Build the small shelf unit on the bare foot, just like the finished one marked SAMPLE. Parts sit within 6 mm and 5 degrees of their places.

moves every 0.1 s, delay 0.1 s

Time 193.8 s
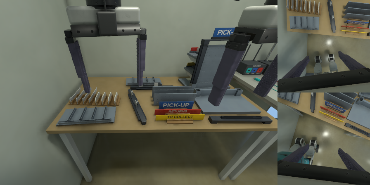C534 R558542306500600500597500525128e615494261 L483542319500600500597500525128e435488263 E485533

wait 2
R502500500500501500500
R504500501500502501500
R507500502501503502500e505504495
R510500502501504502500e507505492
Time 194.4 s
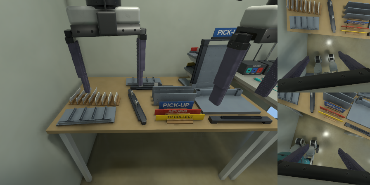C534 R560542306498600501598501522128e617495260 L483542319500600500597500525128e435488263 E485533

R511500502501505503500e509507491
R513501503501506504500e511510490
R515502503502507505500e512512489
R516503503502508505500e513514489
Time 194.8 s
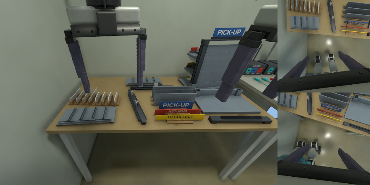C534 R566543308492600503599507513128e621500255 L483542319500600500597500525128e435488263 E485533

R517505503501508505500e513516489
R517507503500508506500e513519490
R516508504500508507500e514522491
R514510504500507508500e513524493
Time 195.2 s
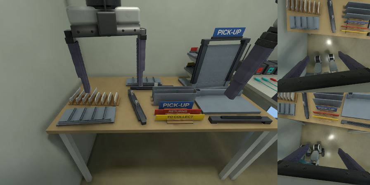C534 R572545309484599505599515503128e626506252 L483542319500600500597500525128e435488263 E485533

R511513504500507509500e513528494
R508514505499506509500e511528497
R504515505499505508500e509528501
R500517506499503508500e507528504
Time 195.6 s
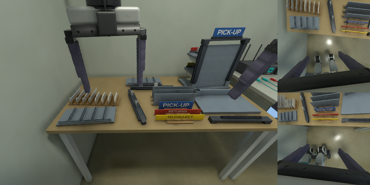C534 R576552311470595507595531492128e633521250 L483542319500600500597500525128e434488263 E485533

R495518507498502508500e505528508
R490518508498500508500e503530513
R486517509498499507500e500528519
R481515509498497505500e498526521
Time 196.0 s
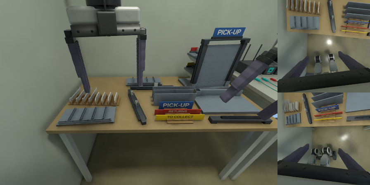C534 R572559315458591504590542491128e634534255 L483542319500600500597500525128e435488263 E485533

R477514509498496504500e495522524
R474512508499495503500e493518526 Le500499499
R472510508500494502500e490514528
R468507509501493500500e488508531 Le500500499
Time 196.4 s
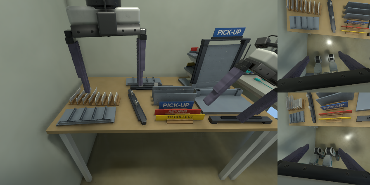C534 R562565319454589500589546496128e631542266 L483542319500600500597500525128e435488263 E485533

R468506508501493498500e486502531
R471503506502493497500e485497528 Le499499500
R472503505502492496500e485493526 Le499501500
R474501505503493494500e484489525 Le500503500
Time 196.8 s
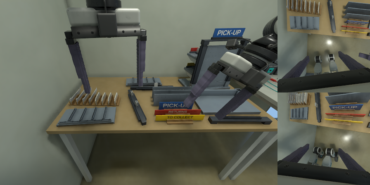C534 R548567321459591496591542508128e624542279 L483543319500600500597500525128e434488263 E485533

R477500505504494493500e483486523
R480499504504494492500e484484520
R483499504505495492500e483479517
R486498505505496491500e485480514
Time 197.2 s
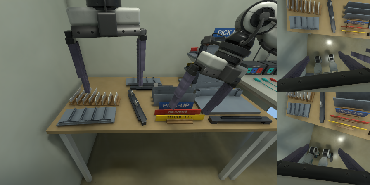C534 R539566323470596498594529518128e617534289 L483542319500600500597500525128e435488263 E485533

R489497505505497491500e486479511
R492497505506498492500e487478508
R494497505506498492500e489479505
R496497505505498492500e490481504
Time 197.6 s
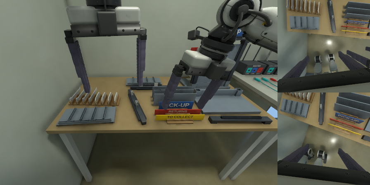C534 R536565325482598505596517523128e612527292 L483542319500600500597500525128e435488263 E485533

R498496505505499493500e490483503
R500496504504500494500e492485501
R500497503504500495500e494487500
R500497503503500496500
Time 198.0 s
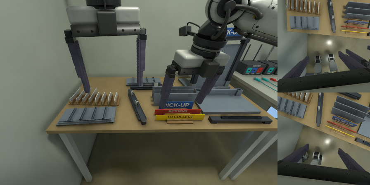C534 R535564327492599511597505525128e608519294 L483542319500600500597500525128e435488263 E485533

R500498503502500497500e496492500
R501499502501500498500
R500499501501500499500
hold
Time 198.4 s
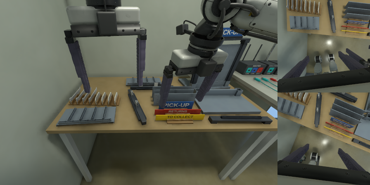C534 R535563328496599514597500525128e606516294 L483542319500600500597500525128e435488263 E485533

R500500500
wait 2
E508502
E528509
E550516
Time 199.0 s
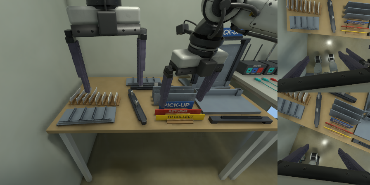C534 R536563328496599514597500524128e606516293 L484542319500600500597500525128e435488263 E486534

E559519
E546514
hold
hold
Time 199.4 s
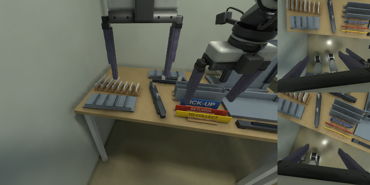C538 R557561318500599515600500502128e618514268 L505540320500600500600500502128e445486277 E499538

hold
hold
hold
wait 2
B500500496
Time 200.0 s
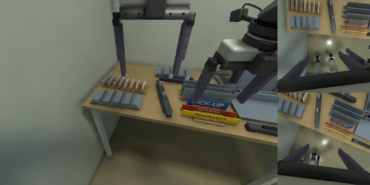C538 R559561317500599515600500500128e619514265 L507540320500600500600500500128e446486278 E500538

B501500488
B502500477
R501500500 L501500500 B504500466
B505500456
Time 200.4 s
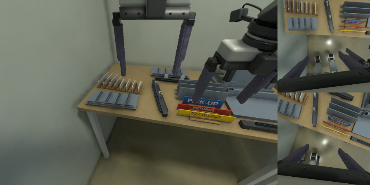C538 R559561317500599515600500500128e619514265 L507540320500600500600500500128e446486278 E500538

L501500500 B505500448
R501500499 B505500441
B506499435
L501500500 B507499429
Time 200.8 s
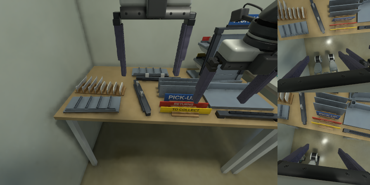C538 R560561316500599515600500500128e619514265 L507540320500600500600500500128e446486278 E500538

B508499425
B508500422
B507500421
B507500421
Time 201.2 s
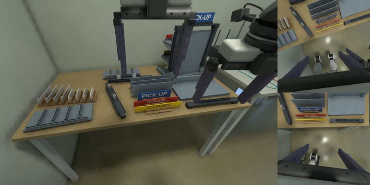C538 R560561316500599515600500500128e618514268 L507540320500600500600500500128e444486276 E500538

B507499423
B507499427
B507499431
B506500437
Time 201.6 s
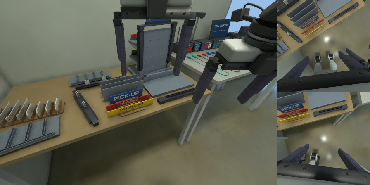C538 R560561316500599515600500500128e619514265 L507540320500600500600500500128e446486278 E500538

B506500444
B505500452
B504500461
R499500500 L499500500 B502500471
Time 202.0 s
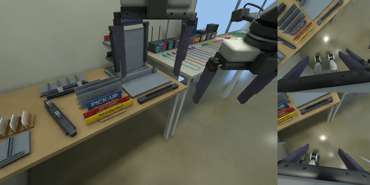C538 R560561316500599515600500500128e618514266 L507540320500600500600500500128e445486277 E500538

B502500481
B501500491
R499500501 L499500501 B505500499
L499500500 B513500503
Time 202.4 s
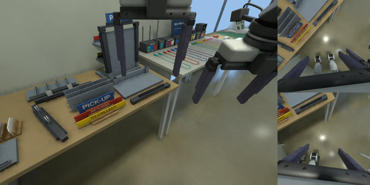C538 R559561317500599515600500500128e619514265 L507540320500600500600500500128e446486279 E500538

B525500505
B536500507
B546500509
R500501501 B554501510
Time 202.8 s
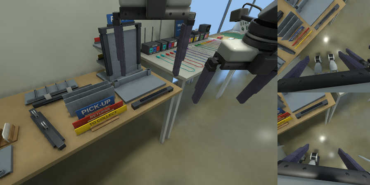C538 R559561317500599515600500500128e619514265 L507540320500600500600500500128e446486279 E500538

B560501510
B563501511
B565500512
B565500512
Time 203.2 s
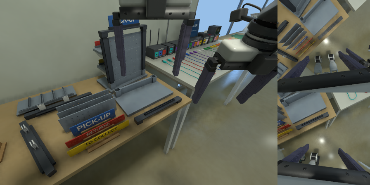C538 R559561317500599515600500500128e619514265 L507540320500600500600500500128e446486278 E500538

B563501512
B558501511
B551501510
B543500508
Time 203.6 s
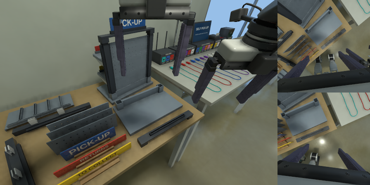C538 R559561317500599515600500500128e619514262 L507540320500600500600500500128e446486276 E500538

B534500506
B524500504
B513500502
B503500504
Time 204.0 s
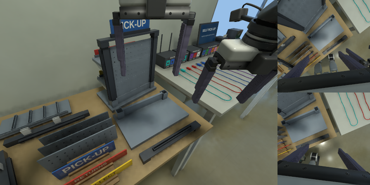C538 R559561316500599515600500500128e619514264 L507540320500600500600500500128e446486277 E500538

B499500511
B499500522
B500500534
R499500501 L499500501 B501500544
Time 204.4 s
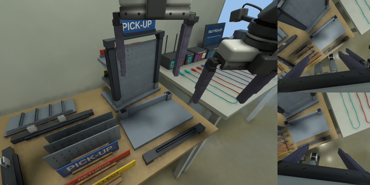C538 R559561317500599515600500500128e619514265 L507540320500600500600500500128e446486278 E500538

B501500554
L499500500 B500500562
B500500568
R499500500 L499500500 B500500573
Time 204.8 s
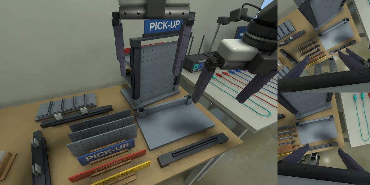C538 R559561317500599515600500500128e619514265 L506540320500600500600500500128e445486278 E500538

B500500576
B500500577
B500500576
B500500574
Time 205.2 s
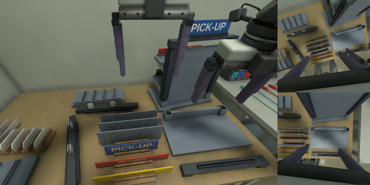C538 R559561317500599515600500500128e620514262 L506540320500600500600500500128e447486280 E500538

B500500570
B500500564
B500500556
B500500546
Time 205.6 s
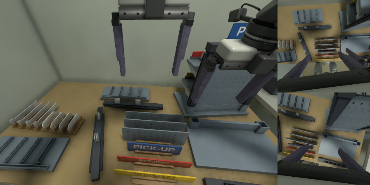C538 R559561317500599515600500500128e619514266 L506540320500600500600500500128e445486278 E500538

R501500500 B500500536
L501500499 B500500526
R501500499 B500500515
R501500499 L502500500
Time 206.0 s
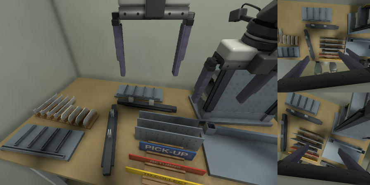C538 R559561317500599515600500500128e619514265 L506540320500600500600500500128e446486279 E500538

hold
hold
R500500500
hold
hold
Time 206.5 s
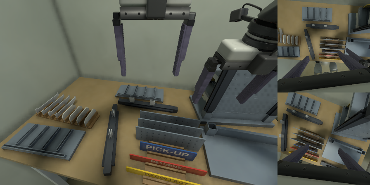C538 R559561317500599515600500500128e619514265 L507540320500600500600500500128e446486278 E500538

R495504507500501500460 L495500494500500499500
R489509514499503500460 L489500488500500497500
R483513520497508500460 L482498481500500493500
R480515523496514500500 L478498474501501490500
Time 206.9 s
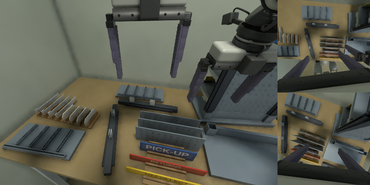C538 R555565322501599512600500494127e614513271 L502540316505600500600495500128e435484277 E500538

R481515521495517501500 L476498470501501488500
R484514517495517501460 L476498471500501488500e443501481
R486513516495518502469 L481499477499501492500
R486512516495518502500 L487500484499500496500
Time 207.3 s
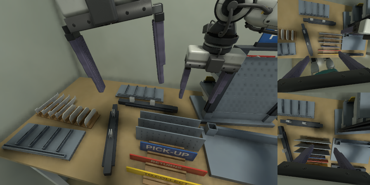C538 R548571330502600504595500468088e604514281 L493540304521598502598479498128e412484269 E500538

R486513515495518503500 L494500492
R485513515495518503500
R485513515495518503500
R485513515496518504500e484504511
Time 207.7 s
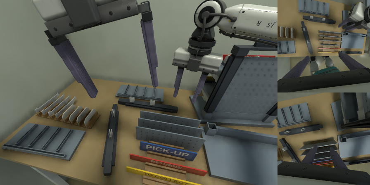C538 R541576337497600495582499443057e596516287 L491539302522597501597478499128e409484268 E500538

R485513515496517504500
R484512515496517504500
R484514515496518504500
R483513515497518505500
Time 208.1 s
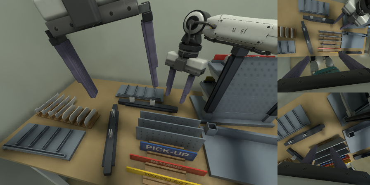C538 R534582343489599490564499423057e589520292 L491540302522597501597478499128e409484268 E500538

R483513516498518505500
R483513516498518505500
R483513516498518506500
R483513516498518506500
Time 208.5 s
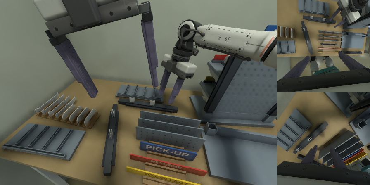C538 R528587349480598490544499410057e585523294 L491540302522598501598478499128e409484268 E500538

R483512516498518506500
R483512516499518506500
R483513516500518506500
R483513517500518506500
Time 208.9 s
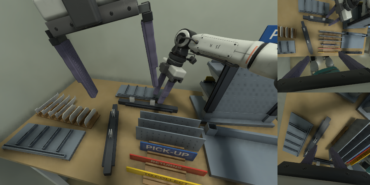C538 R520593357468595495514500401057e581529297 L491540302522598501598478499128e409484268 E500538

R483513517500518506500
R483514518500518506500
R480519521501517505500
R478522522501515504500
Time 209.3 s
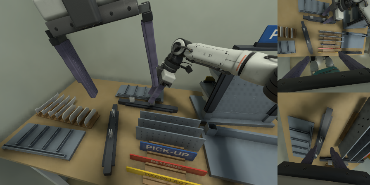C538 R511600365460592505487499401057e577534298 L491540302522598501598478499128e409484268 E500538

R483522517501509502500
R490518511501504501500
R495510505
hold
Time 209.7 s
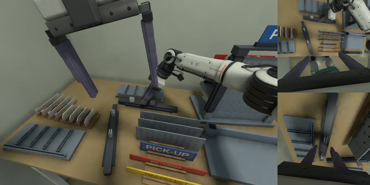C538 R506608370459591509478499402057e571539300 L491540302522598501598478499128e409484268 E500538

hold
hold
R501500500
hold
hold
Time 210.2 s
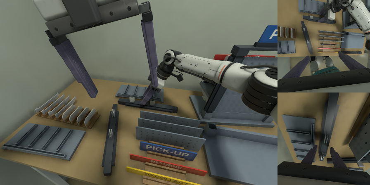C538 R506608371459591509478500402057e571539300 L491540302522597501597478499128e409484268 E500538

hold
R501500500
hold
R500500500
hold
R500503500
R500508499
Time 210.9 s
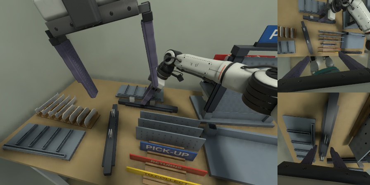C538 R507608371459591509479500402057e571539300 L491540302522597501597478499128e409484268 E500538

R500515499
R501520499
R501521499
R501517499
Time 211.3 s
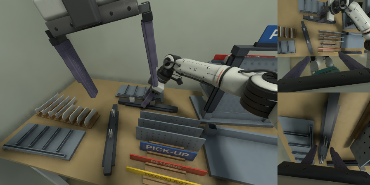C538 R507615370459591509479500402057e571543299 L491540302522597501597478499128e409484268 E500538

R500511499
R500505500
hold
hold
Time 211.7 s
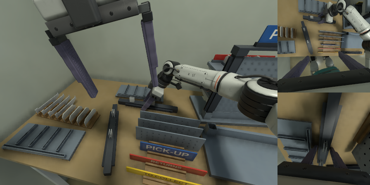C538 R507619370459591509479500402057e571545299 L491540302522597501597478499128e409484268 E500538

R500499500500500500460
R500499500500500500460
R500500500500500500460
hold
R500500500500500500460
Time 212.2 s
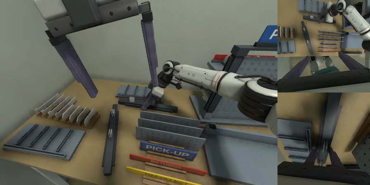C538 R507619370459591509479500402045e571545299 L491540302522597501597478499128e409484268 E500538

R500500500500500500490
R500500500500500500490
R500500500500500500490
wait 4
R501491500
R502480498e506485500
R506465495500499499500
R511455491500496498500
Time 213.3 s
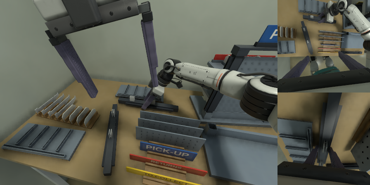C538 R507615369459591509478500402045e572542299 L491540302522598501597478499128e409484268 E500538

R515449488499492496500
R517448486499489493500
R517450485499487491500
R518453485499485490500
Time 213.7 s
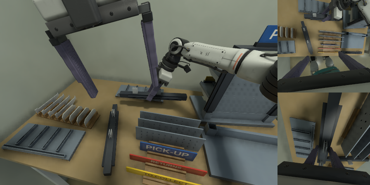C538 R514592364466594503491500400045e576527297 L491540302522597501597478499128e409484268 E500538

R518457485500485489500
R519459486501485488500
R520459486501485487500
R520460486502485488500
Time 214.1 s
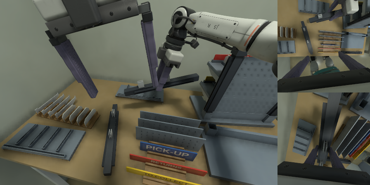C538 R523574358482598498514500401045e573516295 L491540302522598501598478499128e409484268 E500538

R521461486503485488500
R523462486503485488500e502474487
R524462485504485488500e506473486
R525463484505486489500e512475484
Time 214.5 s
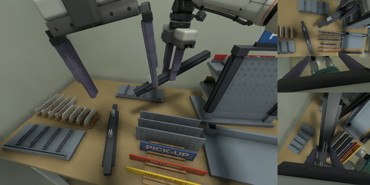C538 R532557351501600500537500407045e574505290 L491540302522597501597478499128e409484268 E500538

R526465483505486490500
R528468482505485490500
R530471481506485490500e525478475
R532474480507486490500e528477470
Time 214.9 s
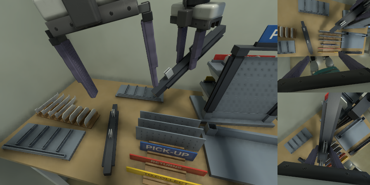C538 R544543344515598511557500418045e584495281 L491540302522597501597478499128e409484268 E500538

R535479479508486491500e534484469
R536484479508485491500
R538490479508485492500
R538494480508486492500
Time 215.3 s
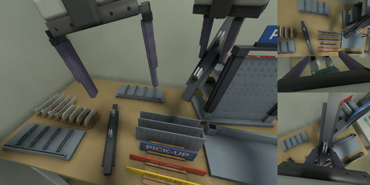C538 R559535335525593528574501433045e601492267 L491540302522597501597478499128e409484268 E500538

R538499481509486493500
R538502482509486493500
R539506483510486494500
R539508485510486494500e541537460
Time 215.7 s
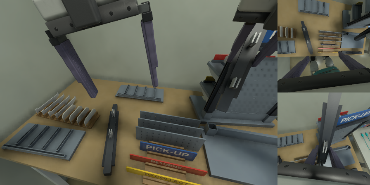C538 R576535327526584547587500451045e620502252 L491540302522597501597478499128e409485268 E500538

R539510486510486495500e539548458
R541511487511486495500
R545513487513488496500
R548515487514491496500
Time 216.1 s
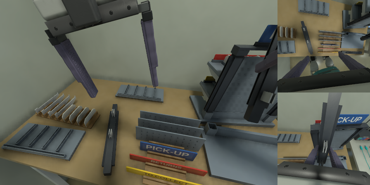C538 R594540321520573566596500472045e636528232 L491539302522597501597478499128e409484268 E500538

R549517488514495497500
R550518489513498497500
R550518490513499497500e481570452
R550519490512500497500e473563459
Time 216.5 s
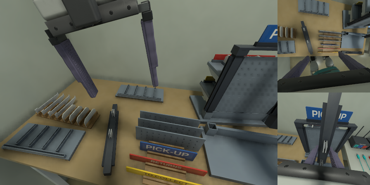C538 R616547316517556581598500479045e633562209 L491539302522597501597478499128e409484268 E500538

R549521491509501498500e472548465
R548523492507501499500e474532468
R543522493505500499500e481514469
R535520494e490491467
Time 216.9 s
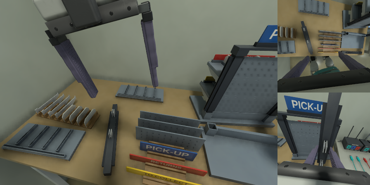C538 R635556313519545588598500479045e624576198 L491540302522597501597478499128e409484268 E500538

R521516496e497478470
R510512497e499479478
R503506499501501500500e499489488
R500501500
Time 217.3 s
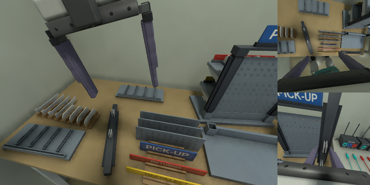C538 R645564311519543588598500479045e621569185 L491540302522598501597478499128e409485268 E500538

R499499500
hold
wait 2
R499499500
R498498500
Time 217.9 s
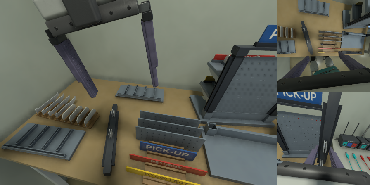C538 R645565311519542588598500478045e621569185 L491539302522598501598478499128e409484268 E500538

hold
hold
hold
R500502500e499496496
R500505500501499500500e499492493
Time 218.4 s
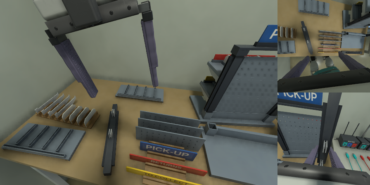C538 R645564311519542588598500478045e621569185 L491539302522598501598478499128e409484268 E500538

R500509500e498492491
R500511499e497495492
R500507499
R500503500 L500500500
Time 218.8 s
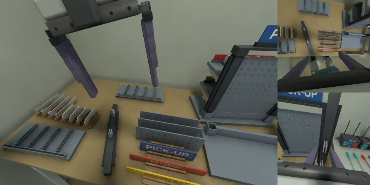C538 R645568311519542589598500479045e620566182 L491539302522597501597478499128e409484268 E500538

R500499500
hold
R500500500
R500505500
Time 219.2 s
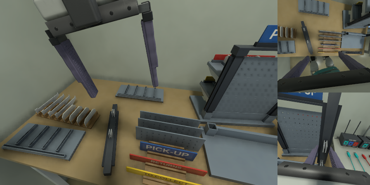C538 R645569311519542589598500479045e620566182 L491539302522598501597478499128e409484268 E500538

R500511500
R500515499e498492493
R500516499e499487492
R499515500e500489494
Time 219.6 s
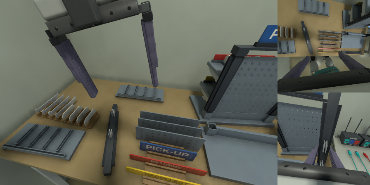C538 R645575311519542589598500479045e619565180 L491539302522598501598478499128e409484268 E500538

R499511500e500492496
hold
R500504499
hold
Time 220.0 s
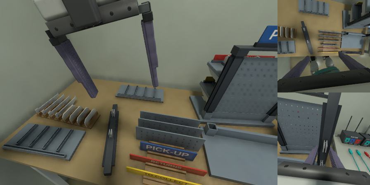C538 R645578311519541589598500479045e619561178 L491540302522597501597478499128e409484268 E500538

hold
R500505500499500500517
hold
hold
hold
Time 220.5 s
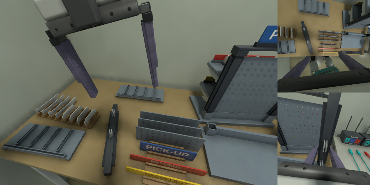C538 R645579311519541589598500479062e619561178 L491540302522598501597478499128e409484268 E500538

hold
hold
hold
hold
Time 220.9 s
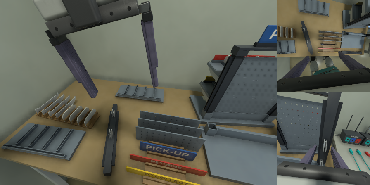C538 R645579311519541589598500479062e619561178 L491540302522597501597478499128e409484268 E500538

R501501500
hold
hold
hold
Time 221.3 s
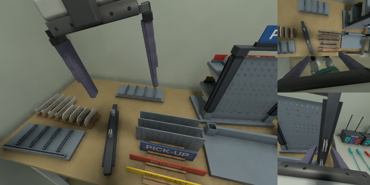C538 R645579311519541589598500479062e619561178 L491540302522597501597478499128e409484268 E500538

hold
hold
hold
hold
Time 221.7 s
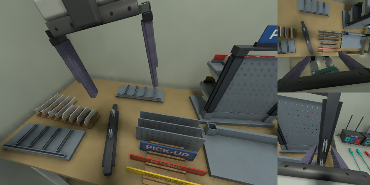C538 R645579311519541589598500479062e619561178 L491540302522597501597478499128e409484268 E500538

hold
hold
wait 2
R499495494e498491493 L492496504500499500500
R498490489e496484487 L483492509500497501500
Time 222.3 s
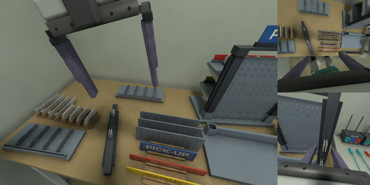C538 R645578310519542589598500479062e619560177 L490539302522598501598478499128e408485268 E500538

R496486485e494479485 L472487515500492502500
R494483483e491476482 L464484520500487503500
R490473482e490469483 L457481523500484504500
R484462485500500500513 L455480524499483504500
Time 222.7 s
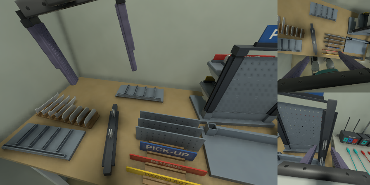C538 R643570303519541589598500479062e615549170 L475532311518598504597482516128e404484265 E500538

R478457493 L456481524499483504500
R474455501 L460483522499484504500e499496496
R472455506 L470486517500489503500
R470456509 L480490511
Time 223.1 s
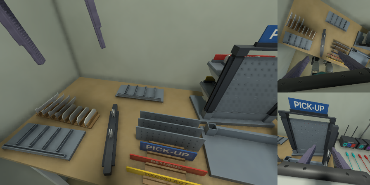C538 R633553302519542589598500479075e615544169 L459525319513599506592486537128e403484263 E500538

R467459512e521490525 L489496506500499501500e500501500
R466460513
R464462514501498500500
R462465515
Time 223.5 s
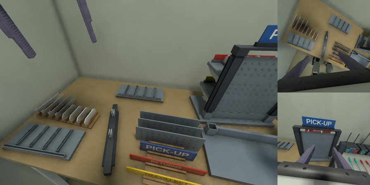C538 R617533307518542589598500480075e626537183 L455523321512599506591487539128e403484263 E500538

R459468516500497500500
R458471517500497500500e525496576
R461477515500497500500e518502583
R466484512499497500500
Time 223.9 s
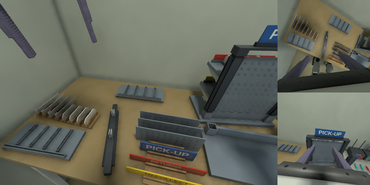C538 R599521314515543589599500483075e636535214 L455523321511599506591487538128e403484263 E500538

R467487511499498501500e496508591
R460488513498498501500e484498594
R451488514497497500500e475480581
R447490514497496499500e473469558
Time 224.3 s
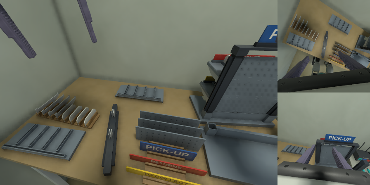C538 R582515319511546588599501487075e631533252 L455523321511599506591487538128e403484263 E500538

R447494513497496500500e473466541
R447500513496496500500e473465531
R446504513496496500500e473464523
R446507511497496501500e473466517
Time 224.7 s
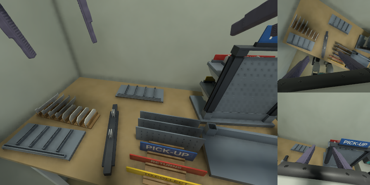C538 R561514324507550586600500491075e622522265 L455523321511599506591487538128e403484263 E500538

R447510510497496501500e473467513
R448515510496496501500e472470512
R449519509496496501500e468480518
R450523508496496500500
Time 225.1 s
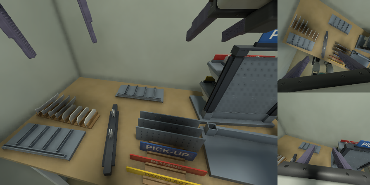C538 R539519329504555584600500496075e609507272 L455523321511599506591487538128e403484263 E500538

R451527507496496500500
R453530505496496501500
R455532504496496501500
R458534503497495500500
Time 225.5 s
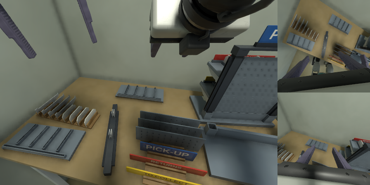C538 R515533332499560580600500501075e590505285 L455523321511599506591487538128e403484263 E500538

R460537502497496500500
R461539501496497501500
R463541501496497500500
R466542501496498500500
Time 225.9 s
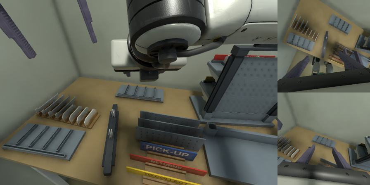C538 R500548333496564577600500505075e579508291 L455523321511599506591487538128e403484263 E500538

R468543500496498500500
R469545499497499500500
R470546498497499500500
R472546498497499500500
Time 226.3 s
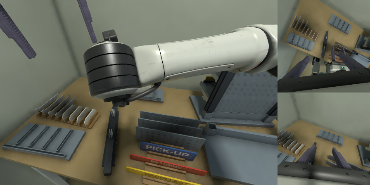C538 R484570333495569573600499507075e561518297 L455523321511599506591487538128e403484263 E500538

R474547498497500501500
R476548498
R478548498499499500500
R482547498
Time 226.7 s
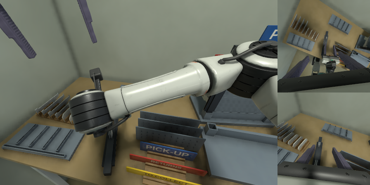C538 R475588332495571571600500507075e552526299 L455523321511599506591487538128e403484263 E500538

R486543499
R492533499
R497522499
R499510499
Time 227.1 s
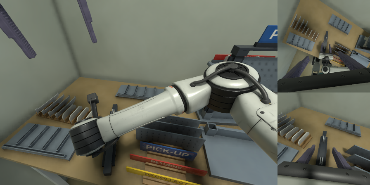C538 R470606331495571571600500507075e544537299 L455523321511599506591487538128e403484263 E500538

hold
hold
hold
R500505501
R500512501
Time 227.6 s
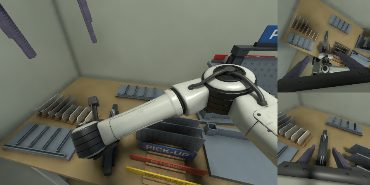C538 R470607332495571570600500508075e543538299 L455523321511599506591487538128e403484263 E500538

R499518501
R499521500
R499519500
R499513500e497512499
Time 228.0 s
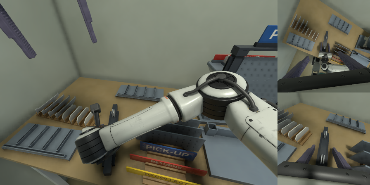C538 R469615332495571570600500507075e542542298 L455523321511599506591487538128e403484263 E500538

R499507500
hold
hold
R501500500500500500460
R501500500500500500460
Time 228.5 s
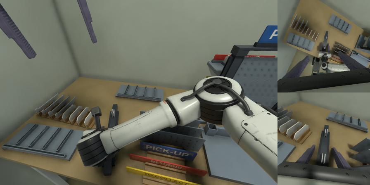C538 R469617332495571570600500508075e542544298 L455523321511599506591487538128e403484263 E500538

R500500500500500500460
R500500500500500500460
R500500500500500500460
R500500500500500500490
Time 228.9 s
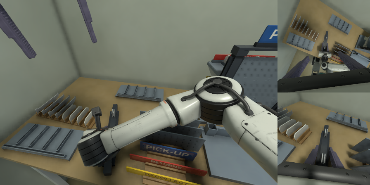C538 R469617332495571570600500508045e542544298 L455523321511599506591487538128e403484263 E500538

R500500500500500500490
R500500500500500500490
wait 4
R500492500
R500483500
R503472500
R506466500
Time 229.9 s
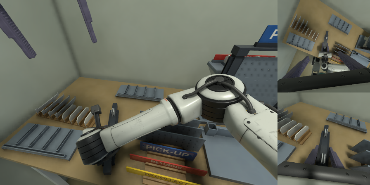C538 R469614332495571570600500508045e543542298 L455523321511599506591487538128e403484263 E500538

R505476504
R503490507
R497502502
R493507495
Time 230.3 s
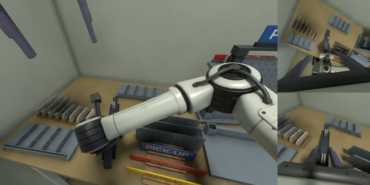C538 R471605333495571570600500508045e546536299 L455523321511599506591487538128e403484263 E500538

R494507494
hold
hold
hold
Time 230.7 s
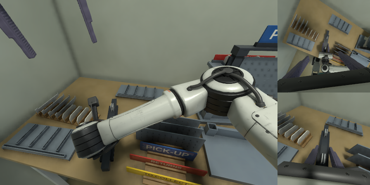C538 R469607332495571570600500508045e543538299 L455523321511599506591487538128e403484263 E500538

R500498499
R500495499e500498500 L500496500e500497500
R500490500e500492500 L500491500e500491500
R500484500e499485500 L500485500e500484500
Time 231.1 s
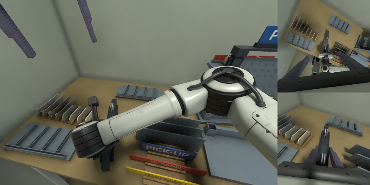C538 R469607332495571570600500508045e544538299 L455523321511599506591487538128e403484263 E500538

R500478500e499479500 L500479500e500480500
R500474499e500476500 L500474499e502478500
R500474499e500477500 L500475499e502479500
R500477500e500479500 L500478500e501480500
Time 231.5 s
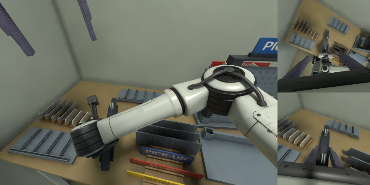C538 R469605332495571570600500508045e544537299 L455522321511599506591487538128e404484263 E500538

R500479500e500480500 L500480500e500480501
R500479500e500479500 L500480500e500480500
R500481500e499480500 L500481500e499480500
R500479500e500479500 L500480500e500479500
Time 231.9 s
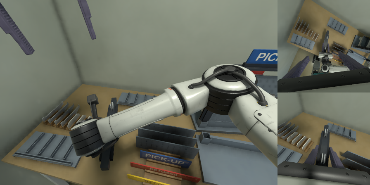C538 R469605332495571570600500508045e544537299 L455522321511599506591487538128e404484263 E500538

R500478499e500479500 L500480500e500479500
R500478499e500479500 L500480500e500480500
R500479500e500480500 L500480500e500480500
R500480500e500480500 L500480500e500480500
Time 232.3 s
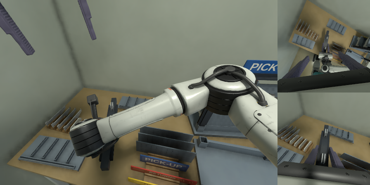C538 R469605332495571570600500508045e544537299 L455522321511599506591487538128e404484263 E500538

R500480500e500480500 L501480499e499480500
R500480500e499480500 L501481499e499480500
R500483500e499481500 L500484500e498481500
R500489499e499486500 L499489500e497485500
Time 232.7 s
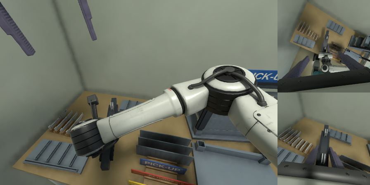C538 R469606332495571570600500508045e543538299 L456522321511599506591487538128e404484263 E500538

R500494499 Le498493500
hold
hold
hold
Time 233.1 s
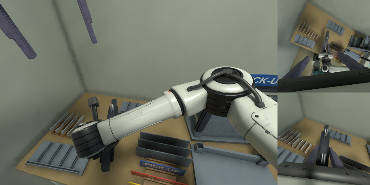C538 R469607332495571570600500508045e543538299 L455524321511599506591487538128e403484263 E500538

hold
B500500499
B501500491
B504500477
R501499500 L502500501 B507500462
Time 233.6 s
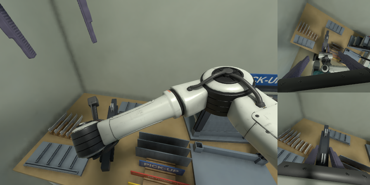C538 R469607332495571570600500508045e544538299 L455523321512599506591487538128e403484264 E500538

R502500501 B509500448
B510499438
R501499500500501500500 B511499432
L501499499 B512499431
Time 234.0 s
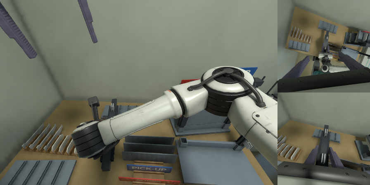C538 R470607332495571570600500507045e544538299 L456524321511599506591487538128e403484263 E500538

B512499434
B510500441
B508500451
B506500464
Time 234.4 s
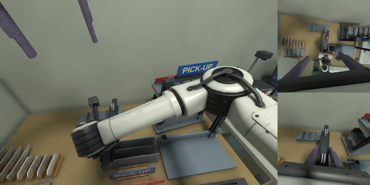C538 R469607332495571570600500507045e543538299 L456523321511599506591487538128e403484263 E500538

B503500480
R499498499
R498498498 L498499498
hold
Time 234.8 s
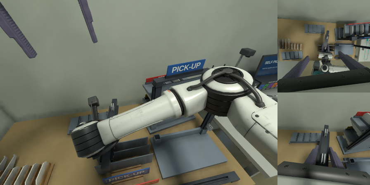C538 R469607332495571570600500507045e543538299 L456523321511599506591487538128e403484263 E500538

hold
hold
R506492496499501500500
R512486491497502500500
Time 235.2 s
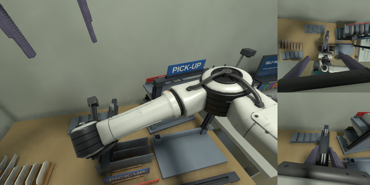C538 R470606331496571570600500506045e544538299 L455523321511599506591487538128e403484263 E500538

R517484490494507500500
R519486490491512500500
R517489490490515500500
R515491491490516501500
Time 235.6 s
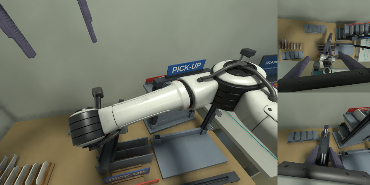C538 R478600327506580560600500491045e547535299 L455523321511599506591487538128e403484263 E500538

R513493492491516501500
R512494494492517502500
R511495493492517502500e498493499
R511495493492517503500e501488499
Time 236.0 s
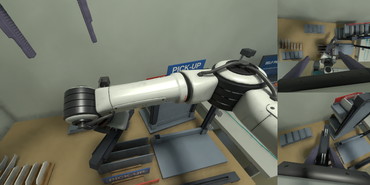C538 R482598324516586548595500468045e546535299 L455523321511599506591487538128e403484263 E500538

R511495493493516504500e504485499
R511495494493516504500e507489500
R511495494493517504500e508497501
R510496493493517505500e509499501
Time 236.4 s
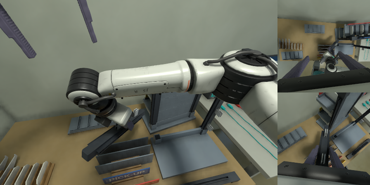C538 R488597321522593531582500443045e548530299 L455524321511599506591487538128e403484263 E500538

R510496494493517506500e511492500
R510495495494517506500e513490500
R510495495494517506500e515497501
R509496495495516506500e518501501
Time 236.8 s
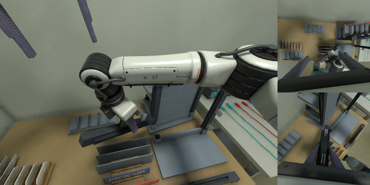C538 R492595318519597516564500423045e554528299 L455523321511599506591487538128e403484263 E500538

R510496497495517507500
R509496497495517507500
R509496497496517508500
R509496497497516508500
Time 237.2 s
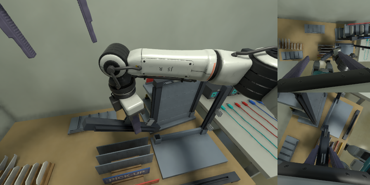C538 R496594317511599505542500409045e563529300 L455523321512599506591487538128e403484263 E500538

R509496499497516508500
R509497499497517508500
R509497500498517508500
R509496501499517508500
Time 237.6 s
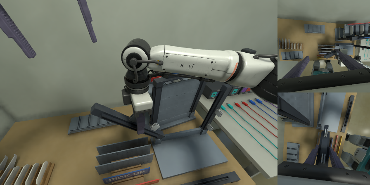C538 R500593316499600500518500402045e574532298 L455523321512599506591487538128e403484263 E500538

R509497502499517509500
R508497503499517509500
R508497504500517508500
R509497505501516508500
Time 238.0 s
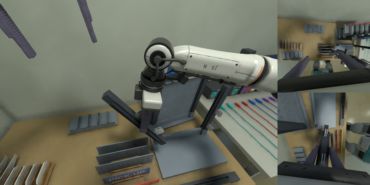C538 R504592318486599501491500400045e585534296 L455523321512599506591487538128e403484263 E500538

R509498505502516509500
R508498506502517509500
R508498507502517508500
R508498507503517508500
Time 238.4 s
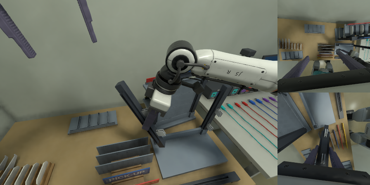C538 R508591321474596509466500406045e596537291 L455523321512599506591487538128e403484263 E500538

R509499507503517508500
R509499508504517507500
R509499509504517507500
R509499509505516507500
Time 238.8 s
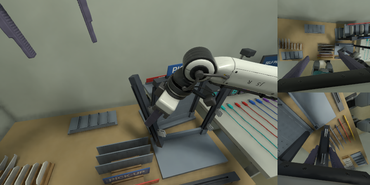C538 R512591324467592523443500418045e605539286 L455523321512599506591487538128e403484263 E500538

R509500509506516507500
R509501509506517506500
R509501509506517506500
R509501510506517505500
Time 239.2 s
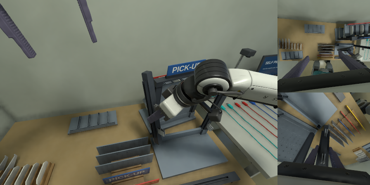C538 R516592328466586539424500435045e610542281 L455523321512599506591487538128e403484263 E500538

R510502510507517505500
R510503509507517505500e504505496
R511505509507517504500e500505499
R511506511508517503500
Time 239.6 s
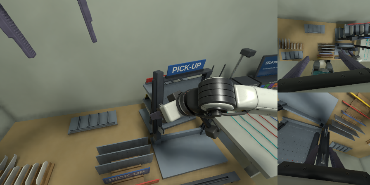C538 R520594333473578556410500457045e612544280 L455523321511599506591487538128e403484263 E500538

R510512510508517503500
R510516509507515502500
R507519506504510501500
R504518503502505501500
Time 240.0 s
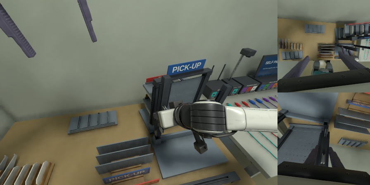C538 R524601336484572568403500477045e609551281 L455523321511599506591487538128e403484263 E500538

R501511500501502500500
R500503500
hold
hold
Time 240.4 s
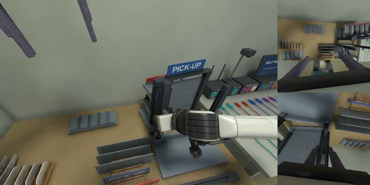C538 R524604337485571569402500479045e609553281 L455523321511599506591487538128e403484263 E500538

R500498499501500500500
hold
R501501499
R501504499
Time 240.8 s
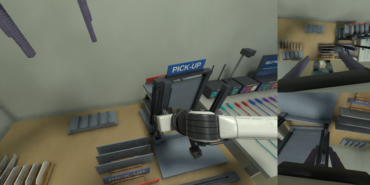C538 R524604337485571569402500479045e609554281 L455523321511599506591487538128e403484263 E500538

R501507499
R500511499
R500510499501500501500
hold
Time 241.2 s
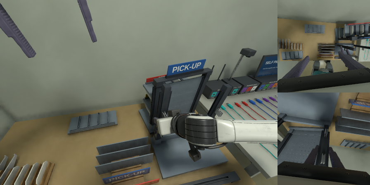C538 R524608336485571569402500479045e609555280 L455523321511599506591487538128e403484263 E500538

hold
hold
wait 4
R499499500
hold
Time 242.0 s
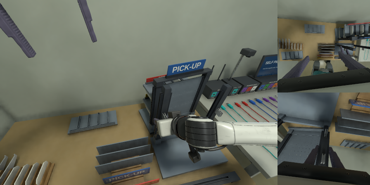C538 R524608336485570569402500479045e609556280 L455523321511599506591487538128e403484263 E500538

hold
R500505500e499499500
R500511500
R500515499
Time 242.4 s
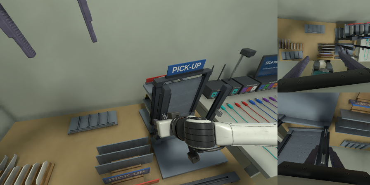C538 R524611336485570569402500479045e609557280 L455523321511599506591487538128e403484263 E500538

R500517499
R500514500
R500510500
R500505499
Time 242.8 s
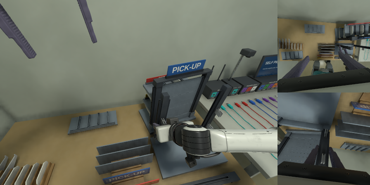C538 R524617336485570569402500479045e609560279 L455523321511599506591487538128e403484263 E500538

hold
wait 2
R500503500499500500517
hold
hold
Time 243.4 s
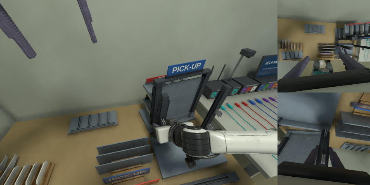C538 R524618336485570570402500479045e609561279 L455523321511599506591487538128e403484263 E500538

hold
hold
hold
hold
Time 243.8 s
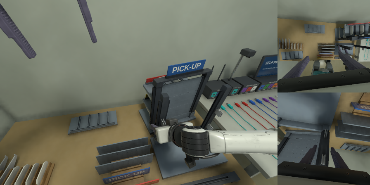C538 R524618336485570570402500479062e609561279 L455523321511599506591487538128e403484263 E500538

hold
hold
hold
hold
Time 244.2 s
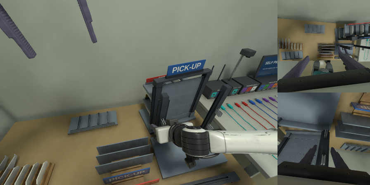C538 R524618336485570569402500479062e609561279 L455523321511599506591487538128e403484263 E500538

hold
hold
hold
R501496494
R503491488
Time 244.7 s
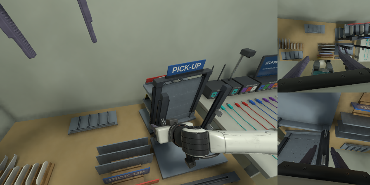C538 R524618336485570569402500479062e609561279 L455523321511599506591487538128e403484263 E500538

R504488484
R504489481
R504498475498495499500e511493492
R503508470496489498500
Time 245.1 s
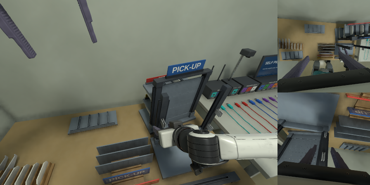C538 R526614328484570569403500478062e612559276 L455523321511599506591487538128e403484263 E500538

R501512472495485498500
R498513475494483498464
R496513478493482497500
R495512479494482497500
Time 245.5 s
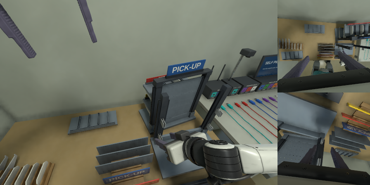C538 R526619316472576558410500456062e620556269 L455523321511599506591487538128e403484263 E500538

R493511480494482497500
R490510480495482496500
R487509481495482495500e495492509
R485508483495483495500e490490515
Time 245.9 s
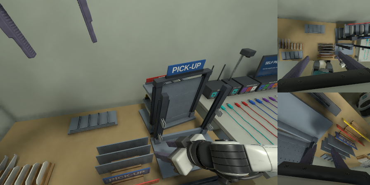C538 R522624307463582543426501433046e620553269 L455523321511599506591487538128e403484263 E500538

R483506486495483495500
R482504487495482495500
R481503489496482495500
R480502491497482495500
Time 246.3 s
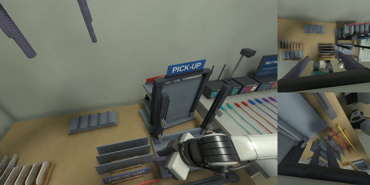C538 R515626301460588526446500416026e614549278 L455523321511599506591487538128e403484263 E500538

R480502493497482494500
R480502495497482494500
R480501497498482494500
R480500498499482494500
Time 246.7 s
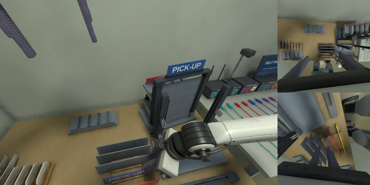C538 R506627299463592511471500404026e602546287 L455523321511599506591487538128e403484263 E500538

R480500500499483493500e467490520
R481500502499483493500e466490518
R481500504500482494500
R480501505501482494500
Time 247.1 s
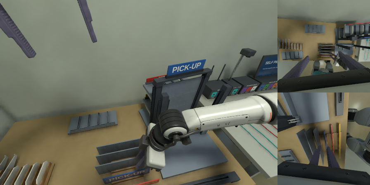C538 R498627299471596501497500400026e588543295 L455523321511599506591487538128e403484263 E500538

R475502509501484494500
R471503513501486495500
R476508511501491497500
R485511507
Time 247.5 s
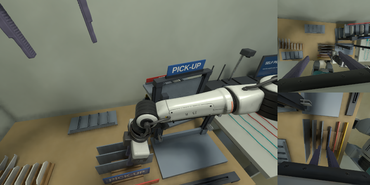C538 R486628303479598496520500402026e572544299 L455523321511599506591487538128e403484263 E500538

R494508504
hold
hold
R500500500
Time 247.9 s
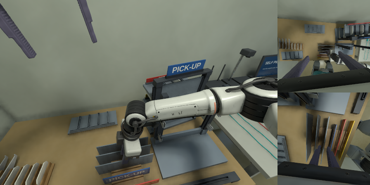C538 R484631305479598496521501402026e570545300 L455523321511599506591487538128e403484263 E500538

R500501500
R500506500
R501512500499500500500
R501519500
R501524500
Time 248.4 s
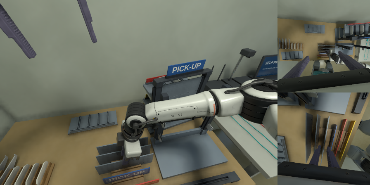C538 R484635305479598496521500402026e569548299 L455523321511599506591487538128e403484263 E500538

R501521500
R501515500
R501508500
hold
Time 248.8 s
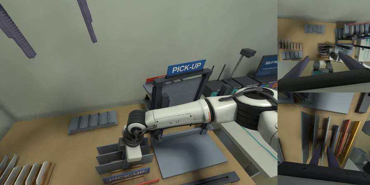C538 R484642305479598496521500402026e569552299 L455523321511599506591487538128e403484263 E500538

hold
R500500501500501499474
hold
R500500500500500500500
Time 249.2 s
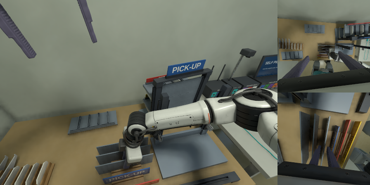C538 R484643305480598496521500402023e568552299 L455523321511599506591487538128e403484263 E500538

hold
hold
hold
R500492500
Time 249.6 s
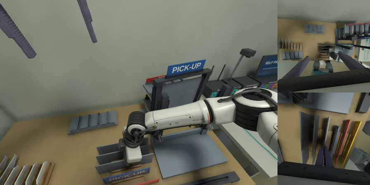C538 R485643305480598496521500402003e568552299 L455523321511599506591487538128e403484263 E500538

R501483500
R505471500
R511463499
R520457499e523472498
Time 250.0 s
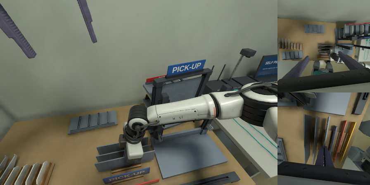C538 R486634305480598496521500402003e571548299 L455523321511599506591487538128e403484263 E500538

R526455499e530471494
R530455501e531474491
R531456502e533475488
R533458503
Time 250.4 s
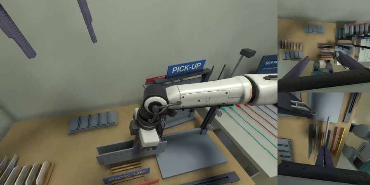C538 R498615305479598496521500402003e583536297 L455523321511599506591487538128e403484263 E500538

R534458505
R535459506
R536460508
R536461510
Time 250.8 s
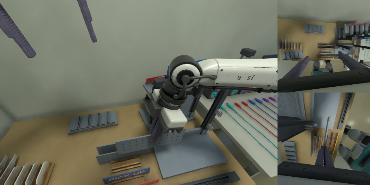C538 R513596307479598496521500402003e597528290 L455523321512599506591487538128e403484263 E500538

R536462512
R536462514
R536463516
R536464518
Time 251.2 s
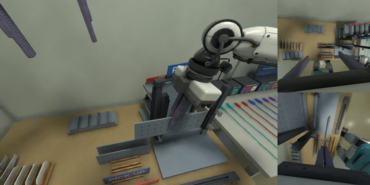C538 R531577313479598496521500402003e609522280 L455523321512599506591487538128e403484263 E500538

R536465520e509489488
R535466523e504488492
R533467527
R530470532
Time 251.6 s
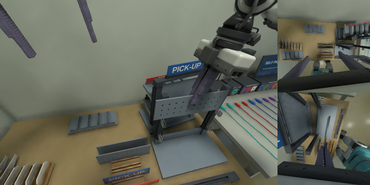C538 R546562323479598495521500402003e611518276 L455523321511599506591487538128e403484263 E500538

R527473536
R523478538
R519485538
R512497528
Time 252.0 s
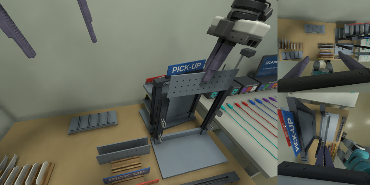C538 R556553337479598495521499402003e607515279 L455523321511599506591487538128e403484263 E500538

R506507517
R502507508
hold
hold
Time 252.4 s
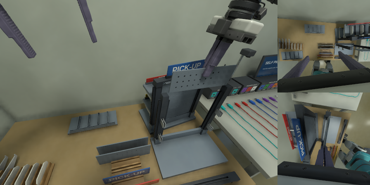C538 R558554343480598495521500402003e602515283 L455523321511599506591487538128e403484263 E500538

R500500500
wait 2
R500502501
R500505501
R500509501
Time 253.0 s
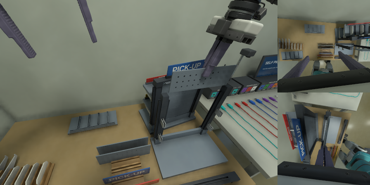C538 R558555343480598496521500402003e602516283 L455523321511599506591487538128e403484263 E500538

R500512500
R500515500
R500517500
R500516500
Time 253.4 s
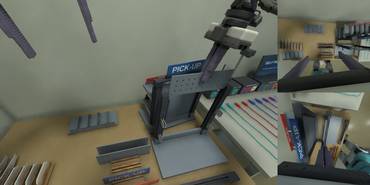C538 R558560344480598496521500402003e603518283 L455523321511599506591487538128e403484263 E500538

R500513500
hold
R500502500
R500500500
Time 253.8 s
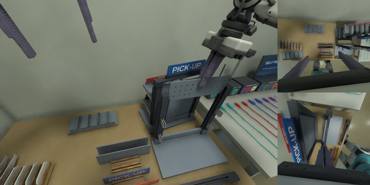C538 R558565344480598496521500402003e605520283 L455523321511599506591487538128e403484263 E500538

hold
R500501500
R500507500
R500516500e504503498
R500528500
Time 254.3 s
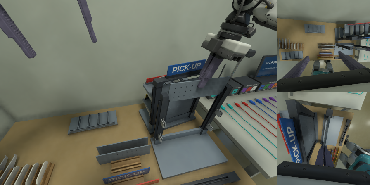C538 R558568344480598496521500402003e605521282 L455523321511599506591487538128e403484263 E500538

R500538500
R500545500
R500547500
R501548500
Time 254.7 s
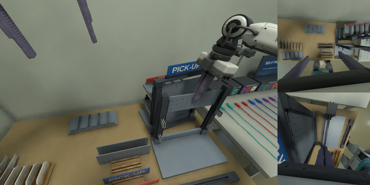C538 R558588344480598496521500402004e609529282 L455523321511599506591487538128e403484263 E500538

R500549500
R500549500
R500548500
R500547500e500516501
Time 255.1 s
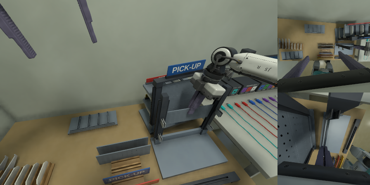C538 R558607344480598495521500402003e610536282 L455523321511599506591487538128e403484263 E500538

R500545500
R500536500
R500527500
R500519500
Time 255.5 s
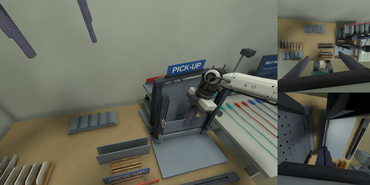C538 R558626344480598495521500402003e609545283 L455523321511599506591487538128e403484263 E500538

R500513500
R500506500
R500502500
hold
hold
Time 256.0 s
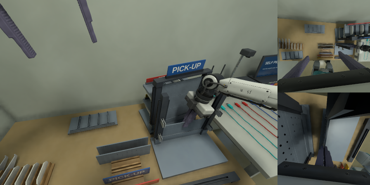C538 R558629344480598496521500402003e608546283 L455523321511599506591487538128e403484263 E500538

R500502500500500500518
hold
hold
hold
hold
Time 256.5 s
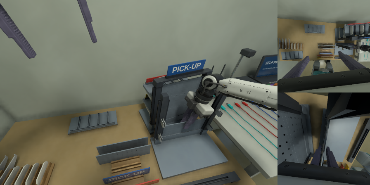C538 R558629344480598496521500402021e608546283 L455523321511599506591487538128e403484263 E500538

hold
hold
R500493500
R500485500
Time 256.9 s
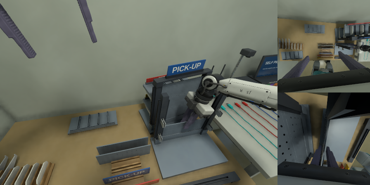C538 R558628344480598496521500402021e608546283 L455523321511599506591487538128e403484263 E500538

R500478500
R499475498
R493478487500500499500
R485482474500500499505
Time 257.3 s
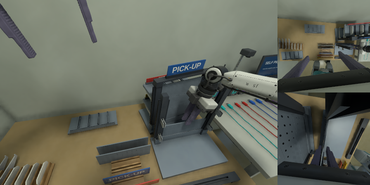C538 R557619341480598496521500402021e610542281 L455523321511599506591487538128e403484263 E500538

R479486463500500498500
R474489456501500497500e508488492
R470493454501500496500
R467495456500500496500
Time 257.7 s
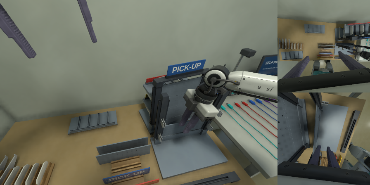C538 R548614326484599498521501402026e614538278 L455523321511599506591487538128e403484263 E500538

R463499460500500496500
R459502465500500495500
R454506474500500495500
R450511484500500496500
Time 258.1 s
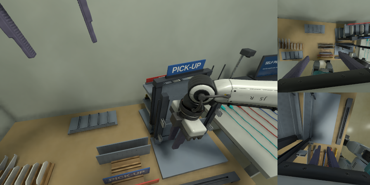C538 R531614310491600499521501402026e608536283 L455523321511599506591487538128e403484263 E500538

R448514494500500496500e448503530
R448516503501500496500e444503526
R449517510501500497500
R450518514501500498500
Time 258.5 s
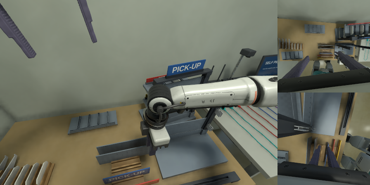C538 R506621309499600500521500402026e579538298 L455523321511599506591487538128e403484263 E500538

R452518515501500499500
R457520515
R469519512
R483517508
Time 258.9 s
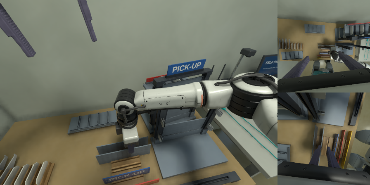C538 R488629315501600500521500402026e559544300 L455523321511599506591487538128e404484263 E500538

R494510505
hold
hold
hold
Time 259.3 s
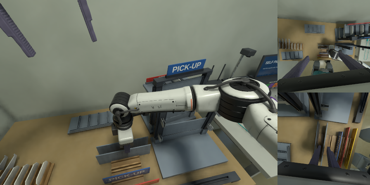C538 R486631316500600500521500402026e557546300 L455523321511599506591487538128e403484263 E500538

R500506500
R500512500
R500519499
R500522500499499500500
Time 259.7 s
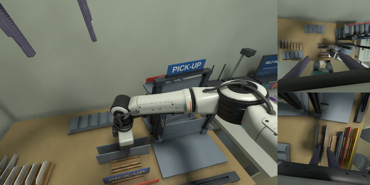C538 R486635316500600500521500402026e557547300 L455523321511599506591487538128e403484263 E500538

R500520500
R500515500500500500500
R500508500
hold
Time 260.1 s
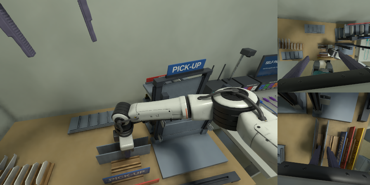C538 R486643316500600500521500402026e555552299 L455523321511599506591487538128e403484263 E500538

hold
R500500500500500500474
hold
hold
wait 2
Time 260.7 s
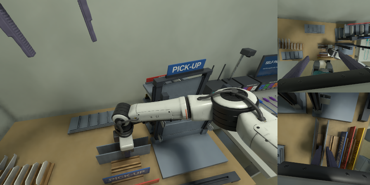C538 R486643316500600500521500402004e556552299 L455523321511599506591487538128e403484263 E500538

hold
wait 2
R500492500
R501483500
R507472499
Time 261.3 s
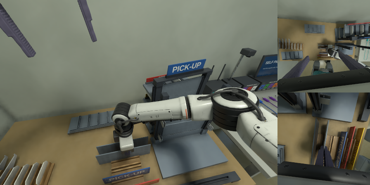C538 R486642315500600500521500402003e556552299 L455523321511599506591487538128e403484263 E500538

R514463496
R522458493
R530457492
R534458492
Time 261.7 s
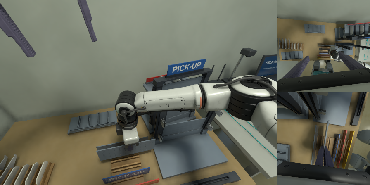C538 R492627314500600500521500402003e564543300 L455523321512599506591487538128e403484263 E500538

R535459493
R537460494e536475490
R538460495
R537460498
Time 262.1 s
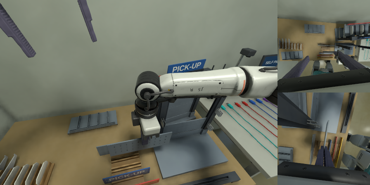C538 R509607311499600500521500402003e585530295 L455523321512599506591487538128e403484263 E500538

R537460500
R537460503
R538460505
R538461508
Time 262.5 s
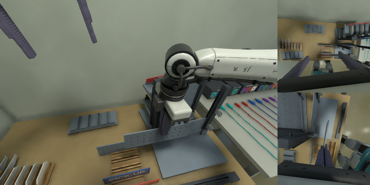C538 R523592311499600500521500402003e596525290 L455524321511599506591487538128e403484263 E500538

R537461511
R536462514
R535462517e512487486
R533464522e507487489
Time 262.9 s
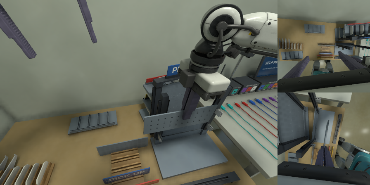C538 R540575315499600500521500402003e606520282 L455523321512599506591487538128e403484263 E500538

R532466528e501488494
R529469533e494483497
R526472538e488478499
R521478541e482481504
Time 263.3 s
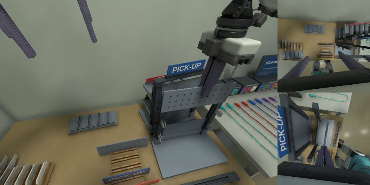C538 R555558329499600499521499402003e605511279 L455523321511599506591487538128e403484263 E500538

R517485540e479489510
R511497530e484498510
R506507518e492503506
R502508508
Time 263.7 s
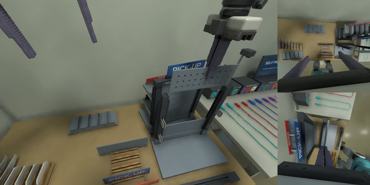C538 R561553342499600499521499402003e599509282 L455523321511599506591487538128e403484263 E500538

R500503503
hold
hold
R500502500
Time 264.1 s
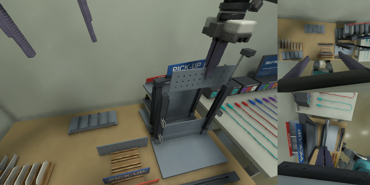C538 R562555344500600500521500402003e598509283 L455523321511599506591487538128e403484263 E500538

R500504500501500500500
R500508500
R500511500
R500515500
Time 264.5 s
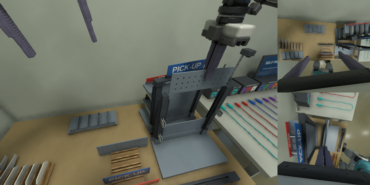C538 R562557345500600501521501402003e599510282 L455523321511599506591487538128e403484263 E500538

R500517500
R500516500
R500513499
R500508500
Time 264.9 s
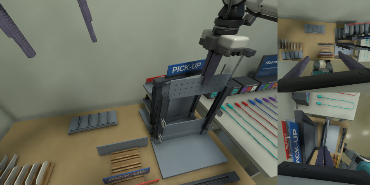C538 R562565344500600500521500402003e602514282 L455523321511599506591487538128e403484263 E500538

R500502500
hold
hold
hold
R500507500
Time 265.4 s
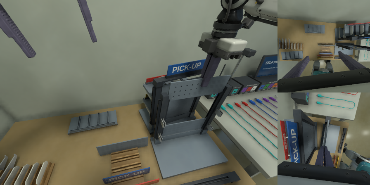C538 R562566344500600501521501402003e602514282 L455523321511599506591487538128e403484263 E500538

R500517500
R500529500
R500538500
R500544500
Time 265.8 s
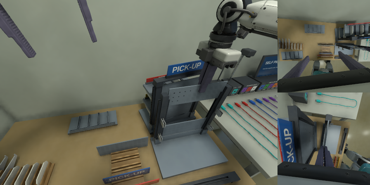C538 R562575344500600501521500402004e603517283 L455523321511599506591487538128e403484263 E500538

R500547500e505516502
R500547500
R500544500
R500537500
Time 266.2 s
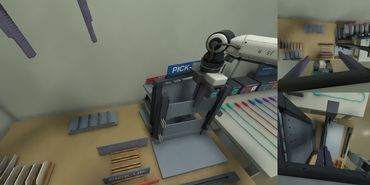C538 R562598344500600500521500402003e606527284 L455523321511599506591487538128e403484263 E500538

R500527500
R500519500
R500513500
R500507500
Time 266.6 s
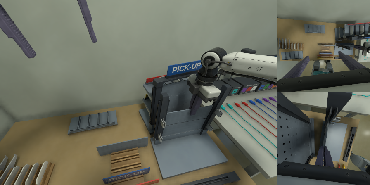C538 R562607344500600501521501402004e606531284 L455523321511599506591487538128e403484263 E500538

hold
hold
hold
R500503500499500500518
hold
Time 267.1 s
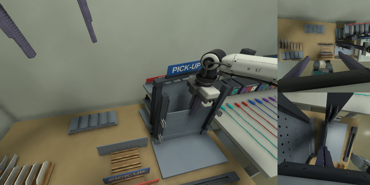C538 R562607345500600500521500402003e606531284 L455523321511599506591487538128e403484263 E500538

R500503500500500500500
hold
hold
hold
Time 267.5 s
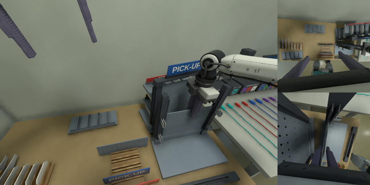C538 R562608344500600500521500402021e606531284 L455523321511599506591487538128e403484263 E500538

hold
hold
R500492500
R500484500
R500479500
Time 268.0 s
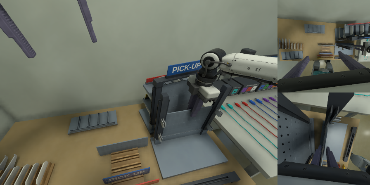C538 R562606344500600500521500402021e606531284 L455523321511599506591487538128e403484263 E500538

R498477498
R490478489
R481480479500500501505
R471485470499500502500e502489496
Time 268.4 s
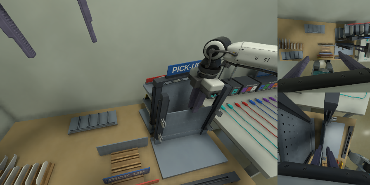C538 R558595340499600501521501402021e607526282 L455523321511599506591487538128e403484263 E500538

R463488464499500503500e499489498
R457492464499500503500
R455495466499500504500
R452499471498500505500
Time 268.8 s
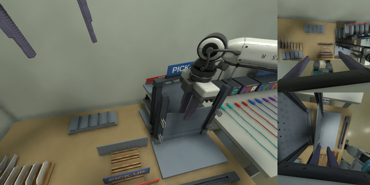C538 R540591325495600500521501402026e606523283 L455523321511599506591487538128e403484263 E500538

R450503476498500505500
R448509483498500505500
R447515490499500505500e469504519
R448520497499500504500e466506519
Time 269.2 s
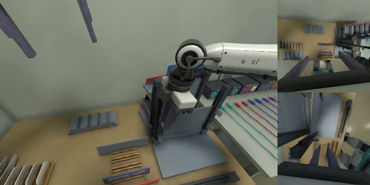C538 R517595317488599498521500402026e595523290 L455523321511599506591487538128e403484263 E500538

R451525502499500504500e465512518
R454531507499500505500e467519516
R457534510499500505500
R461537512500500504500
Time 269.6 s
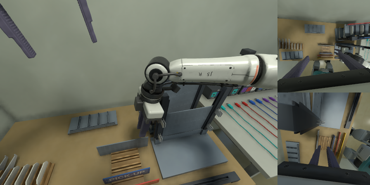C538 R497608319483598495521499402026e579531297 L455523321511599506591487538128e403484263 E500538

R464540513501500503500
R468541513501500502500
R473540512
R482533509
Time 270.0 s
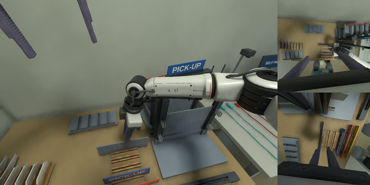C538 R482625324480598495521499402026e564542300 L455523321511599506591487538128e403484263 E500538

R491524506
R498512504
R500504502
hold
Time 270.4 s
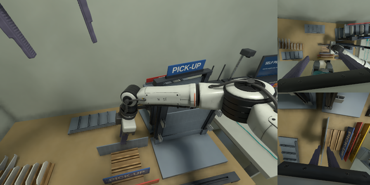C538 R480631325480598496521500402026e560546300 L455523321511599506591487538128e403484263 E500538

hold
hold
hold
R501500500
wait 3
R500506500
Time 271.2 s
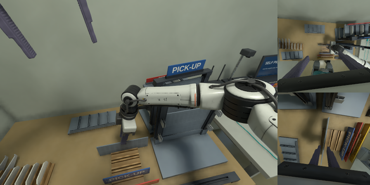C538 R480632325480598496521500402026e561546300 L455523321511599506591487538128e403484263 E500538

R500513500
R500519500
R501522500
R500521499499500500500
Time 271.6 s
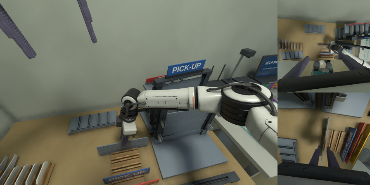C538 R480636325480598496521500402026e560549300 L455523321511599506591487538128e403484263 E500538

R500515500
R500508500
hold
hold
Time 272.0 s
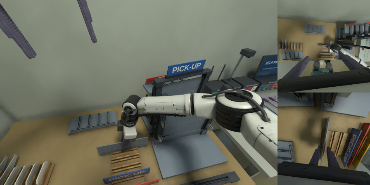C538 R480643325480598495521499402026e559553299 L455523321511599506591487538128e403484263 E500538

R500500500500500500474
hold
hold
hold
hold
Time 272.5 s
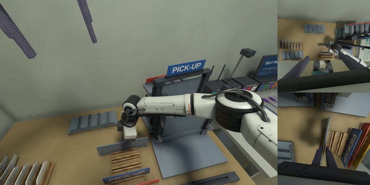C538 R480643325480598495521499402004e559553299 L455523321511599506591487538128e403484263 E500538

hold
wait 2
R500492500
R500483499
R502472495
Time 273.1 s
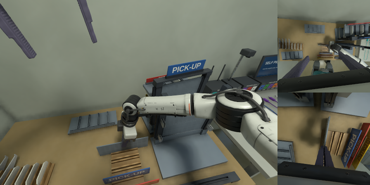C538 R480641325480598495521499402003e559551300 L455523321511599506591487538128e403484263 E500538

R506463489
R511457484e521470501
R515455478
R519455476
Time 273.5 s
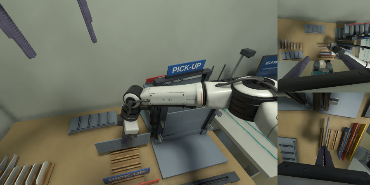C538 R484625320480598496521500402003e568539300 L455524321511599506591487538128e403484263 E500538

R522456477
R525458479
R528458481
R532459485
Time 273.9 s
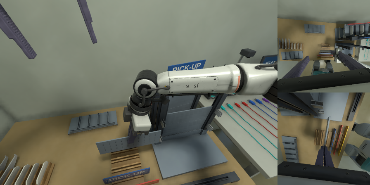C538 R494606310480598496521500402003e582528296 L455524321512599506591487538128e403484263 E500538

R535461488
R538462492e535482480
R540463497e534484478
R541464501
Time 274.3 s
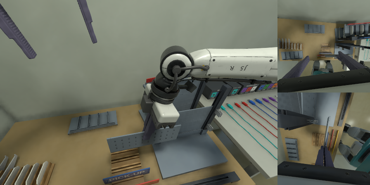C538 R507591306480598496521500402003e594522290 L455523321512599506591487538128e403484263 E500538

R541465505
R541467511500500500500
R541468516
R539469521
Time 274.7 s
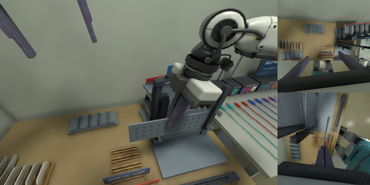C538 R527574309479598496521500402003e609519278 L455523321512599506591487538128e403484263 E500538

R537470526
R535473531e502493495
R533475535e496492500
R530476539e491493505
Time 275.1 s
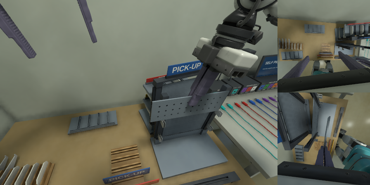C538 R543561320479598495521500402003e611516276 L455523321511599506591487538128e403484263 E500538

R528479541e485492510
R525483541
R521489539
R514500528
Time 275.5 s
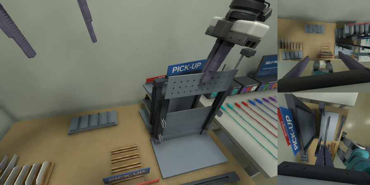C538 R554553335479598495521499402003e606514279 L455523321511599506591487538128e403484263 E500538

R508508517
R503507508
R501503502
hold
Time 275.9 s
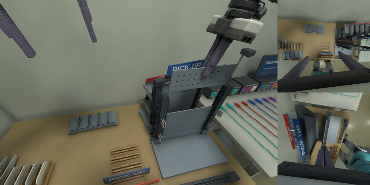C538 R558554344480598496521500402003e601514283 L455523321511599506591487538128e403484263 E500538

hold
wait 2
R500502500
R501505500
R501509501
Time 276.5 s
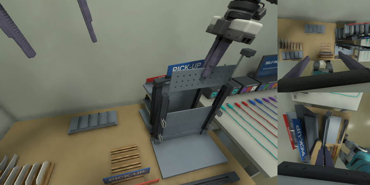C538 R558555344480598496521500402003e602515283 L455523321511599506591487538128e403484263 E500538

R501512500
R500514500
R500516500
R500516500
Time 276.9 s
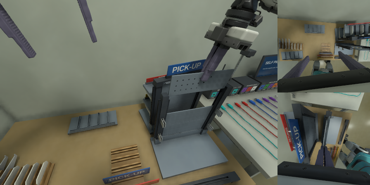C538 R558560344480598496521500402003e604518282 L455523321511599506591487538128e403484263 E500538

R500513500
R500507500
hold
hold
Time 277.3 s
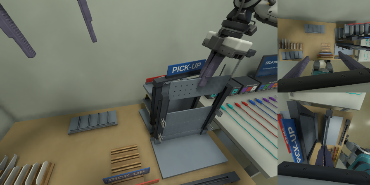C538 R558565344480598496521500402003e605520282 L455523321511599506591487538128e403484263 E500538

hold
hold
hold
R499499500
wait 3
R500508500
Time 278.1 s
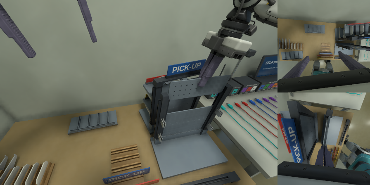C538 R558565344480598496521500402003e605519282 L455523321511599506591487538128e403484263 E500538

R500517500
R501527500
R500533500
R500531500
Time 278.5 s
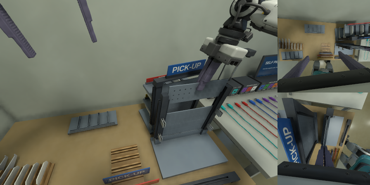C538 R558574344480598496521500402003e607524282 L455523321511599506591487538128e403484263 E500538

R500525500e505506497
R500519499e503504499
R500513500
R500507500
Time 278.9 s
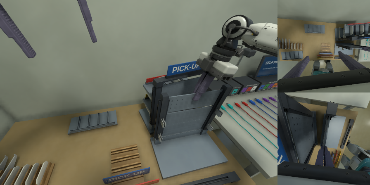C538 R558584344480598496521500402003e609527282 L455523321511599506591487538128e403484263 E500538

hold
hold
hold
R500502500500499500518
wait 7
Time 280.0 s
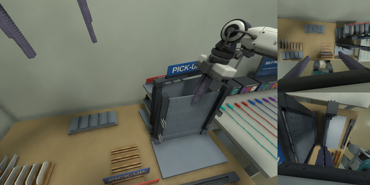C538 R558585344480598496521500402003e609527282 L455523321511599506591487538128e403484263 E500538

hold
hold
hold
hold
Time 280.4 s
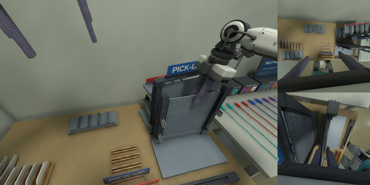C538 R558586344480598496521500402021e609528282 L455523321511599506591487538128e403484263 E500538

hold
R500493500
R500485500
R500479500
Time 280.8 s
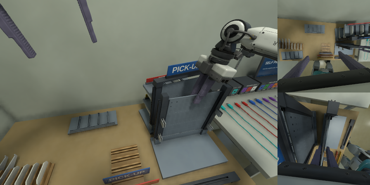C538 R558585344480598496521500402021e609527281 L455523321511599506591487538128e403484263 E500538

R500478498
R502478489
R504480477500501500535
R507489463
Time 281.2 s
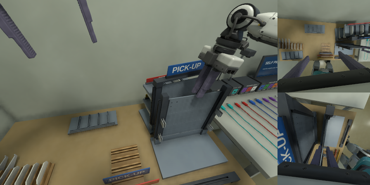C538 R559574340480598496521500402021e611523278 L455523321511599506591487538128e403484263 E500538

R509501454
R509516454499500501500
R508529459
R507539465e522514471
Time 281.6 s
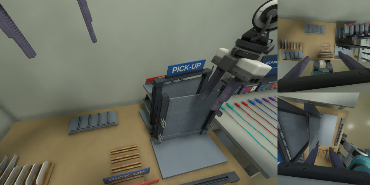C538 R562575324479598497520501402056e621526268 L455523321512599506591487538128e403484263 E500538

R507543470499500501500
R506545473499501502500
R506546475
R506547476499500501500
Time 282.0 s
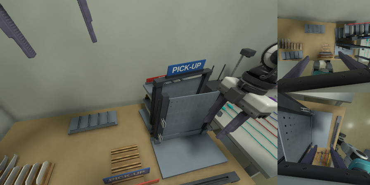C538 R565596309477597496519501402056e630535254 L455523321512599506591487538128e403484263 E500538

R505547477499500501500
R505548478
R505548479500500501500
R505547480
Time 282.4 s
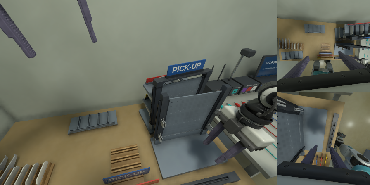C538 R567617299476597495519500402056e634541246 L455523321512599506591487538128e403484263 E500538

R505547480500501501500
R504546482
R503543484500500501500e500506499
R503534490
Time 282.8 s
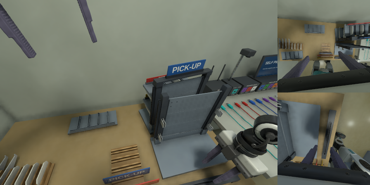C538 R569637291475597495519500402056e634545243 L455523321511599506591487538128e403484263 E500538

R502523496500500500500
R501512498
R500503499
hold
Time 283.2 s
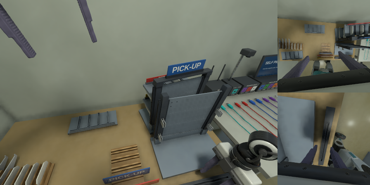C538 R570646288474597495519500402056e634546244 L455523321511599506591487538128e403484263 E500538

hold
R500505500
R501511500
R501518500
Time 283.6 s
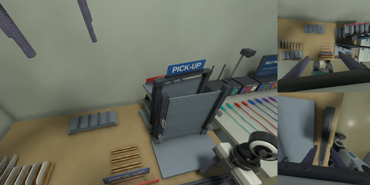C538 R570647288475597495519500402056e634547245 L455523321511599506591487538128e403484263 E500538

R501522500
R501519500
R501514500
R500508500
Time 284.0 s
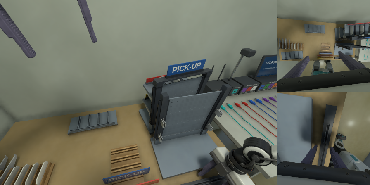C538 R570655288474597495519500402056e632549248 L455523321511599506591487538128e403484263 E500538

R500502500
hold
R500499500500500500460
R500500500500500500460
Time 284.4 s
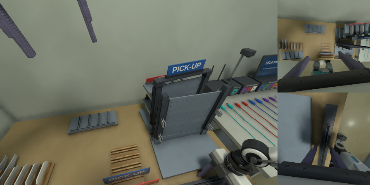C538 R570657288474597495519500402056e632550248 L455523321511599506591487538128e403484263 E500538

R500500500500500500460
hold
R500500500500500500460
R500500500500500500490
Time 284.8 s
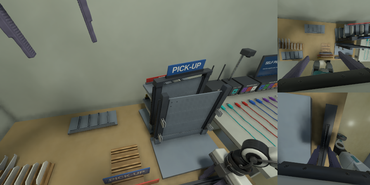C538 R570657288474597495519500402033e632550248 L455523321511599506591487538128e403484263 E500538

R500500500500500500490
R500500500500500500490
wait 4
R500491500
R500481502
R499468506
R498458509
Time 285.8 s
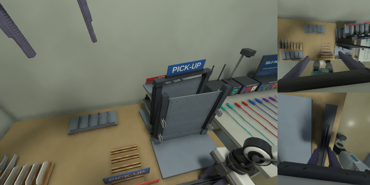C538 R570651289475597495519500402033e633547246 L455523321511599506591487538128e403484263 E500538

R497452513
R496451516
R496451517e500488504
R496451517e498488507
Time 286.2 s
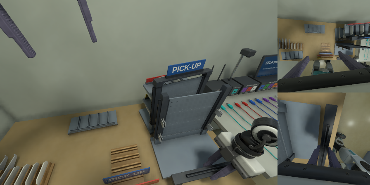C538 R569631295475597495519500402033e634543245 L455523321511599506591487538128e403484263 E500538

R496451518500499500500e497489509
R496452518e495489512
R496452520e494487515
R496452520e493485516
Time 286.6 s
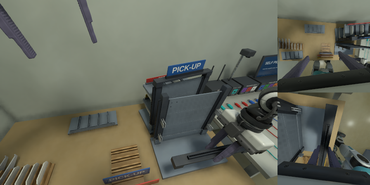C538 R567610303475597495520500402033e632538250 L455523321511599506591487538128e403484263 E500538

R496452520e492485517
R496452521500499500500
R495453522
R495454524
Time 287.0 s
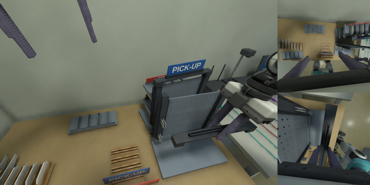C538 R566588312475597494521500402033e628531258 L455523321511599506591487538128e403484263 E500538

R494456526
R493458530
R491465536
R490473541e470482531
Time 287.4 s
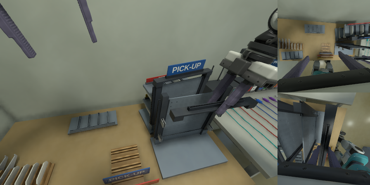C538 R563569324475597494521499402033e619524270 L455523321511599506591487538128e403484263 E500538

R490483543e468486530
R491491541501500500500e469491526
R494502528
R497509515
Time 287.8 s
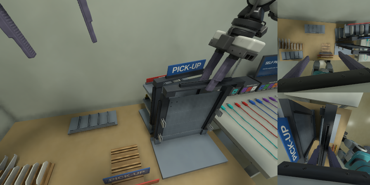C538 R559563341474596493521499402033e606519281 L455523321511599506591487538128e403484263 E500538

R500509506
hold
hold
hold
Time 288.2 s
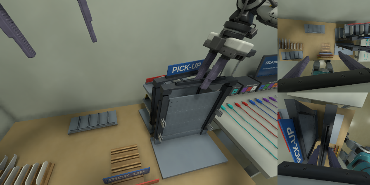C538 R558566344474597494521500402033e606520282 L455523321511599506591487538128e403484263 E500538

R500502500
R500505500
R500509500
R500512500
R500514500
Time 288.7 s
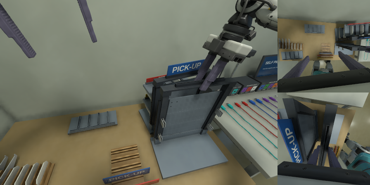C538 R558569344474597494521500402033e607522282 L455523321511599506591487538128e403484263 E500538

R500513500
R500507500
hold
hold
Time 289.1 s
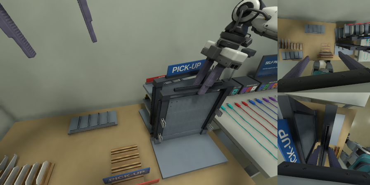C538 R558573344474597494521500402033e607523282 L455523321511599506591487538128e403484263 E500538

hold
R500503500500500500517
hold
hold
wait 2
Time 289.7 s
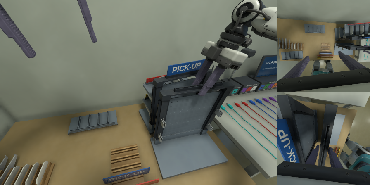C538 R558573344475597494521500402050e608524281 L455523321511599506591487538128e403484263 E500538

hold
hold
hold
R500493500
R500485500
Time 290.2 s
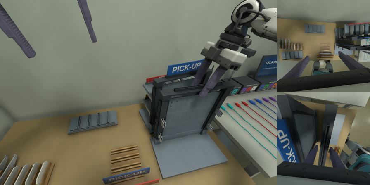C538 R558572344474597494521500402050e607523281 L455523321511599506591487538128e403484263 E500538

R499479500
R498477498
R491478491
R482481481500500500476
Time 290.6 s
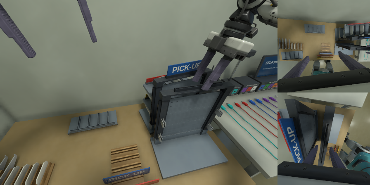C538 R558564343474596494521500402050e606520282 L455523321511599506591487538128e403484263 E500538

R471487472
R465495466e505492493
R462505465
R461513467
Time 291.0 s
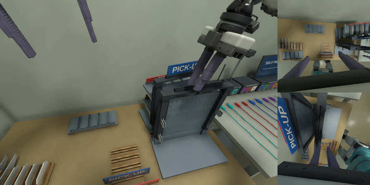C538 R545560331475597495521500402026e607517279 L455523321511599506591487538128e403484263 E500538

R462522471
R463529475
R465534478
R467537480
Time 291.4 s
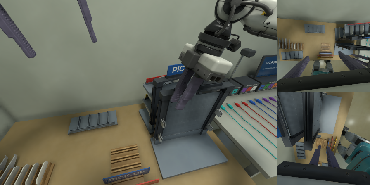C538 R526572317475597495521500402026e606519281 L455523321511599506591487538128e403484263 E500538

R469539481
R470540482e487509512
R470540483500500500500
R471541483
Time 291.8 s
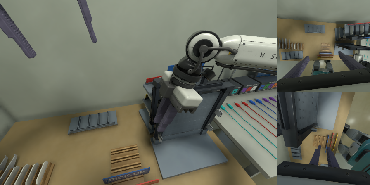C538 R513590309475597495521500402026e600524287 L455523321511599506591487538128e403484263 E500538

R472542483
R472541484
R473542485
R473543485
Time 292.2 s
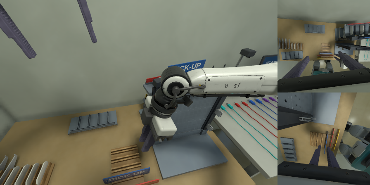C538 R502606303475597494521500402026e593529292 L455523321511599506591487538128e403484263 E500538

R474543485e473518512
R475543486
R478543488
R482542490
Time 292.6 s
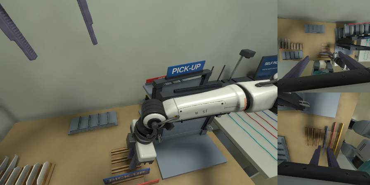C538 R490629296475597494521500402026e578542298 L455525321511599506591487538128e403485263 E500538

R489533494
R495523497
R498511499
R499503500
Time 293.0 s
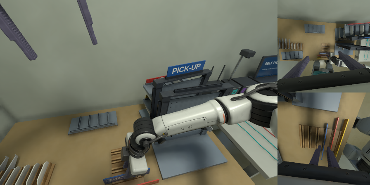C538 R486639294475597494521500402026e574549299 L455524321511599506591487538128e403485263 E500538

hold
hold
R501505500
R501512500
R500518500
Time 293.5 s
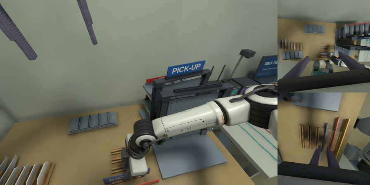C538 R487642294475597494521500402026e574550299 L455524321511599506591487538128e403485263 E500538

R500521501
R500519500
R501514500
R500507500
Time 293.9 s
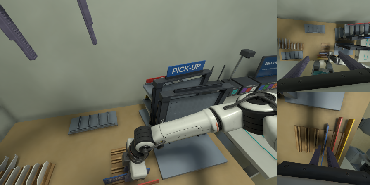C538 R486649294475597494521500402026e573554298 L455524321511599506591487538128e403485263 E500538

hold
hold
R500500500500500500474
hold
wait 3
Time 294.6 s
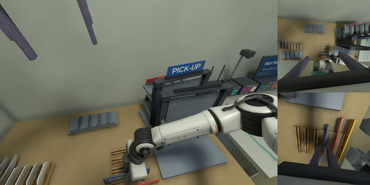C538 R487650294475597495521500402023e572555298 L455524321511599506591487538128e403485263 E500538

hold
hold
hold
R500492500
R501482501
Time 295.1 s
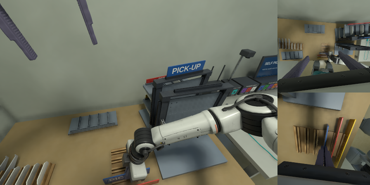C538 R487650294475597495521500402003e572555298 L455524321511599506591487538128e403485263 E500538

R507471503
R515463506
R523457509
R529456510
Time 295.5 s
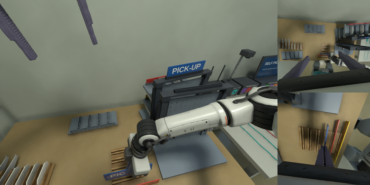C538 R491636296475597495521500402003e581545297 L455524321511599506591487538128e403485263 E500538

R532456510e534471489 Le500500500
R533457511e533473486
R534458511e533477483
R535459511e534481480
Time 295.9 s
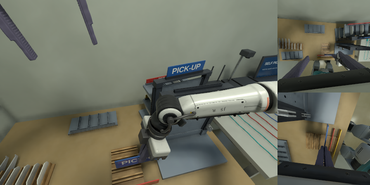C538 R505617301474597495521500402003e596534291 L455525321512599506591487538128e402485263 E500538

R536460511e532482478
R536459511
R536459512
R536460514
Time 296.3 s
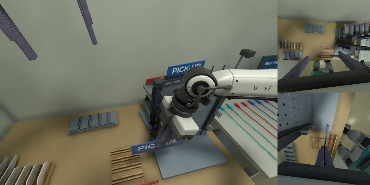C538 R521599306474597495521500402003e609527281 L455524321511599506591487538128e403485263 E500538

R536461516
R535461517
R534461519
R533461522
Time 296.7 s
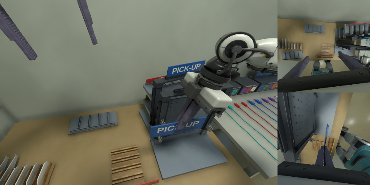C538 R535584312474597495521500402003e615524275 L455524321511599506591487538128e403485263 E500538

R531462526e499486496
R529464530
R525466535
R522468538
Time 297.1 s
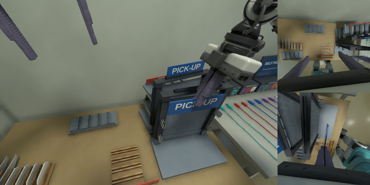C538 R548567323474596494521500402003e615520273 L455524321511599506591487538128e403485263 E500538

R518472540
R515480539
R509493529
R504505518
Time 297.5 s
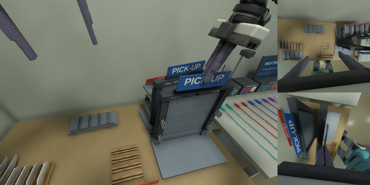C538 R557554341474596494521499402003e604515281 L455524321511599506591487538128e403485263 E500538

R502507508
hold
hold
hold
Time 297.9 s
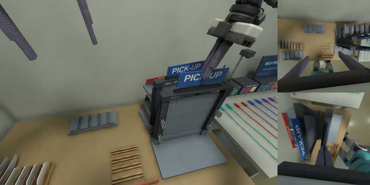C538 R558556344475597494521500402003e603515282 L455524321511599506591487538128e403485263 E500538

R499503501
R499506500
R499508500
R500510500
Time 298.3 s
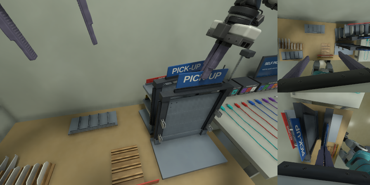C538 R558558344475597494521500402003e604516282 L455524321511599506591487538128e403485263 E500538

R500511500
R500510500
R500506500
hold
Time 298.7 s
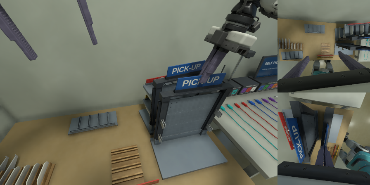C538 R558562344475597495521500402003e605518282 L455524321511599506591487538128e403485263 E500538

hold
hold
R500502500500500500518
hold
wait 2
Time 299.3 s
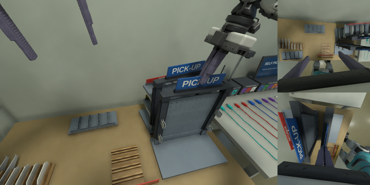C538 R558562344475597495521500402005e605518282 L455524321511599506591487538128e403485263 E500538

hold
hold
hold
hold
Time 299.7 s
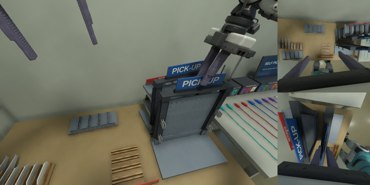C538 R558562344475597495521500402021e605518282 L455524321511599506591487538128e403485263 E500538

hold
hold
hold
hold
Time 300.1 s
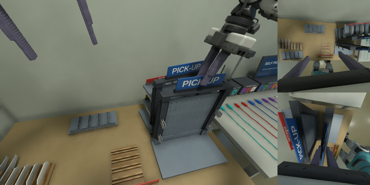C538 R558562344475597495521500402021e605518282 L455524321511599506591487538128e403485263 E500538

R500493500 L494507498500499500460
R500485500 L486516497500498500460
R499479500 L476527495501494501460
R500478499 L470534493501490501500
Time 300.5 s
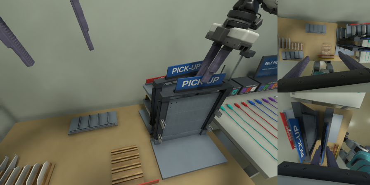C538 R558557344475597495521500402021e603516282 L450531320510599507590487542116e396488261 E500538

R506478492500503499500e501487494 L470534492501486501460e472513482
R512482483499506498500 L473531493502482502460e477511483
R520499476498508497500 L477527493502481503460e480515490
R524516476497509496500 L480524495501481503470e483516494
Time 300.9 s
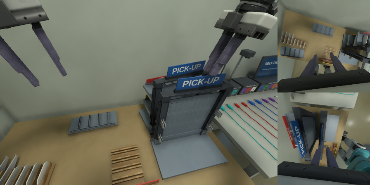C538 R563551337477597495513499401021e608513277 L438545317505599512577488563036e385494255 E500538

R520522482497506497500 L481523496501481503500e487514495
R512519489 L481523495501481503500e487515496
R505511495 L481523495501481503500e488514497
L481523495501481503500e491510495
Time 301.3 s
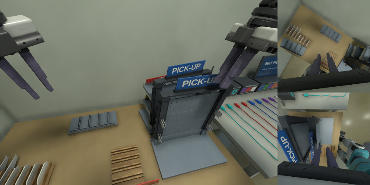C538 R569558332479598494508496400021e614516272 L430554315498599514559489580026e380499253 E500538

L482523494500481503500e492510496
L482523494500481503500e491514499
L482523494500481503500e492514500
L481523494500481503500
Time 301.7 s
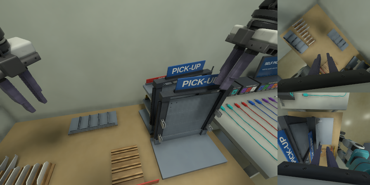C538 R569558332479598494508496400021e615516272 L422565312489599513530491595026e375506251 E500538

L481522493500481503500
L482522493500482503500
L482522493499482503500
L481522494499481503500e495513502
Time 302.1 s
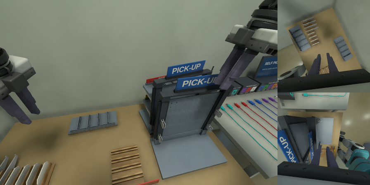C538 R569558332479598494508496400021e614516272 L413575309482598508503492600026e373510250 E500538

L481522493499481503500e495514502
L481522493499481503500
L481522493498481503500
L481522494498481503500e495515501
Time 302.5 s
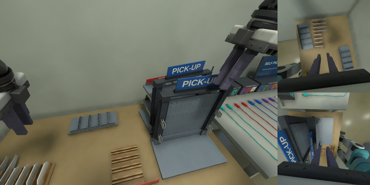C538 R569558332479598494508496400021e615517272 L406584307477597501478493597026e371515251 E500538

L481522493498481502500
L481521493498481502500
L481520494498482503500
L481521494498482502500e496514499
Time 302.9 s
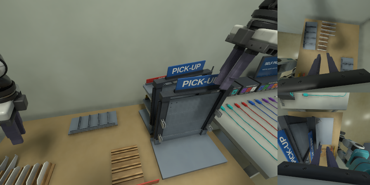C538 R569558332479598494508496400021e615517272 L398593304474596491451495587026e369520251 E500538

L481521494498481502500e495516498
L480521493498481502500e496512497
L481520494498481502500e498511500
L481520495498481501500e497512498
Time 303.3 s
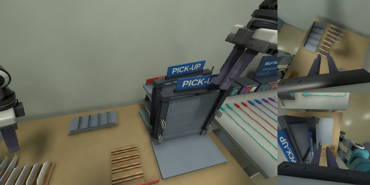C538 R569558332479598494508496400021e614516272 L388604301476595479426496567026e367527251 E500538

L480520495497482501500e498512500
L480520494497482501500e499507500
L481519494497481501500e499507500
L482519495498481501500e499508500
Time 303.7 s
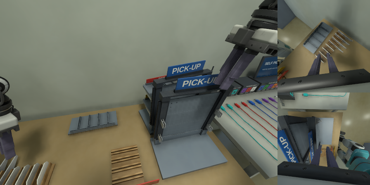C538 R569558332479598494508496400021e614516272 L379612298483593468410498543026e367531251 E500538

L481520495498482500500e499511501
L481520495498482500500
L481520496498481500500
L480520496498481500500
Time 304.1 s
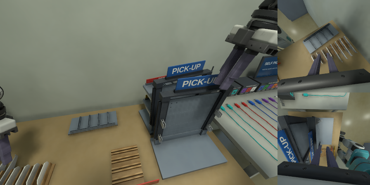C538 R569558332479598494508496400021e615517272 L371621296493592461401499516026e367535251 E500538

L477523496498482500500
L473527495498482500500
Re500501500 L469532495499484500500e504517509
L469534496500488500500
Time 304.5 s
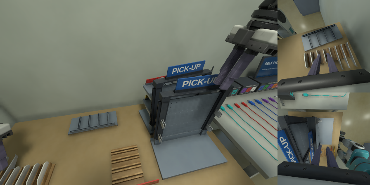C538 R569558332479598494508496400021e615517272 L360633294505591458401500488026e368540255 E500538

L476529497500494500500
L486521499
L494511500501500501500
hold
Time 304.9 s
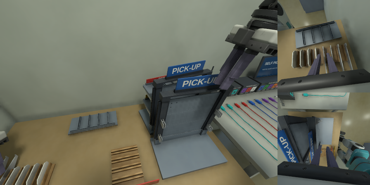C538 R569558332479598494508496400021e615517272 L353643293508590458402500483026e370546259 E500538

hold
L500500500
L500502500
L500509500
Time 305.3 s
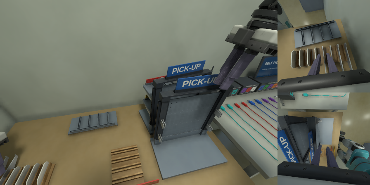C538 R569558332479598494508496400021e614517272 L352643293507591459401500483026e370546259 E500538

L501517501
L501521501
L500520501500500499500
L500513500
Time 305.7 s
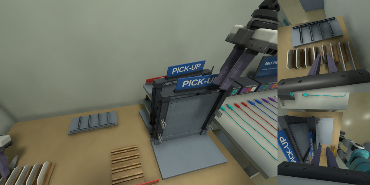C538 R569558332479598494508496400021e614517272 L353651293508591458401500483026e373551263 E500538

hold
hold
L500499500500500501474
hold
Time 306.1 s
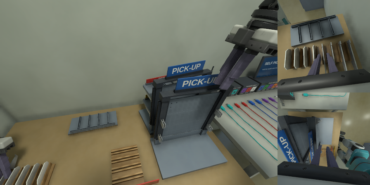C538 R569558332479598494508496400021e614517272 L353652293507591458401500483026e373551263 E500538

L500500500500500500500
hold
hold
hold
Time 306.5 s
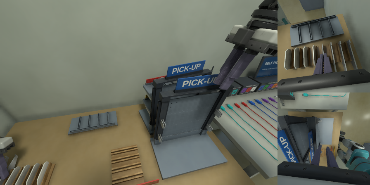C538 R569558332479598494508496400021e615517272 L353652293507591458401500483003e373551263 E500538

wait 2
L500493500
L500485500
L502478500
L506472501500501500500
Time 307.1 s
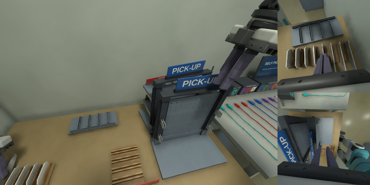C538 R569558332479598494508496400021e615517272 L353648293507591459401500483003e371548260 E500538

L517466504501504500500
L527462507502507501500
L531462508504510501500
L531464508505514501500
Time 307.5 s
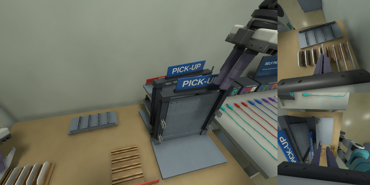C538 R569558332479598494508496400021e614517272 L361633296503592461400499491003e367540252 E500538

L531466508506516501500
L531467509506516501500
L531467509506516500500e499490495
L531467509506516500500
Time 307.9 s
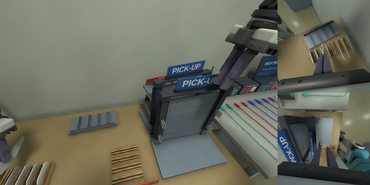C538 R569558332479598494508496400021e614517272 L375618299492595471401496514003e365536247 E500538

L532467509506517500500
L532467508506517499500
L532467509507517498500
L533468509507516498500
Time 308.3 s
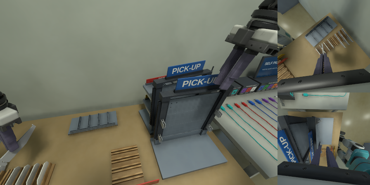C538 R569558332479598494508496400021e614517272 L387605303487597482407494536003e365533246 E500538

L533468509506516498500
L534468509506517498500
L535469509506517497500e506484509
L535469509506516497500
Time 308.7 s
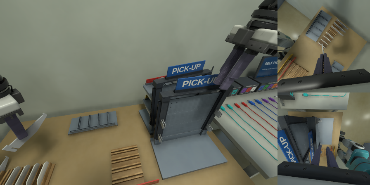C538 R569558332479598494508496400021e615517272 L401591307486599496419491557003e366529249 E500538

L536470510506516496500
L537471510506517496500
L539471511505516496500
L540470511505515495500
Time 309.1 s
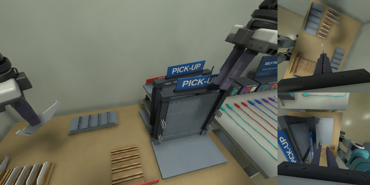C538 R569558332480598494508496400021e615517272 L419576311492599509437488577003e371521256 E500538

L540471511504512496500
L537474510502508497500
L529480508501505498500e516483515
L520486505
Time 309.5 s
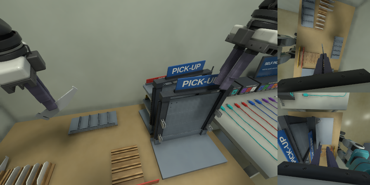C538 R569558332480598494508496400021e614517272 L434565315499599514449487585003e377515262 E500538

L509493502
L502498501
hold
hold
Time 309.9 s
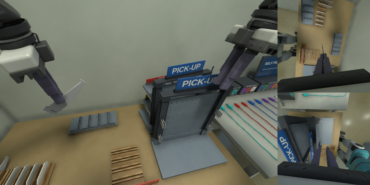C538 R569558332479598494508496400021e614517272 L440561317500599515451487586003e380512265 E500538

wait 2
B500500498
B499500492
B497500482
B495500472
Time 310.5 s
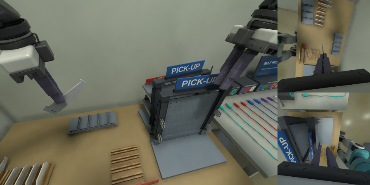C538 R569558332480598494508496400021e615517271 L440561317500599515451487586003e380512265 E500538

R501500499 B494500464
L501499500 B493500456
R501500500 B493501447
L501500500 B492501440
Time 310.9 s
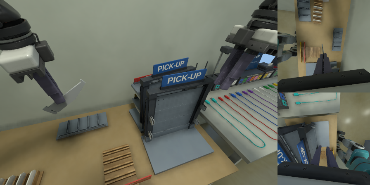C538 R569558332479598494508496400021e616517269 L440561317500599514451487586003e381512267 E500538

L501500500 B490501434
R501500499 B489500430
B489500426
B489501422
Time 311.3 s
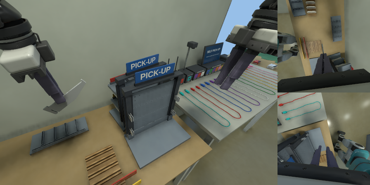C538 R569558332479598494508496400021e617517268 L440561317500599514451487586003e382512268 E500538

B488501420
L500500500 B488501420
B488501420
B488501421
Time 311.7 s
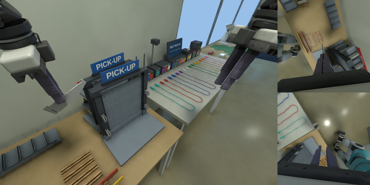C538 R569558331479598494508496400021e617517268 L440561317500599514451487586003e382512268 E500538

B489501424
B489501428
B490501433
B491500438
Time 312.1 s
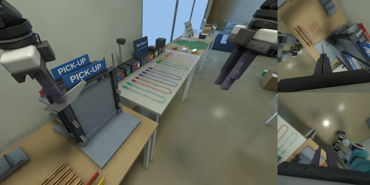C538 R569558331479598494508496400021e616517268 L440561317500599514451487586003e382512267 E500538

B492500445
B493500452
R499500500 B494500460
L499500499 B495500469
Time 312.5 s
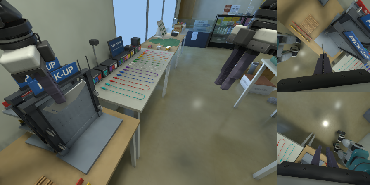C538 R569558332479598494508496400021e616517270 L440561317500599515451487586003e381512267 E500538

R499500501 B497500479
L499500500 B499500488
R498500501 L498500500
hold
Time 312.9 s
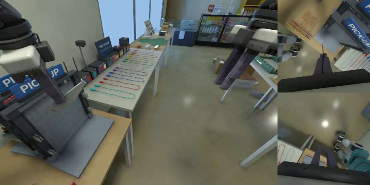C538 R569558332479598494508496400021e615517272 L440561317500599515451487586003e380512265 E500538

hold
hold
hold
R500501500 L500501500
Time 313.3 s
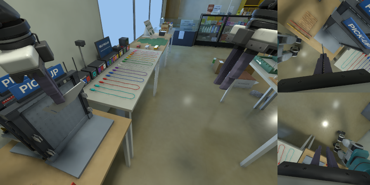C538 R569558332479598494508496400021e614517272 L439561317500599515451487586003e380512265 E500538

R500507500e500507500 L500507500e500507500
R500515500e500516500 L500515500e500516500
R500522500e500522500 L500522500e500522500
R500526500e501524500 L500526500e499523500
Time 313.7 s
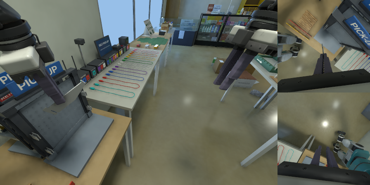C538 R568559332479598494508496400021e615517272 L440562317500599515451487586003e380512265 E500538

R500525500e501522500 L500525500e499522500
R500522500e501520500 L500521500e500521500
R500519500e500520500 L500519500e500520500
R500516500e499518500 L500516500e501518500
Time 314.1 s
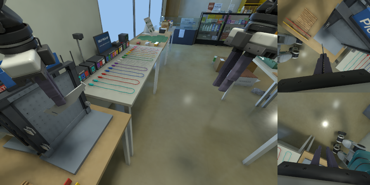C538 R568560332479598494508496400021e615518272 L439563317500599515451487586003e379513265 E500538

R500509500e498513500 L500509500e501513500
L500502500
hold
hold
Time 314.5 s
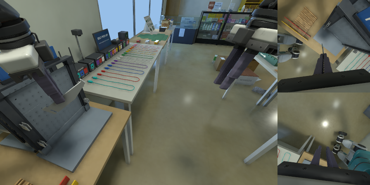C538 R568558332479598494508496400021e614517272 L439561317500599515451487586003e380512265 E500538

hold
L500502501
L501506507500501500500
L503512516499502501500
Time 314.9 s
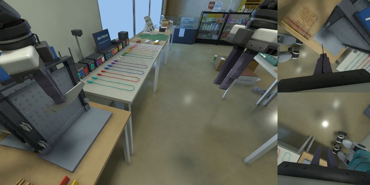C538 R568558332479598494508496400021e614517272 L440562318500599515451487586003e380512266 E500538

L505520525498506503500
L507526531496511505500
L506527533495514507500
L505526532496516508500
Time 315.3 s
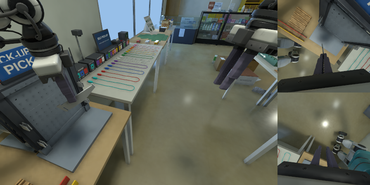C538 R568558332480598494508496400021e614517272 L442571328496599509462490592003e386514273 E500538

L504525532496516509500
L502524532496516510500
L500524533497516510500e533505523
L498523534498516510500
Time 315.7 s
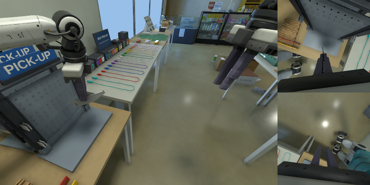C538 R568558332480598494508496400021e614517272 L443583344482598504489494599003e403517288 E500538

L495522535498517510500
R500500500 L492522536499517510500
L489521536500516510500
L486520536500516511500
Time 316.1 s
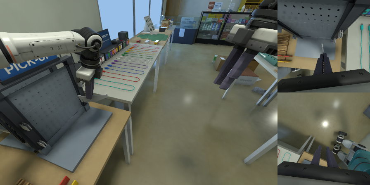C538 R568558332480598494508496400021e614517272 L441592358471595506512497599003e413521293 E500538

L483521537500515510500
L482522536501512508500
L487521527502507505500
L492518515501503502500
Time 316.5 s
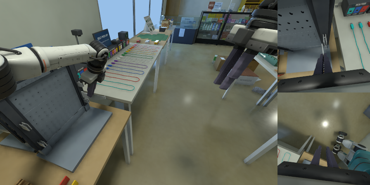C538 R568558332480598494508496400021e614517272 L434601372460591512531500595003e424529298 E500538

L497510506
L499503502501501500500
hold
hold
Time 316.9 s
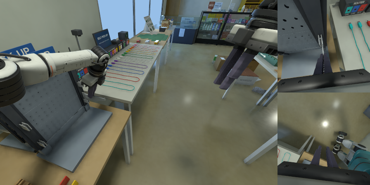C538 R568558332479598494508496400021e614517272 L432605375459590514533500594003e426533299 E500538

L498501501
L496502502
L497506501
L499509500
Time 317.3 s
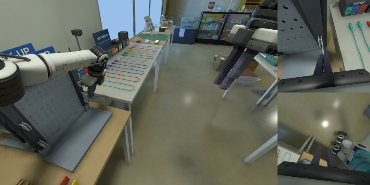C538 R568558332479598494508496400021e614517272 L431606376460590514533500594003e426533299 E500538

L500511500
L500512500
L500512500
L500510500
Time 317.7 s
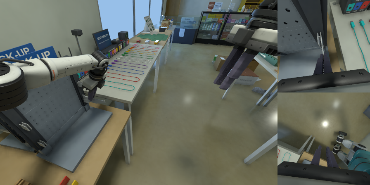C538 R568558332479598494508496400021e614517272 L431612376460590514533500595003e426536300 E500538

L500506500
hold
hold
L499502500500500500518
hold
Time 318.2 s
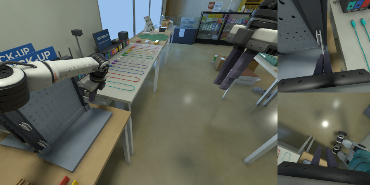C538 R568558332479598494508496400021e614517272 L431613376459590515533499595003e427537300 E500538

hold
hold
hold
L500500500
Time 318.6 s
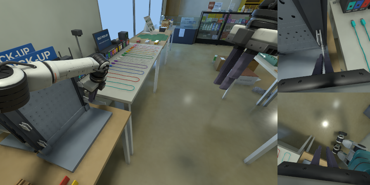C538 R568558332479598494508496400021e614517272 L431613376459590515533500595021e427537300 E500538

hold
hold
hold
L500493500
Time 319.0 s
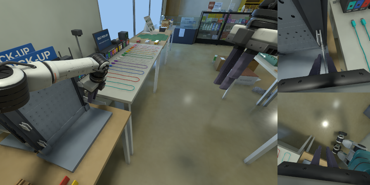C538 R568558332479598494508496400021e614517272 L431613376459590515533499595021e427537300 E500538

L500485499
L500479495
L499478489500499500500
L496485473499497500500
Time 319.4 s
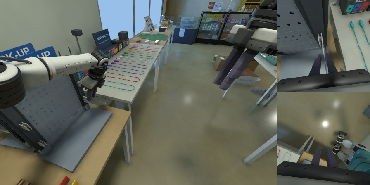C538 R568558332479598494508496400021e614517272 L431606374459590515533499595021e423532298 E500538

L495494458499495500500
L493501448500492499500
L493504445500488499500e465490484
L492507445499485499500e473492486
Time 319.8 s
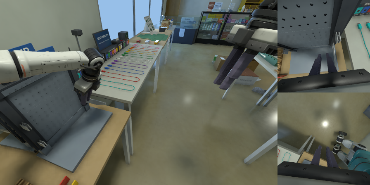C538 R568558332479598494508496400021e614517272 L429604355459590511524499597021e407526292 E500538

L492508447498482499500
L492508450498481498500
L492509453499480498500
L492509456499480499500
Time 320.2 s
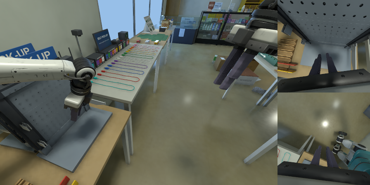C538 R568558332479598494508496400021e614517272 L426607333459591500498499600021e396525286 E500538

L491509456499481499500
L490509456499481499500
L490508457499481499500
L489508458500481498500e478503480
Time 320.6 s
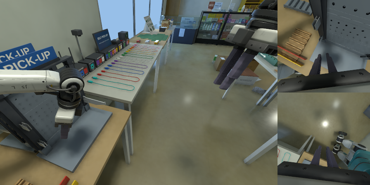C538 R568558332479598494508496400021e614517272 L422610317462592490473499596021e389527281 E500538

L488508458500481498500
L487508459500481499500
L486509459500481499500
L485508460500481499500
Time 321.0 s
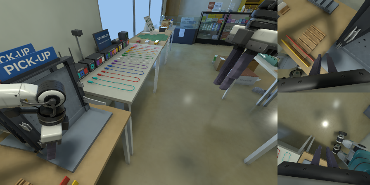C538 R568559332479598494508496400021e615517272 L416615296469593480444499583021e376530268 E500538

L483508461500482499500
L481507462500482499500
L480507463500481499500
L479507464500481499500
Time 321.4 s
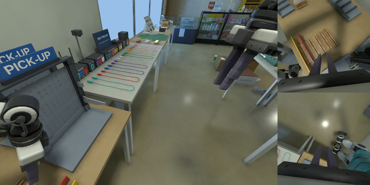C538 R568559332479598494508496400021e615517272 L409618281476593474425500567021e368534255 E500538

L478506464501482500500
L477505465501482500500
L476505466501481500500
L474505467500481500500
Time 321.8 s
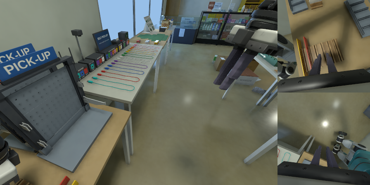C538 R568558332479598494508496400021e615517272 L400620265486594470410500543021e362541230 E500538

L472504469500482500500
L471502470501482500500
L470501471501482500500e514505448
L470501471501482500500e515494457
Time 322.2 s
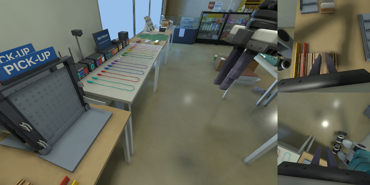C538 R568558332479598494508496400021e615517272 L386622250497595469401501512021e366548198 E500538

L469500472501481501500e516491461
L468499474501481501500e517496465
L468499475501482501500e516499472
L468499475500482501500e513491477
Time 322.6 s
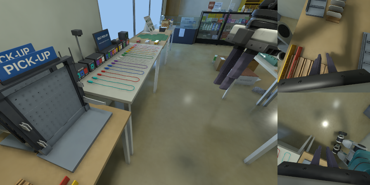C538 R568559332479598494508496400021e615517272 L373622238506595471401501483021e373546182 E500538

L467497476501482501500e511488483
L466496477501482501500e510492485
L465496477501481501500e509499488
L463495476501482501500e507502491
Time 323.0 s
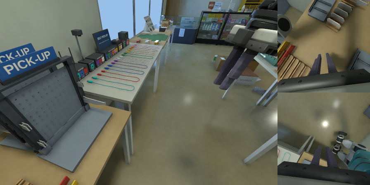C538 R569558332479598494508496400021e614516272 L358620227513596475410501457021e378542175 E500538

L460495475501483501500e504500495
L458494474500484501500
L456493474500486501500e497499504
L456494474500491501500e494501508
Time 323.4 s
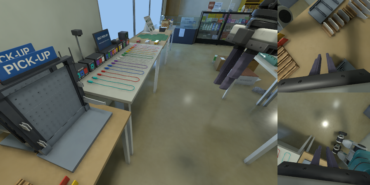C538 R568558332479598494508496400021e614517272 L340618216518596480424501435021e378542175 E500538

L459494476500494501500e493499510
L468495482e492498511
L478497488
L489498494499500501500
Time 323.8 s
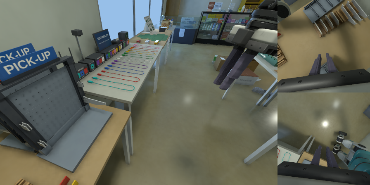C538 R569558332479598494508496400021e615517272 L325615207520596483430502429021e375542180 E500538

hold
L499500500
hold
hold
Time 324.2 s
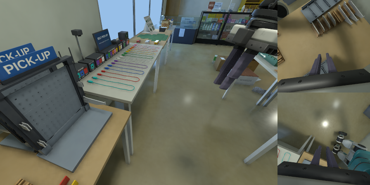C538 R569558332479598494508496400021e614517272 L323615206519596482430501429021e374541180 E500538

B500500501
B500500509
B500500523
R499500500 L500501499 B500500539
L500501498 B500500552
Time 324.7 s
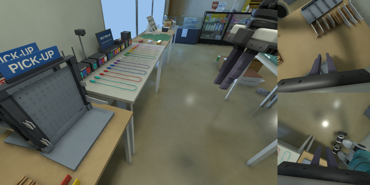C538 R568558332479598494508496400021e613517274 L323615206519596482430500429021e375541178 E500538

R499500501 B500500561
R499500501 L500500499 B500500567
B500500568
B500500565
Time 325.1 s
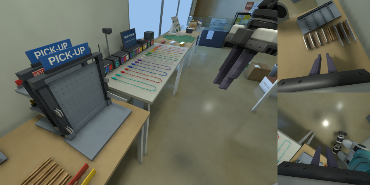C538 R568558332479598494508496400021e612517276 L323615205519596482430501429021e375541176 E500538

B500500558
B500500547
L500500501 B500500533
R501500499 B500500517
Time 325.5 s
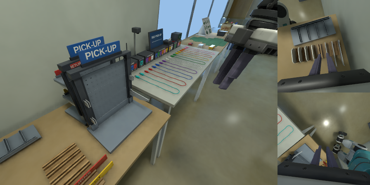C538 R568558332480598494508495400021e613517274 L323615205519597482430501429021e375541179 E500538

L500499502
R502500500
hold
hold
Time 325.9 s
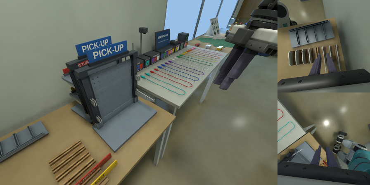C538 R569558332479598494508496400021e614517272 L323615206519597482430501429021e374541180 E500538

L500502500500500500505
L498509502
L497518503
L498522502500501500500
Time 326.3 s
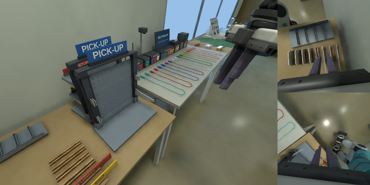C538 R569558332479598494508496400021e614517272 L322618206519597482430501429025e373542181 E500538

L499521502
L499513501
hold
hold
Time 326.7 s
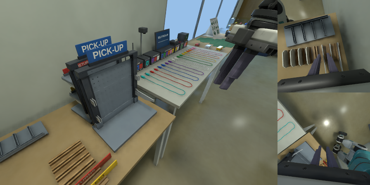C538 R569558332479598494508496400021e614517272 L322625207519596482429501429026e373544183 E500538

hold
L501508500500500501500
L501517501e502508499
L501521501
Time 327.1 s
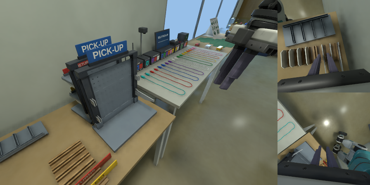C538 R569558332479598494508496400021e614517272 L322628207518597482429500429026e373546183 E500538

L501519501
L501511501
hold
hold
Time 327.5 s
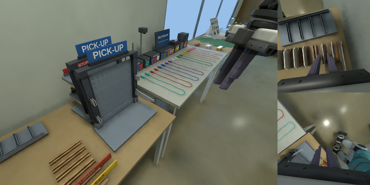C538 R569558332479598494508496400021e614517272 L322634208518597482429500429026e372547184 E500538

L500500500500500500474
hold
hold
hold
hold
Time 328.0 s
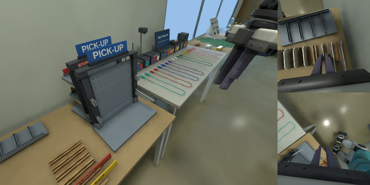C538 R569558332479598494508496400021e614517272 L322634208518597482429500429003e372547184 E500538

hold
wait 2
L500492500
L501484500
L505479502
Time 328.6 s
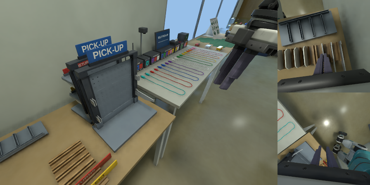C538 R569558332479598494508496400021e614517272 L323630208518597482429500429003e373546183 E500538

L511476507500501500500e505494491
L522474516500504500500
L533475522500507499500
L538477525500512499500
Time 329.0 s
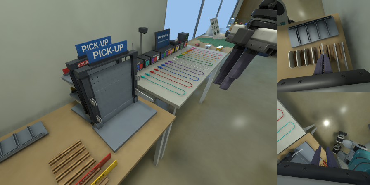C538 R569558332479598494508496400021e614517272 L329621212516597481426499432003e375543179 E500538

L537480526500516499500
L534483524500518499500e502485498
L530487521500518499500
L527489520500518499500
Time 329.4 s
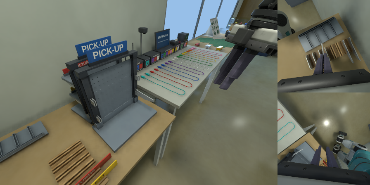C538 R569558332480598494508496400021e614517272 L345613223511597477412499452003e377538176 E500538

L525490520500519499500
L524491519500519499500
L524492519500519499500e495488509
L524493520500518499500
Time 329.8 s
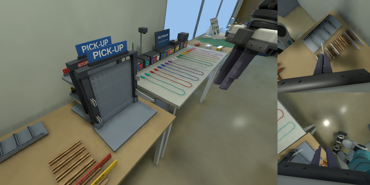C538 R569558332480598494508496400021e614517272 L356608231505597475402499479003e376535177 E500538

L525494521500518499500
L524494520500519499500
L524495520500519499500
L524496522500518500500
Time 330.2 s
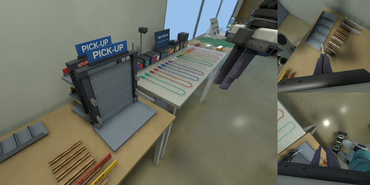C538 R569558332479598494508496400021e614517272 L368605241497596474401500511003e372532184 E500538

L524497522500518500500
L524498522500518499500
L524499522500519499500
L523499523500519500500e488508530
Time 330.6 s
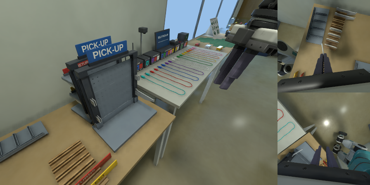C538 R569558332480598494508496400021e614517272 L378604251490596476408500539003e367533195 E500538

L523499523500518500500e489508532
L523500523500518500500e490508535
L523501523500519500500
L523502524500519499500
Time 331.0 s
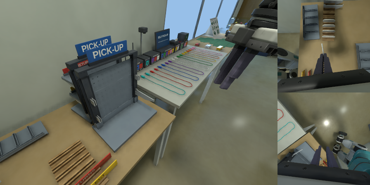C538 R569558332479598494508496400021e614517272 L387604260483596479420500560003e363536206 E500538

L523502524500518499500
L523502524501518500500
L523502524501519500500
L523502525500519499500
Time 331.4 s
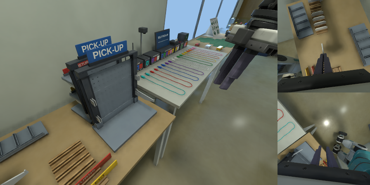C538 R569558332480598494508496400021e614517272 L398605272478596485444500583003e361540227 E500538

L523502525500519499500
L523502525500518500500
L523502525500518500500e509505538
L522501525500519500500e511501536
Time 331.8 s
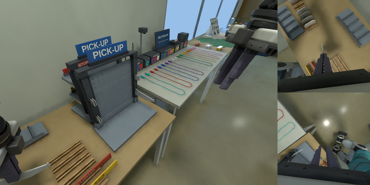C538 R569558332480598494508496400021e614517272 L409606283475596491469500595003e364544245 E500538

L523501525501519500500e512503533
L523501525501519500500e513505531
L523500526500519500500
L523500526500518500500
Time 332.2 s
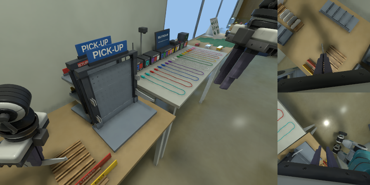C538 R569558332479598494508496400021e614517272 L419606294473596499497500600003e371545260 E500538

L523499526501518499500
L523499525501519499500
L523498526500519500500e517494524
L523498526500519500500e518489523
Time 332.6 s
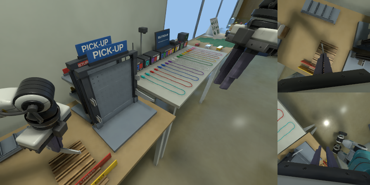C538 R569558332480598494508496400021e614517272 L429606305474596507525500597003e378544271 E500538

L523497526500519500500e515492519
L525497527501519499500e518496519
L528497529501518499500
L531496534500518500500
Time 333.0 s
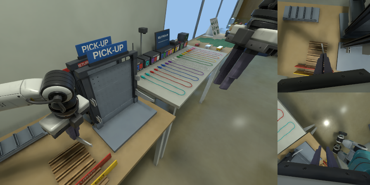C538 R569558332479598494508496400021e614517272 L440605317477596514552500586003e386542280 E500538

L535495538500516500500
L535495538501512500500
L531497534501508500500
L522503524501504499500
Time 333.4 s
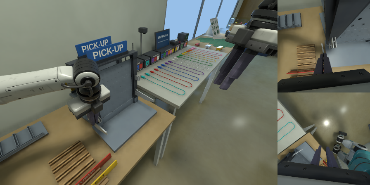C538 R569558332480598494508496400021e614517272 L453603331479596517566501575003e396541288 E500538

L512508513
L505507505
hold
hold
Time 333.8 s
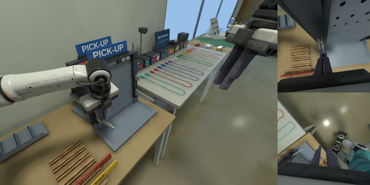C538 R569558332479598494508496400021e614517272 L458606337481596518568500574003e403542292 E500538

hold
L498501501
L497503502501500501500
L498507502
L500510500
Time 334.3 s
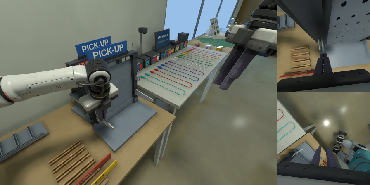C538 R569558332479598494508496400021e614517272 L457607337480596519568500574003e403543292 E500538

L500511500
L500512500
L500512500
L500510500
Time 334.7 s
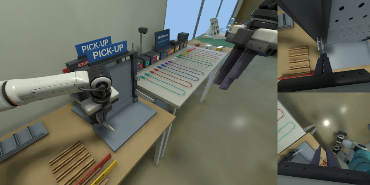C538 R569558332479598494508496400021e614517272 L457611337480596519568500574003e403545292 E500538

L500506500
hold
hold
hold
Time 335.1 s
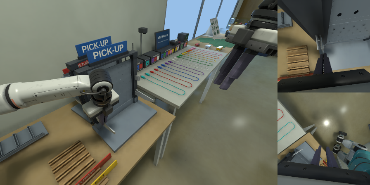C538 R569558332479598494508496400021e614517272 L457614337480596519568500574003e403546292 E500538

L499502500499500500518
hold
hold
L500501500
hold
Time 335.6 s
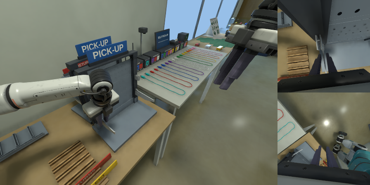C538 R569558332479598494508496400021e614517272 L457614337480596519568500574021e403546292 E500538

hold
L500500500
L500499500
L500493500
L500486500
L498481497
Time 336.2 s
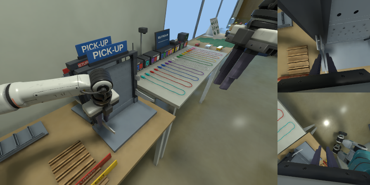C538 R569558332479598494508496400021e614517272 L457613337480596518568500574021e403546292 E500538

L494479492501500499500
L483484482502500498500
L471491474503500496500
L461499476506500494500
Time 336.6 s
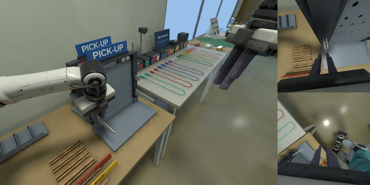C538 R569558332479598494508496400021e614517272 L452604332482596521568497573021e392542285 E500538

L454505483507500493500
L451508495508500492500
L450511506508499492500
L451513515508499492500
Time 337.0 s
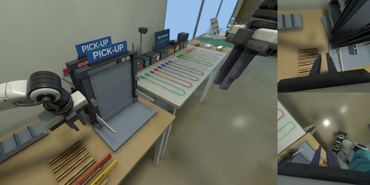C538 R569558332479598494508496400021e614517272 L432607327493594532566480572021e372544262 E500538

L452513520508500492500
L453513522509499492500
L453513523509499492500
L453513523509500493500
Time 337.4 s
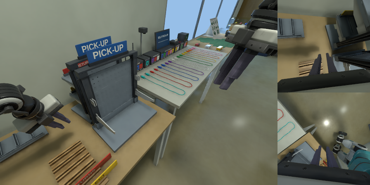C538 R569558332479598494508496400021e614517272 L414612334503591542563466570021e365545247 E500538

L453512521508500493500
L454512519506499495500
L456512517504499498500
L466510513
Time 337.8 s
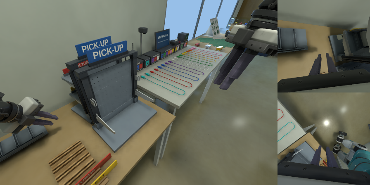C538 R569558332479598494508496400021e614517272 L391618344511584553558451565021e363545238 E500538

L477506509
L489503504500500500500
L497501501
hold
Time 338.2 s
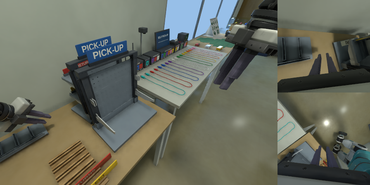C538 R569558332479598494508496400021e614517272 L382620347512584553558451565021e363546239 E500538

hold
hold
L492499495499500500540
L482499490497500501540
L472500483492501502540
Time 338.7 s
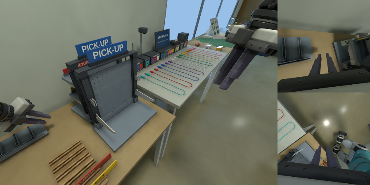C538 R569558332479598494508496400021e614517272 L380620346511585552558452566021e363545238 E500538

L466501478486502503540
L462503476483502504540
L462505475482501504540
L463508474481501505533e504499518
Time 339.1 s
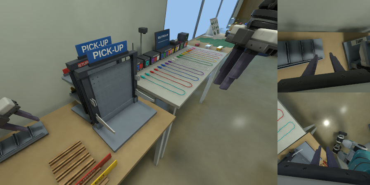C538 R569558332479598494508496400021e614517272 L364621336508594533562469572071e363545241 E500538

L464511473481502505500
L464514474483502505500
L466517475484501505500
L476518482490501504500
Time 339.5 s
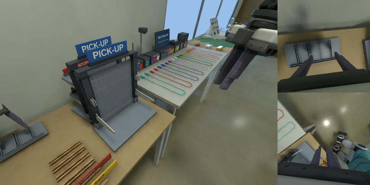C538 R569558332479598494508496400021e614517272 L351625326503599510565490576094e365545247 E500538

L487516490496500502500
L494510496499500501500
L498504499
hold
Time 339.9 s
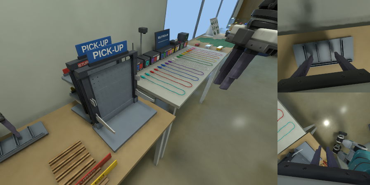C538 R569558332479598494508496400021e614517272 L344632321500600500565499576094e367548251 E500538

hold
L499505502
L498511504499500500500
L498512503
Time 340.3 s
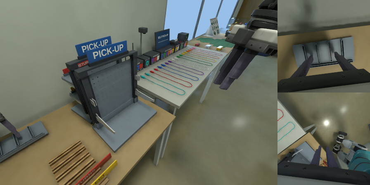C538 R569558332479598494508496400021e614517272 L343633321500600500565500576094e368549253 E500538

L499510501
L500508500
L501508500
hold
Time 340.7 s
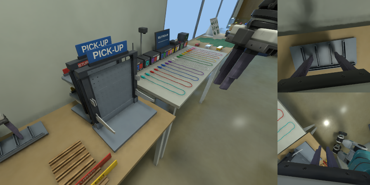C538 R569558332479598494508496400021e614517272 L343638322500600500565500576094e369550255 E500538

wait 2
L500500500500500500460
L500500500500500500460
L500500500500500500460
hold
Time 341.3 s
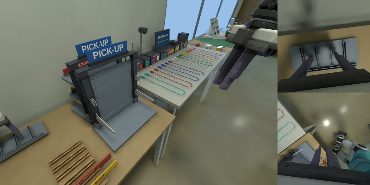C538 R569558332479598494508496400021e614517272 L343638322500600500565500576094e369550255 E500538

hold
L500500500500500500460
L500500500500500500490
L500500500500500500490
L500500500500500500490
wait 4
L502491499
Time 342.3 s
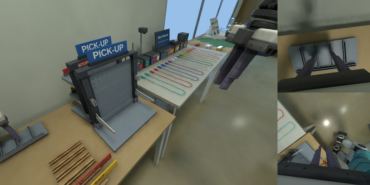C538 R569558332479598494508496400021e614517272 L343638322500600500565500576070e369550254 E500538

L505481497
L515470491
L525463484
L531460481
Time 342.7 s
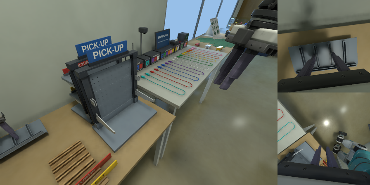C538 R569558332479598494508496400021e615517272 L348630319499600500565501576070e366547249 E500538

L535460480
L537462480
L538463480
L540464480
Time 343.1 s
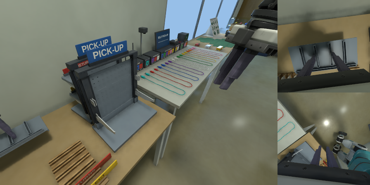C538 R569558332479598494508496400021e614517272 L362613310499600500565501576070e362542236 E500538

L541465480
L542466481
L543468482500501499500
L545470484
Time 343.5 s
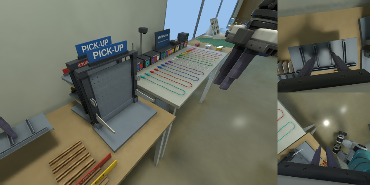C538 R569558332479598494508496400021e614517272 L382597301499600501566500575070e362540229 E500538

L546471484500501500500
L548473486
L551477488500501500500
L553481492501501500500e506494529
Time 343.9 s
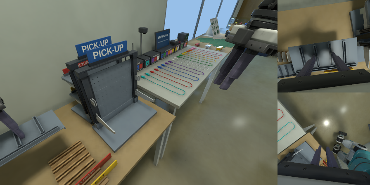C538 R569558332480598494508496400021e614517272 L403586295498600501566501575070e362539235 E500538

L554485494501501500500e509492536
L555490497500501500500e513491544
L556496501500501501500e518490550
L557501506501501501500
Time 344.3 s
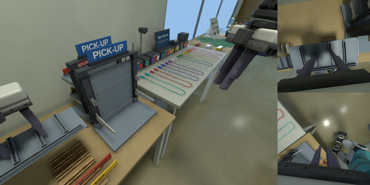C538 R569558332480598494508496400021e614517272 L423582293496600502567501574070e365536247 E500538

L555505510
L554508514501500500500
L552512518501500500500
L549515522502501500500
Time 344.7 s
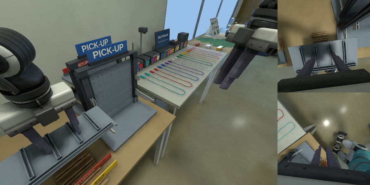C538 R569558332480598494508496400021e614517272 L447585298494600504567501574070e378533271 E500538

L547516526502501500500
L543516530
L540516535501501500500
L536516540e539502522
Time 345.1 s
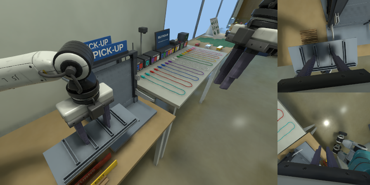C538 R569558332480598494508496400021e614517272 L468593312493600505568501574070e401535290 E500538

L532514544501500500500
L527510548
L523509551
L517507554
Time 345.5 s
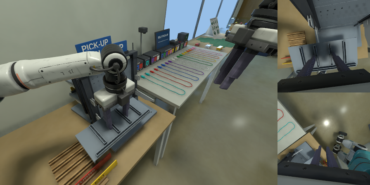C538 R569558332480598494508496400021e614517272 L480599331492600505567501574070e417537297 E500538

L513505554
L509503553
L506504549
L502507535
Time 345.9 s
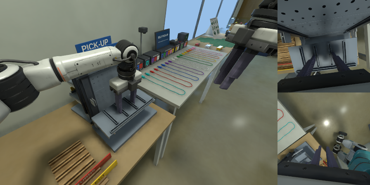C538 R569558332480598494508496400021e614517272 L485601353493600505567501574070e434537300 E500538

L499510521
L498506510
hold
hold
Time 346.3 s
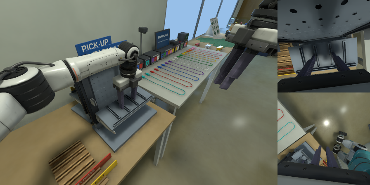C538 R569558332479598494508496400021e614517272 L485604359493600506568500574070e438539301 E500538

hold
L499501500
L499503500
L500506500
L500508500
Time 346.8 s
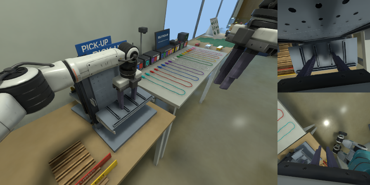C538 R569558332479598494508496400021e614517272 L485605359493600506568500574070e438540301 E500538

L501506499
L502502499
L501501499499500498500
L500502500497500496500
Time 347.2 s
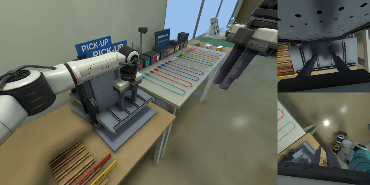C538 R569558332479598494508496400021e614517272 L485608359493600506568500574070e438541301 E500538

L499503501497500496500
L499503501498500498500
hold
L499500501
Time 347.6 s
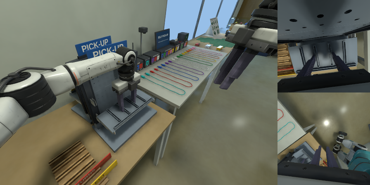C538 R569558332479598494508496400021e614517272 L485609359497600502567500574070e438542301 E500538

hold
hold
hold
hold
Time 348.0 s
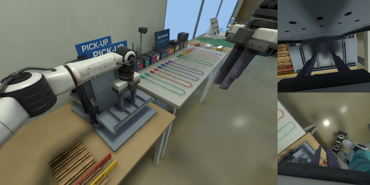C538 R569558332479598494508496400021e614517272 L485609359497600502568500574070e438542301 E500538

L499499501
L499500501500500500517
hold
L499500500500500500500
hold
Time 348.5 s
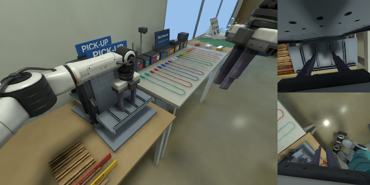C538 R569558332479598494508496400021e614517272 L485609359498600502568500574070e438542301 E500538

hold
L501500500
hold
hold
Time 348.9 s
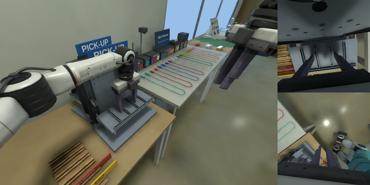C538 R569558332479598494508496400021e614517272 L485609359498600502568500574087e438542301 E500538

hold
L500492500
L499485498
L494482490500498500500
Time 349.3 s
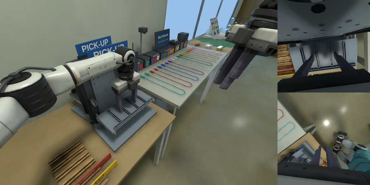C538 R569558332479598494508496400021e614517272 L485607359498600502568500574087e437541301 E500538

L487484480500496500460
L482488470500490500460
L479492465499485500460
L480495466499482499500
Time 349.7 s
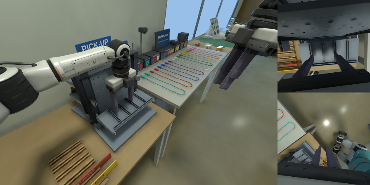C538 R569558332479598494508496400021e614517272 L479601349497600502559500581087e421538299 E500538

L482498469499481499460
L484500470499481500466
L485500471498481500500
L485501471499481499500
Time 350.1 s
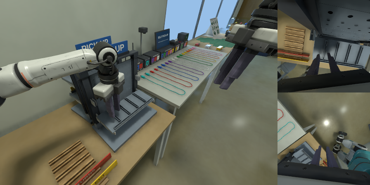C538 R569558332479598494508496400021e614517272 L472600338498600502538499593026e411539295 E500538

L485503471499481499500
L487505470499481500500
L489506470499481500500
L490508470499481500500
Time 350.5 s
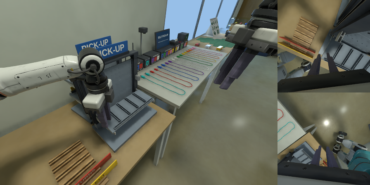C538 R569558332479598494508496400021e614517272 L466601325499600501510499600026e400540290 E500538

L491510470499481499500
L492512471499482499500
L493513472500482500500
L493514472500481500500
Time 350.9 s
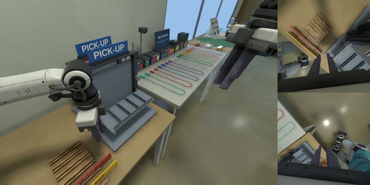C538 R569558332479598494508496400021e614517272 L461606310499600501478499598026e390543284 E500538

L493515471499481500500
L494514472500481500500
L494515472500481499500
L494516472500481499500
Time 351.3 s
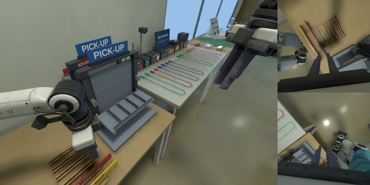C538 R569558332479598494508496400021e614517272 L458612298499600501451499587026e385547278 E500538

L493517470499482500500
L493520467499483500500
L492523466500486500500e489509486
L494522474500492500500
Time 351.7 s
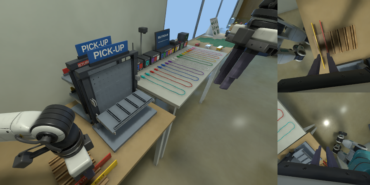C538 R569558332479598494508496400021e614517272 L455621284500600500430500571026e380551273 E500538

L497518485500496500500
L499510494
hold
L500500500
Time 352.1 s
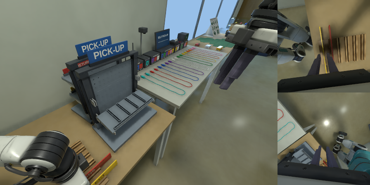C538 R569558332479598494508496400021e614517272 L454627278500600501426499567026e379554271 E500538

hold
L500502500
L500509500
L500517500499501500500
L499520501
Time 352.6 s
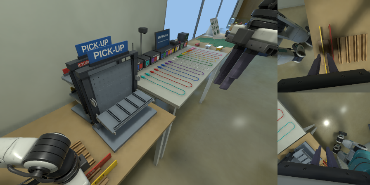C538 R569558332479598494508496400021e614517272 L454630278500600500426500568026e379555271 E500538

L499519500
L500511500
L500504500
hold
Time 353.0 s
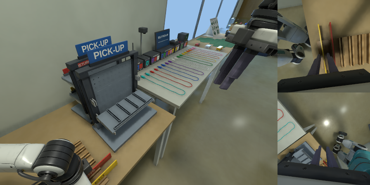C538 R569558332479598494508496400021e614517272 L454636278500600500427500568026e380558270 E500538

L500500500500500500474
hold
hold
hold
hold
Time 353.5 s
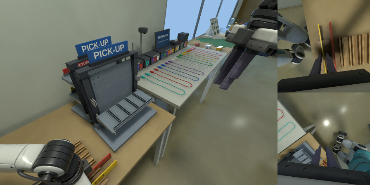C538 R569558332479598494508496400021e614517272 L454636278500600500427500568008e380558270 E500538

hold
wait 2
L500492500
L501483502
L506475508
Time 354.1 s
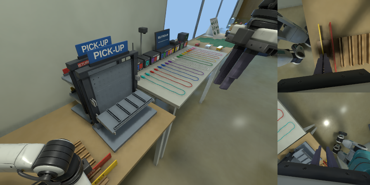C538 R569558332479598494508496400021e614517272 L454634278500600500427500568003e380557271 E500538

L514470516
L521467525
L526467531e528482530
L528467533501500501500e531482530
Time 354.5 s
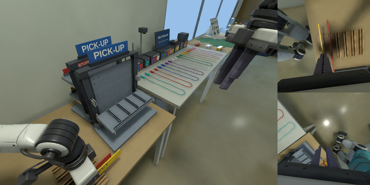C538 R569558332480598494508496400021e614517272 L461621287500600500427500568003e388551281 E500538

L529468534e533484527
L529470535
L529471536501500500500
L529473539502500501500
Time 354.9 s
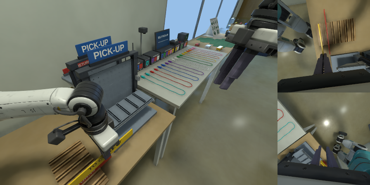C538 R569558332480598494508496400021e614517272 L473607302498600500427499568003e402544291 E500538

L527478541
L525485545502500500500
L522493549502500500500
L520497552
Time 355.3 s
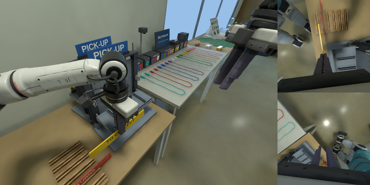C538 R569558332480598494508496400021e614517272 L484599318497600501427497568003e414540297 E500538

L519499553502500500500
L517501551
L515504546
L510509533
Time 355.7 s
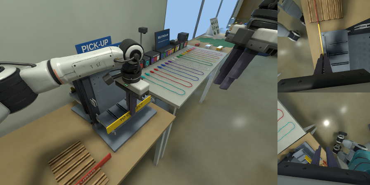C538 R569558332480598494508496400021e614517272 L492598340497600501427497568003e430538300 E500538

L505512519
L502509508
hold
hold
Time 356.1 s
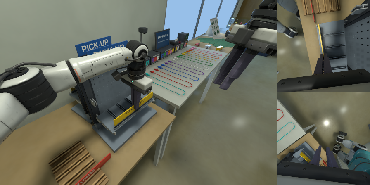C538 R569558332479598494508496400021e614517272 L496602349497600503427496568003e439539301 E500538

hold
L499503500500499501500
L499505499
L500508499
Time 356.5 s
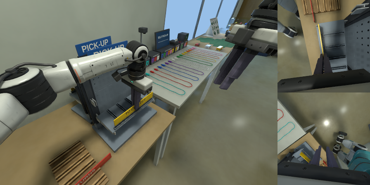C538 R569558332479598494508496400021e614517272 L495602349496600503426495567003e439540301 E500538

L500509500
L500510500
L499510500
L499506500
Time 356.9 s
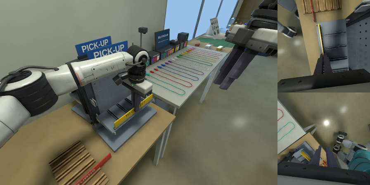C538 R569558332479598494508496400021e614517272 L495606349496600503426495567003e439542301 E500538

L500502500
L500501500501500500500
hold
hold
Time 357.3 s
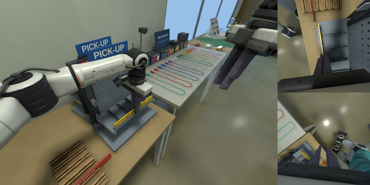C538 R569558332479598494508496400021e614517272 L495607349496600503426494567003e439542301 E500538

L500500500500500500518
hold
hold
hold
hold
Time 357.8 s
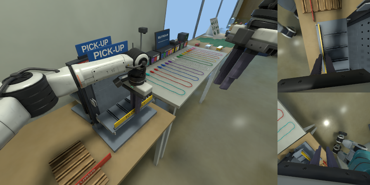C538 R569558332479598494508496400021e614517272 L495607349496600503426494567021e439542301 E500538

hold
L500493501
L500486500
L498480498
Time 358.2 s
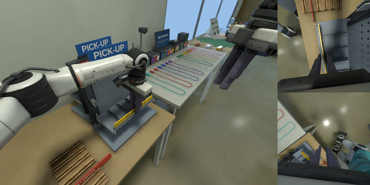C538 R569558332479598494508496400021e614517272 L495605349496600504426494567021e439541301 E500538

L494479494
L483482484500502500500
L471488473500504500505
L463492466500506499500
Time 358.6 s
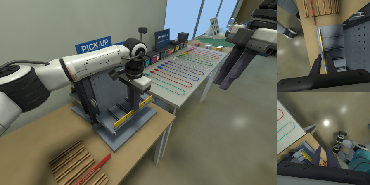C538 R569558332479598494508496400021e614517272 L490598344496600504428494569021e427538300 E500538

L461495464499508500500
L461497463498512500500
L461499464498515500500
L460501464498516500500
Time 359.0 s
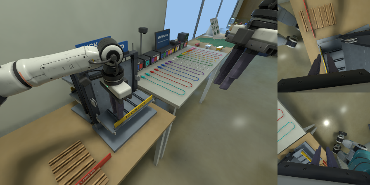C538 R569558332479598494508496400021e614517272 L473595329497600505439495579026e405538293 E500538

L459502464498517500500
L459504465499517500500
L459506465499517500500
L459507465498517500500
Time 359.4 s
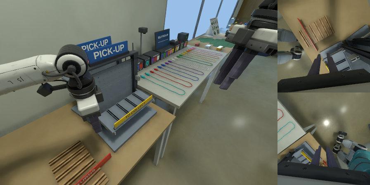C538 R569558332479598494508496400021e614517272 L458596315499600505457495590026e390540284 E500538

L459508466498517501500
L459509467498517501500
L459510468498517500500
L458511468498517500500
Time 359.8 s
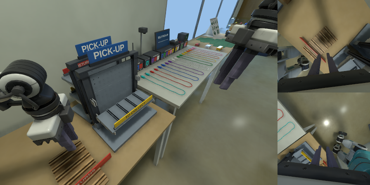C538 R569558332479598494508496400021e614517272 L438600299500600504485496599026e370542259 E500538

L458512468499517501500
L459512469499517501500
L459512469499517500500
L458512469499517500500
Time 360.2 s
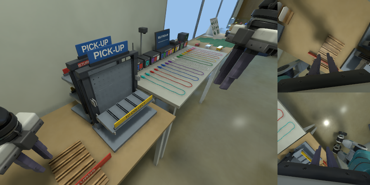C538 R569558332479598494508496400021e614517272 L420605285500600503511497599026e362540231 E500538

L458512469499517501500
L458512469499517501500e507492439
L458511469499517501500e512493441
L458510469499517501500e516492446
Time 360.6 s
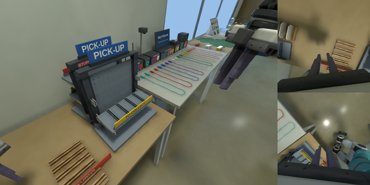C538 R569558332479598494508496400021e614517272 L401610272501600502535498594026e364536202 E500538

L458511469499517501500e519491451
L458511469499517501500e520491457
L458510469499516501500e520492464
L458511469499514501500e519493470
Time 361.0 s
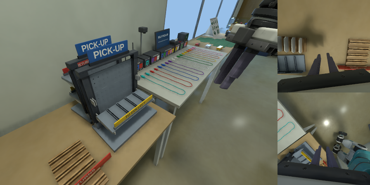C538 R568558332479598494508496400021e614517272 L383615258501600501557499582026e373533183 E500538

L458512469499512501500e518495475
L460512471500508500500e516496479
L464512474500505500500e511498487
L475513481500503501500e506500493
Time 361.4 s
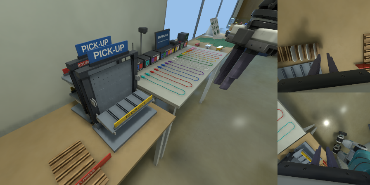C538 R569558332479598494508496400021e614517272 L365620245501600500569499573026e380531174 E500538

L486513489e502502498
L494508495
L498503499
hold
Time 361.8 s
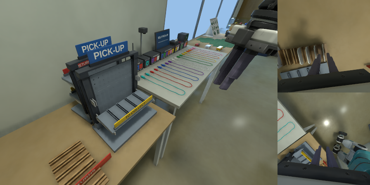C538 R569558332479598494508496400021e614517272 L360625241500600501570499571026e380532173 E500538

hold
hold
hold
L500509501
L499518501499501500500
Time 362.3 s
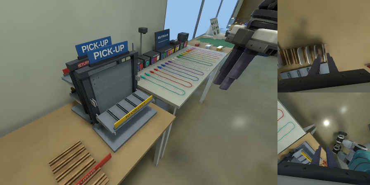C538 R569558332479598494508496400021e614517272 L360626241500600500570500571026e380532173 E500538

L498521502
L499519502
L500512500
L500504500
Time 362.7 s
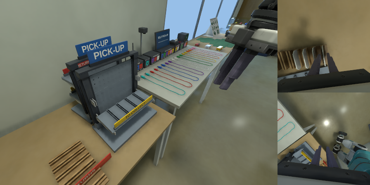C538 R569558332479598494508496400021e614517272 L359634241500600499571500571026e377533177 E500538

hold
L500500500500500500474
Le501503498
hold
hold
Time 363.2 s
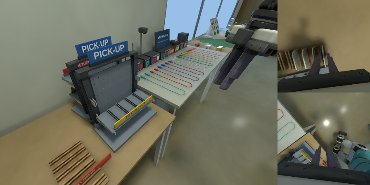C538 R569558332479598494508496400021e614517272 L359634241500600500571500571016e377534176 E500538

hold
hold
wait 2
L500492500
L500484501
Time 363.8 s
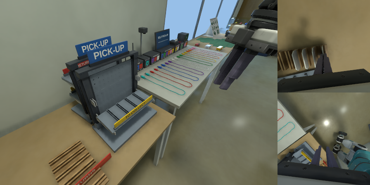C538 R569558332479598494508496400021e614517272 L359634241500600499571500571003e377534176 E500538

L502476504
L505471510e502497497
L511467521e496500505
L517465532e488501516
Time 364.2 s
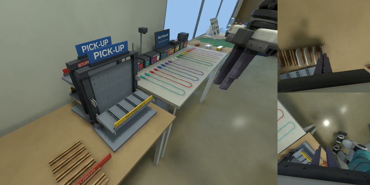C538 R569558332479598494508496400021e614517272 L361623244500600500571501571003e378532176 E500538

L521466537e484501521
L524467538e482503527
L527469538e481505531
L528471538501500500500e482504535
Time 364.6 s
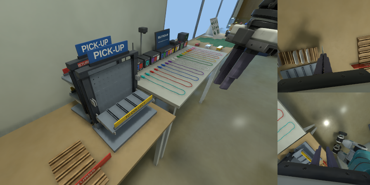C538 R569558332479598494508496400021e614517272 L370607260499600499571501571003e370533188 E500538

L531473537e483505540
L534474536e483508543
L536477534501499500500e486510549
L538479533
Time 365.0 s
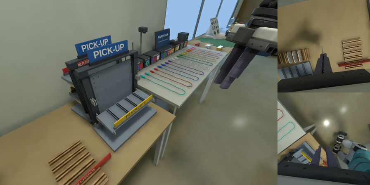C538 R569558332479598494508496400021e614516272 L384595276499600500571501571003e363536207 E500538

L542482531
L545485529500499500500
L547488527
L549491525501499500500
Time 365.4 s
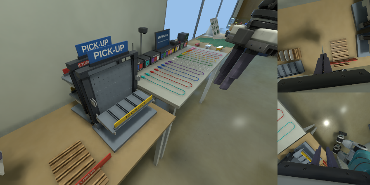C538 R569558332480598494508496400021e614517272 L403588289498600500570501572003e362539234 E500538

L550493523
L550494522501499500500
L551496522e523499555
Re500499500 L552498521501499500500e527489550
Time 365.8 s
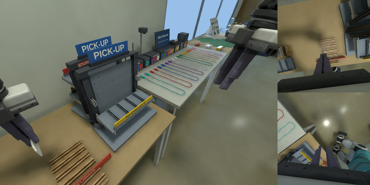C538 R569558332480598494508496400021e614517272 L425585299497600501569501573003e370541260 E500538

L551499522e529481544
L550500523e532485541
L549500526e535487538
L547501529501499500500e538487535
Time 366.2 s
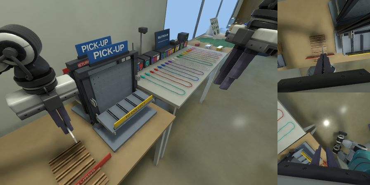C538 R569558332480598494508496400021e614517272 L447584309497600502568501573003e385534279 E500538

L543501535e540488531
L538501540e540494527
L529503546
L520509549
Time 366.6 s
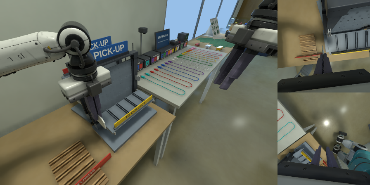C538 R569558332480598494508496400021e614517272 L465585325496600502567502574003e404531292 E500538

L511520544502501499500
L504529535
L500530521
L498524508501500500500
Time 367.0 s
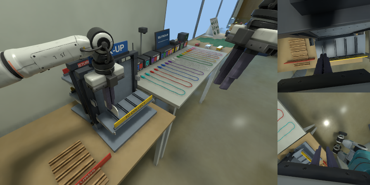C538 R569558332480598494508496400021e614517272 L470594342496600503568501574003e412535296 E500538

L498514502
hold
L499501500
hold
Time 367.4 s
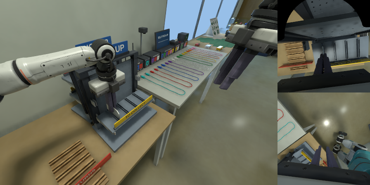C538 R569558332479598494508496400021e614517272 L469599343496600503568500574003e412537296 E500538

hold
L500502500
L499505501
L499508501
L499510501
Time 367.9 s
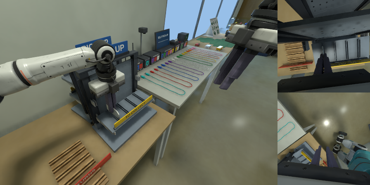C538 R569558332479598494508496400021e614517272 L469600343496600503568500574003e412538296 E500538

L500510501
L500509500
L500506500
hold
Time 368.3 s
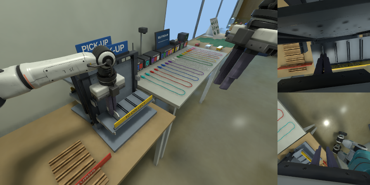C538 R569558332479598494508496400021e614517272 L469604343496600503568500574003e412540296 E500538

hold
L500502500500500500500
L500502500500500500518
hold
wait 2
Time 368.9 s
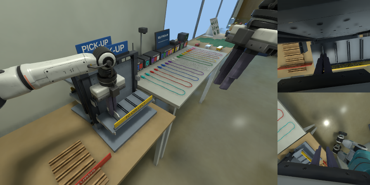C538 R569558332479598494508496400021e614517272 L469605343496600504568500574020e412540296 E500538

hold
hold
L500493500
L499486500
L498480498
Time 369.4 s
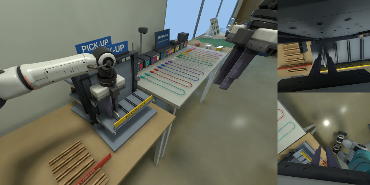C538 R569558332479598494508496400021e614517272 L469604343496600503568500574021e412539296 E500538

L495479493
L486482482
L476487469500500500505
L470492462499500499500
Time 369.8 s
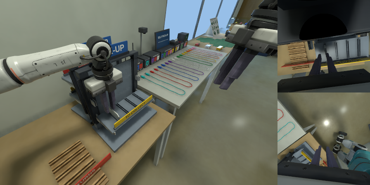C538 R569558332479598494508496400021e614517272 L465595337496600504568500574021e403535292 E500538

L467495459498500499500
L466498459497500498500
L466500459496500497500
L466503459495501496500
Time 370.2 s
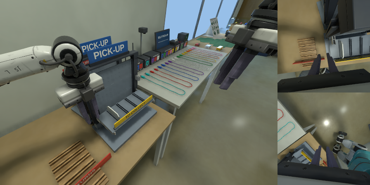C538 R569558332479598494508496400021e614517272 L450593320499600502568499574026e385537279 E500538

L465506460495501496500
L464509462495501497500
L462511464495501497500
L462514465496501496500
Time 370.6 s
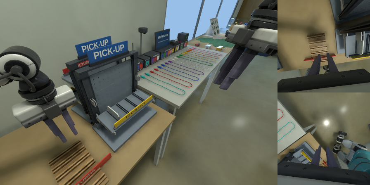C538 R569558332479598494508496400021e614517272 L435596303505600496569499573026e370540259 E500538

L462516467496500496500
L461517468495500497500
L461517469495501497500
L461517470496501497500
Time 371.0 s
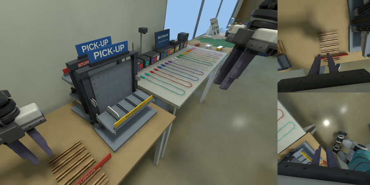C538 R569558332479598494508496400021e614517272 L418603289511599490569500572026e362541235 E500538

L461516469496501497500
L460515468496500497500
L460513468497500497500e503496455
L461512467497501498500e505498458
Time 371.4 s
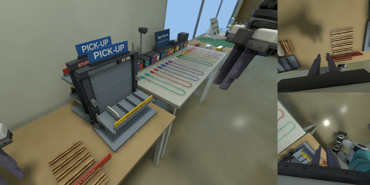C538 R569558332479598494508496400021e614517272 L401609275516598485570500572026e362538213 E500538

L461511467497501498500e507498461
L460510467
L461509466
L461508466
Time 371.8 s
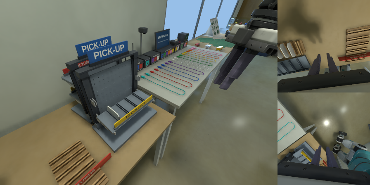C538 R569558332479598494508496400021e614517272 L386614262519597482570499571026e365537200 E500538

L460509466
L460509466e512496475
L461509466e511498479
L464509467e509499484
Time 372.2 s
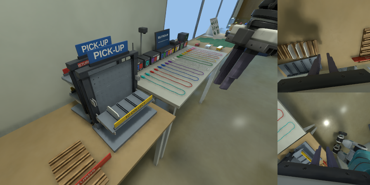C538 R569558332479598494508496400021e614517272 L368617247519597482570500571026e370534188 E500538

L467510470e506499490
L476512479e503501495
L486512488
L494507495
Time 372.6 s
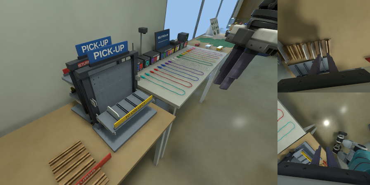C538 R569558332479598494508496400021e614517272 L354623234519597482570500571026e373535182 E500538

hold
L500500500
hold
L500502500
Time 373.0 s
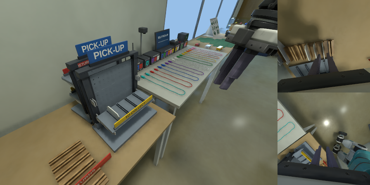C538 R569558332479598494508496400021e614517272 L353624234518597482570500571026e373535182 E500538

L500509500
L500517500500501500500
L500521501
L500520501
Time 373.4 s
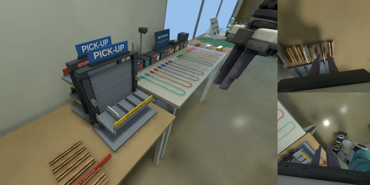C538 R569558332479598494508496400021e614517272 L353629233518597482571500571026e372535183 E500538

L500512500
hold
hold
L500500501500500500474
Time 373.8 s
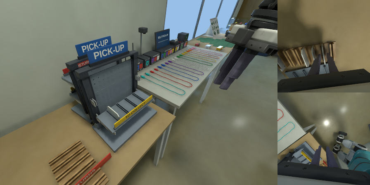C538 R569558332479598494508496400021e614517272 L353633234518597482571500571026e371536185 E500538

hold
L500500500
hold
hold
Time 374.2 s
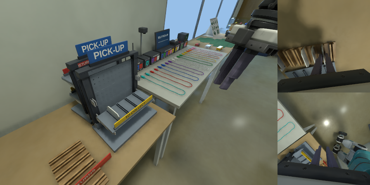C538 R569558332479598494508496400021e614517272 L353633234518597482571500571004e371536185 E500538

hold
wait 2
L500493500
L501485501
L504478503e504500493
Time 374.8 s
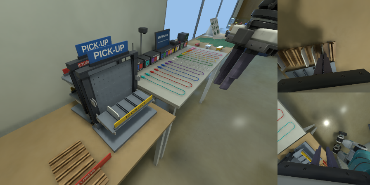C538 R569558332479598494508496400021e614517272 L353632234518597482571500571003e371535185 E500538

L509474507500499500500
L520471516500496499500
L531471523500493499500
L536473528500489500500
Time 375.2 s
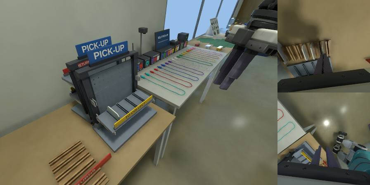C538 R569558332479598494508496400021e614517272 L359620239519597483568500573003e373534183 E500538

L537476528500485499500
L535479526500483498500e496504506
L531482524500482499500e496506506
L528484522500481499500
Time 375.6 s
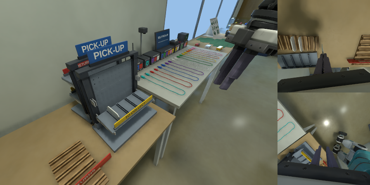C538 R569558332479598494508496400021e614517272 L375610250522597487550500587003e371535186 E500538

L526485521500481499500
L525486521500481499500
L525486520500481499500
L525487520500481499500
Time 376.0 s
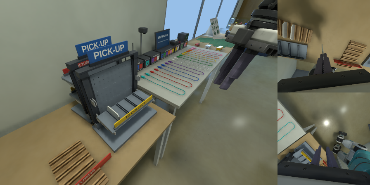C538 R569558332479598494508496400021e614517272 L386603260525597494523500597003e369535189 E500538

L526487520500481499500
L526487521500481499500
L526488521501481499500
L525488520501482499500
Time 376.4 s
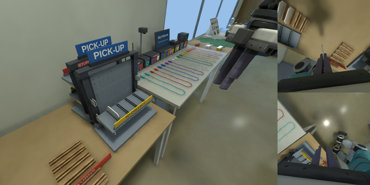C538 R569558332479598494508496400021e614517272 L397597269527596501495500600003e367535194 E500538

L525488520500482499500e493506517
L525489521500481499500
L525490521500481500500
L526490521500481500500
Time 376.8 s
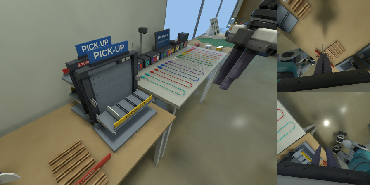C538 R569558332480598494508496400021e614517272 L408592277526596509468500595003e364536203 E500538

L526490521501481499500
L526491521501481499500
L526491521500481499500
L526492521500481499500
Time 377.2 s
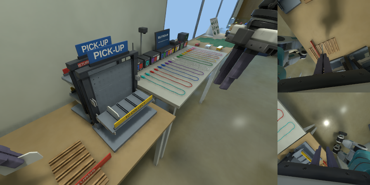C538 R569558332480598494508496400021e614517272 L420588287522596516442500582003e361538218 E500538

L525493521501481499500
L525493521501481499500
L525493522500481500500
L526495522500481500500
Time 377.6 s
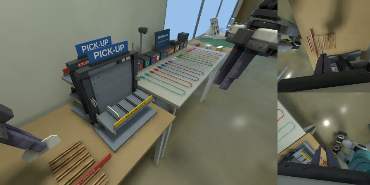C538 R569558332480598494508496400021e614517272 L431585296518596522422500562003e363540239 E500538

L526496522501482499500
L525496522501482499500
L524497522501481500500e521497546
L524498523501481500500e524495544
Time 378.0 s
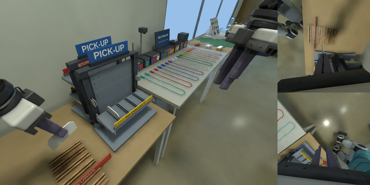C538 R569558332480598494508496400021e614517272 L441583304512596526409500542003e368541255 E500538

L524498523501481500500e527496540
L523499523500481499500
L522499524501481499500
L522499524501482500500
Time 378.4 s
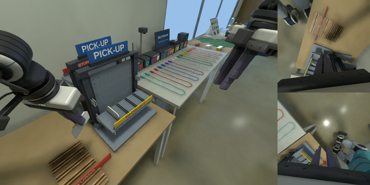C538 R569558332479598494508496400021e614516272 L452582316503596529401500511003e383539277 E500538

L523500524501482500500
L522501525501481500500e531487524
L521502525501481500500e529484520
L520502526501482499500e532491519
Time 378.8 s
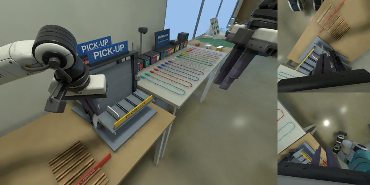C538 R569558332480598494508496400021e614516272 L462583327494595529402499482003e397534288 E500538

L520503526501482499500e533489517
L519503526501482500500e534486515
L520503527501482500500e536490514
L521505529501482500500
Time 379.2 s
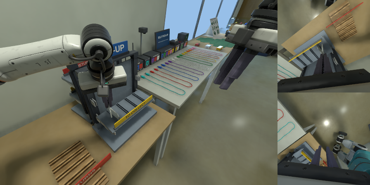C538 R569558332480598494508496400021e614517272 L471584338486595527410499456003e412530295 E500538

L522507532501482500500
L524509536501483500500
L526513539501485500500
L526518539501489499500
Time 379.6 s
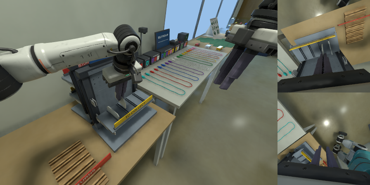C538 R569558332480598494508496400021e614517272 L481587353479595522426499433003e434531300 E500538

L522522535502493499500
L514523523502497500500
L507520511
L502512504
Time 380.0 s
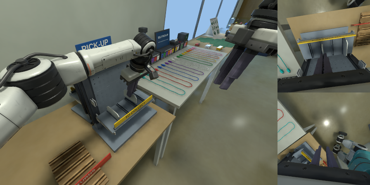C538 R569558332480598494508496400021e614517272 L489596365477595521433500426003e450536300 E500538

hold
hold
hold
L500502500
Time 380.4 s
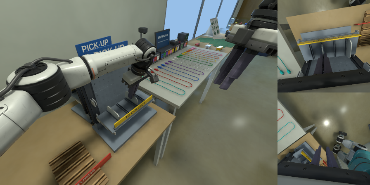C538 R569558332479598494508496400021e614517272 L489598365477595521432500426003e450536300 E500538

L501505499499500500500
L501508499
L500509500
L499510501
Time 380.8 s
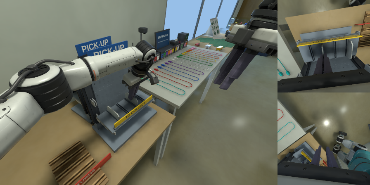C538 R569558332479598494508496400021e614517272 L489601365477595520432500426003e450537300 E500538

L499510500
L500506500
hold
hold
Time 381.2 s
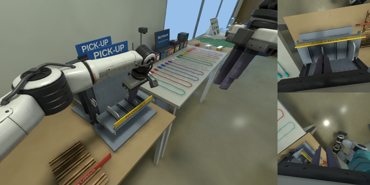C538 R569558332479598494508496400021e614517272 L489604365477595521432500426003e450539300 E500538

L500501500500500500518
hold
hold
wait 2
L500500500
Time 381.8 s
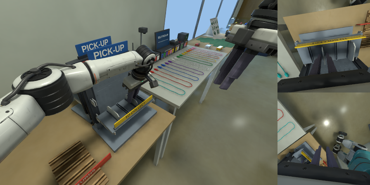C538 R569558332479598494508496400021e614517272 L489604365477595521432500426021e450539300 E500538

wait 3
L500493500
L500485499
L498480497
L493479492
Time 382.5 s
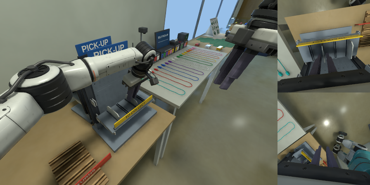C538 R569558332479598494508496400021e614517272 L489600365477595521432500426021e450538300 E500538

L482484480
L471490468500500500505
L464494461
L463496459
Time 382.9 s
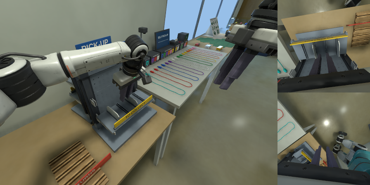C538 R569558332479598494508496400021e614517272 L480594355477595522432500427021e435534300 E500538

L463498459
L462499460498500499500e452495485
L461500460497500499500e451491480
L461502459497500499500e453495477
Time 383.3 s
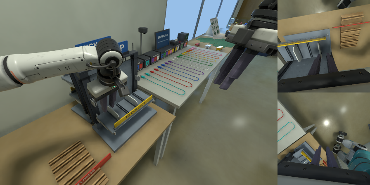C538 R569558332479598494508496400021e614517272 L461592335479595521432501427026e406532293 E500538

L462503460496500498500e455500474
L462504460496500497500
L461504461496500497500
L460505462496500497500
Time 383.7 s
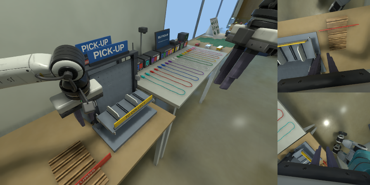C538 R569558332479598494508496400021e614516272 L447593320482597518431501427026e391532284 E500538

L460506462495500497500
L460507462495500497500
L460508463496500498500
L459508464496501498500
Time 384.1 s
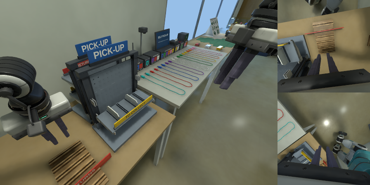C538 R569558332479598494508496400021e614516272 L427596302487598513431501428026e370536258 E500538

L459508465496501497500
L459509465496500497500
L459509465497500497500
L459509466497500497500
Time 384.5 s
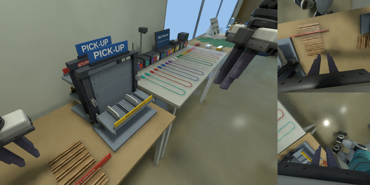C538 R569558332479598494508496400021e614516272 L409600287493599508430501428026e361540228 E500538

L458510466496500498500
L458510466496500498500
L458510466497500497500
L458510466497501497500e515501448
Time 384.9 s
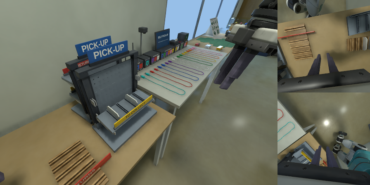C538 R569558332479598494508496400021e614516272 L391604272498600504430501428026e365540200 E500538

L459510466496501498500e516502456
L459510466497500498500e518502463
L459510465497500497500e517500468
Re501500500 L459510465496501497500e515499475
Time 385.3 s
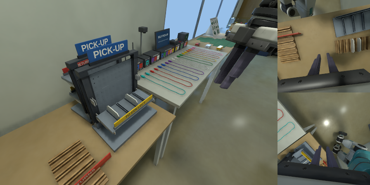C538 R569557332479598494508496400021e614516272 L373608257503600499430501429026e373540182 E500538

L460510465496501498500e513499481
L460510465497501498500e512499483
L460509464497500498500e509498487
L460508463497500498500e507497490
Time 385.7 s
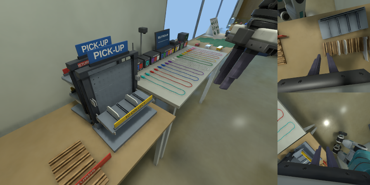C538 R569558332479598494508496400021e614517273 L355613241507600494429501429026e378541175 E500538

L461508464e506498492
L461508463498500500500e504499494
L461508463e502501497
L461508463e500502499
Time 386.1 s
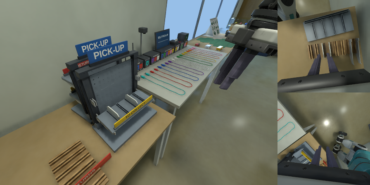C538 R569558332479598494508496400021e614517273 L338617225509599492429501429026e380540173 E500538

Re500501500 L462508463e499503501
L462509462e498502503
L464510464e496504505
L467511467e494506508
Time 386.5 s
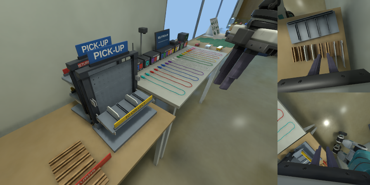C538 R569558332479598494508496400021e614517273 L322621208509599492430501429026e379542174 E500538

L476511477
L485511487
L493508495
hold
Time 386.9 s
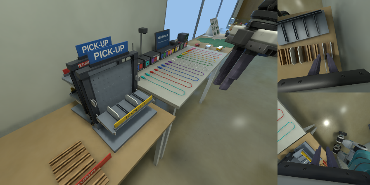C538 R569559332479598494508496400021e615517273 L315626201509599492429500429026e377545177 E500538

hold
hold
hold
hold
L500509500500500499500
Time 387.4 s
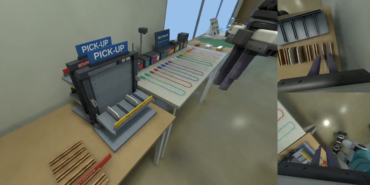C538 R569559332479598494508496400021e615517273 L315626201508599492429500429026e377545177 E500538

L501517500
L501521501
L501519500
L500511500
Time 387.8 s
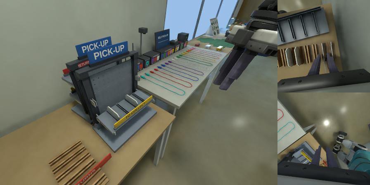C538 R569559332479598494508496400021e615517273 L315633201509599492429500429026e376547178 E500538

hold
L500500500
L501500500500500500474
hold
L500500500
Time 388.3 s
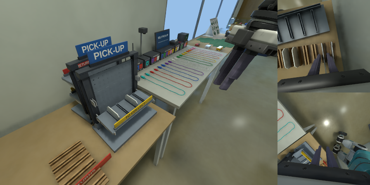C538 R569559332479598494508496400021e615517273 L315635201509599492429501429026e376548179 E500538

hold
hold
hold
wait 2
L500493500
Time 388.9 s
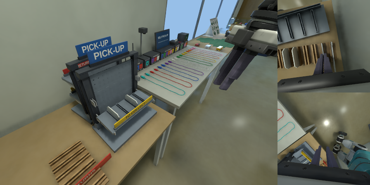C538 R569559332479598494508496400021e615517273 L315635201509599492429501429003e376548179 E500538

L501485501e501496497
L505479504e505494493
L510476509500501500500
L520476520500504500500
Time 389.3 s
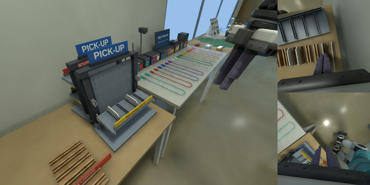C538 R569558332479598494508496400021e614517273 L317626203509599492429500430003e377544176 E500538

L531479530500507499500
L536481535500511499500e506492492
L536483535500515499500e503496495
L533486532500518499500
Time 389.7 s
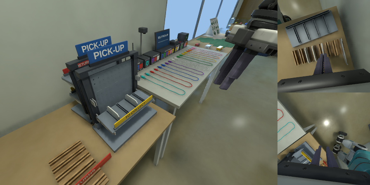C538 R569558332479598494508496400021e614517273 L329618215507599490420500440003e380540173 E500538

L529489529500519499500
L527491526500519499500
L525491525500519499500
L524491524500519499500e495500506
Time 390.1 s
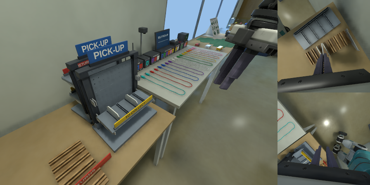C538 R569558332480598494508496400021e614517273 L343613229504599488405500468003e379538173 E500538

L524492524500519499500e494502507
L524493524500518500500
L524493525500518500500
L525493525500519499500
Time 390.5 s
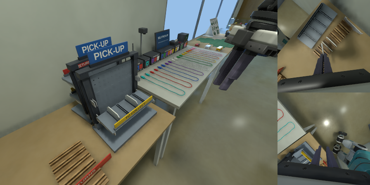C538 R569559332479598494508496400021e615517273 L353611238500599487400499492003e377538176 E500538

L525493524500519499500
L525494524500519499500e490504514
L525494524500519500500
L524494525500519500500
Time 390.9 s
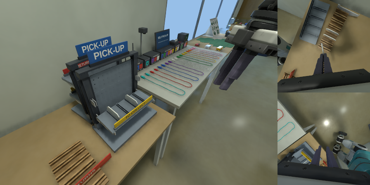C538 R569558332479598494508496400021e615517273 L364607249497599487402500522003e373538182 E500538

L524495525500519499500
L525495525500518499500
L525494524500518500500
L525494524500519500500
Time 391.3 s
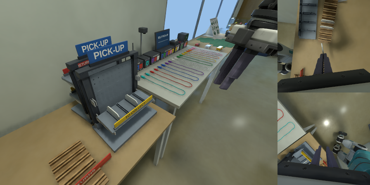C538 R569558332479598494508496400021e614517273 L376604261493599488414500551003e366538195 E500538

L526495524500519500500
L526495525500519500500
L525494525500519499500
L525494524500519499500
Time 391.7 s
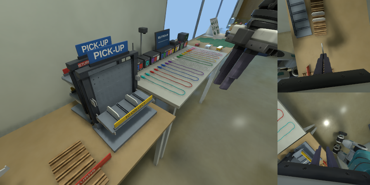C538 R569558332480598494508496400021e614517273 L387602272490599490433500574003e362538210 E500538

L525494524501519500500
L525494524501518500500
L526493524500518500500
L526493524500519500500
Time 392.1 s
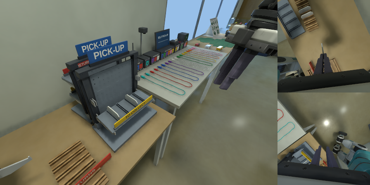C538 R569558332480598494508496400021e614517273 L398599282487599494456500590003e361540227 E500538

L526492524500519500500
L526492524500519500500
L525492524500519500500
Re500501500 L526491524500519499500e510496535
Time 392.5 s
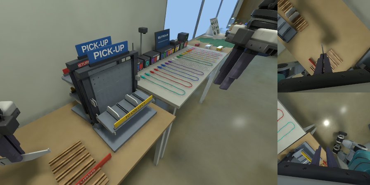C538 R569558332480598494508496400021e614517273 L409595293486599497484500599003e364540244 E500538

L526491523500519499500
L526490523501519500500
L526490523501518500500
L526490523500518500500
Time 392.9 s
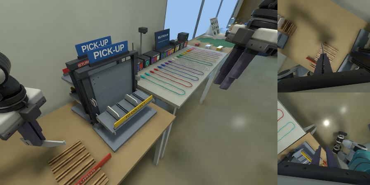C538 R569558332480598494508496400021e614517273 L420592302486599501509500600003e368539256 E500538

L526489523500519500500
L526489523501519500500e516487524
L527489523501519500500e518484523
L529487524500519500500e521483524
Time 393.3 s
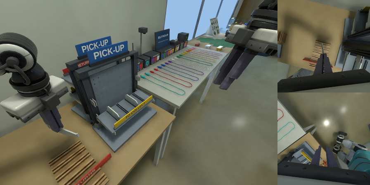C538 R569558332480598494508496400021e614517273 L433587313487599506541500591003e378534271 E500538

L532486526500519500500e524481524
L536484530501517500500
L538483531501515500500
L538484531500511499500e535481523
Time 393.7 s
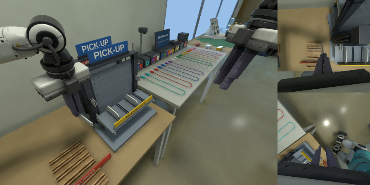C538 R569558332480598494508496400021e614517273 L448580325488599508563501578003e392527283 E500538

L535486528501507499500e535480519
L525495520e525490513
L513504511501501500500
L505504505
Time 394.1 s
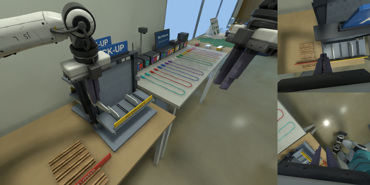C538 R569558332479598494508496400021e614517273 L459577334489599510568500574003e402522289 E500538

hold
hold
hold
L497502503
L495504506
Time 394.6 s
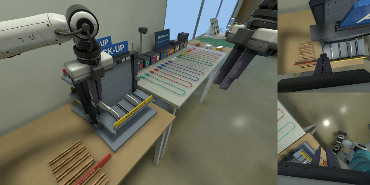C538 R569558332479598494508496400021e614517273 L459577335489599510568500573003e403522290 E500538

L496507505
L498510502
L499512500
L499512500
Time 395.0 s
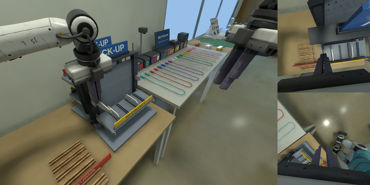C538 R569558332479598494508496400021e614517273 L458581336489599510568500573003e402524290 E500538

L500511500
L500510500
L500507500
hold
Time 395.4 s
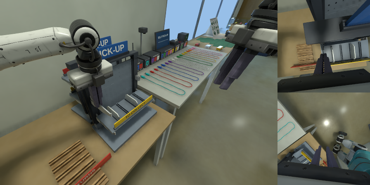C538 R569558332479598494508496400021e614517273 L458585336489599510568500573003e402526290 E500538

hold
L499503501500500499518
hold
hold
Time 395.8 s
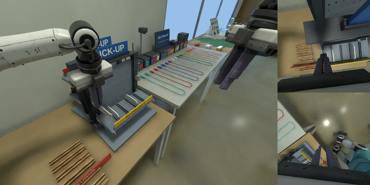C538 R569558332479598494508496400021e614517273 L458585337490599511568499574003e401526290 E500538

hold
L500502500
hold
hold
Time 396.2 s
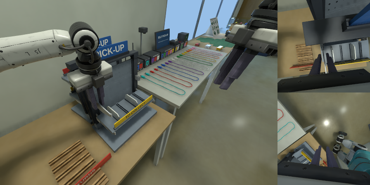C538 R569558332479598494508496400021e614517273 L458586336490599510568499574021e401526290 E500538

hold
hold
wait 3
L500492500
L499485500
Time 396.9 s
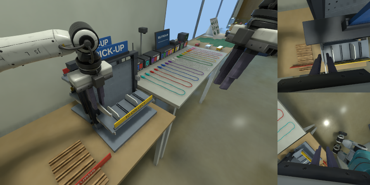C538 R569558332479598494508496400021e614517273 L458586336490599510568499574021e402526290 E500538

L496480496
L491481489
L480488477499497500500
L469496467499493500500
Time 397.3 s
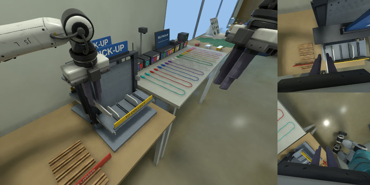C538 R569558332479598494508496400021e614517273 L456578334490599510568499573021e400523288 E500538

L463503461500489500500
L462506460500486501500
L465507463499483501500
L468508467499481500500
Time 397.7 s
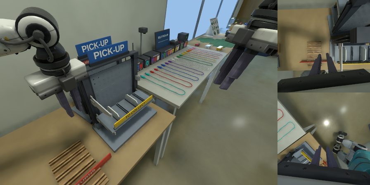C538 R569558332479598494508496400021e614517273 L439579317488599509553499585021e381526273 E500538

L471508470499481500500
L472508472499481500500e480505472
L473509473499481500500e482504471
L474509473500481501500
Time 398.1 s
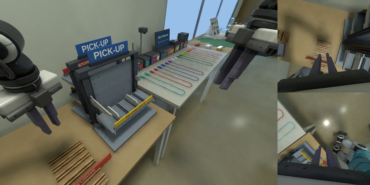C538 R569558332479598494508496400021e614517273 L428582305487599505531499595021e374528263 E500538

L474509474500480501500
L473510475500480501500
L473511475500481501500
L474511475500482501500
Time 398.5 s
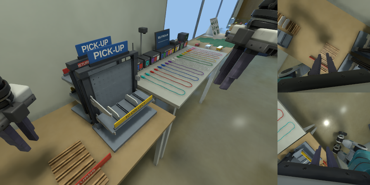C538 R569558332479598494508496400021e614517273 L415587292485599501498499600021e365533246 E500538

L473511476500481501500
L473511476499481501500
L473512476499481501500
L474512476500481501500
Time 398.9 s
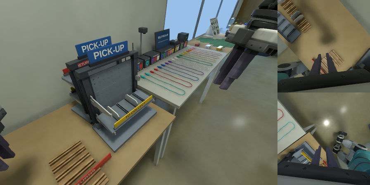C538 R569558332479598494508496400021e614517273 L403592282484599496469499595021e362539230 E500538

L474513476500481502500
L473513477500481502500
L473513477500481501500
L473513477500481501500
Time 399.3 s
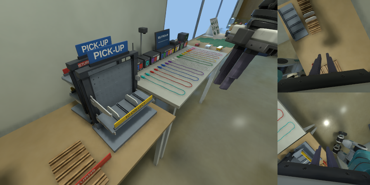C538 R569558332479598494508496400021e614517273 L392597271484598492443497582021e362543212 E500538

L473513477499481502500
L474513477499481502500e507498467
L474512477500482501500e510491469
L473511477500482501500e509488470
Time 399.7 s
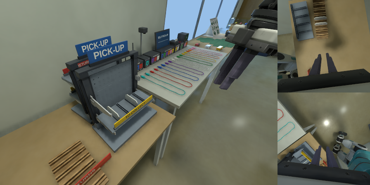C538 R569558332479598494508496400021e614517273 L380603261486598487422497563021e366542197 E500538

L473512477500481501500e511490474
L473512477499481502500
L474511477499481502500
L474511476499481501500
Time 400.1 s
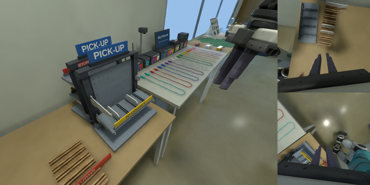C538 R569558332479598494508496400021e614517273 L368608251488598482407496538021e370539187 E500538

L474511476499481501500
L474511477499481501500
L474510477499481501500e507501488
L474509475499481501500e507502489
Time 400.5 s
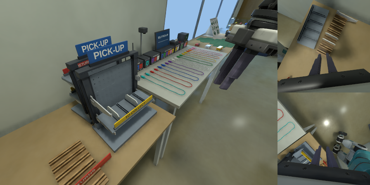C538 R569558332479598494508496400021e614517273 L357613241493597478401495509021e374538181 E500538

L474508475499482501500e506501491
L474507475499482501500e505503492
L474506476499481501500
L474506475499481501500
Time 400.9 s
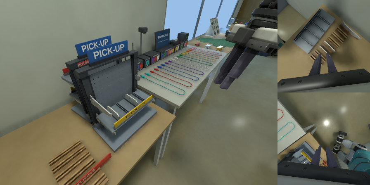C538 R569558332479598494508496400021e614517273 L345617230499597476402495481021e376539178 E500538

L474506475499481501500
L474505475499481501500
L472505473499482501500e499504500
L470504470499482501500e498504502
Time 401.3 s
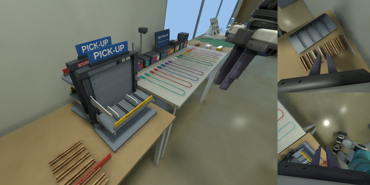C538 R569558332479598494508496400021e614517273 L334619218506597475412494453021e376540178 E500538

L467504466499483500500e497504507
L464505464499485500500e494503510
L463506464499489501500e492504513
L465506466499493501500e491505516
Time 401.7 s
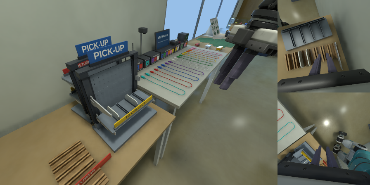C538 R569559332479598494508496400021e615517273 L319622203513596477426494433021e373542182 E500538

L474508475499496501500e492506515
L484509485e494506511
L492506493
hold
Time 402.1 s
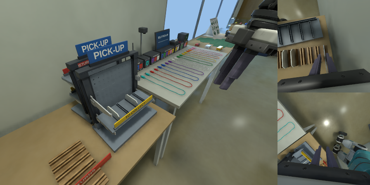C538 R569558332479598494508496400021e614517273 L309625194514596477430493429021e370544187 E500538

hold
hold
L500505501
L501511502
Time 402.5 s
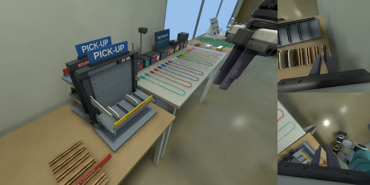C538 R569558332479598494508496400021e614517273 L309625194513596476430492429021e370545187 E500538

L501514502
L500514501
L500513500
L499512500
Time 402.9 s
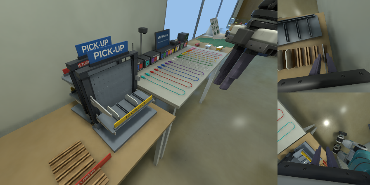C538 R569558332479598494508496400021e614517273 L309631194513596476430492429021e370547189 E500538

L500507500
L500502500
hold
L500500500500500500479
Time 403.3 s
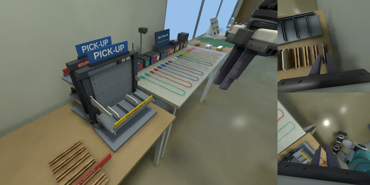C538 R569558332479598494508496400021e614517273 L309633194513596476430492429021e369548189 E500538

hold
hold
L500500500
hold
hold
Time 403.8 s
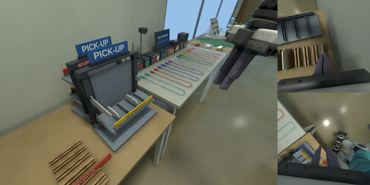C538 R569558332479598494508496400021e614517273 L309634194513596476429492430003e369548189 E500538

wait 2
L500493500
L501485501
L504479504
L509476510500501500500e505490489
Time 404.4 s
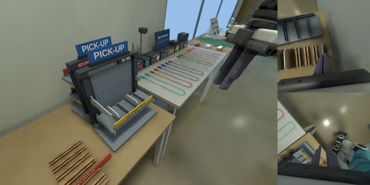C538 R569558332479598494508496400021e615517273 L309629194513596476430492429003e370545187 E500538

L519477522500504500500e507492485
L529480532500508499500
L533483536500512499500
L534486535501516499500
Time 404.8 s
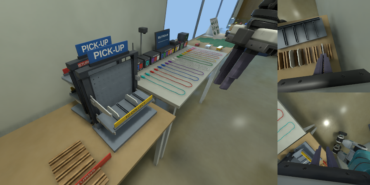C538 R569558332479598494508496400021e614517273 L317620203511596475425492434003e373541182 E500538

L531488532501518498500
L528490528500519498500e502498497
L525492525500519498500e502500497
L524492524500519499500e501498499
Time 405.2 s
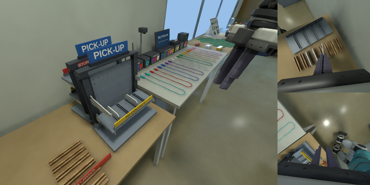C538 R569558332479598494508496400021e614517273 L332615218504596473409493460003e375538178 E500538

L525492522500519499500e500498500
L525491522500519498500
L525491522500518498500
L526492522500518499500
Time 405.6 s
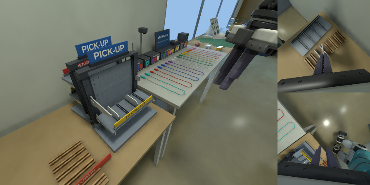C538 R568559332479598494508496400021e614517273 L341612227498596473401494484003e375538178 E500538

L526491522500519499500
L526491521500519499500e496489508
L526492521500519499500
L527491521500519499500
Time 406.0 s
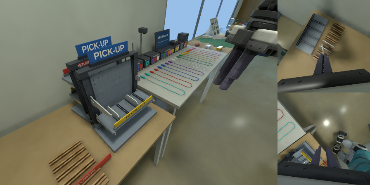C538 R569558332480598494508496400021e614517273 L352607237491596474401494513003e374534181 E500538

L527491521500519499500
L526491520499518499500
L527491520499518499500e491494517
L528491520500519499500e492493518
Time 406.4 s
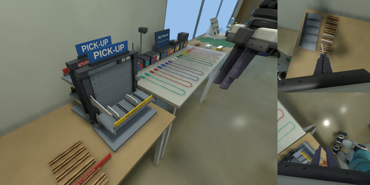C538 R569558332479598494508496400021e614517273 L364603246485596477409495540003e371533186 E500538

L528491520500519499500e491499520
L527491520499519499500e489506524
L527491520499519499500
L528491520499519499500
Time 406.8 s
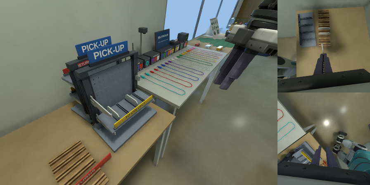C538 R569558332480598494508496400021e614517273 L378599255479596482427497568003e365533199 E500538

L528490520500519499500
L528490520500518499500
L527490520499518500500
L527491520499519500500
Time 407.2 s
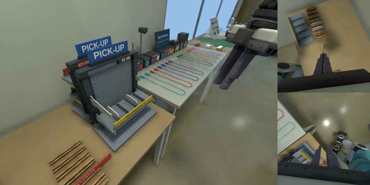C538 R569558332480598494508496400021e614517273 L390594264475596488449497586003e362536215 E500538

L527491521499519499500
L528490521499519499500
Re500500500 L528490522500519500500e504502545
L527490522500519500500e508495542
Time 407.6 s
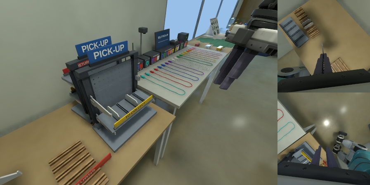C538 R569558332480598494508496400021e614517273 L402590273473596494476499597003e362539235 E500538

L526489521499519500500e509492540
L527490521499518500500e510491538
L527490522500519500500e513490536
L527489523500519499500e514486531
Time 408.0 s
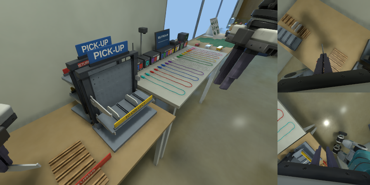C538 R569558332480598494508496400021e614517273 L414586283471596502504500600003e367535252 E500538

L528489524500519499500e517480529
L529488525500519500500e517476527
L532486528500519500500e522471527
L536484532500517499500e527466526
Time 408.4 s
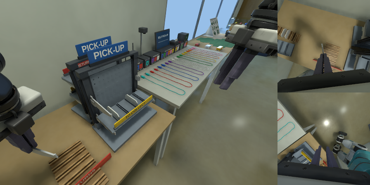C538 R569558332480598494508496400021e614517273 L425581292473596508530500596003e373528262 E500538

L537484534500513499500e531464524
L535484532501510500500e531472523
L527487525501506500500e525485519
L519492517e517493513
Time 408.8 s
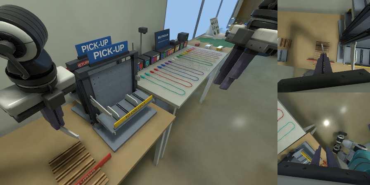C538 R569558332480598494508496400021e614517273 L442574307475596513550501587003e388513275 E500538

L509496508
L503498502
hold
hold
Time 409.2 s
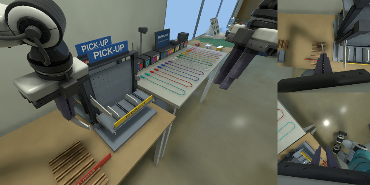C538 R569558332479598494508496400021e614517273 L445572311475596514550500586003e391512277 E500538

hold
R500495500e500493499 L500496500e499496500
R500487500e500484499 L500487500e499488500
R500479500e500479500 L500479500e499481499
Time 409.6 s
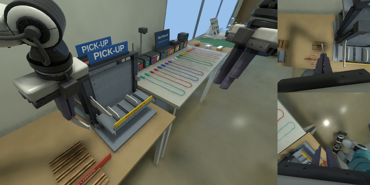C538 R569558332479598494508496400021e614518272 L445572311475596514550500586003e391513277 E500538

R500475500e499478501 L500475500e499478499
R500476500e499478500 L500476500e500478499
R500480500e500480500 L500480500e500480499
R500482500e500482500 L500482500e499482500
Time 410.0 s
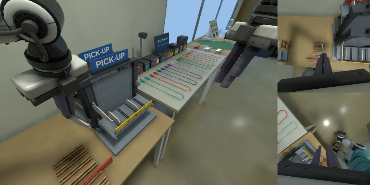C538 R569556332479598494508496400021e614516273 L445570311475596514550500586003e391511277 E500538

R500484500e501483500 L500484500e499482500
R500490500e502486499 L500490500e499486500
hold
hold
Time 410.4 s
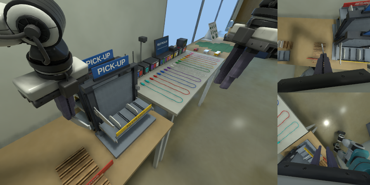C538 R568558332479598494508496400021e614516272 L445572311475596514550500586003e391512277 E500538

L500500500
hold
hold
B500500496
B500500487
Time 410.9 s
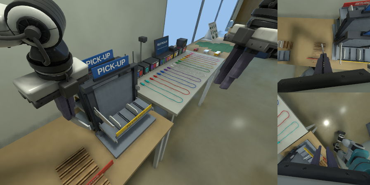C538 R568558332479598494508496400021e614516272 L445572311475596514550500586003e391512277 E500538

R501500500 B500500475
R502500499 B500500463
B500500452
L501500500 B500500442
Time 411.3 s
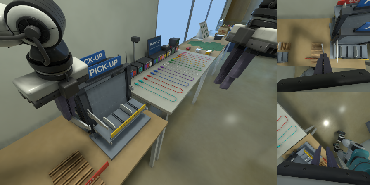C538 R569558332480598494508496400021e616516270 L445572311475596514550500586003e392512279 E500538

R501500500 L501500501500501500500 B500500434
B500500429
L501499500 B500500426
B500500425
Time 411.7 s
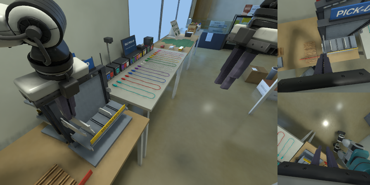C538 R569558332479598494508496400021e615516272 L446572311475596514551501586003e391512277 E500538

B500500425
B500500428
B500500433
B500500440
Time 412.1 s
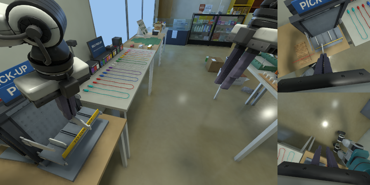C538 R569558332479598494508496400021e616516269 L446572311475596514551501586003e393512280 E500538

B500500449
B500500460
R499500500 L499500500 B500500471
B500500483
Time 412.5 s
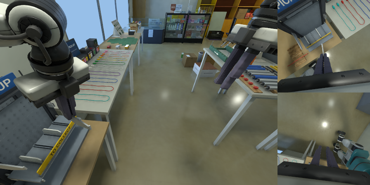C538 R569558332479598494508496400021e615516271 L446572311475596514551501586003e392512278 E500538

R498500501 L498500499 B502500494
B511500500
B525500501
B539500500
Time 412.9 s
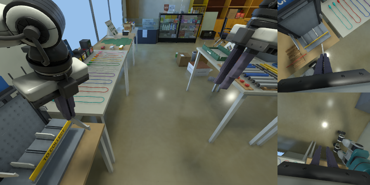C538 R569558332479598495508496400021e614516275 L445572311476596515551500586003e391512280 E500538

L501501503499499500500 B550500500
B557500500
R500500500 B560500500
B558500500
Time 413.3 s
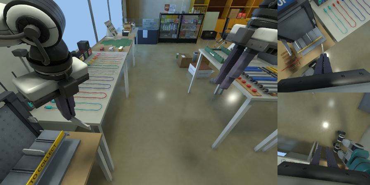C538 R569558332479598494508496400021e614516276 L445572311475596514550500586003e391512280 E500538

B553500499
L500500499 B544500499
B533500500
B519500500
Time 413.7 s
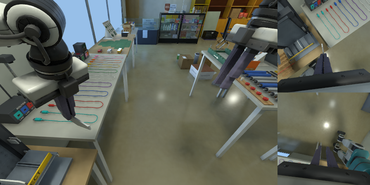C538 R569558332479598494508495400021e614516273 L445572310475596513550501586003e391512278 E500538

B506500502
L500498498501500500500 B499500511
B497500526
R498500501 L499500500 B498500541
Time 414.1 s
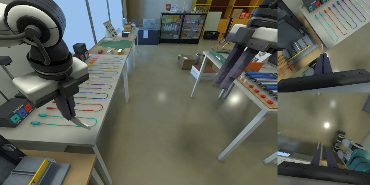C538 R569558332479598494508496400021e613516274 L445572311475596514550500586003e390512276 E500538

B498500553
B498500562
L499500499 B498500568
B498499571
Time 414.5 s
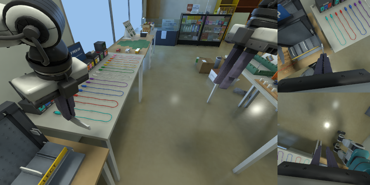C538 R568558332479598494508496400021e614516272 L445572310475596514550500586003e391512277 E500538

R499500501 B498499570
B498500566
B498500558
B498500547
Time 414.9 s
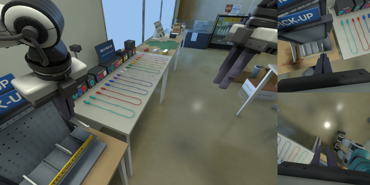C538 R568558332480598494508495400021e613516275 L445572310476596514550500586003e389512274 E500538

R502500499 B498500535
B499500520
L501499500
R501500500 L502500501
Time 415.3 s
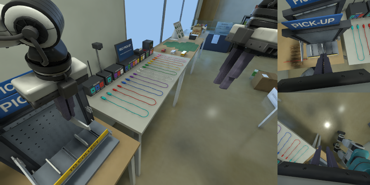C538 R568558332480598494508495400021e614516273 L445572310476596514550500586003e391512277 E500538

hold
L500500500
hold
R500500500
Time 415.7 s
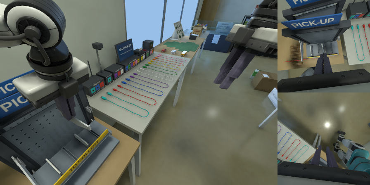C538 R568558332479598494508496400021e614516272 L445572311475596514550500586003e391512277 E500538

hold
hold
L503505507
L506510516
L508516527
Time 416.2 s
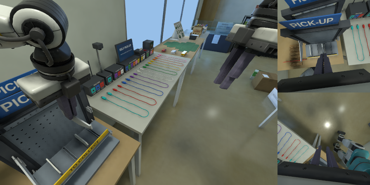C538 R569558332479598494508496400021e614516272 L447574314475596514550500586003e393513279 E500538

L509521536500501500500
L507524543501502500500
L504524546
L500524544501501499500
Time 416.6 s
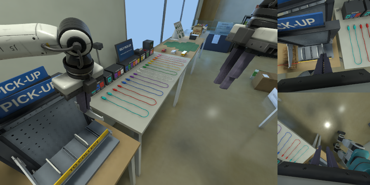C538 R569558332480598494508496400021e614516272 L449584331475596514551501586003e400518286 E500538

L497524539
L497523527501501500500
L498519513e504506504
L499510505
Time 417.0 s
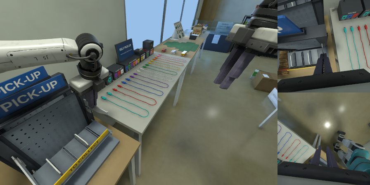C538 R569558332479598494508496400021e614516272 L448594343476596514552501585003e404523290 E500538

L500503501
hold
hold
L497500501
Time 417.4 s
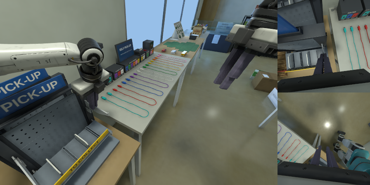C538 R569558332479598494508496400021e614516272 L448595343476596515552500585003e404524290 E500538

L495501503
L496505502
L499509501
L499511500
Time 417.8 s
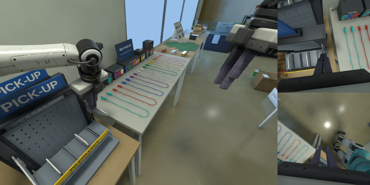C538 R569558332479598494508496400021e614516272 L447597344476596515552500585003e403525290 E500538

L500512500
L500512500
L500511500
L500506500
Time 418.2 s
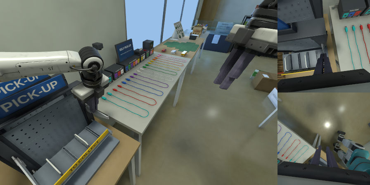C538 R569558332479598494508496400021e614516272 L447602344476596515552500585003e403527291 E500538

hold
hold
L499502500499500500518
hold
hold
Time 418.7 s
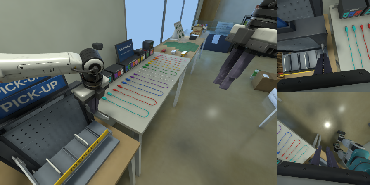C538 R569558332479598494508496400021e614516272 L447602344475596515552500585003e403527291 E500538

hold
L500500500
hold
hold
hold
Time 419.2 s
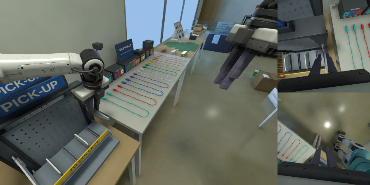C538 R569558332479598494508496400021e614516272 L447602344476596514552501585021e403527291 E500538

L500493500
L500485500
L499478498
L497475495500498499500
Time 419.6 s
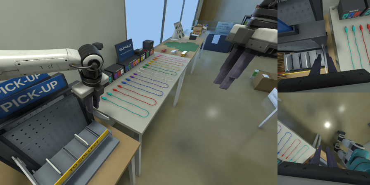C538 R569558332479598494508496400021e614516272 L447598344475596514552501585021e403526290 E500538

L494475488500492497500
L491476482500487495500
L490480480500484494500
L491484480499483494500
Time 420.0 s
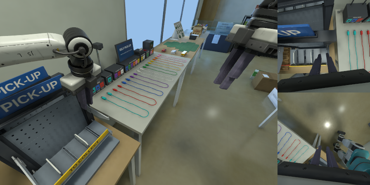C538 R569558332479598494508496400021e614516272 L443586337480597511537497593021e396521285 E500538

L492486480499483494500
L492487480500483494500
L491488480501483494500
L492488480501483494500e482494481
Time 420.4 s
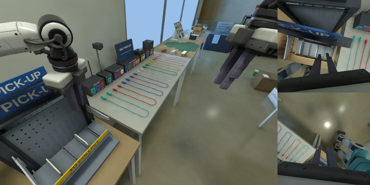C538 R569558332479598494508496400021e614516272 L440580328487599508512494599021e388520279 E500538

L492490479501483494500e482495480
L493491479502483494500e482499480
L493492478502483495500e482504481
L493492478502483495500e483504480
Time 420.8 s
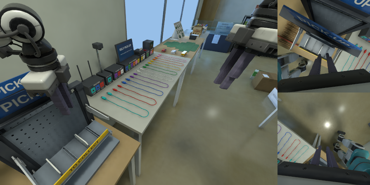C538 R569558332479598494508496400021e614516272 L437576320493599508488491599021e382519272 E500538

L493492478503483495500e483502478
L494491478503483495500
L494490477503484495500
L494490476503486496500
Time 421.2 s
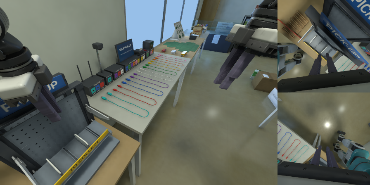C538 R569558332479598494508496400021e614516272 L434572309499599513460488591021e373521260 E500538

L495490478502490498500
L496491482501495499500
L497495490
hold
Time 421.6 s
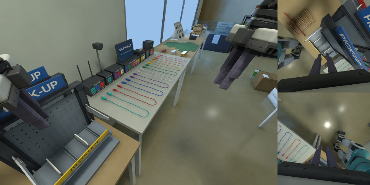C538 R569558332479598494508496400021e614516272 L432569302500599516451486586021e370522254 E500538

L500500500499500500500
hold
B500500501
B498500509
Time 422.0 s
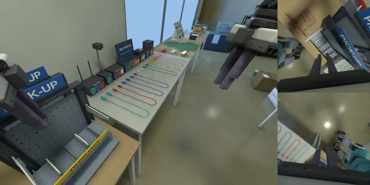C538 R569558332479598494508496400021e614516272 L432569302500599515451487586021e370522254 E500538

B494500524
B489500541
R498499499 B486499555
R498499500 L499500499 B484499563
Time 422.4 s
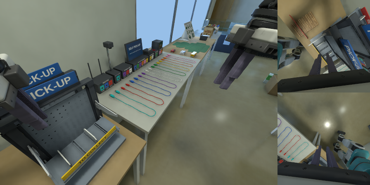C538 R568558332479598494508496400021e614516272 L432569302500599515451487586021e370522254 E500538

R499500501 L499500499 B483499566
B484499563
B486499555
B490500543
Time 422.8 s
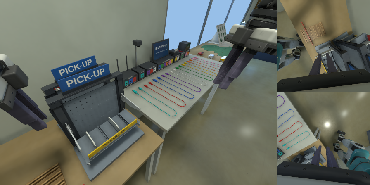C538 R568558332480598494508496400021e614516273 L431569301500599515451487586021e370522254 E500538

L502500501 B494500527
R501500500 B496500512
R502500500 L502500502 B492500510
R502500499 B484500518
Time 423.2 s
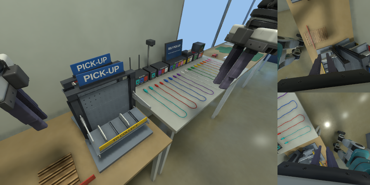C538 R568558332479598494508495400021e614516272 L432569302500599515451487586021e370522253 E500538

L499500498 B482499522
B489500514
hold
hold
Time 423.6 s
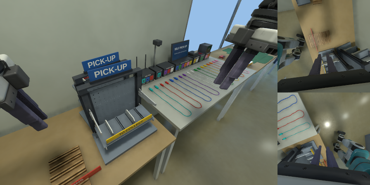C538 R568558332480598494508496400021e614516273 L432569302500599515451487586021e370522254 E500538

hold
hold
hold
L500500501
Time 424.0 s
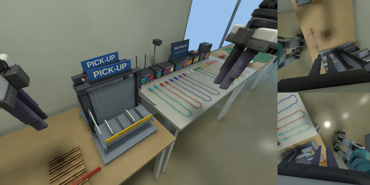C538 R569558332479598494508496400021e614516272 L432569302500599515451487586021e370522254 E500538

hold
hold
L494506497500500500540
L486514493500499500540
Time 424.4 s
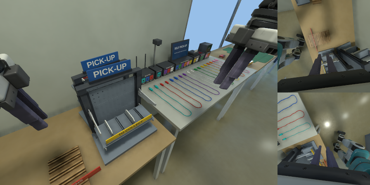C538 R568558332479598494508496400021e614516272 L431570301500599515451487586021e369523253 E500538

L476522489500497500540
L469529485500495500540
L465533482500491500540
L463535482500487500540
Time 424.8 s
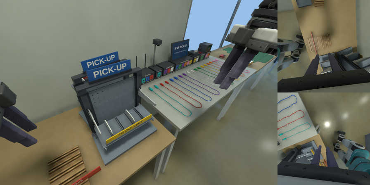C538 R568558332479598494508496400021e614516272 L418582295499599515444487582061e363533238 E500538

L463534482499484499533
L464533482499482499500
L464533482499481500500
L464533482499481499500
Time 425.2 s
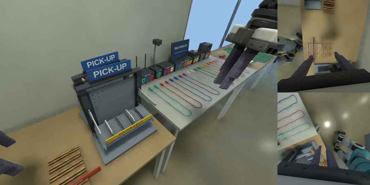C538 R568558332479598494508496400021e614516272 L402597287497599513424489564094e361543218 E500538

L464532482499481499500e506517459
L464532481499482499500
L464531481500482499500
L464531479500481499500
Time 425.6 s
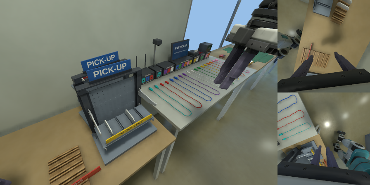C538 R568558332479598494508496400021e614516272 L386611279496599511409492541094e365548201 E500538

L465530478500481499500e513508468
L465529477500481499500e513507472
L465527475500482499500e514506473
L465526472500482499500e515506474
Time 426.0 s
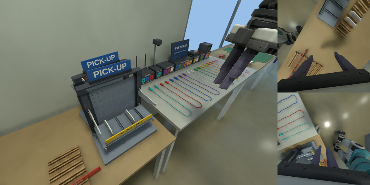C538 R569558332479598494508496400021e614516272 L373622270495599510402494517094e369551190 E500538

L466525471500481499500e515506475
L467524468500481499500e515504477
L468520466501482500500e517504477
L469518463501482500500e518505478
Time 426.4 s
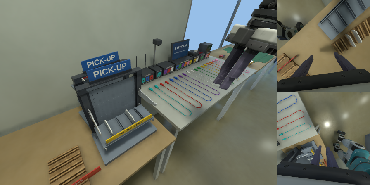C538 R569558332479598494508496400021e614516272 L356634255495599509401496485094e378554177 E500538

L471516461500481499500
L472515460500481499500e511490485
L473513458501482499500e508476486
L474511456501482499500e505471490
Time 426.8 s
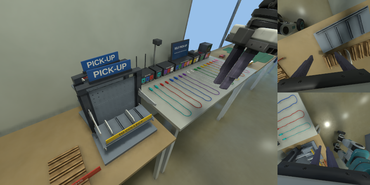C538 R568558332479598494508496400021e614516272 L344641237495600508409498458094e383550170 E500538

Re500500500 L475509454501484499500e503469493
Re500501500 L476509453501486500500e502470497
L478508454500490500500e500475500
L480508458500493500500e498481503
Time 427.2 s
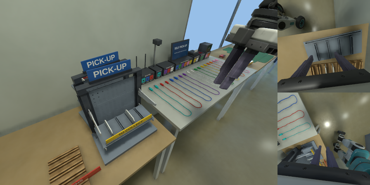C538 R568558332479598494508496400021e614517272 L333645217494600508420500440094e384538168 E500538

L485510469e499491502
L491511481e500503500
L497507492
hold
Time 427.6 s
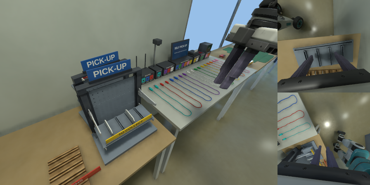C538 R568558332479598494508496400021e614516272 L329648208494599508422500438094e384537169 E500538

hold
hold
L500506500
L499513500
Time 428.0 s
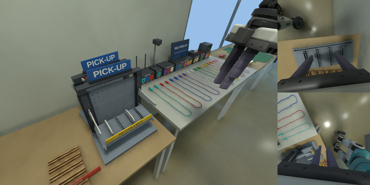C538 R568558332479598494508496400021e614516272 L329649207494599508422500438094e383537169 E500538

L499516501
L500514502500499500500
L500508501
L500503500
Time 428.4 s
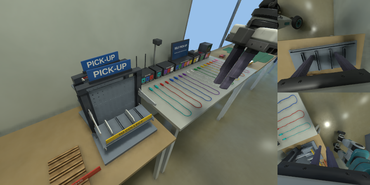C538 R569558332479598494508496400021e614516272 L329655208494599508423500437094e382540171 E500538

hold
L500500500500500500460
L500500500500500500460
L500500500500500500460
L500500500500500500460
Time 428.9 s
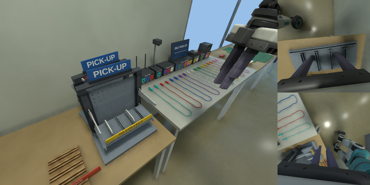C538 R568558332479598494508496400021e614516272 L329655208494599508423500437073e382540171 E500538

L500500500500500500490
L500500500500500500490
L500500500500500500490
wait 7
L500490501
L501480503
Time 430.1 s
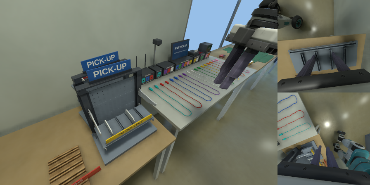C538 R569558332480598494508496400021e614516272 L329654208494600508422500437070e382539170 E500538

L506469512e506481495
L511462521e506478496
L516462531e503477500
L520467537500501500500
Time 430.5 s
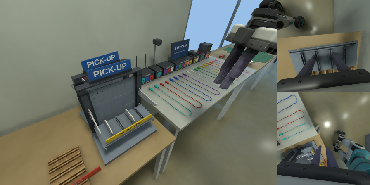C538 R568558332479598494508496400021e614516272 L333640216493600507423500437070e384530169 E500538

L523472540
L526474541501501500500
L528476542e497491506
L529477541e495495507
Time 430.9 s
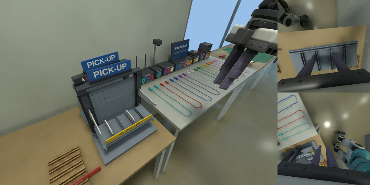C538 R569558332480598494508496400021e614517272 L344628234493599507422499438070e382523173 E500538

L531477540e494495508
L533478538502501500500
L535478536
L536477534
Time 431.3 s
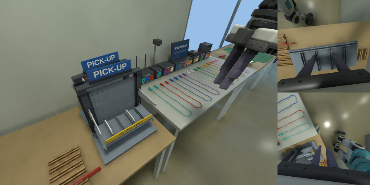C538 R569558332480598494508496400021e614517272 L359619251492599509421499438070e379521178 E500538

L538477532501501500500e490502513
L539477531e488506515
L541477529502501500500e487508518
L542477527
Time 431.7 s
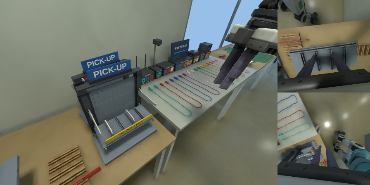C538 R568558332480598494508496400021e614516272 L376609264492599510421500439070e373523185 E500538

L543477526501501500500
L544478525501501500500
L544479524
L544480524502500500500
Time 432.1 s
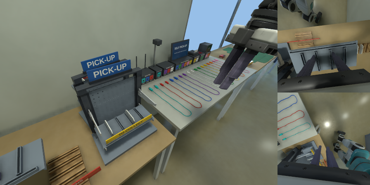C538 R569558332480598494508496400021e614517272 L395599275491599511420500440070e365528201 E500538

L545481525
L546482524501501500500
L546483525501501500500
L546484526501501500500e513529585
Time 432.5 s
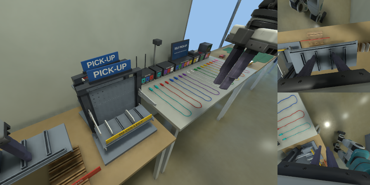C538 R569558332480598494508496400021e614517272 L414591285490599513420500440070e362541233 E500538

L547485527501501500500e524517582
L547487528e528501571
L546489529502501500500e532487560
L545491530e532479550
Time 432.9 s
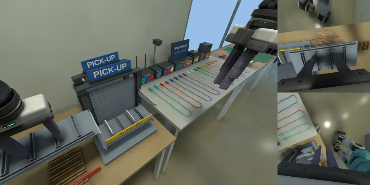C538 R569558332480598494508496400021e614516272 L434586298489598514420499440070e374543265 E500538

Re500498500 L544493532502501500500e533474542
L543496533e534471535
L543498535501501500500e536468530
L542499537502501500500e538474527
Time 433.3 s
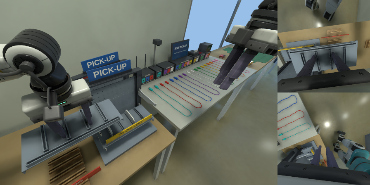C538 R569558332480598494508496400021e614516272 L453584312488598514419499441070e390530282 E500538

L540501537e539486525
L539503538
L539505539501502499500
L538507539
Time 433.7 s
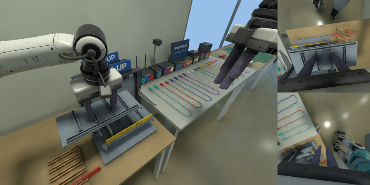C538 R568558332480598494508496400021e614516272 L470586329487598516419499442070e408527293 E500538

L536509537502501500500
L531511534
L521513524
L511513514
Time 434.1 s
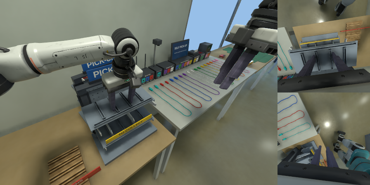C538 R568558332480598494508496400021e614516272 L483590342487598517419499442070e424529298 E500538

L504508506
L501503501500500499500
L500500500
L500499500
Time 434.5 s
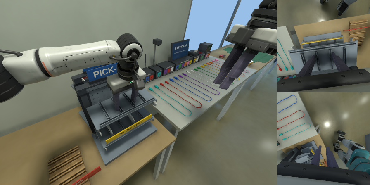C538 R568558332479598494508496400021e614516272 L484593344488598517418500442070e425531299 E500538

hold
L501501499
L502505499
L501508499
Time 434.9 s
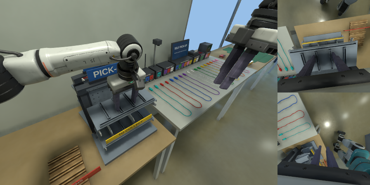C538 R568558332479598494508496400021e614516272 L485594344488598517418500442070e426531299 E500538

L501508500
L501505499
L501502498
L501501499498500499500
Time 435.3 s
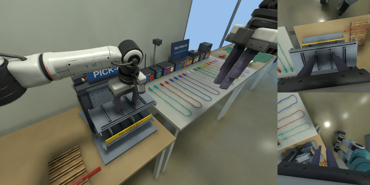C538 R568558332479598494508496400021e614516272 L485597343488598517419500442070e426533299 E500538

L500502500496500497500
L500503500496500497500
L499502501
L499501501
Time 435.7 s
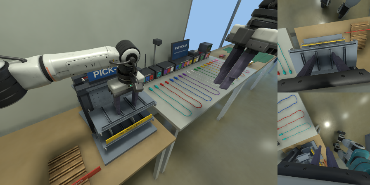C538 R569558332479598494508496400021e614516272 L485598344491599512419500442070e425534299 E500538

L499500501500500500500
hold
hold
hold
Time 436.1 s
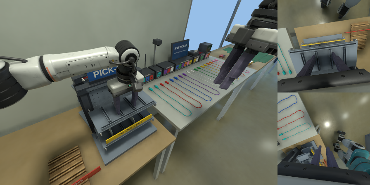C538 R568558332479598494508496400021e614516272 L485598344491599512419500442070e425534299 E500538

L499498500
L499498500500500500517
hold
hold
L501499500500500500500
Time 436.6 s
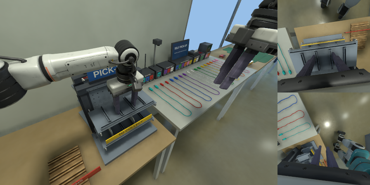C538 R569558332479598494508496400021e614516272 L484598344492599512419500442075e425534299 E500538

hold
L500500500
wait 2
L500492500
L498484498
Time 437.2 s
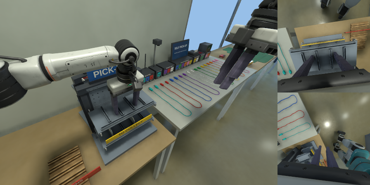C538 R568558332479598494508496400021e614516272 L485598344492599512419500442087e425534299 E500538

L491480490500502500500
L481481481499504500460
L472485473499509499460
L468490468499515499460
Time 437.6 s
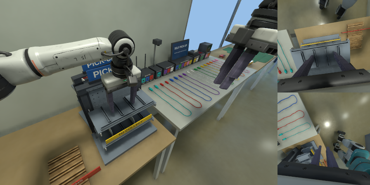C538 R568558332479598494508496400021e614516272 L479589338492599512416500446086e414530296 E500538

L468495468498518500460
L471498471497519500472
L474501472497519500500
L474504472497519500500
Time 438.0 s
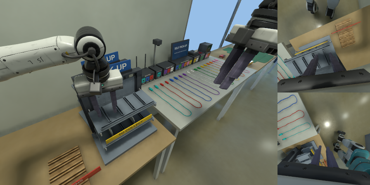C538 R568558332479598494508496400021e614516272 L466587325497599512405500470047e397531288 E500538

L474508472497519500500
L475511474498519500500
L477516475498519500500
L478520476497519500500
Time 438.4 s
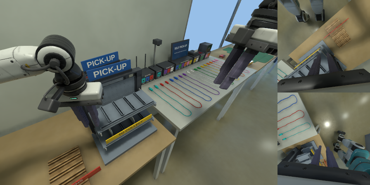C538 R568558332479598494508496400021e614516272 L455591313500600510400500499026e384535278 E500538

L480524477497519501500
L482527479498519501500
L483529480498519501500
L484529481498519501500
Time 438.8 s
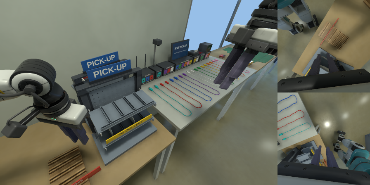C538 R568558332479598494508496400021e614516272 L446602304502600506404500528026e376541268 E500538

L485530482498519501500e488507481
L486531483498519501500
L486532483498519501500
L486532484499519501500
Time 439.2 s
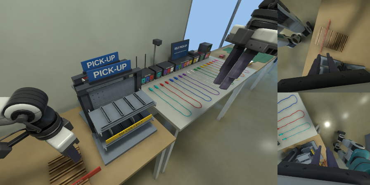C538 R568558332479598494508496400021e614516272 L440614297501600503414500551026e372544262 E500538

L486533484499519501500
L485535483499518501500
L485539482499516501500
L485540483499513501500
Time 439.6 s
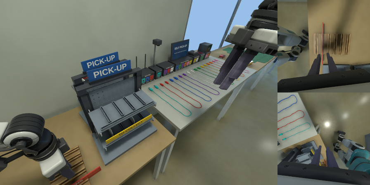C538 R568558332479598494508496400021e614516272 L433631288500600501434500575026e368549252 E500538

L489534488500507501500
L494524493500503500500
L498512497
hold
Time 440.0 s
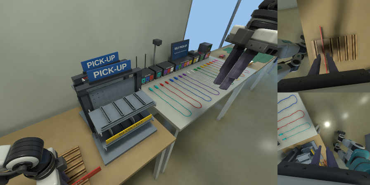C538 R569558332479598494508496400021e614516272 L429644284500600500442500582026e367552250 E500538

L500500500
hold
L500501500
L499509500
L499517500
L498521501
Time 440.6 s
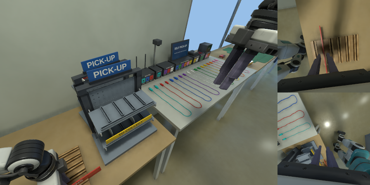C538 R568558332479598494508496400021e614516272 L429647284500600500442500582026e367553250 E500538

L499519500e503504506
L500512500
hold
hold
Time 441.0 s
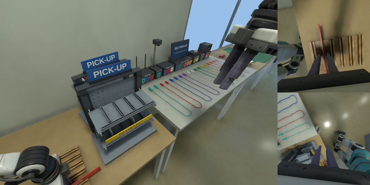C538 R569558332479598494508496400021e614516272 L429654284500600500442500582026e368554252 E500538

L499499500500500500474
hold
L500500501
hold
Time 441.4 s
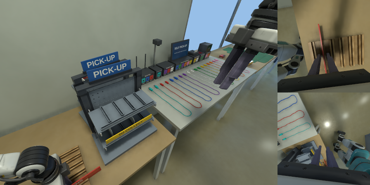C538 R568558332479598494508496400021e614516272 L428653284500600500442500582026e368554252 E500538

L500500500
hold
hold
hold
L500493500
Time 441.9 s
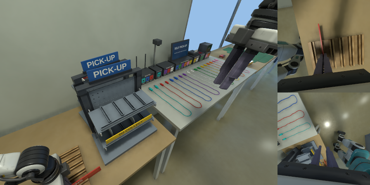C538 R568558332479598494508496400021e614516272 L428654284500600500442500582003e368554252 E500538

L501484500
L508476502
L516470504
L525466506
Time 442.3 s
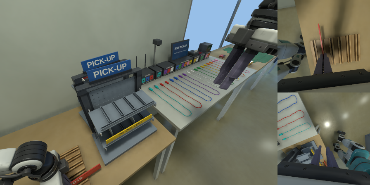C538 R569558332479598494508496400021e614516272 L431646284500600500442500582003e368552252 E500538

L532464508
L535463510501500500500
L535463511501500501500e521492537
L534463511e523488537
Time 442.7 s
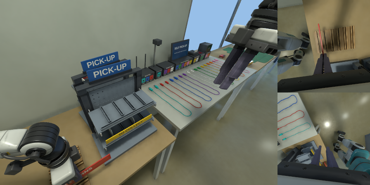C538 R568558332480598494508496400021e614516272 L446628289499600501442498582003e375550267 E500538

L532463513
L531462514500500500500
L530462515501500500500
L529462518
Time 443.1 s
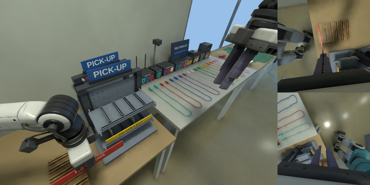C538 R568558332480598494508496400021e614516272 L460611295498600502442498581003e387544281 E500538

L529463521501500500500
L529465525
L528468529
L527473533501500500500
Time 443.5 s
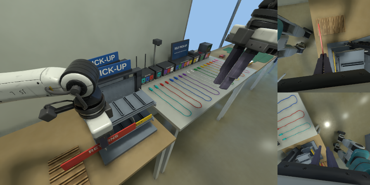C538 R568558332480598494508496400021e614516272 L471597304498600502442497581003e397538288 E500538

L527478537
L527483541502500501500
L526488542
L523494542
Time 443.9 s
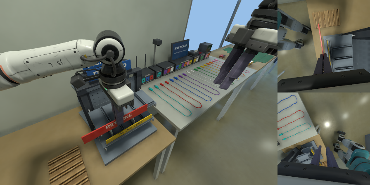C538 R568558332480598494508496400021e614516272 L483588320497600503442496581003e412533295 E500538

L520500539
L514507528
L507511516
L502509506
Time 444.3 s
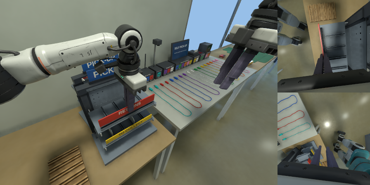C538 R568558332479598494508496400021e614516272 L491589334497600503442495581003e426532299 E500538

hold
hold
hold
L499502502
L498504502
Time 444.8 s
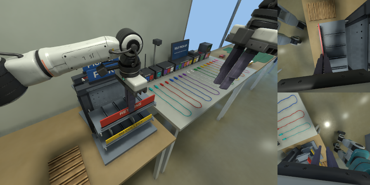C538 R568558332479598494508496400021e614516272 L491590335497600504442495581003e426533299 E500538

L498507501
L499509501
L500510501
L500510500
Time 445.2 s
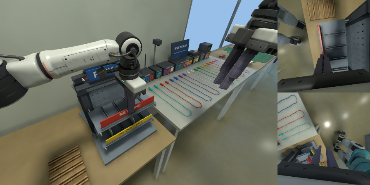C538 R568558332479598494508496400021e614516272 L490594335497600504442495581003e425535299 E500538

L500506500
L500502500
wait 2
L500500500500500500518
hold
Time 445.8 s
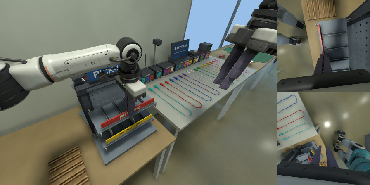C538 R568558332479598494508496400021e614516272 L490596335497600504442495581003e425536299 E500538

hold
hold
hold
hold
hold
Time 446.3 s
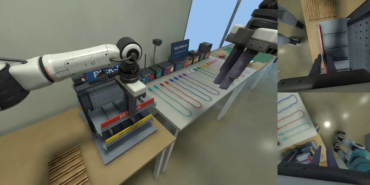C538 R568558332479598494508496400021e614516272 L490596335497600504442495581021e425536299 E500538

hold
hold
hold
L500493500
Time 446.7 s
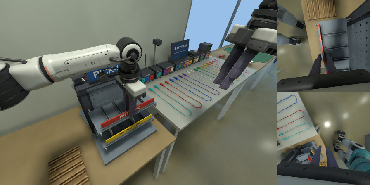C538 R568558332479598494508496400021e614516272 L490596335497600504442495581021e425536299 E500538

L499486500
L497480498
L492478495
L478481488
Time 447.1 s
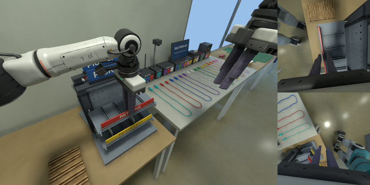C538 R568558332479598494508496400021e614516272 L489588335497600504442495581021e424532299 E500538

L464487480500498499505
L455492476500496499500e451496483
L452495475500494499500
L453498475500491499500
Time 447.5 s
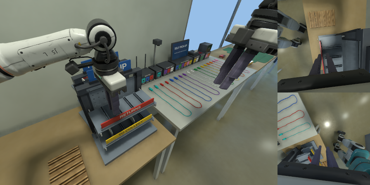C538 R568558332479598494508496400021e614516272 L471584325498600505438495578021e404530292 E500538

L452501476500489499500
L452504476500487498500
L452506476501486498500
L452508478501486499500
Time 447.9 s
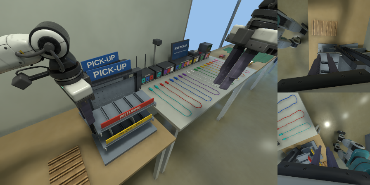C538 R568558332479598494508496400021e614516272 L452585316500600507426496567026e389532282 E500538

L452510479501486499500
L452513479501486499500
L452514479501486499500
L453515480501486498500
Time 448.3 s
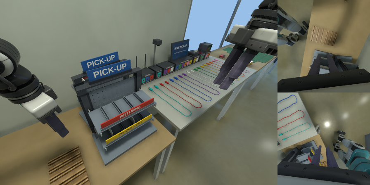C538 R568558332479598494508496400021e614516272 L429590306501600510412496547026e369538256 E500538

L453516481501486499500
L453518481501486499500
L453518481502486499500
L454519480502486499500
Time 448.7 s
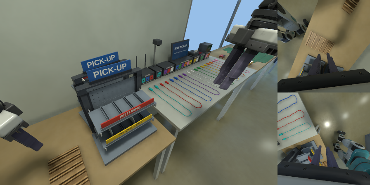C538 R568558332479598494508496400021e614516272 L408598297501599513404498527026e362540230 E500538

L455519479502486500500e499500446
L455520479502486500500e503501450
L454520480502486500500e506502453
L455520479502486500500e509499457
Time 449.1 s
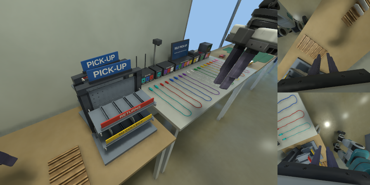C538 R568558332479598494508496400021e614516272 L388606288499599516400498506026e363540207 E500538

L455520478502486500500
L455519477503485500500
L456519477503485500500
L456519476502486500500e512499473
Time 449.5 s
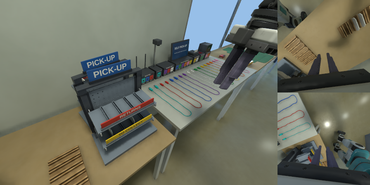C538 R568558332479598494508496400021e614516272 L369615278496598519401499484026e368538191 E500538

L456520476502486500500e511501477
L456520476502486501500e510502480
L456519475502486501500e508501486
L456519474502487501500e507502488
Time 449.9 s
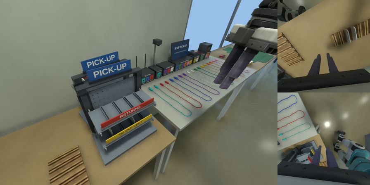C538 R568558332479598494508496400021e614516272 L349624268492597521407500464026e372539183 E500538

L457520474502488501500e505504492
L457520474502489501500e503505494
L458520474501491501500e503508497
L460520475501494501500
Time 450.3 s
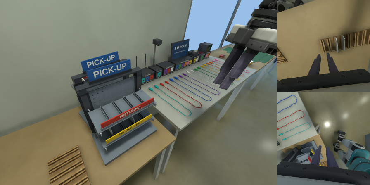C538 R569558332479598494508496400021e614516272 L330632256488597522414501449026e374541180 E500538

L464520477501496501500
L474518484
L485515491
L493508496
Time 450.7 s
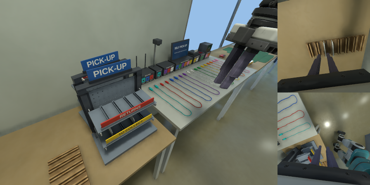C538 R568557332479598494508496400021e614516272 L319640249487597523416501446026e373544182 E500538

hold
hold
hold
L500509500
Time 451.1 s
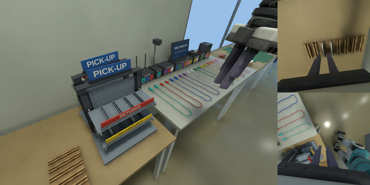C538 R568557332479598494508496400021e614516272 L318641248486597522416501446026e373544182 E500538

L500518500
L500522500e497509506
L500520500e498509505
L500512500499500500500e498505505
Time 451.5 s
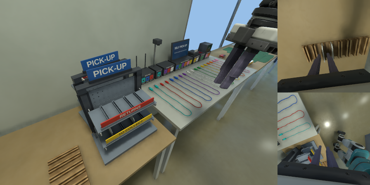C538 R569557332479598494508496400021e614516272 L318649248487597522416501446026e372547185 E500538

hold
hold
L500500500500500500474
hold
hold
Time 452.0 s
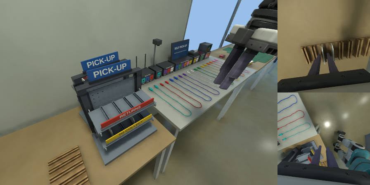C538 R568558332479598494508496400021e614516272 L318651248486597522416500446026e371548186 E500538

hold
hold
hold
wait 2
L500493500
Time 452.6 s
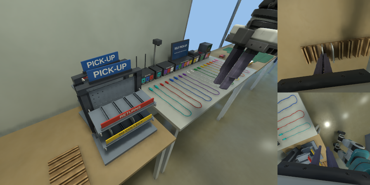C538 R569558332479598494508496400021e614516272 L318651248487597522416500446003e371548186 E500538

L501486500
L504480503
L509478508
L521480518e501491497
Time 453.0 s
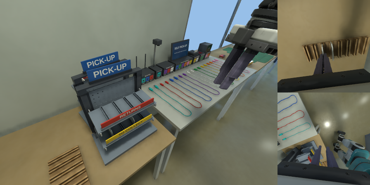C538 R568558332479598494508496400021e614516272 L319644249486597522416500446003e372544183 E500538

L532484527e500492499
L538485531e499492501
L540484531500500500500e497493504
L541483530e497497505
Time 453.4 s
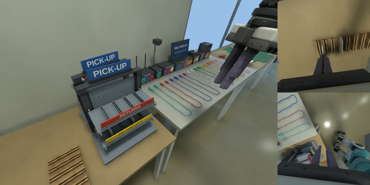C538 R568558332479598494508496400021e614516272 L331637259486597521416500446003e372541183 E500538

L541483528501499500500
L541480527
L542478525
L542477524e493501513
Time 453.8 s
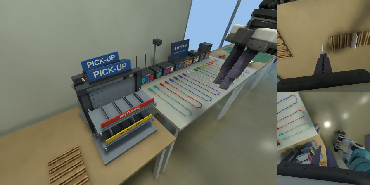C538 R568558332479598494508496400021e614516272 L352628273485596522417500445003e370540188 E500538

L541476522e492503515
L541474521501499500500e492503518
L541473521e490501522
L541473520e490502528
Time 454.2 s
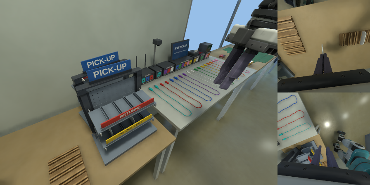C538 R568558332480598494508496400021e614516272 L370617282484596523417500444003e366541195 E500538

L541473519e489502532
L541473519e490501538
L542473519500499500500e490500544
L542473520
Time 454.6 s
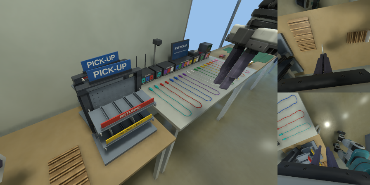C538 R568558332480598494508496400021e614516272 L388605291484596523417500444003e362541212 E500538

L541474520
L542474520
L542475520501500500500
L542476521501499500500
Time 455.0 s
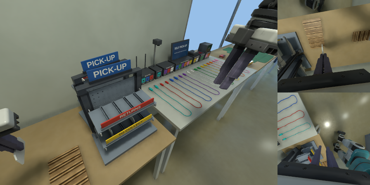C538 R568558332480598494508496400021e614516272 L406593299484596523418500443003e363538237 E500538

L543477521
L544479522e522485556
L544481524501500500500e527482552
L544483525
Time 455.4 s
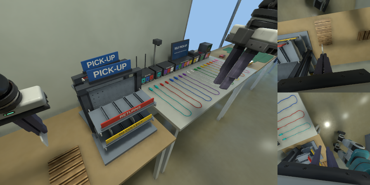C538 R568558332480598494508496400021e614516272 L425583309483596524418500442003e372531262 E500538

L544485526
L544489527e537479538
L544492528501500500500e539477533
L544494530
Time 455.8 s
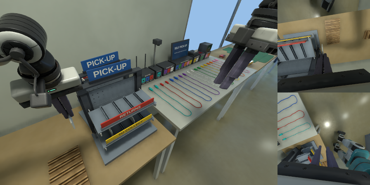C538 R568558332480598494508496400021e614516272 L444577320482596524419499442003e389523280 E500538

L544498531
L542503531
L541508531
L538513530
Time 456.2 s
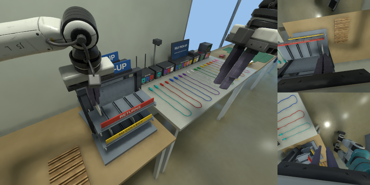C538 R568558332480598494508496400021e614516272 L463577334482596524419499442003e408522292 E500538

L533518527
L521521518
L509519509
L502512503
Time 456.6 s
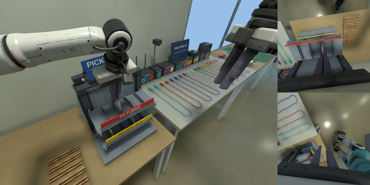C538 R568558332479598494508496400021e614516272 L475585343482595524419499442003e419525296 E500538

L499504501501500500500
L499501500
hold
hold
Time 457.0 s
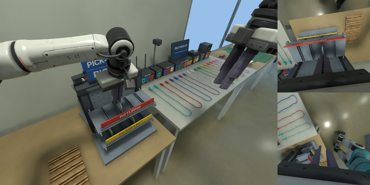C538 R568558332479598494508496400021e614516272 L475587344482595525419500442003e418526297 E500538

L500502500
L501505501
L500508501
L500509500
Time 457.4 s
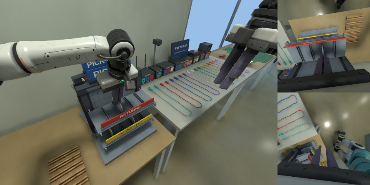C538 R568558332479598494508496400021e614516272 L476588344482595525419500442003e419526297 E500538

L500510500
L500509501
L499506501
L500502500
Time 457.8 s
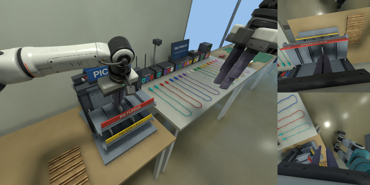C538 R568558332479598494508496400021e614516272 L475592344482595525419500442003e418529297 E500538

hold
hold
L500501500499500500518
hold
hold
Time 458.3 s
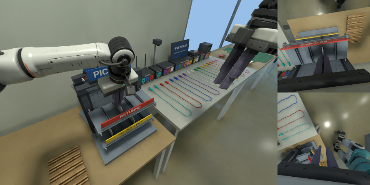C538 R568558332479598494508496400021e614516272 L475592344482595525419500442004e419529297 E500538

L500501500
hold
hold
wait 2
L500493500
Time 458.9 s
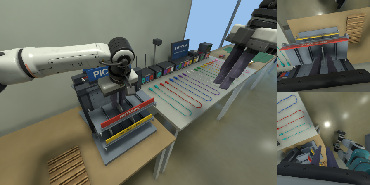C538 R568558332479598494508496400021e614516272 L475592344482595524419500442021e419529297 E500538

L499485500
L497480498
L492479494
L480485485
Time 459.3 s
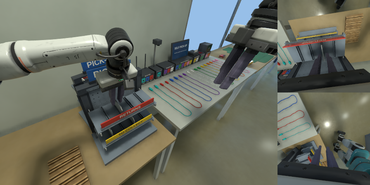C538 R568558332479598494508496400021e614516272 L474586343482595525419500442021e418526297 E500538

L467493476500500500505
L459499470
L456502469
L456505469499500500500
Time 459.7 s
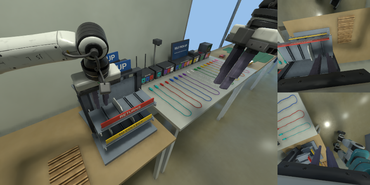C538 R568558332479598494508496400021e614516272 L460583333483595525418500442021e404525291 E500538

L456508469e456503468
L456510469e458506465
L456511470499501500500e460510461
L456512471
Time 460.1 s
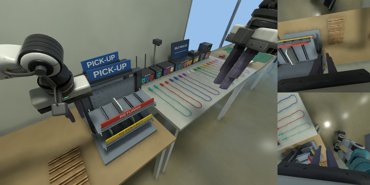C538 R568558332479598494508496400021e614516272 L438587318483595525418501443026e380529272 E500538

L456514471
L456515471
L457516472498500500500
L457518474
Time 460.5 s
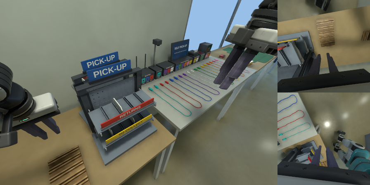C538 R568558332479598494508496400021e614516272 L419593305484596524418501443026e366535249 E500538

L457520474
L457520474
L457520474
L457521475499501500500
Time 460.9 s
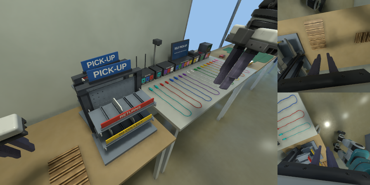C538 R568558332479598494508496400021e614516272 L400602294484596524418500443026e361541222 E500538

L457522476e508510441
L457522476
L458522476
L457522476
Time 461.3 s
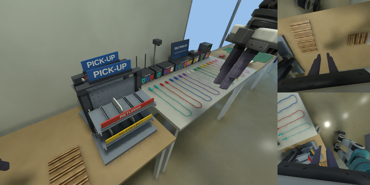C538 R569558332479598494508496400021e614516272 L382612283485596523417501444026e366543197 E500538

L457521476
L457521476499501500500e515502469
L457520476
L456519476
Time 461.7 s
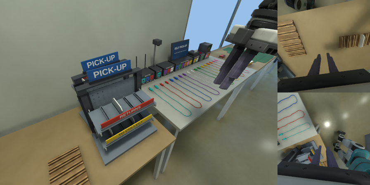C538 R568558332479598494508496400021e614516272 L363622273486596523416500445026e372544184 E500538

L456518475
L456517475e508501488
L455516475500500500500e506503491
L455514475e504506495
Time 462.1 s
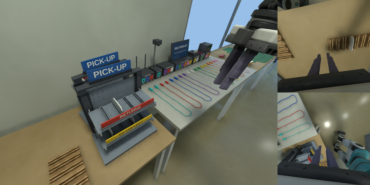C538 R569558332479598494508496400021e614516272 L343629262486596523416501445026e376543178 E500538

L455513474499501500500e501505499
L455513474e499505502
L456513475e497507505
L457513475e496509507
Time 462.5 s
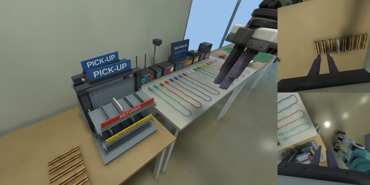C538 R568558332479598494508496400021e614516272 L323635251487597522416501446026e375546179 E500538

L460513477e495509509
L471513484e496508508
L483512490
L493507495
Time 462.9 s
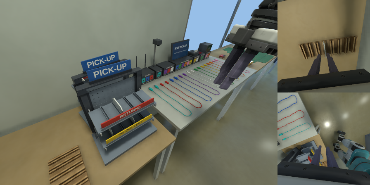C538 R569558332479598494508496400021e614516272 L311641243487597522416501446026e374550182 E500538

L498502499
hold
L500500500
L500501500
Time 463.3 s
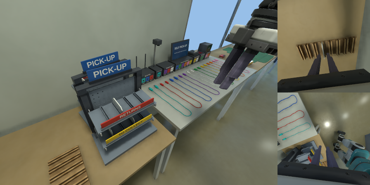C538 R568558332479598494508496400021e614516272 L310641243486597522416500446026e373550183 E500538

L500509500
L500517501
L500521500
L500520500
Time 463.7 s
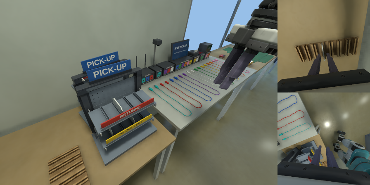C538 R568558332479598494508496400021e614516272 L310647243486597522416500446026e373552184 E500538

L500512500
hold
hold
L501500500500500500474
hold
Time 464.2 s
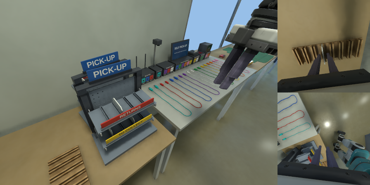C538 R568558332479598494508496400021e614516272 L310650243486597522416500446026e372553185 E500538

hold
hold
hold
hold
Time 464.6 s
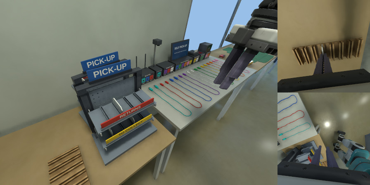C538 R568558332479598494508496400021e614516272 L310650243486597522416500446003e372553185 E500538

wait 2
L500493500
L500484500e502496495
L504476502e504492491
L510471504e505489489
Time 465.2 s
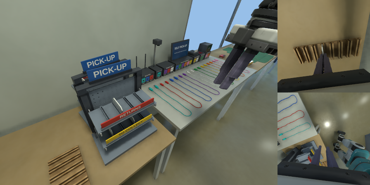C538 R568558332479598494508496400021e614516272 L310646243486597522416500446003e373551183 E500538

L522467509e507486486
L531464514e509483484
L537464517e509483485
L539465518e508486488
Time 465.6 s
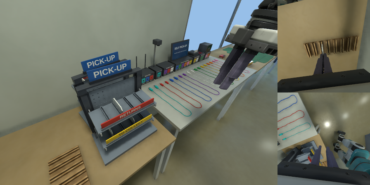C538 R569558332479598494508496400021e614516272 L321631248485596522416500446003e377544176 E500538

L539466518e506488491
L540467519e504491494
Re500499500 L541468519500499499500e502492497
L541469520e500492500
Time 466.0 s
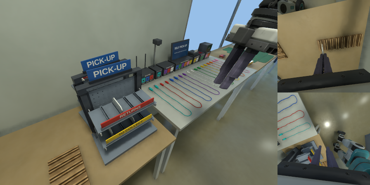C538 R568558332479598494508496400021e614516272 L338616256485596522416500445003e379539173 E500538

L542471521e497494504
L543472522e494495508
L544473521e491499512
L544474521
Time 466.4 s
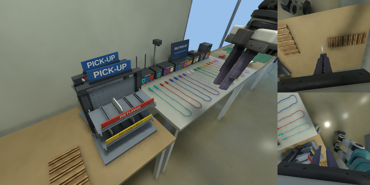C538 R569558332479598494508496400021e614516272 L357603264485597522417499445003e377537176 E500538

L544475523501499500500
L544477523
L545479524e479503537
L546480524
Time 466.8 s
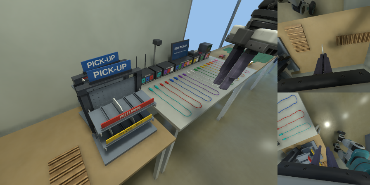C538 R568558332479598494508496400021e614516272 L374594273484596522417499444003e372536184 E500538

L545481525
L546483525501500500500
L546484525501499500500
L547485526
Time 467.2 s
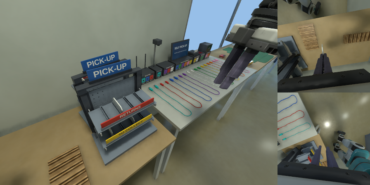C538 R568558332480598494508496400021e614516272 L396584285484596523417499444003e362537216 E500538

L547487527
L547488527501500500500e513501579
L547488528e521497574
L548489528e528487567
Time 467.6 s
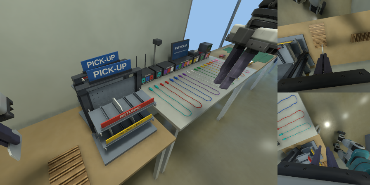C538 R568558332480598494508496400021e614516272 L417579296483596523418500443003e367539251 E500538

L548491529501500500500e531479557
L547491529e533471546
L546493529e535468538
L546494530501500499500e537464531
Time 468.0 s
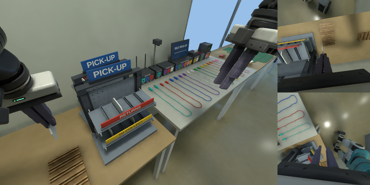C538 R568558332480598494508496400021e614516272 L435574307482596524418499443003e377530269 E500538

L546495532e540465527
L546496532501500500500e542477527
L545498533e544489527
L545499534502500499500
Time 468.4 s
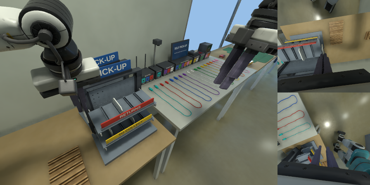C538 R568558332480598494508496400021e614516272 L454572321482595524419499442003e395517283 E500538

L544501535
L544502536
L543504537
L542507537
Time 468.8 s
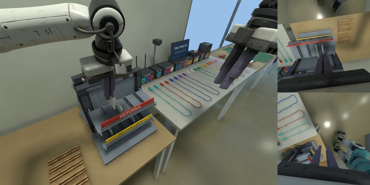C538 R568558332480598494508496400021e614516272 L476572338481595524419499441003e422515295 E500538

L540509538
L539513538
L535519536
L530524531
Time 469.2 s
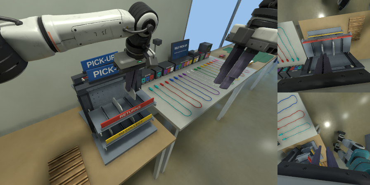C538 R568558332480598494508496400021e614516272 L491575352481595524419499441003e439518297 E500538

L518525521
L508523510
L502514504
L500505501
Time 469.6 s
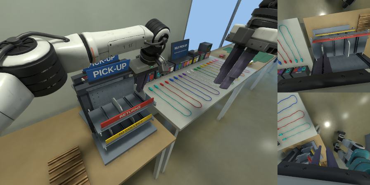C538 R568558332480598494508496400021e614516272 L500586361482595525419500442003e453525298 E500538

hold
hold
L499503500
L499506501
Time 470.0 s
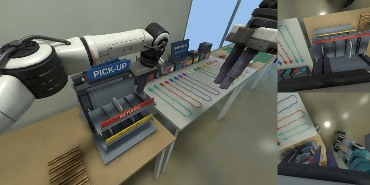C538 R568558332479598494508496400021e614516272 L500587361482595525419500442003e452526298 E500538

L499508501
L500509500
L500510500
L500510500
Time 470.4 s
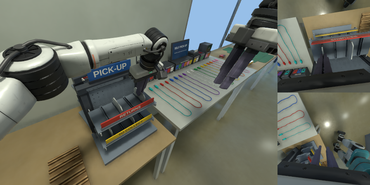C538 R568558332479598494508496400021e614516272 L500590361482595525419500442003e452527298 E500538

L500506500
hold
L500502501499501500500
hold
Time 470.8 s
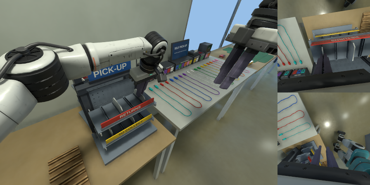C538 R568558332479598494508496400021e614516272 L500592361482595525418500442003e452528299 E500538

L500502500
hold
L500502500499500500518
hold
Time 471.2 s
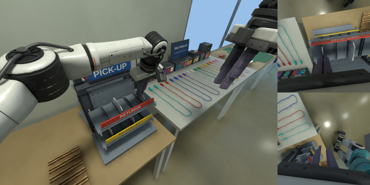C538 R568558332479598494508496400021e614516272 L500592361482595525418500442003e452528299 E500538

hold
hold
hold
hold
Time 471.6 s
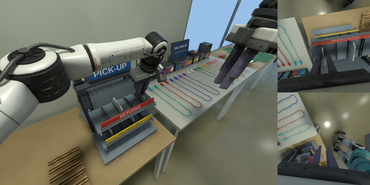C538 R569558332479598494508496400021e614516272 L500592361482595525418499442021e452529299 E500538

hold
hold
hold
L500493500
L500485500
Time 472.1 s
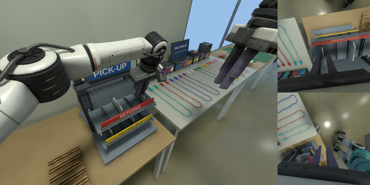C538 R568558332479598494508496400021e614516272 L500591361482595525418499442021e452528298 E500538

L500478500
L497474498500500500540
L486469493500500500540
L475466487500500500540
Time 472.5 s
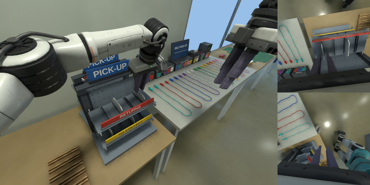C538 R568558332479598494508496400021e614516272 L497580360482595525418500442021e449522298 E500538

L468469482500500500540
L467475480500500500540
L474482484500500500520
L482488489
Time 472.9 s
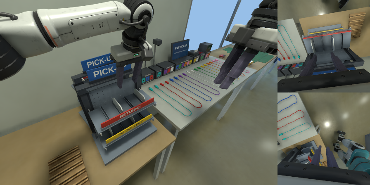C538 R568558332479598494508496400021e614516272 L486569353483595526418501443061e436516297 E500538

L491495495
hold
L500500500
hold
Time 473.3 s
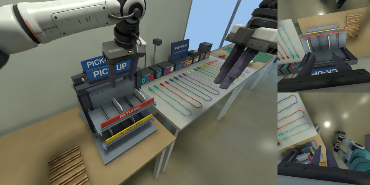C538 R568558332479598494508496400021e614516272 L482567351482595525418500443070e430515296 E500538

hold
hold
hold
hold
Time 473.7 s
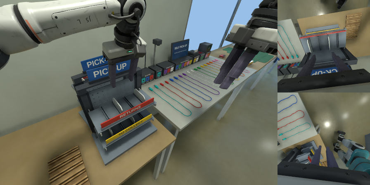C538 R568558332479598494508496400021e614516272 L482567351482595525418500443070e430514296 E500538

hold
hold
hold
hold
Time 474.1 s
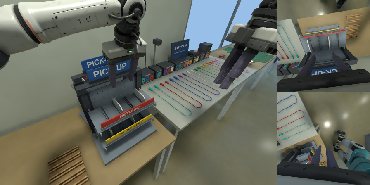C538 R568558332479598494508496400021e614516272 L482567351482595525418500443070e430515296 E500538

done
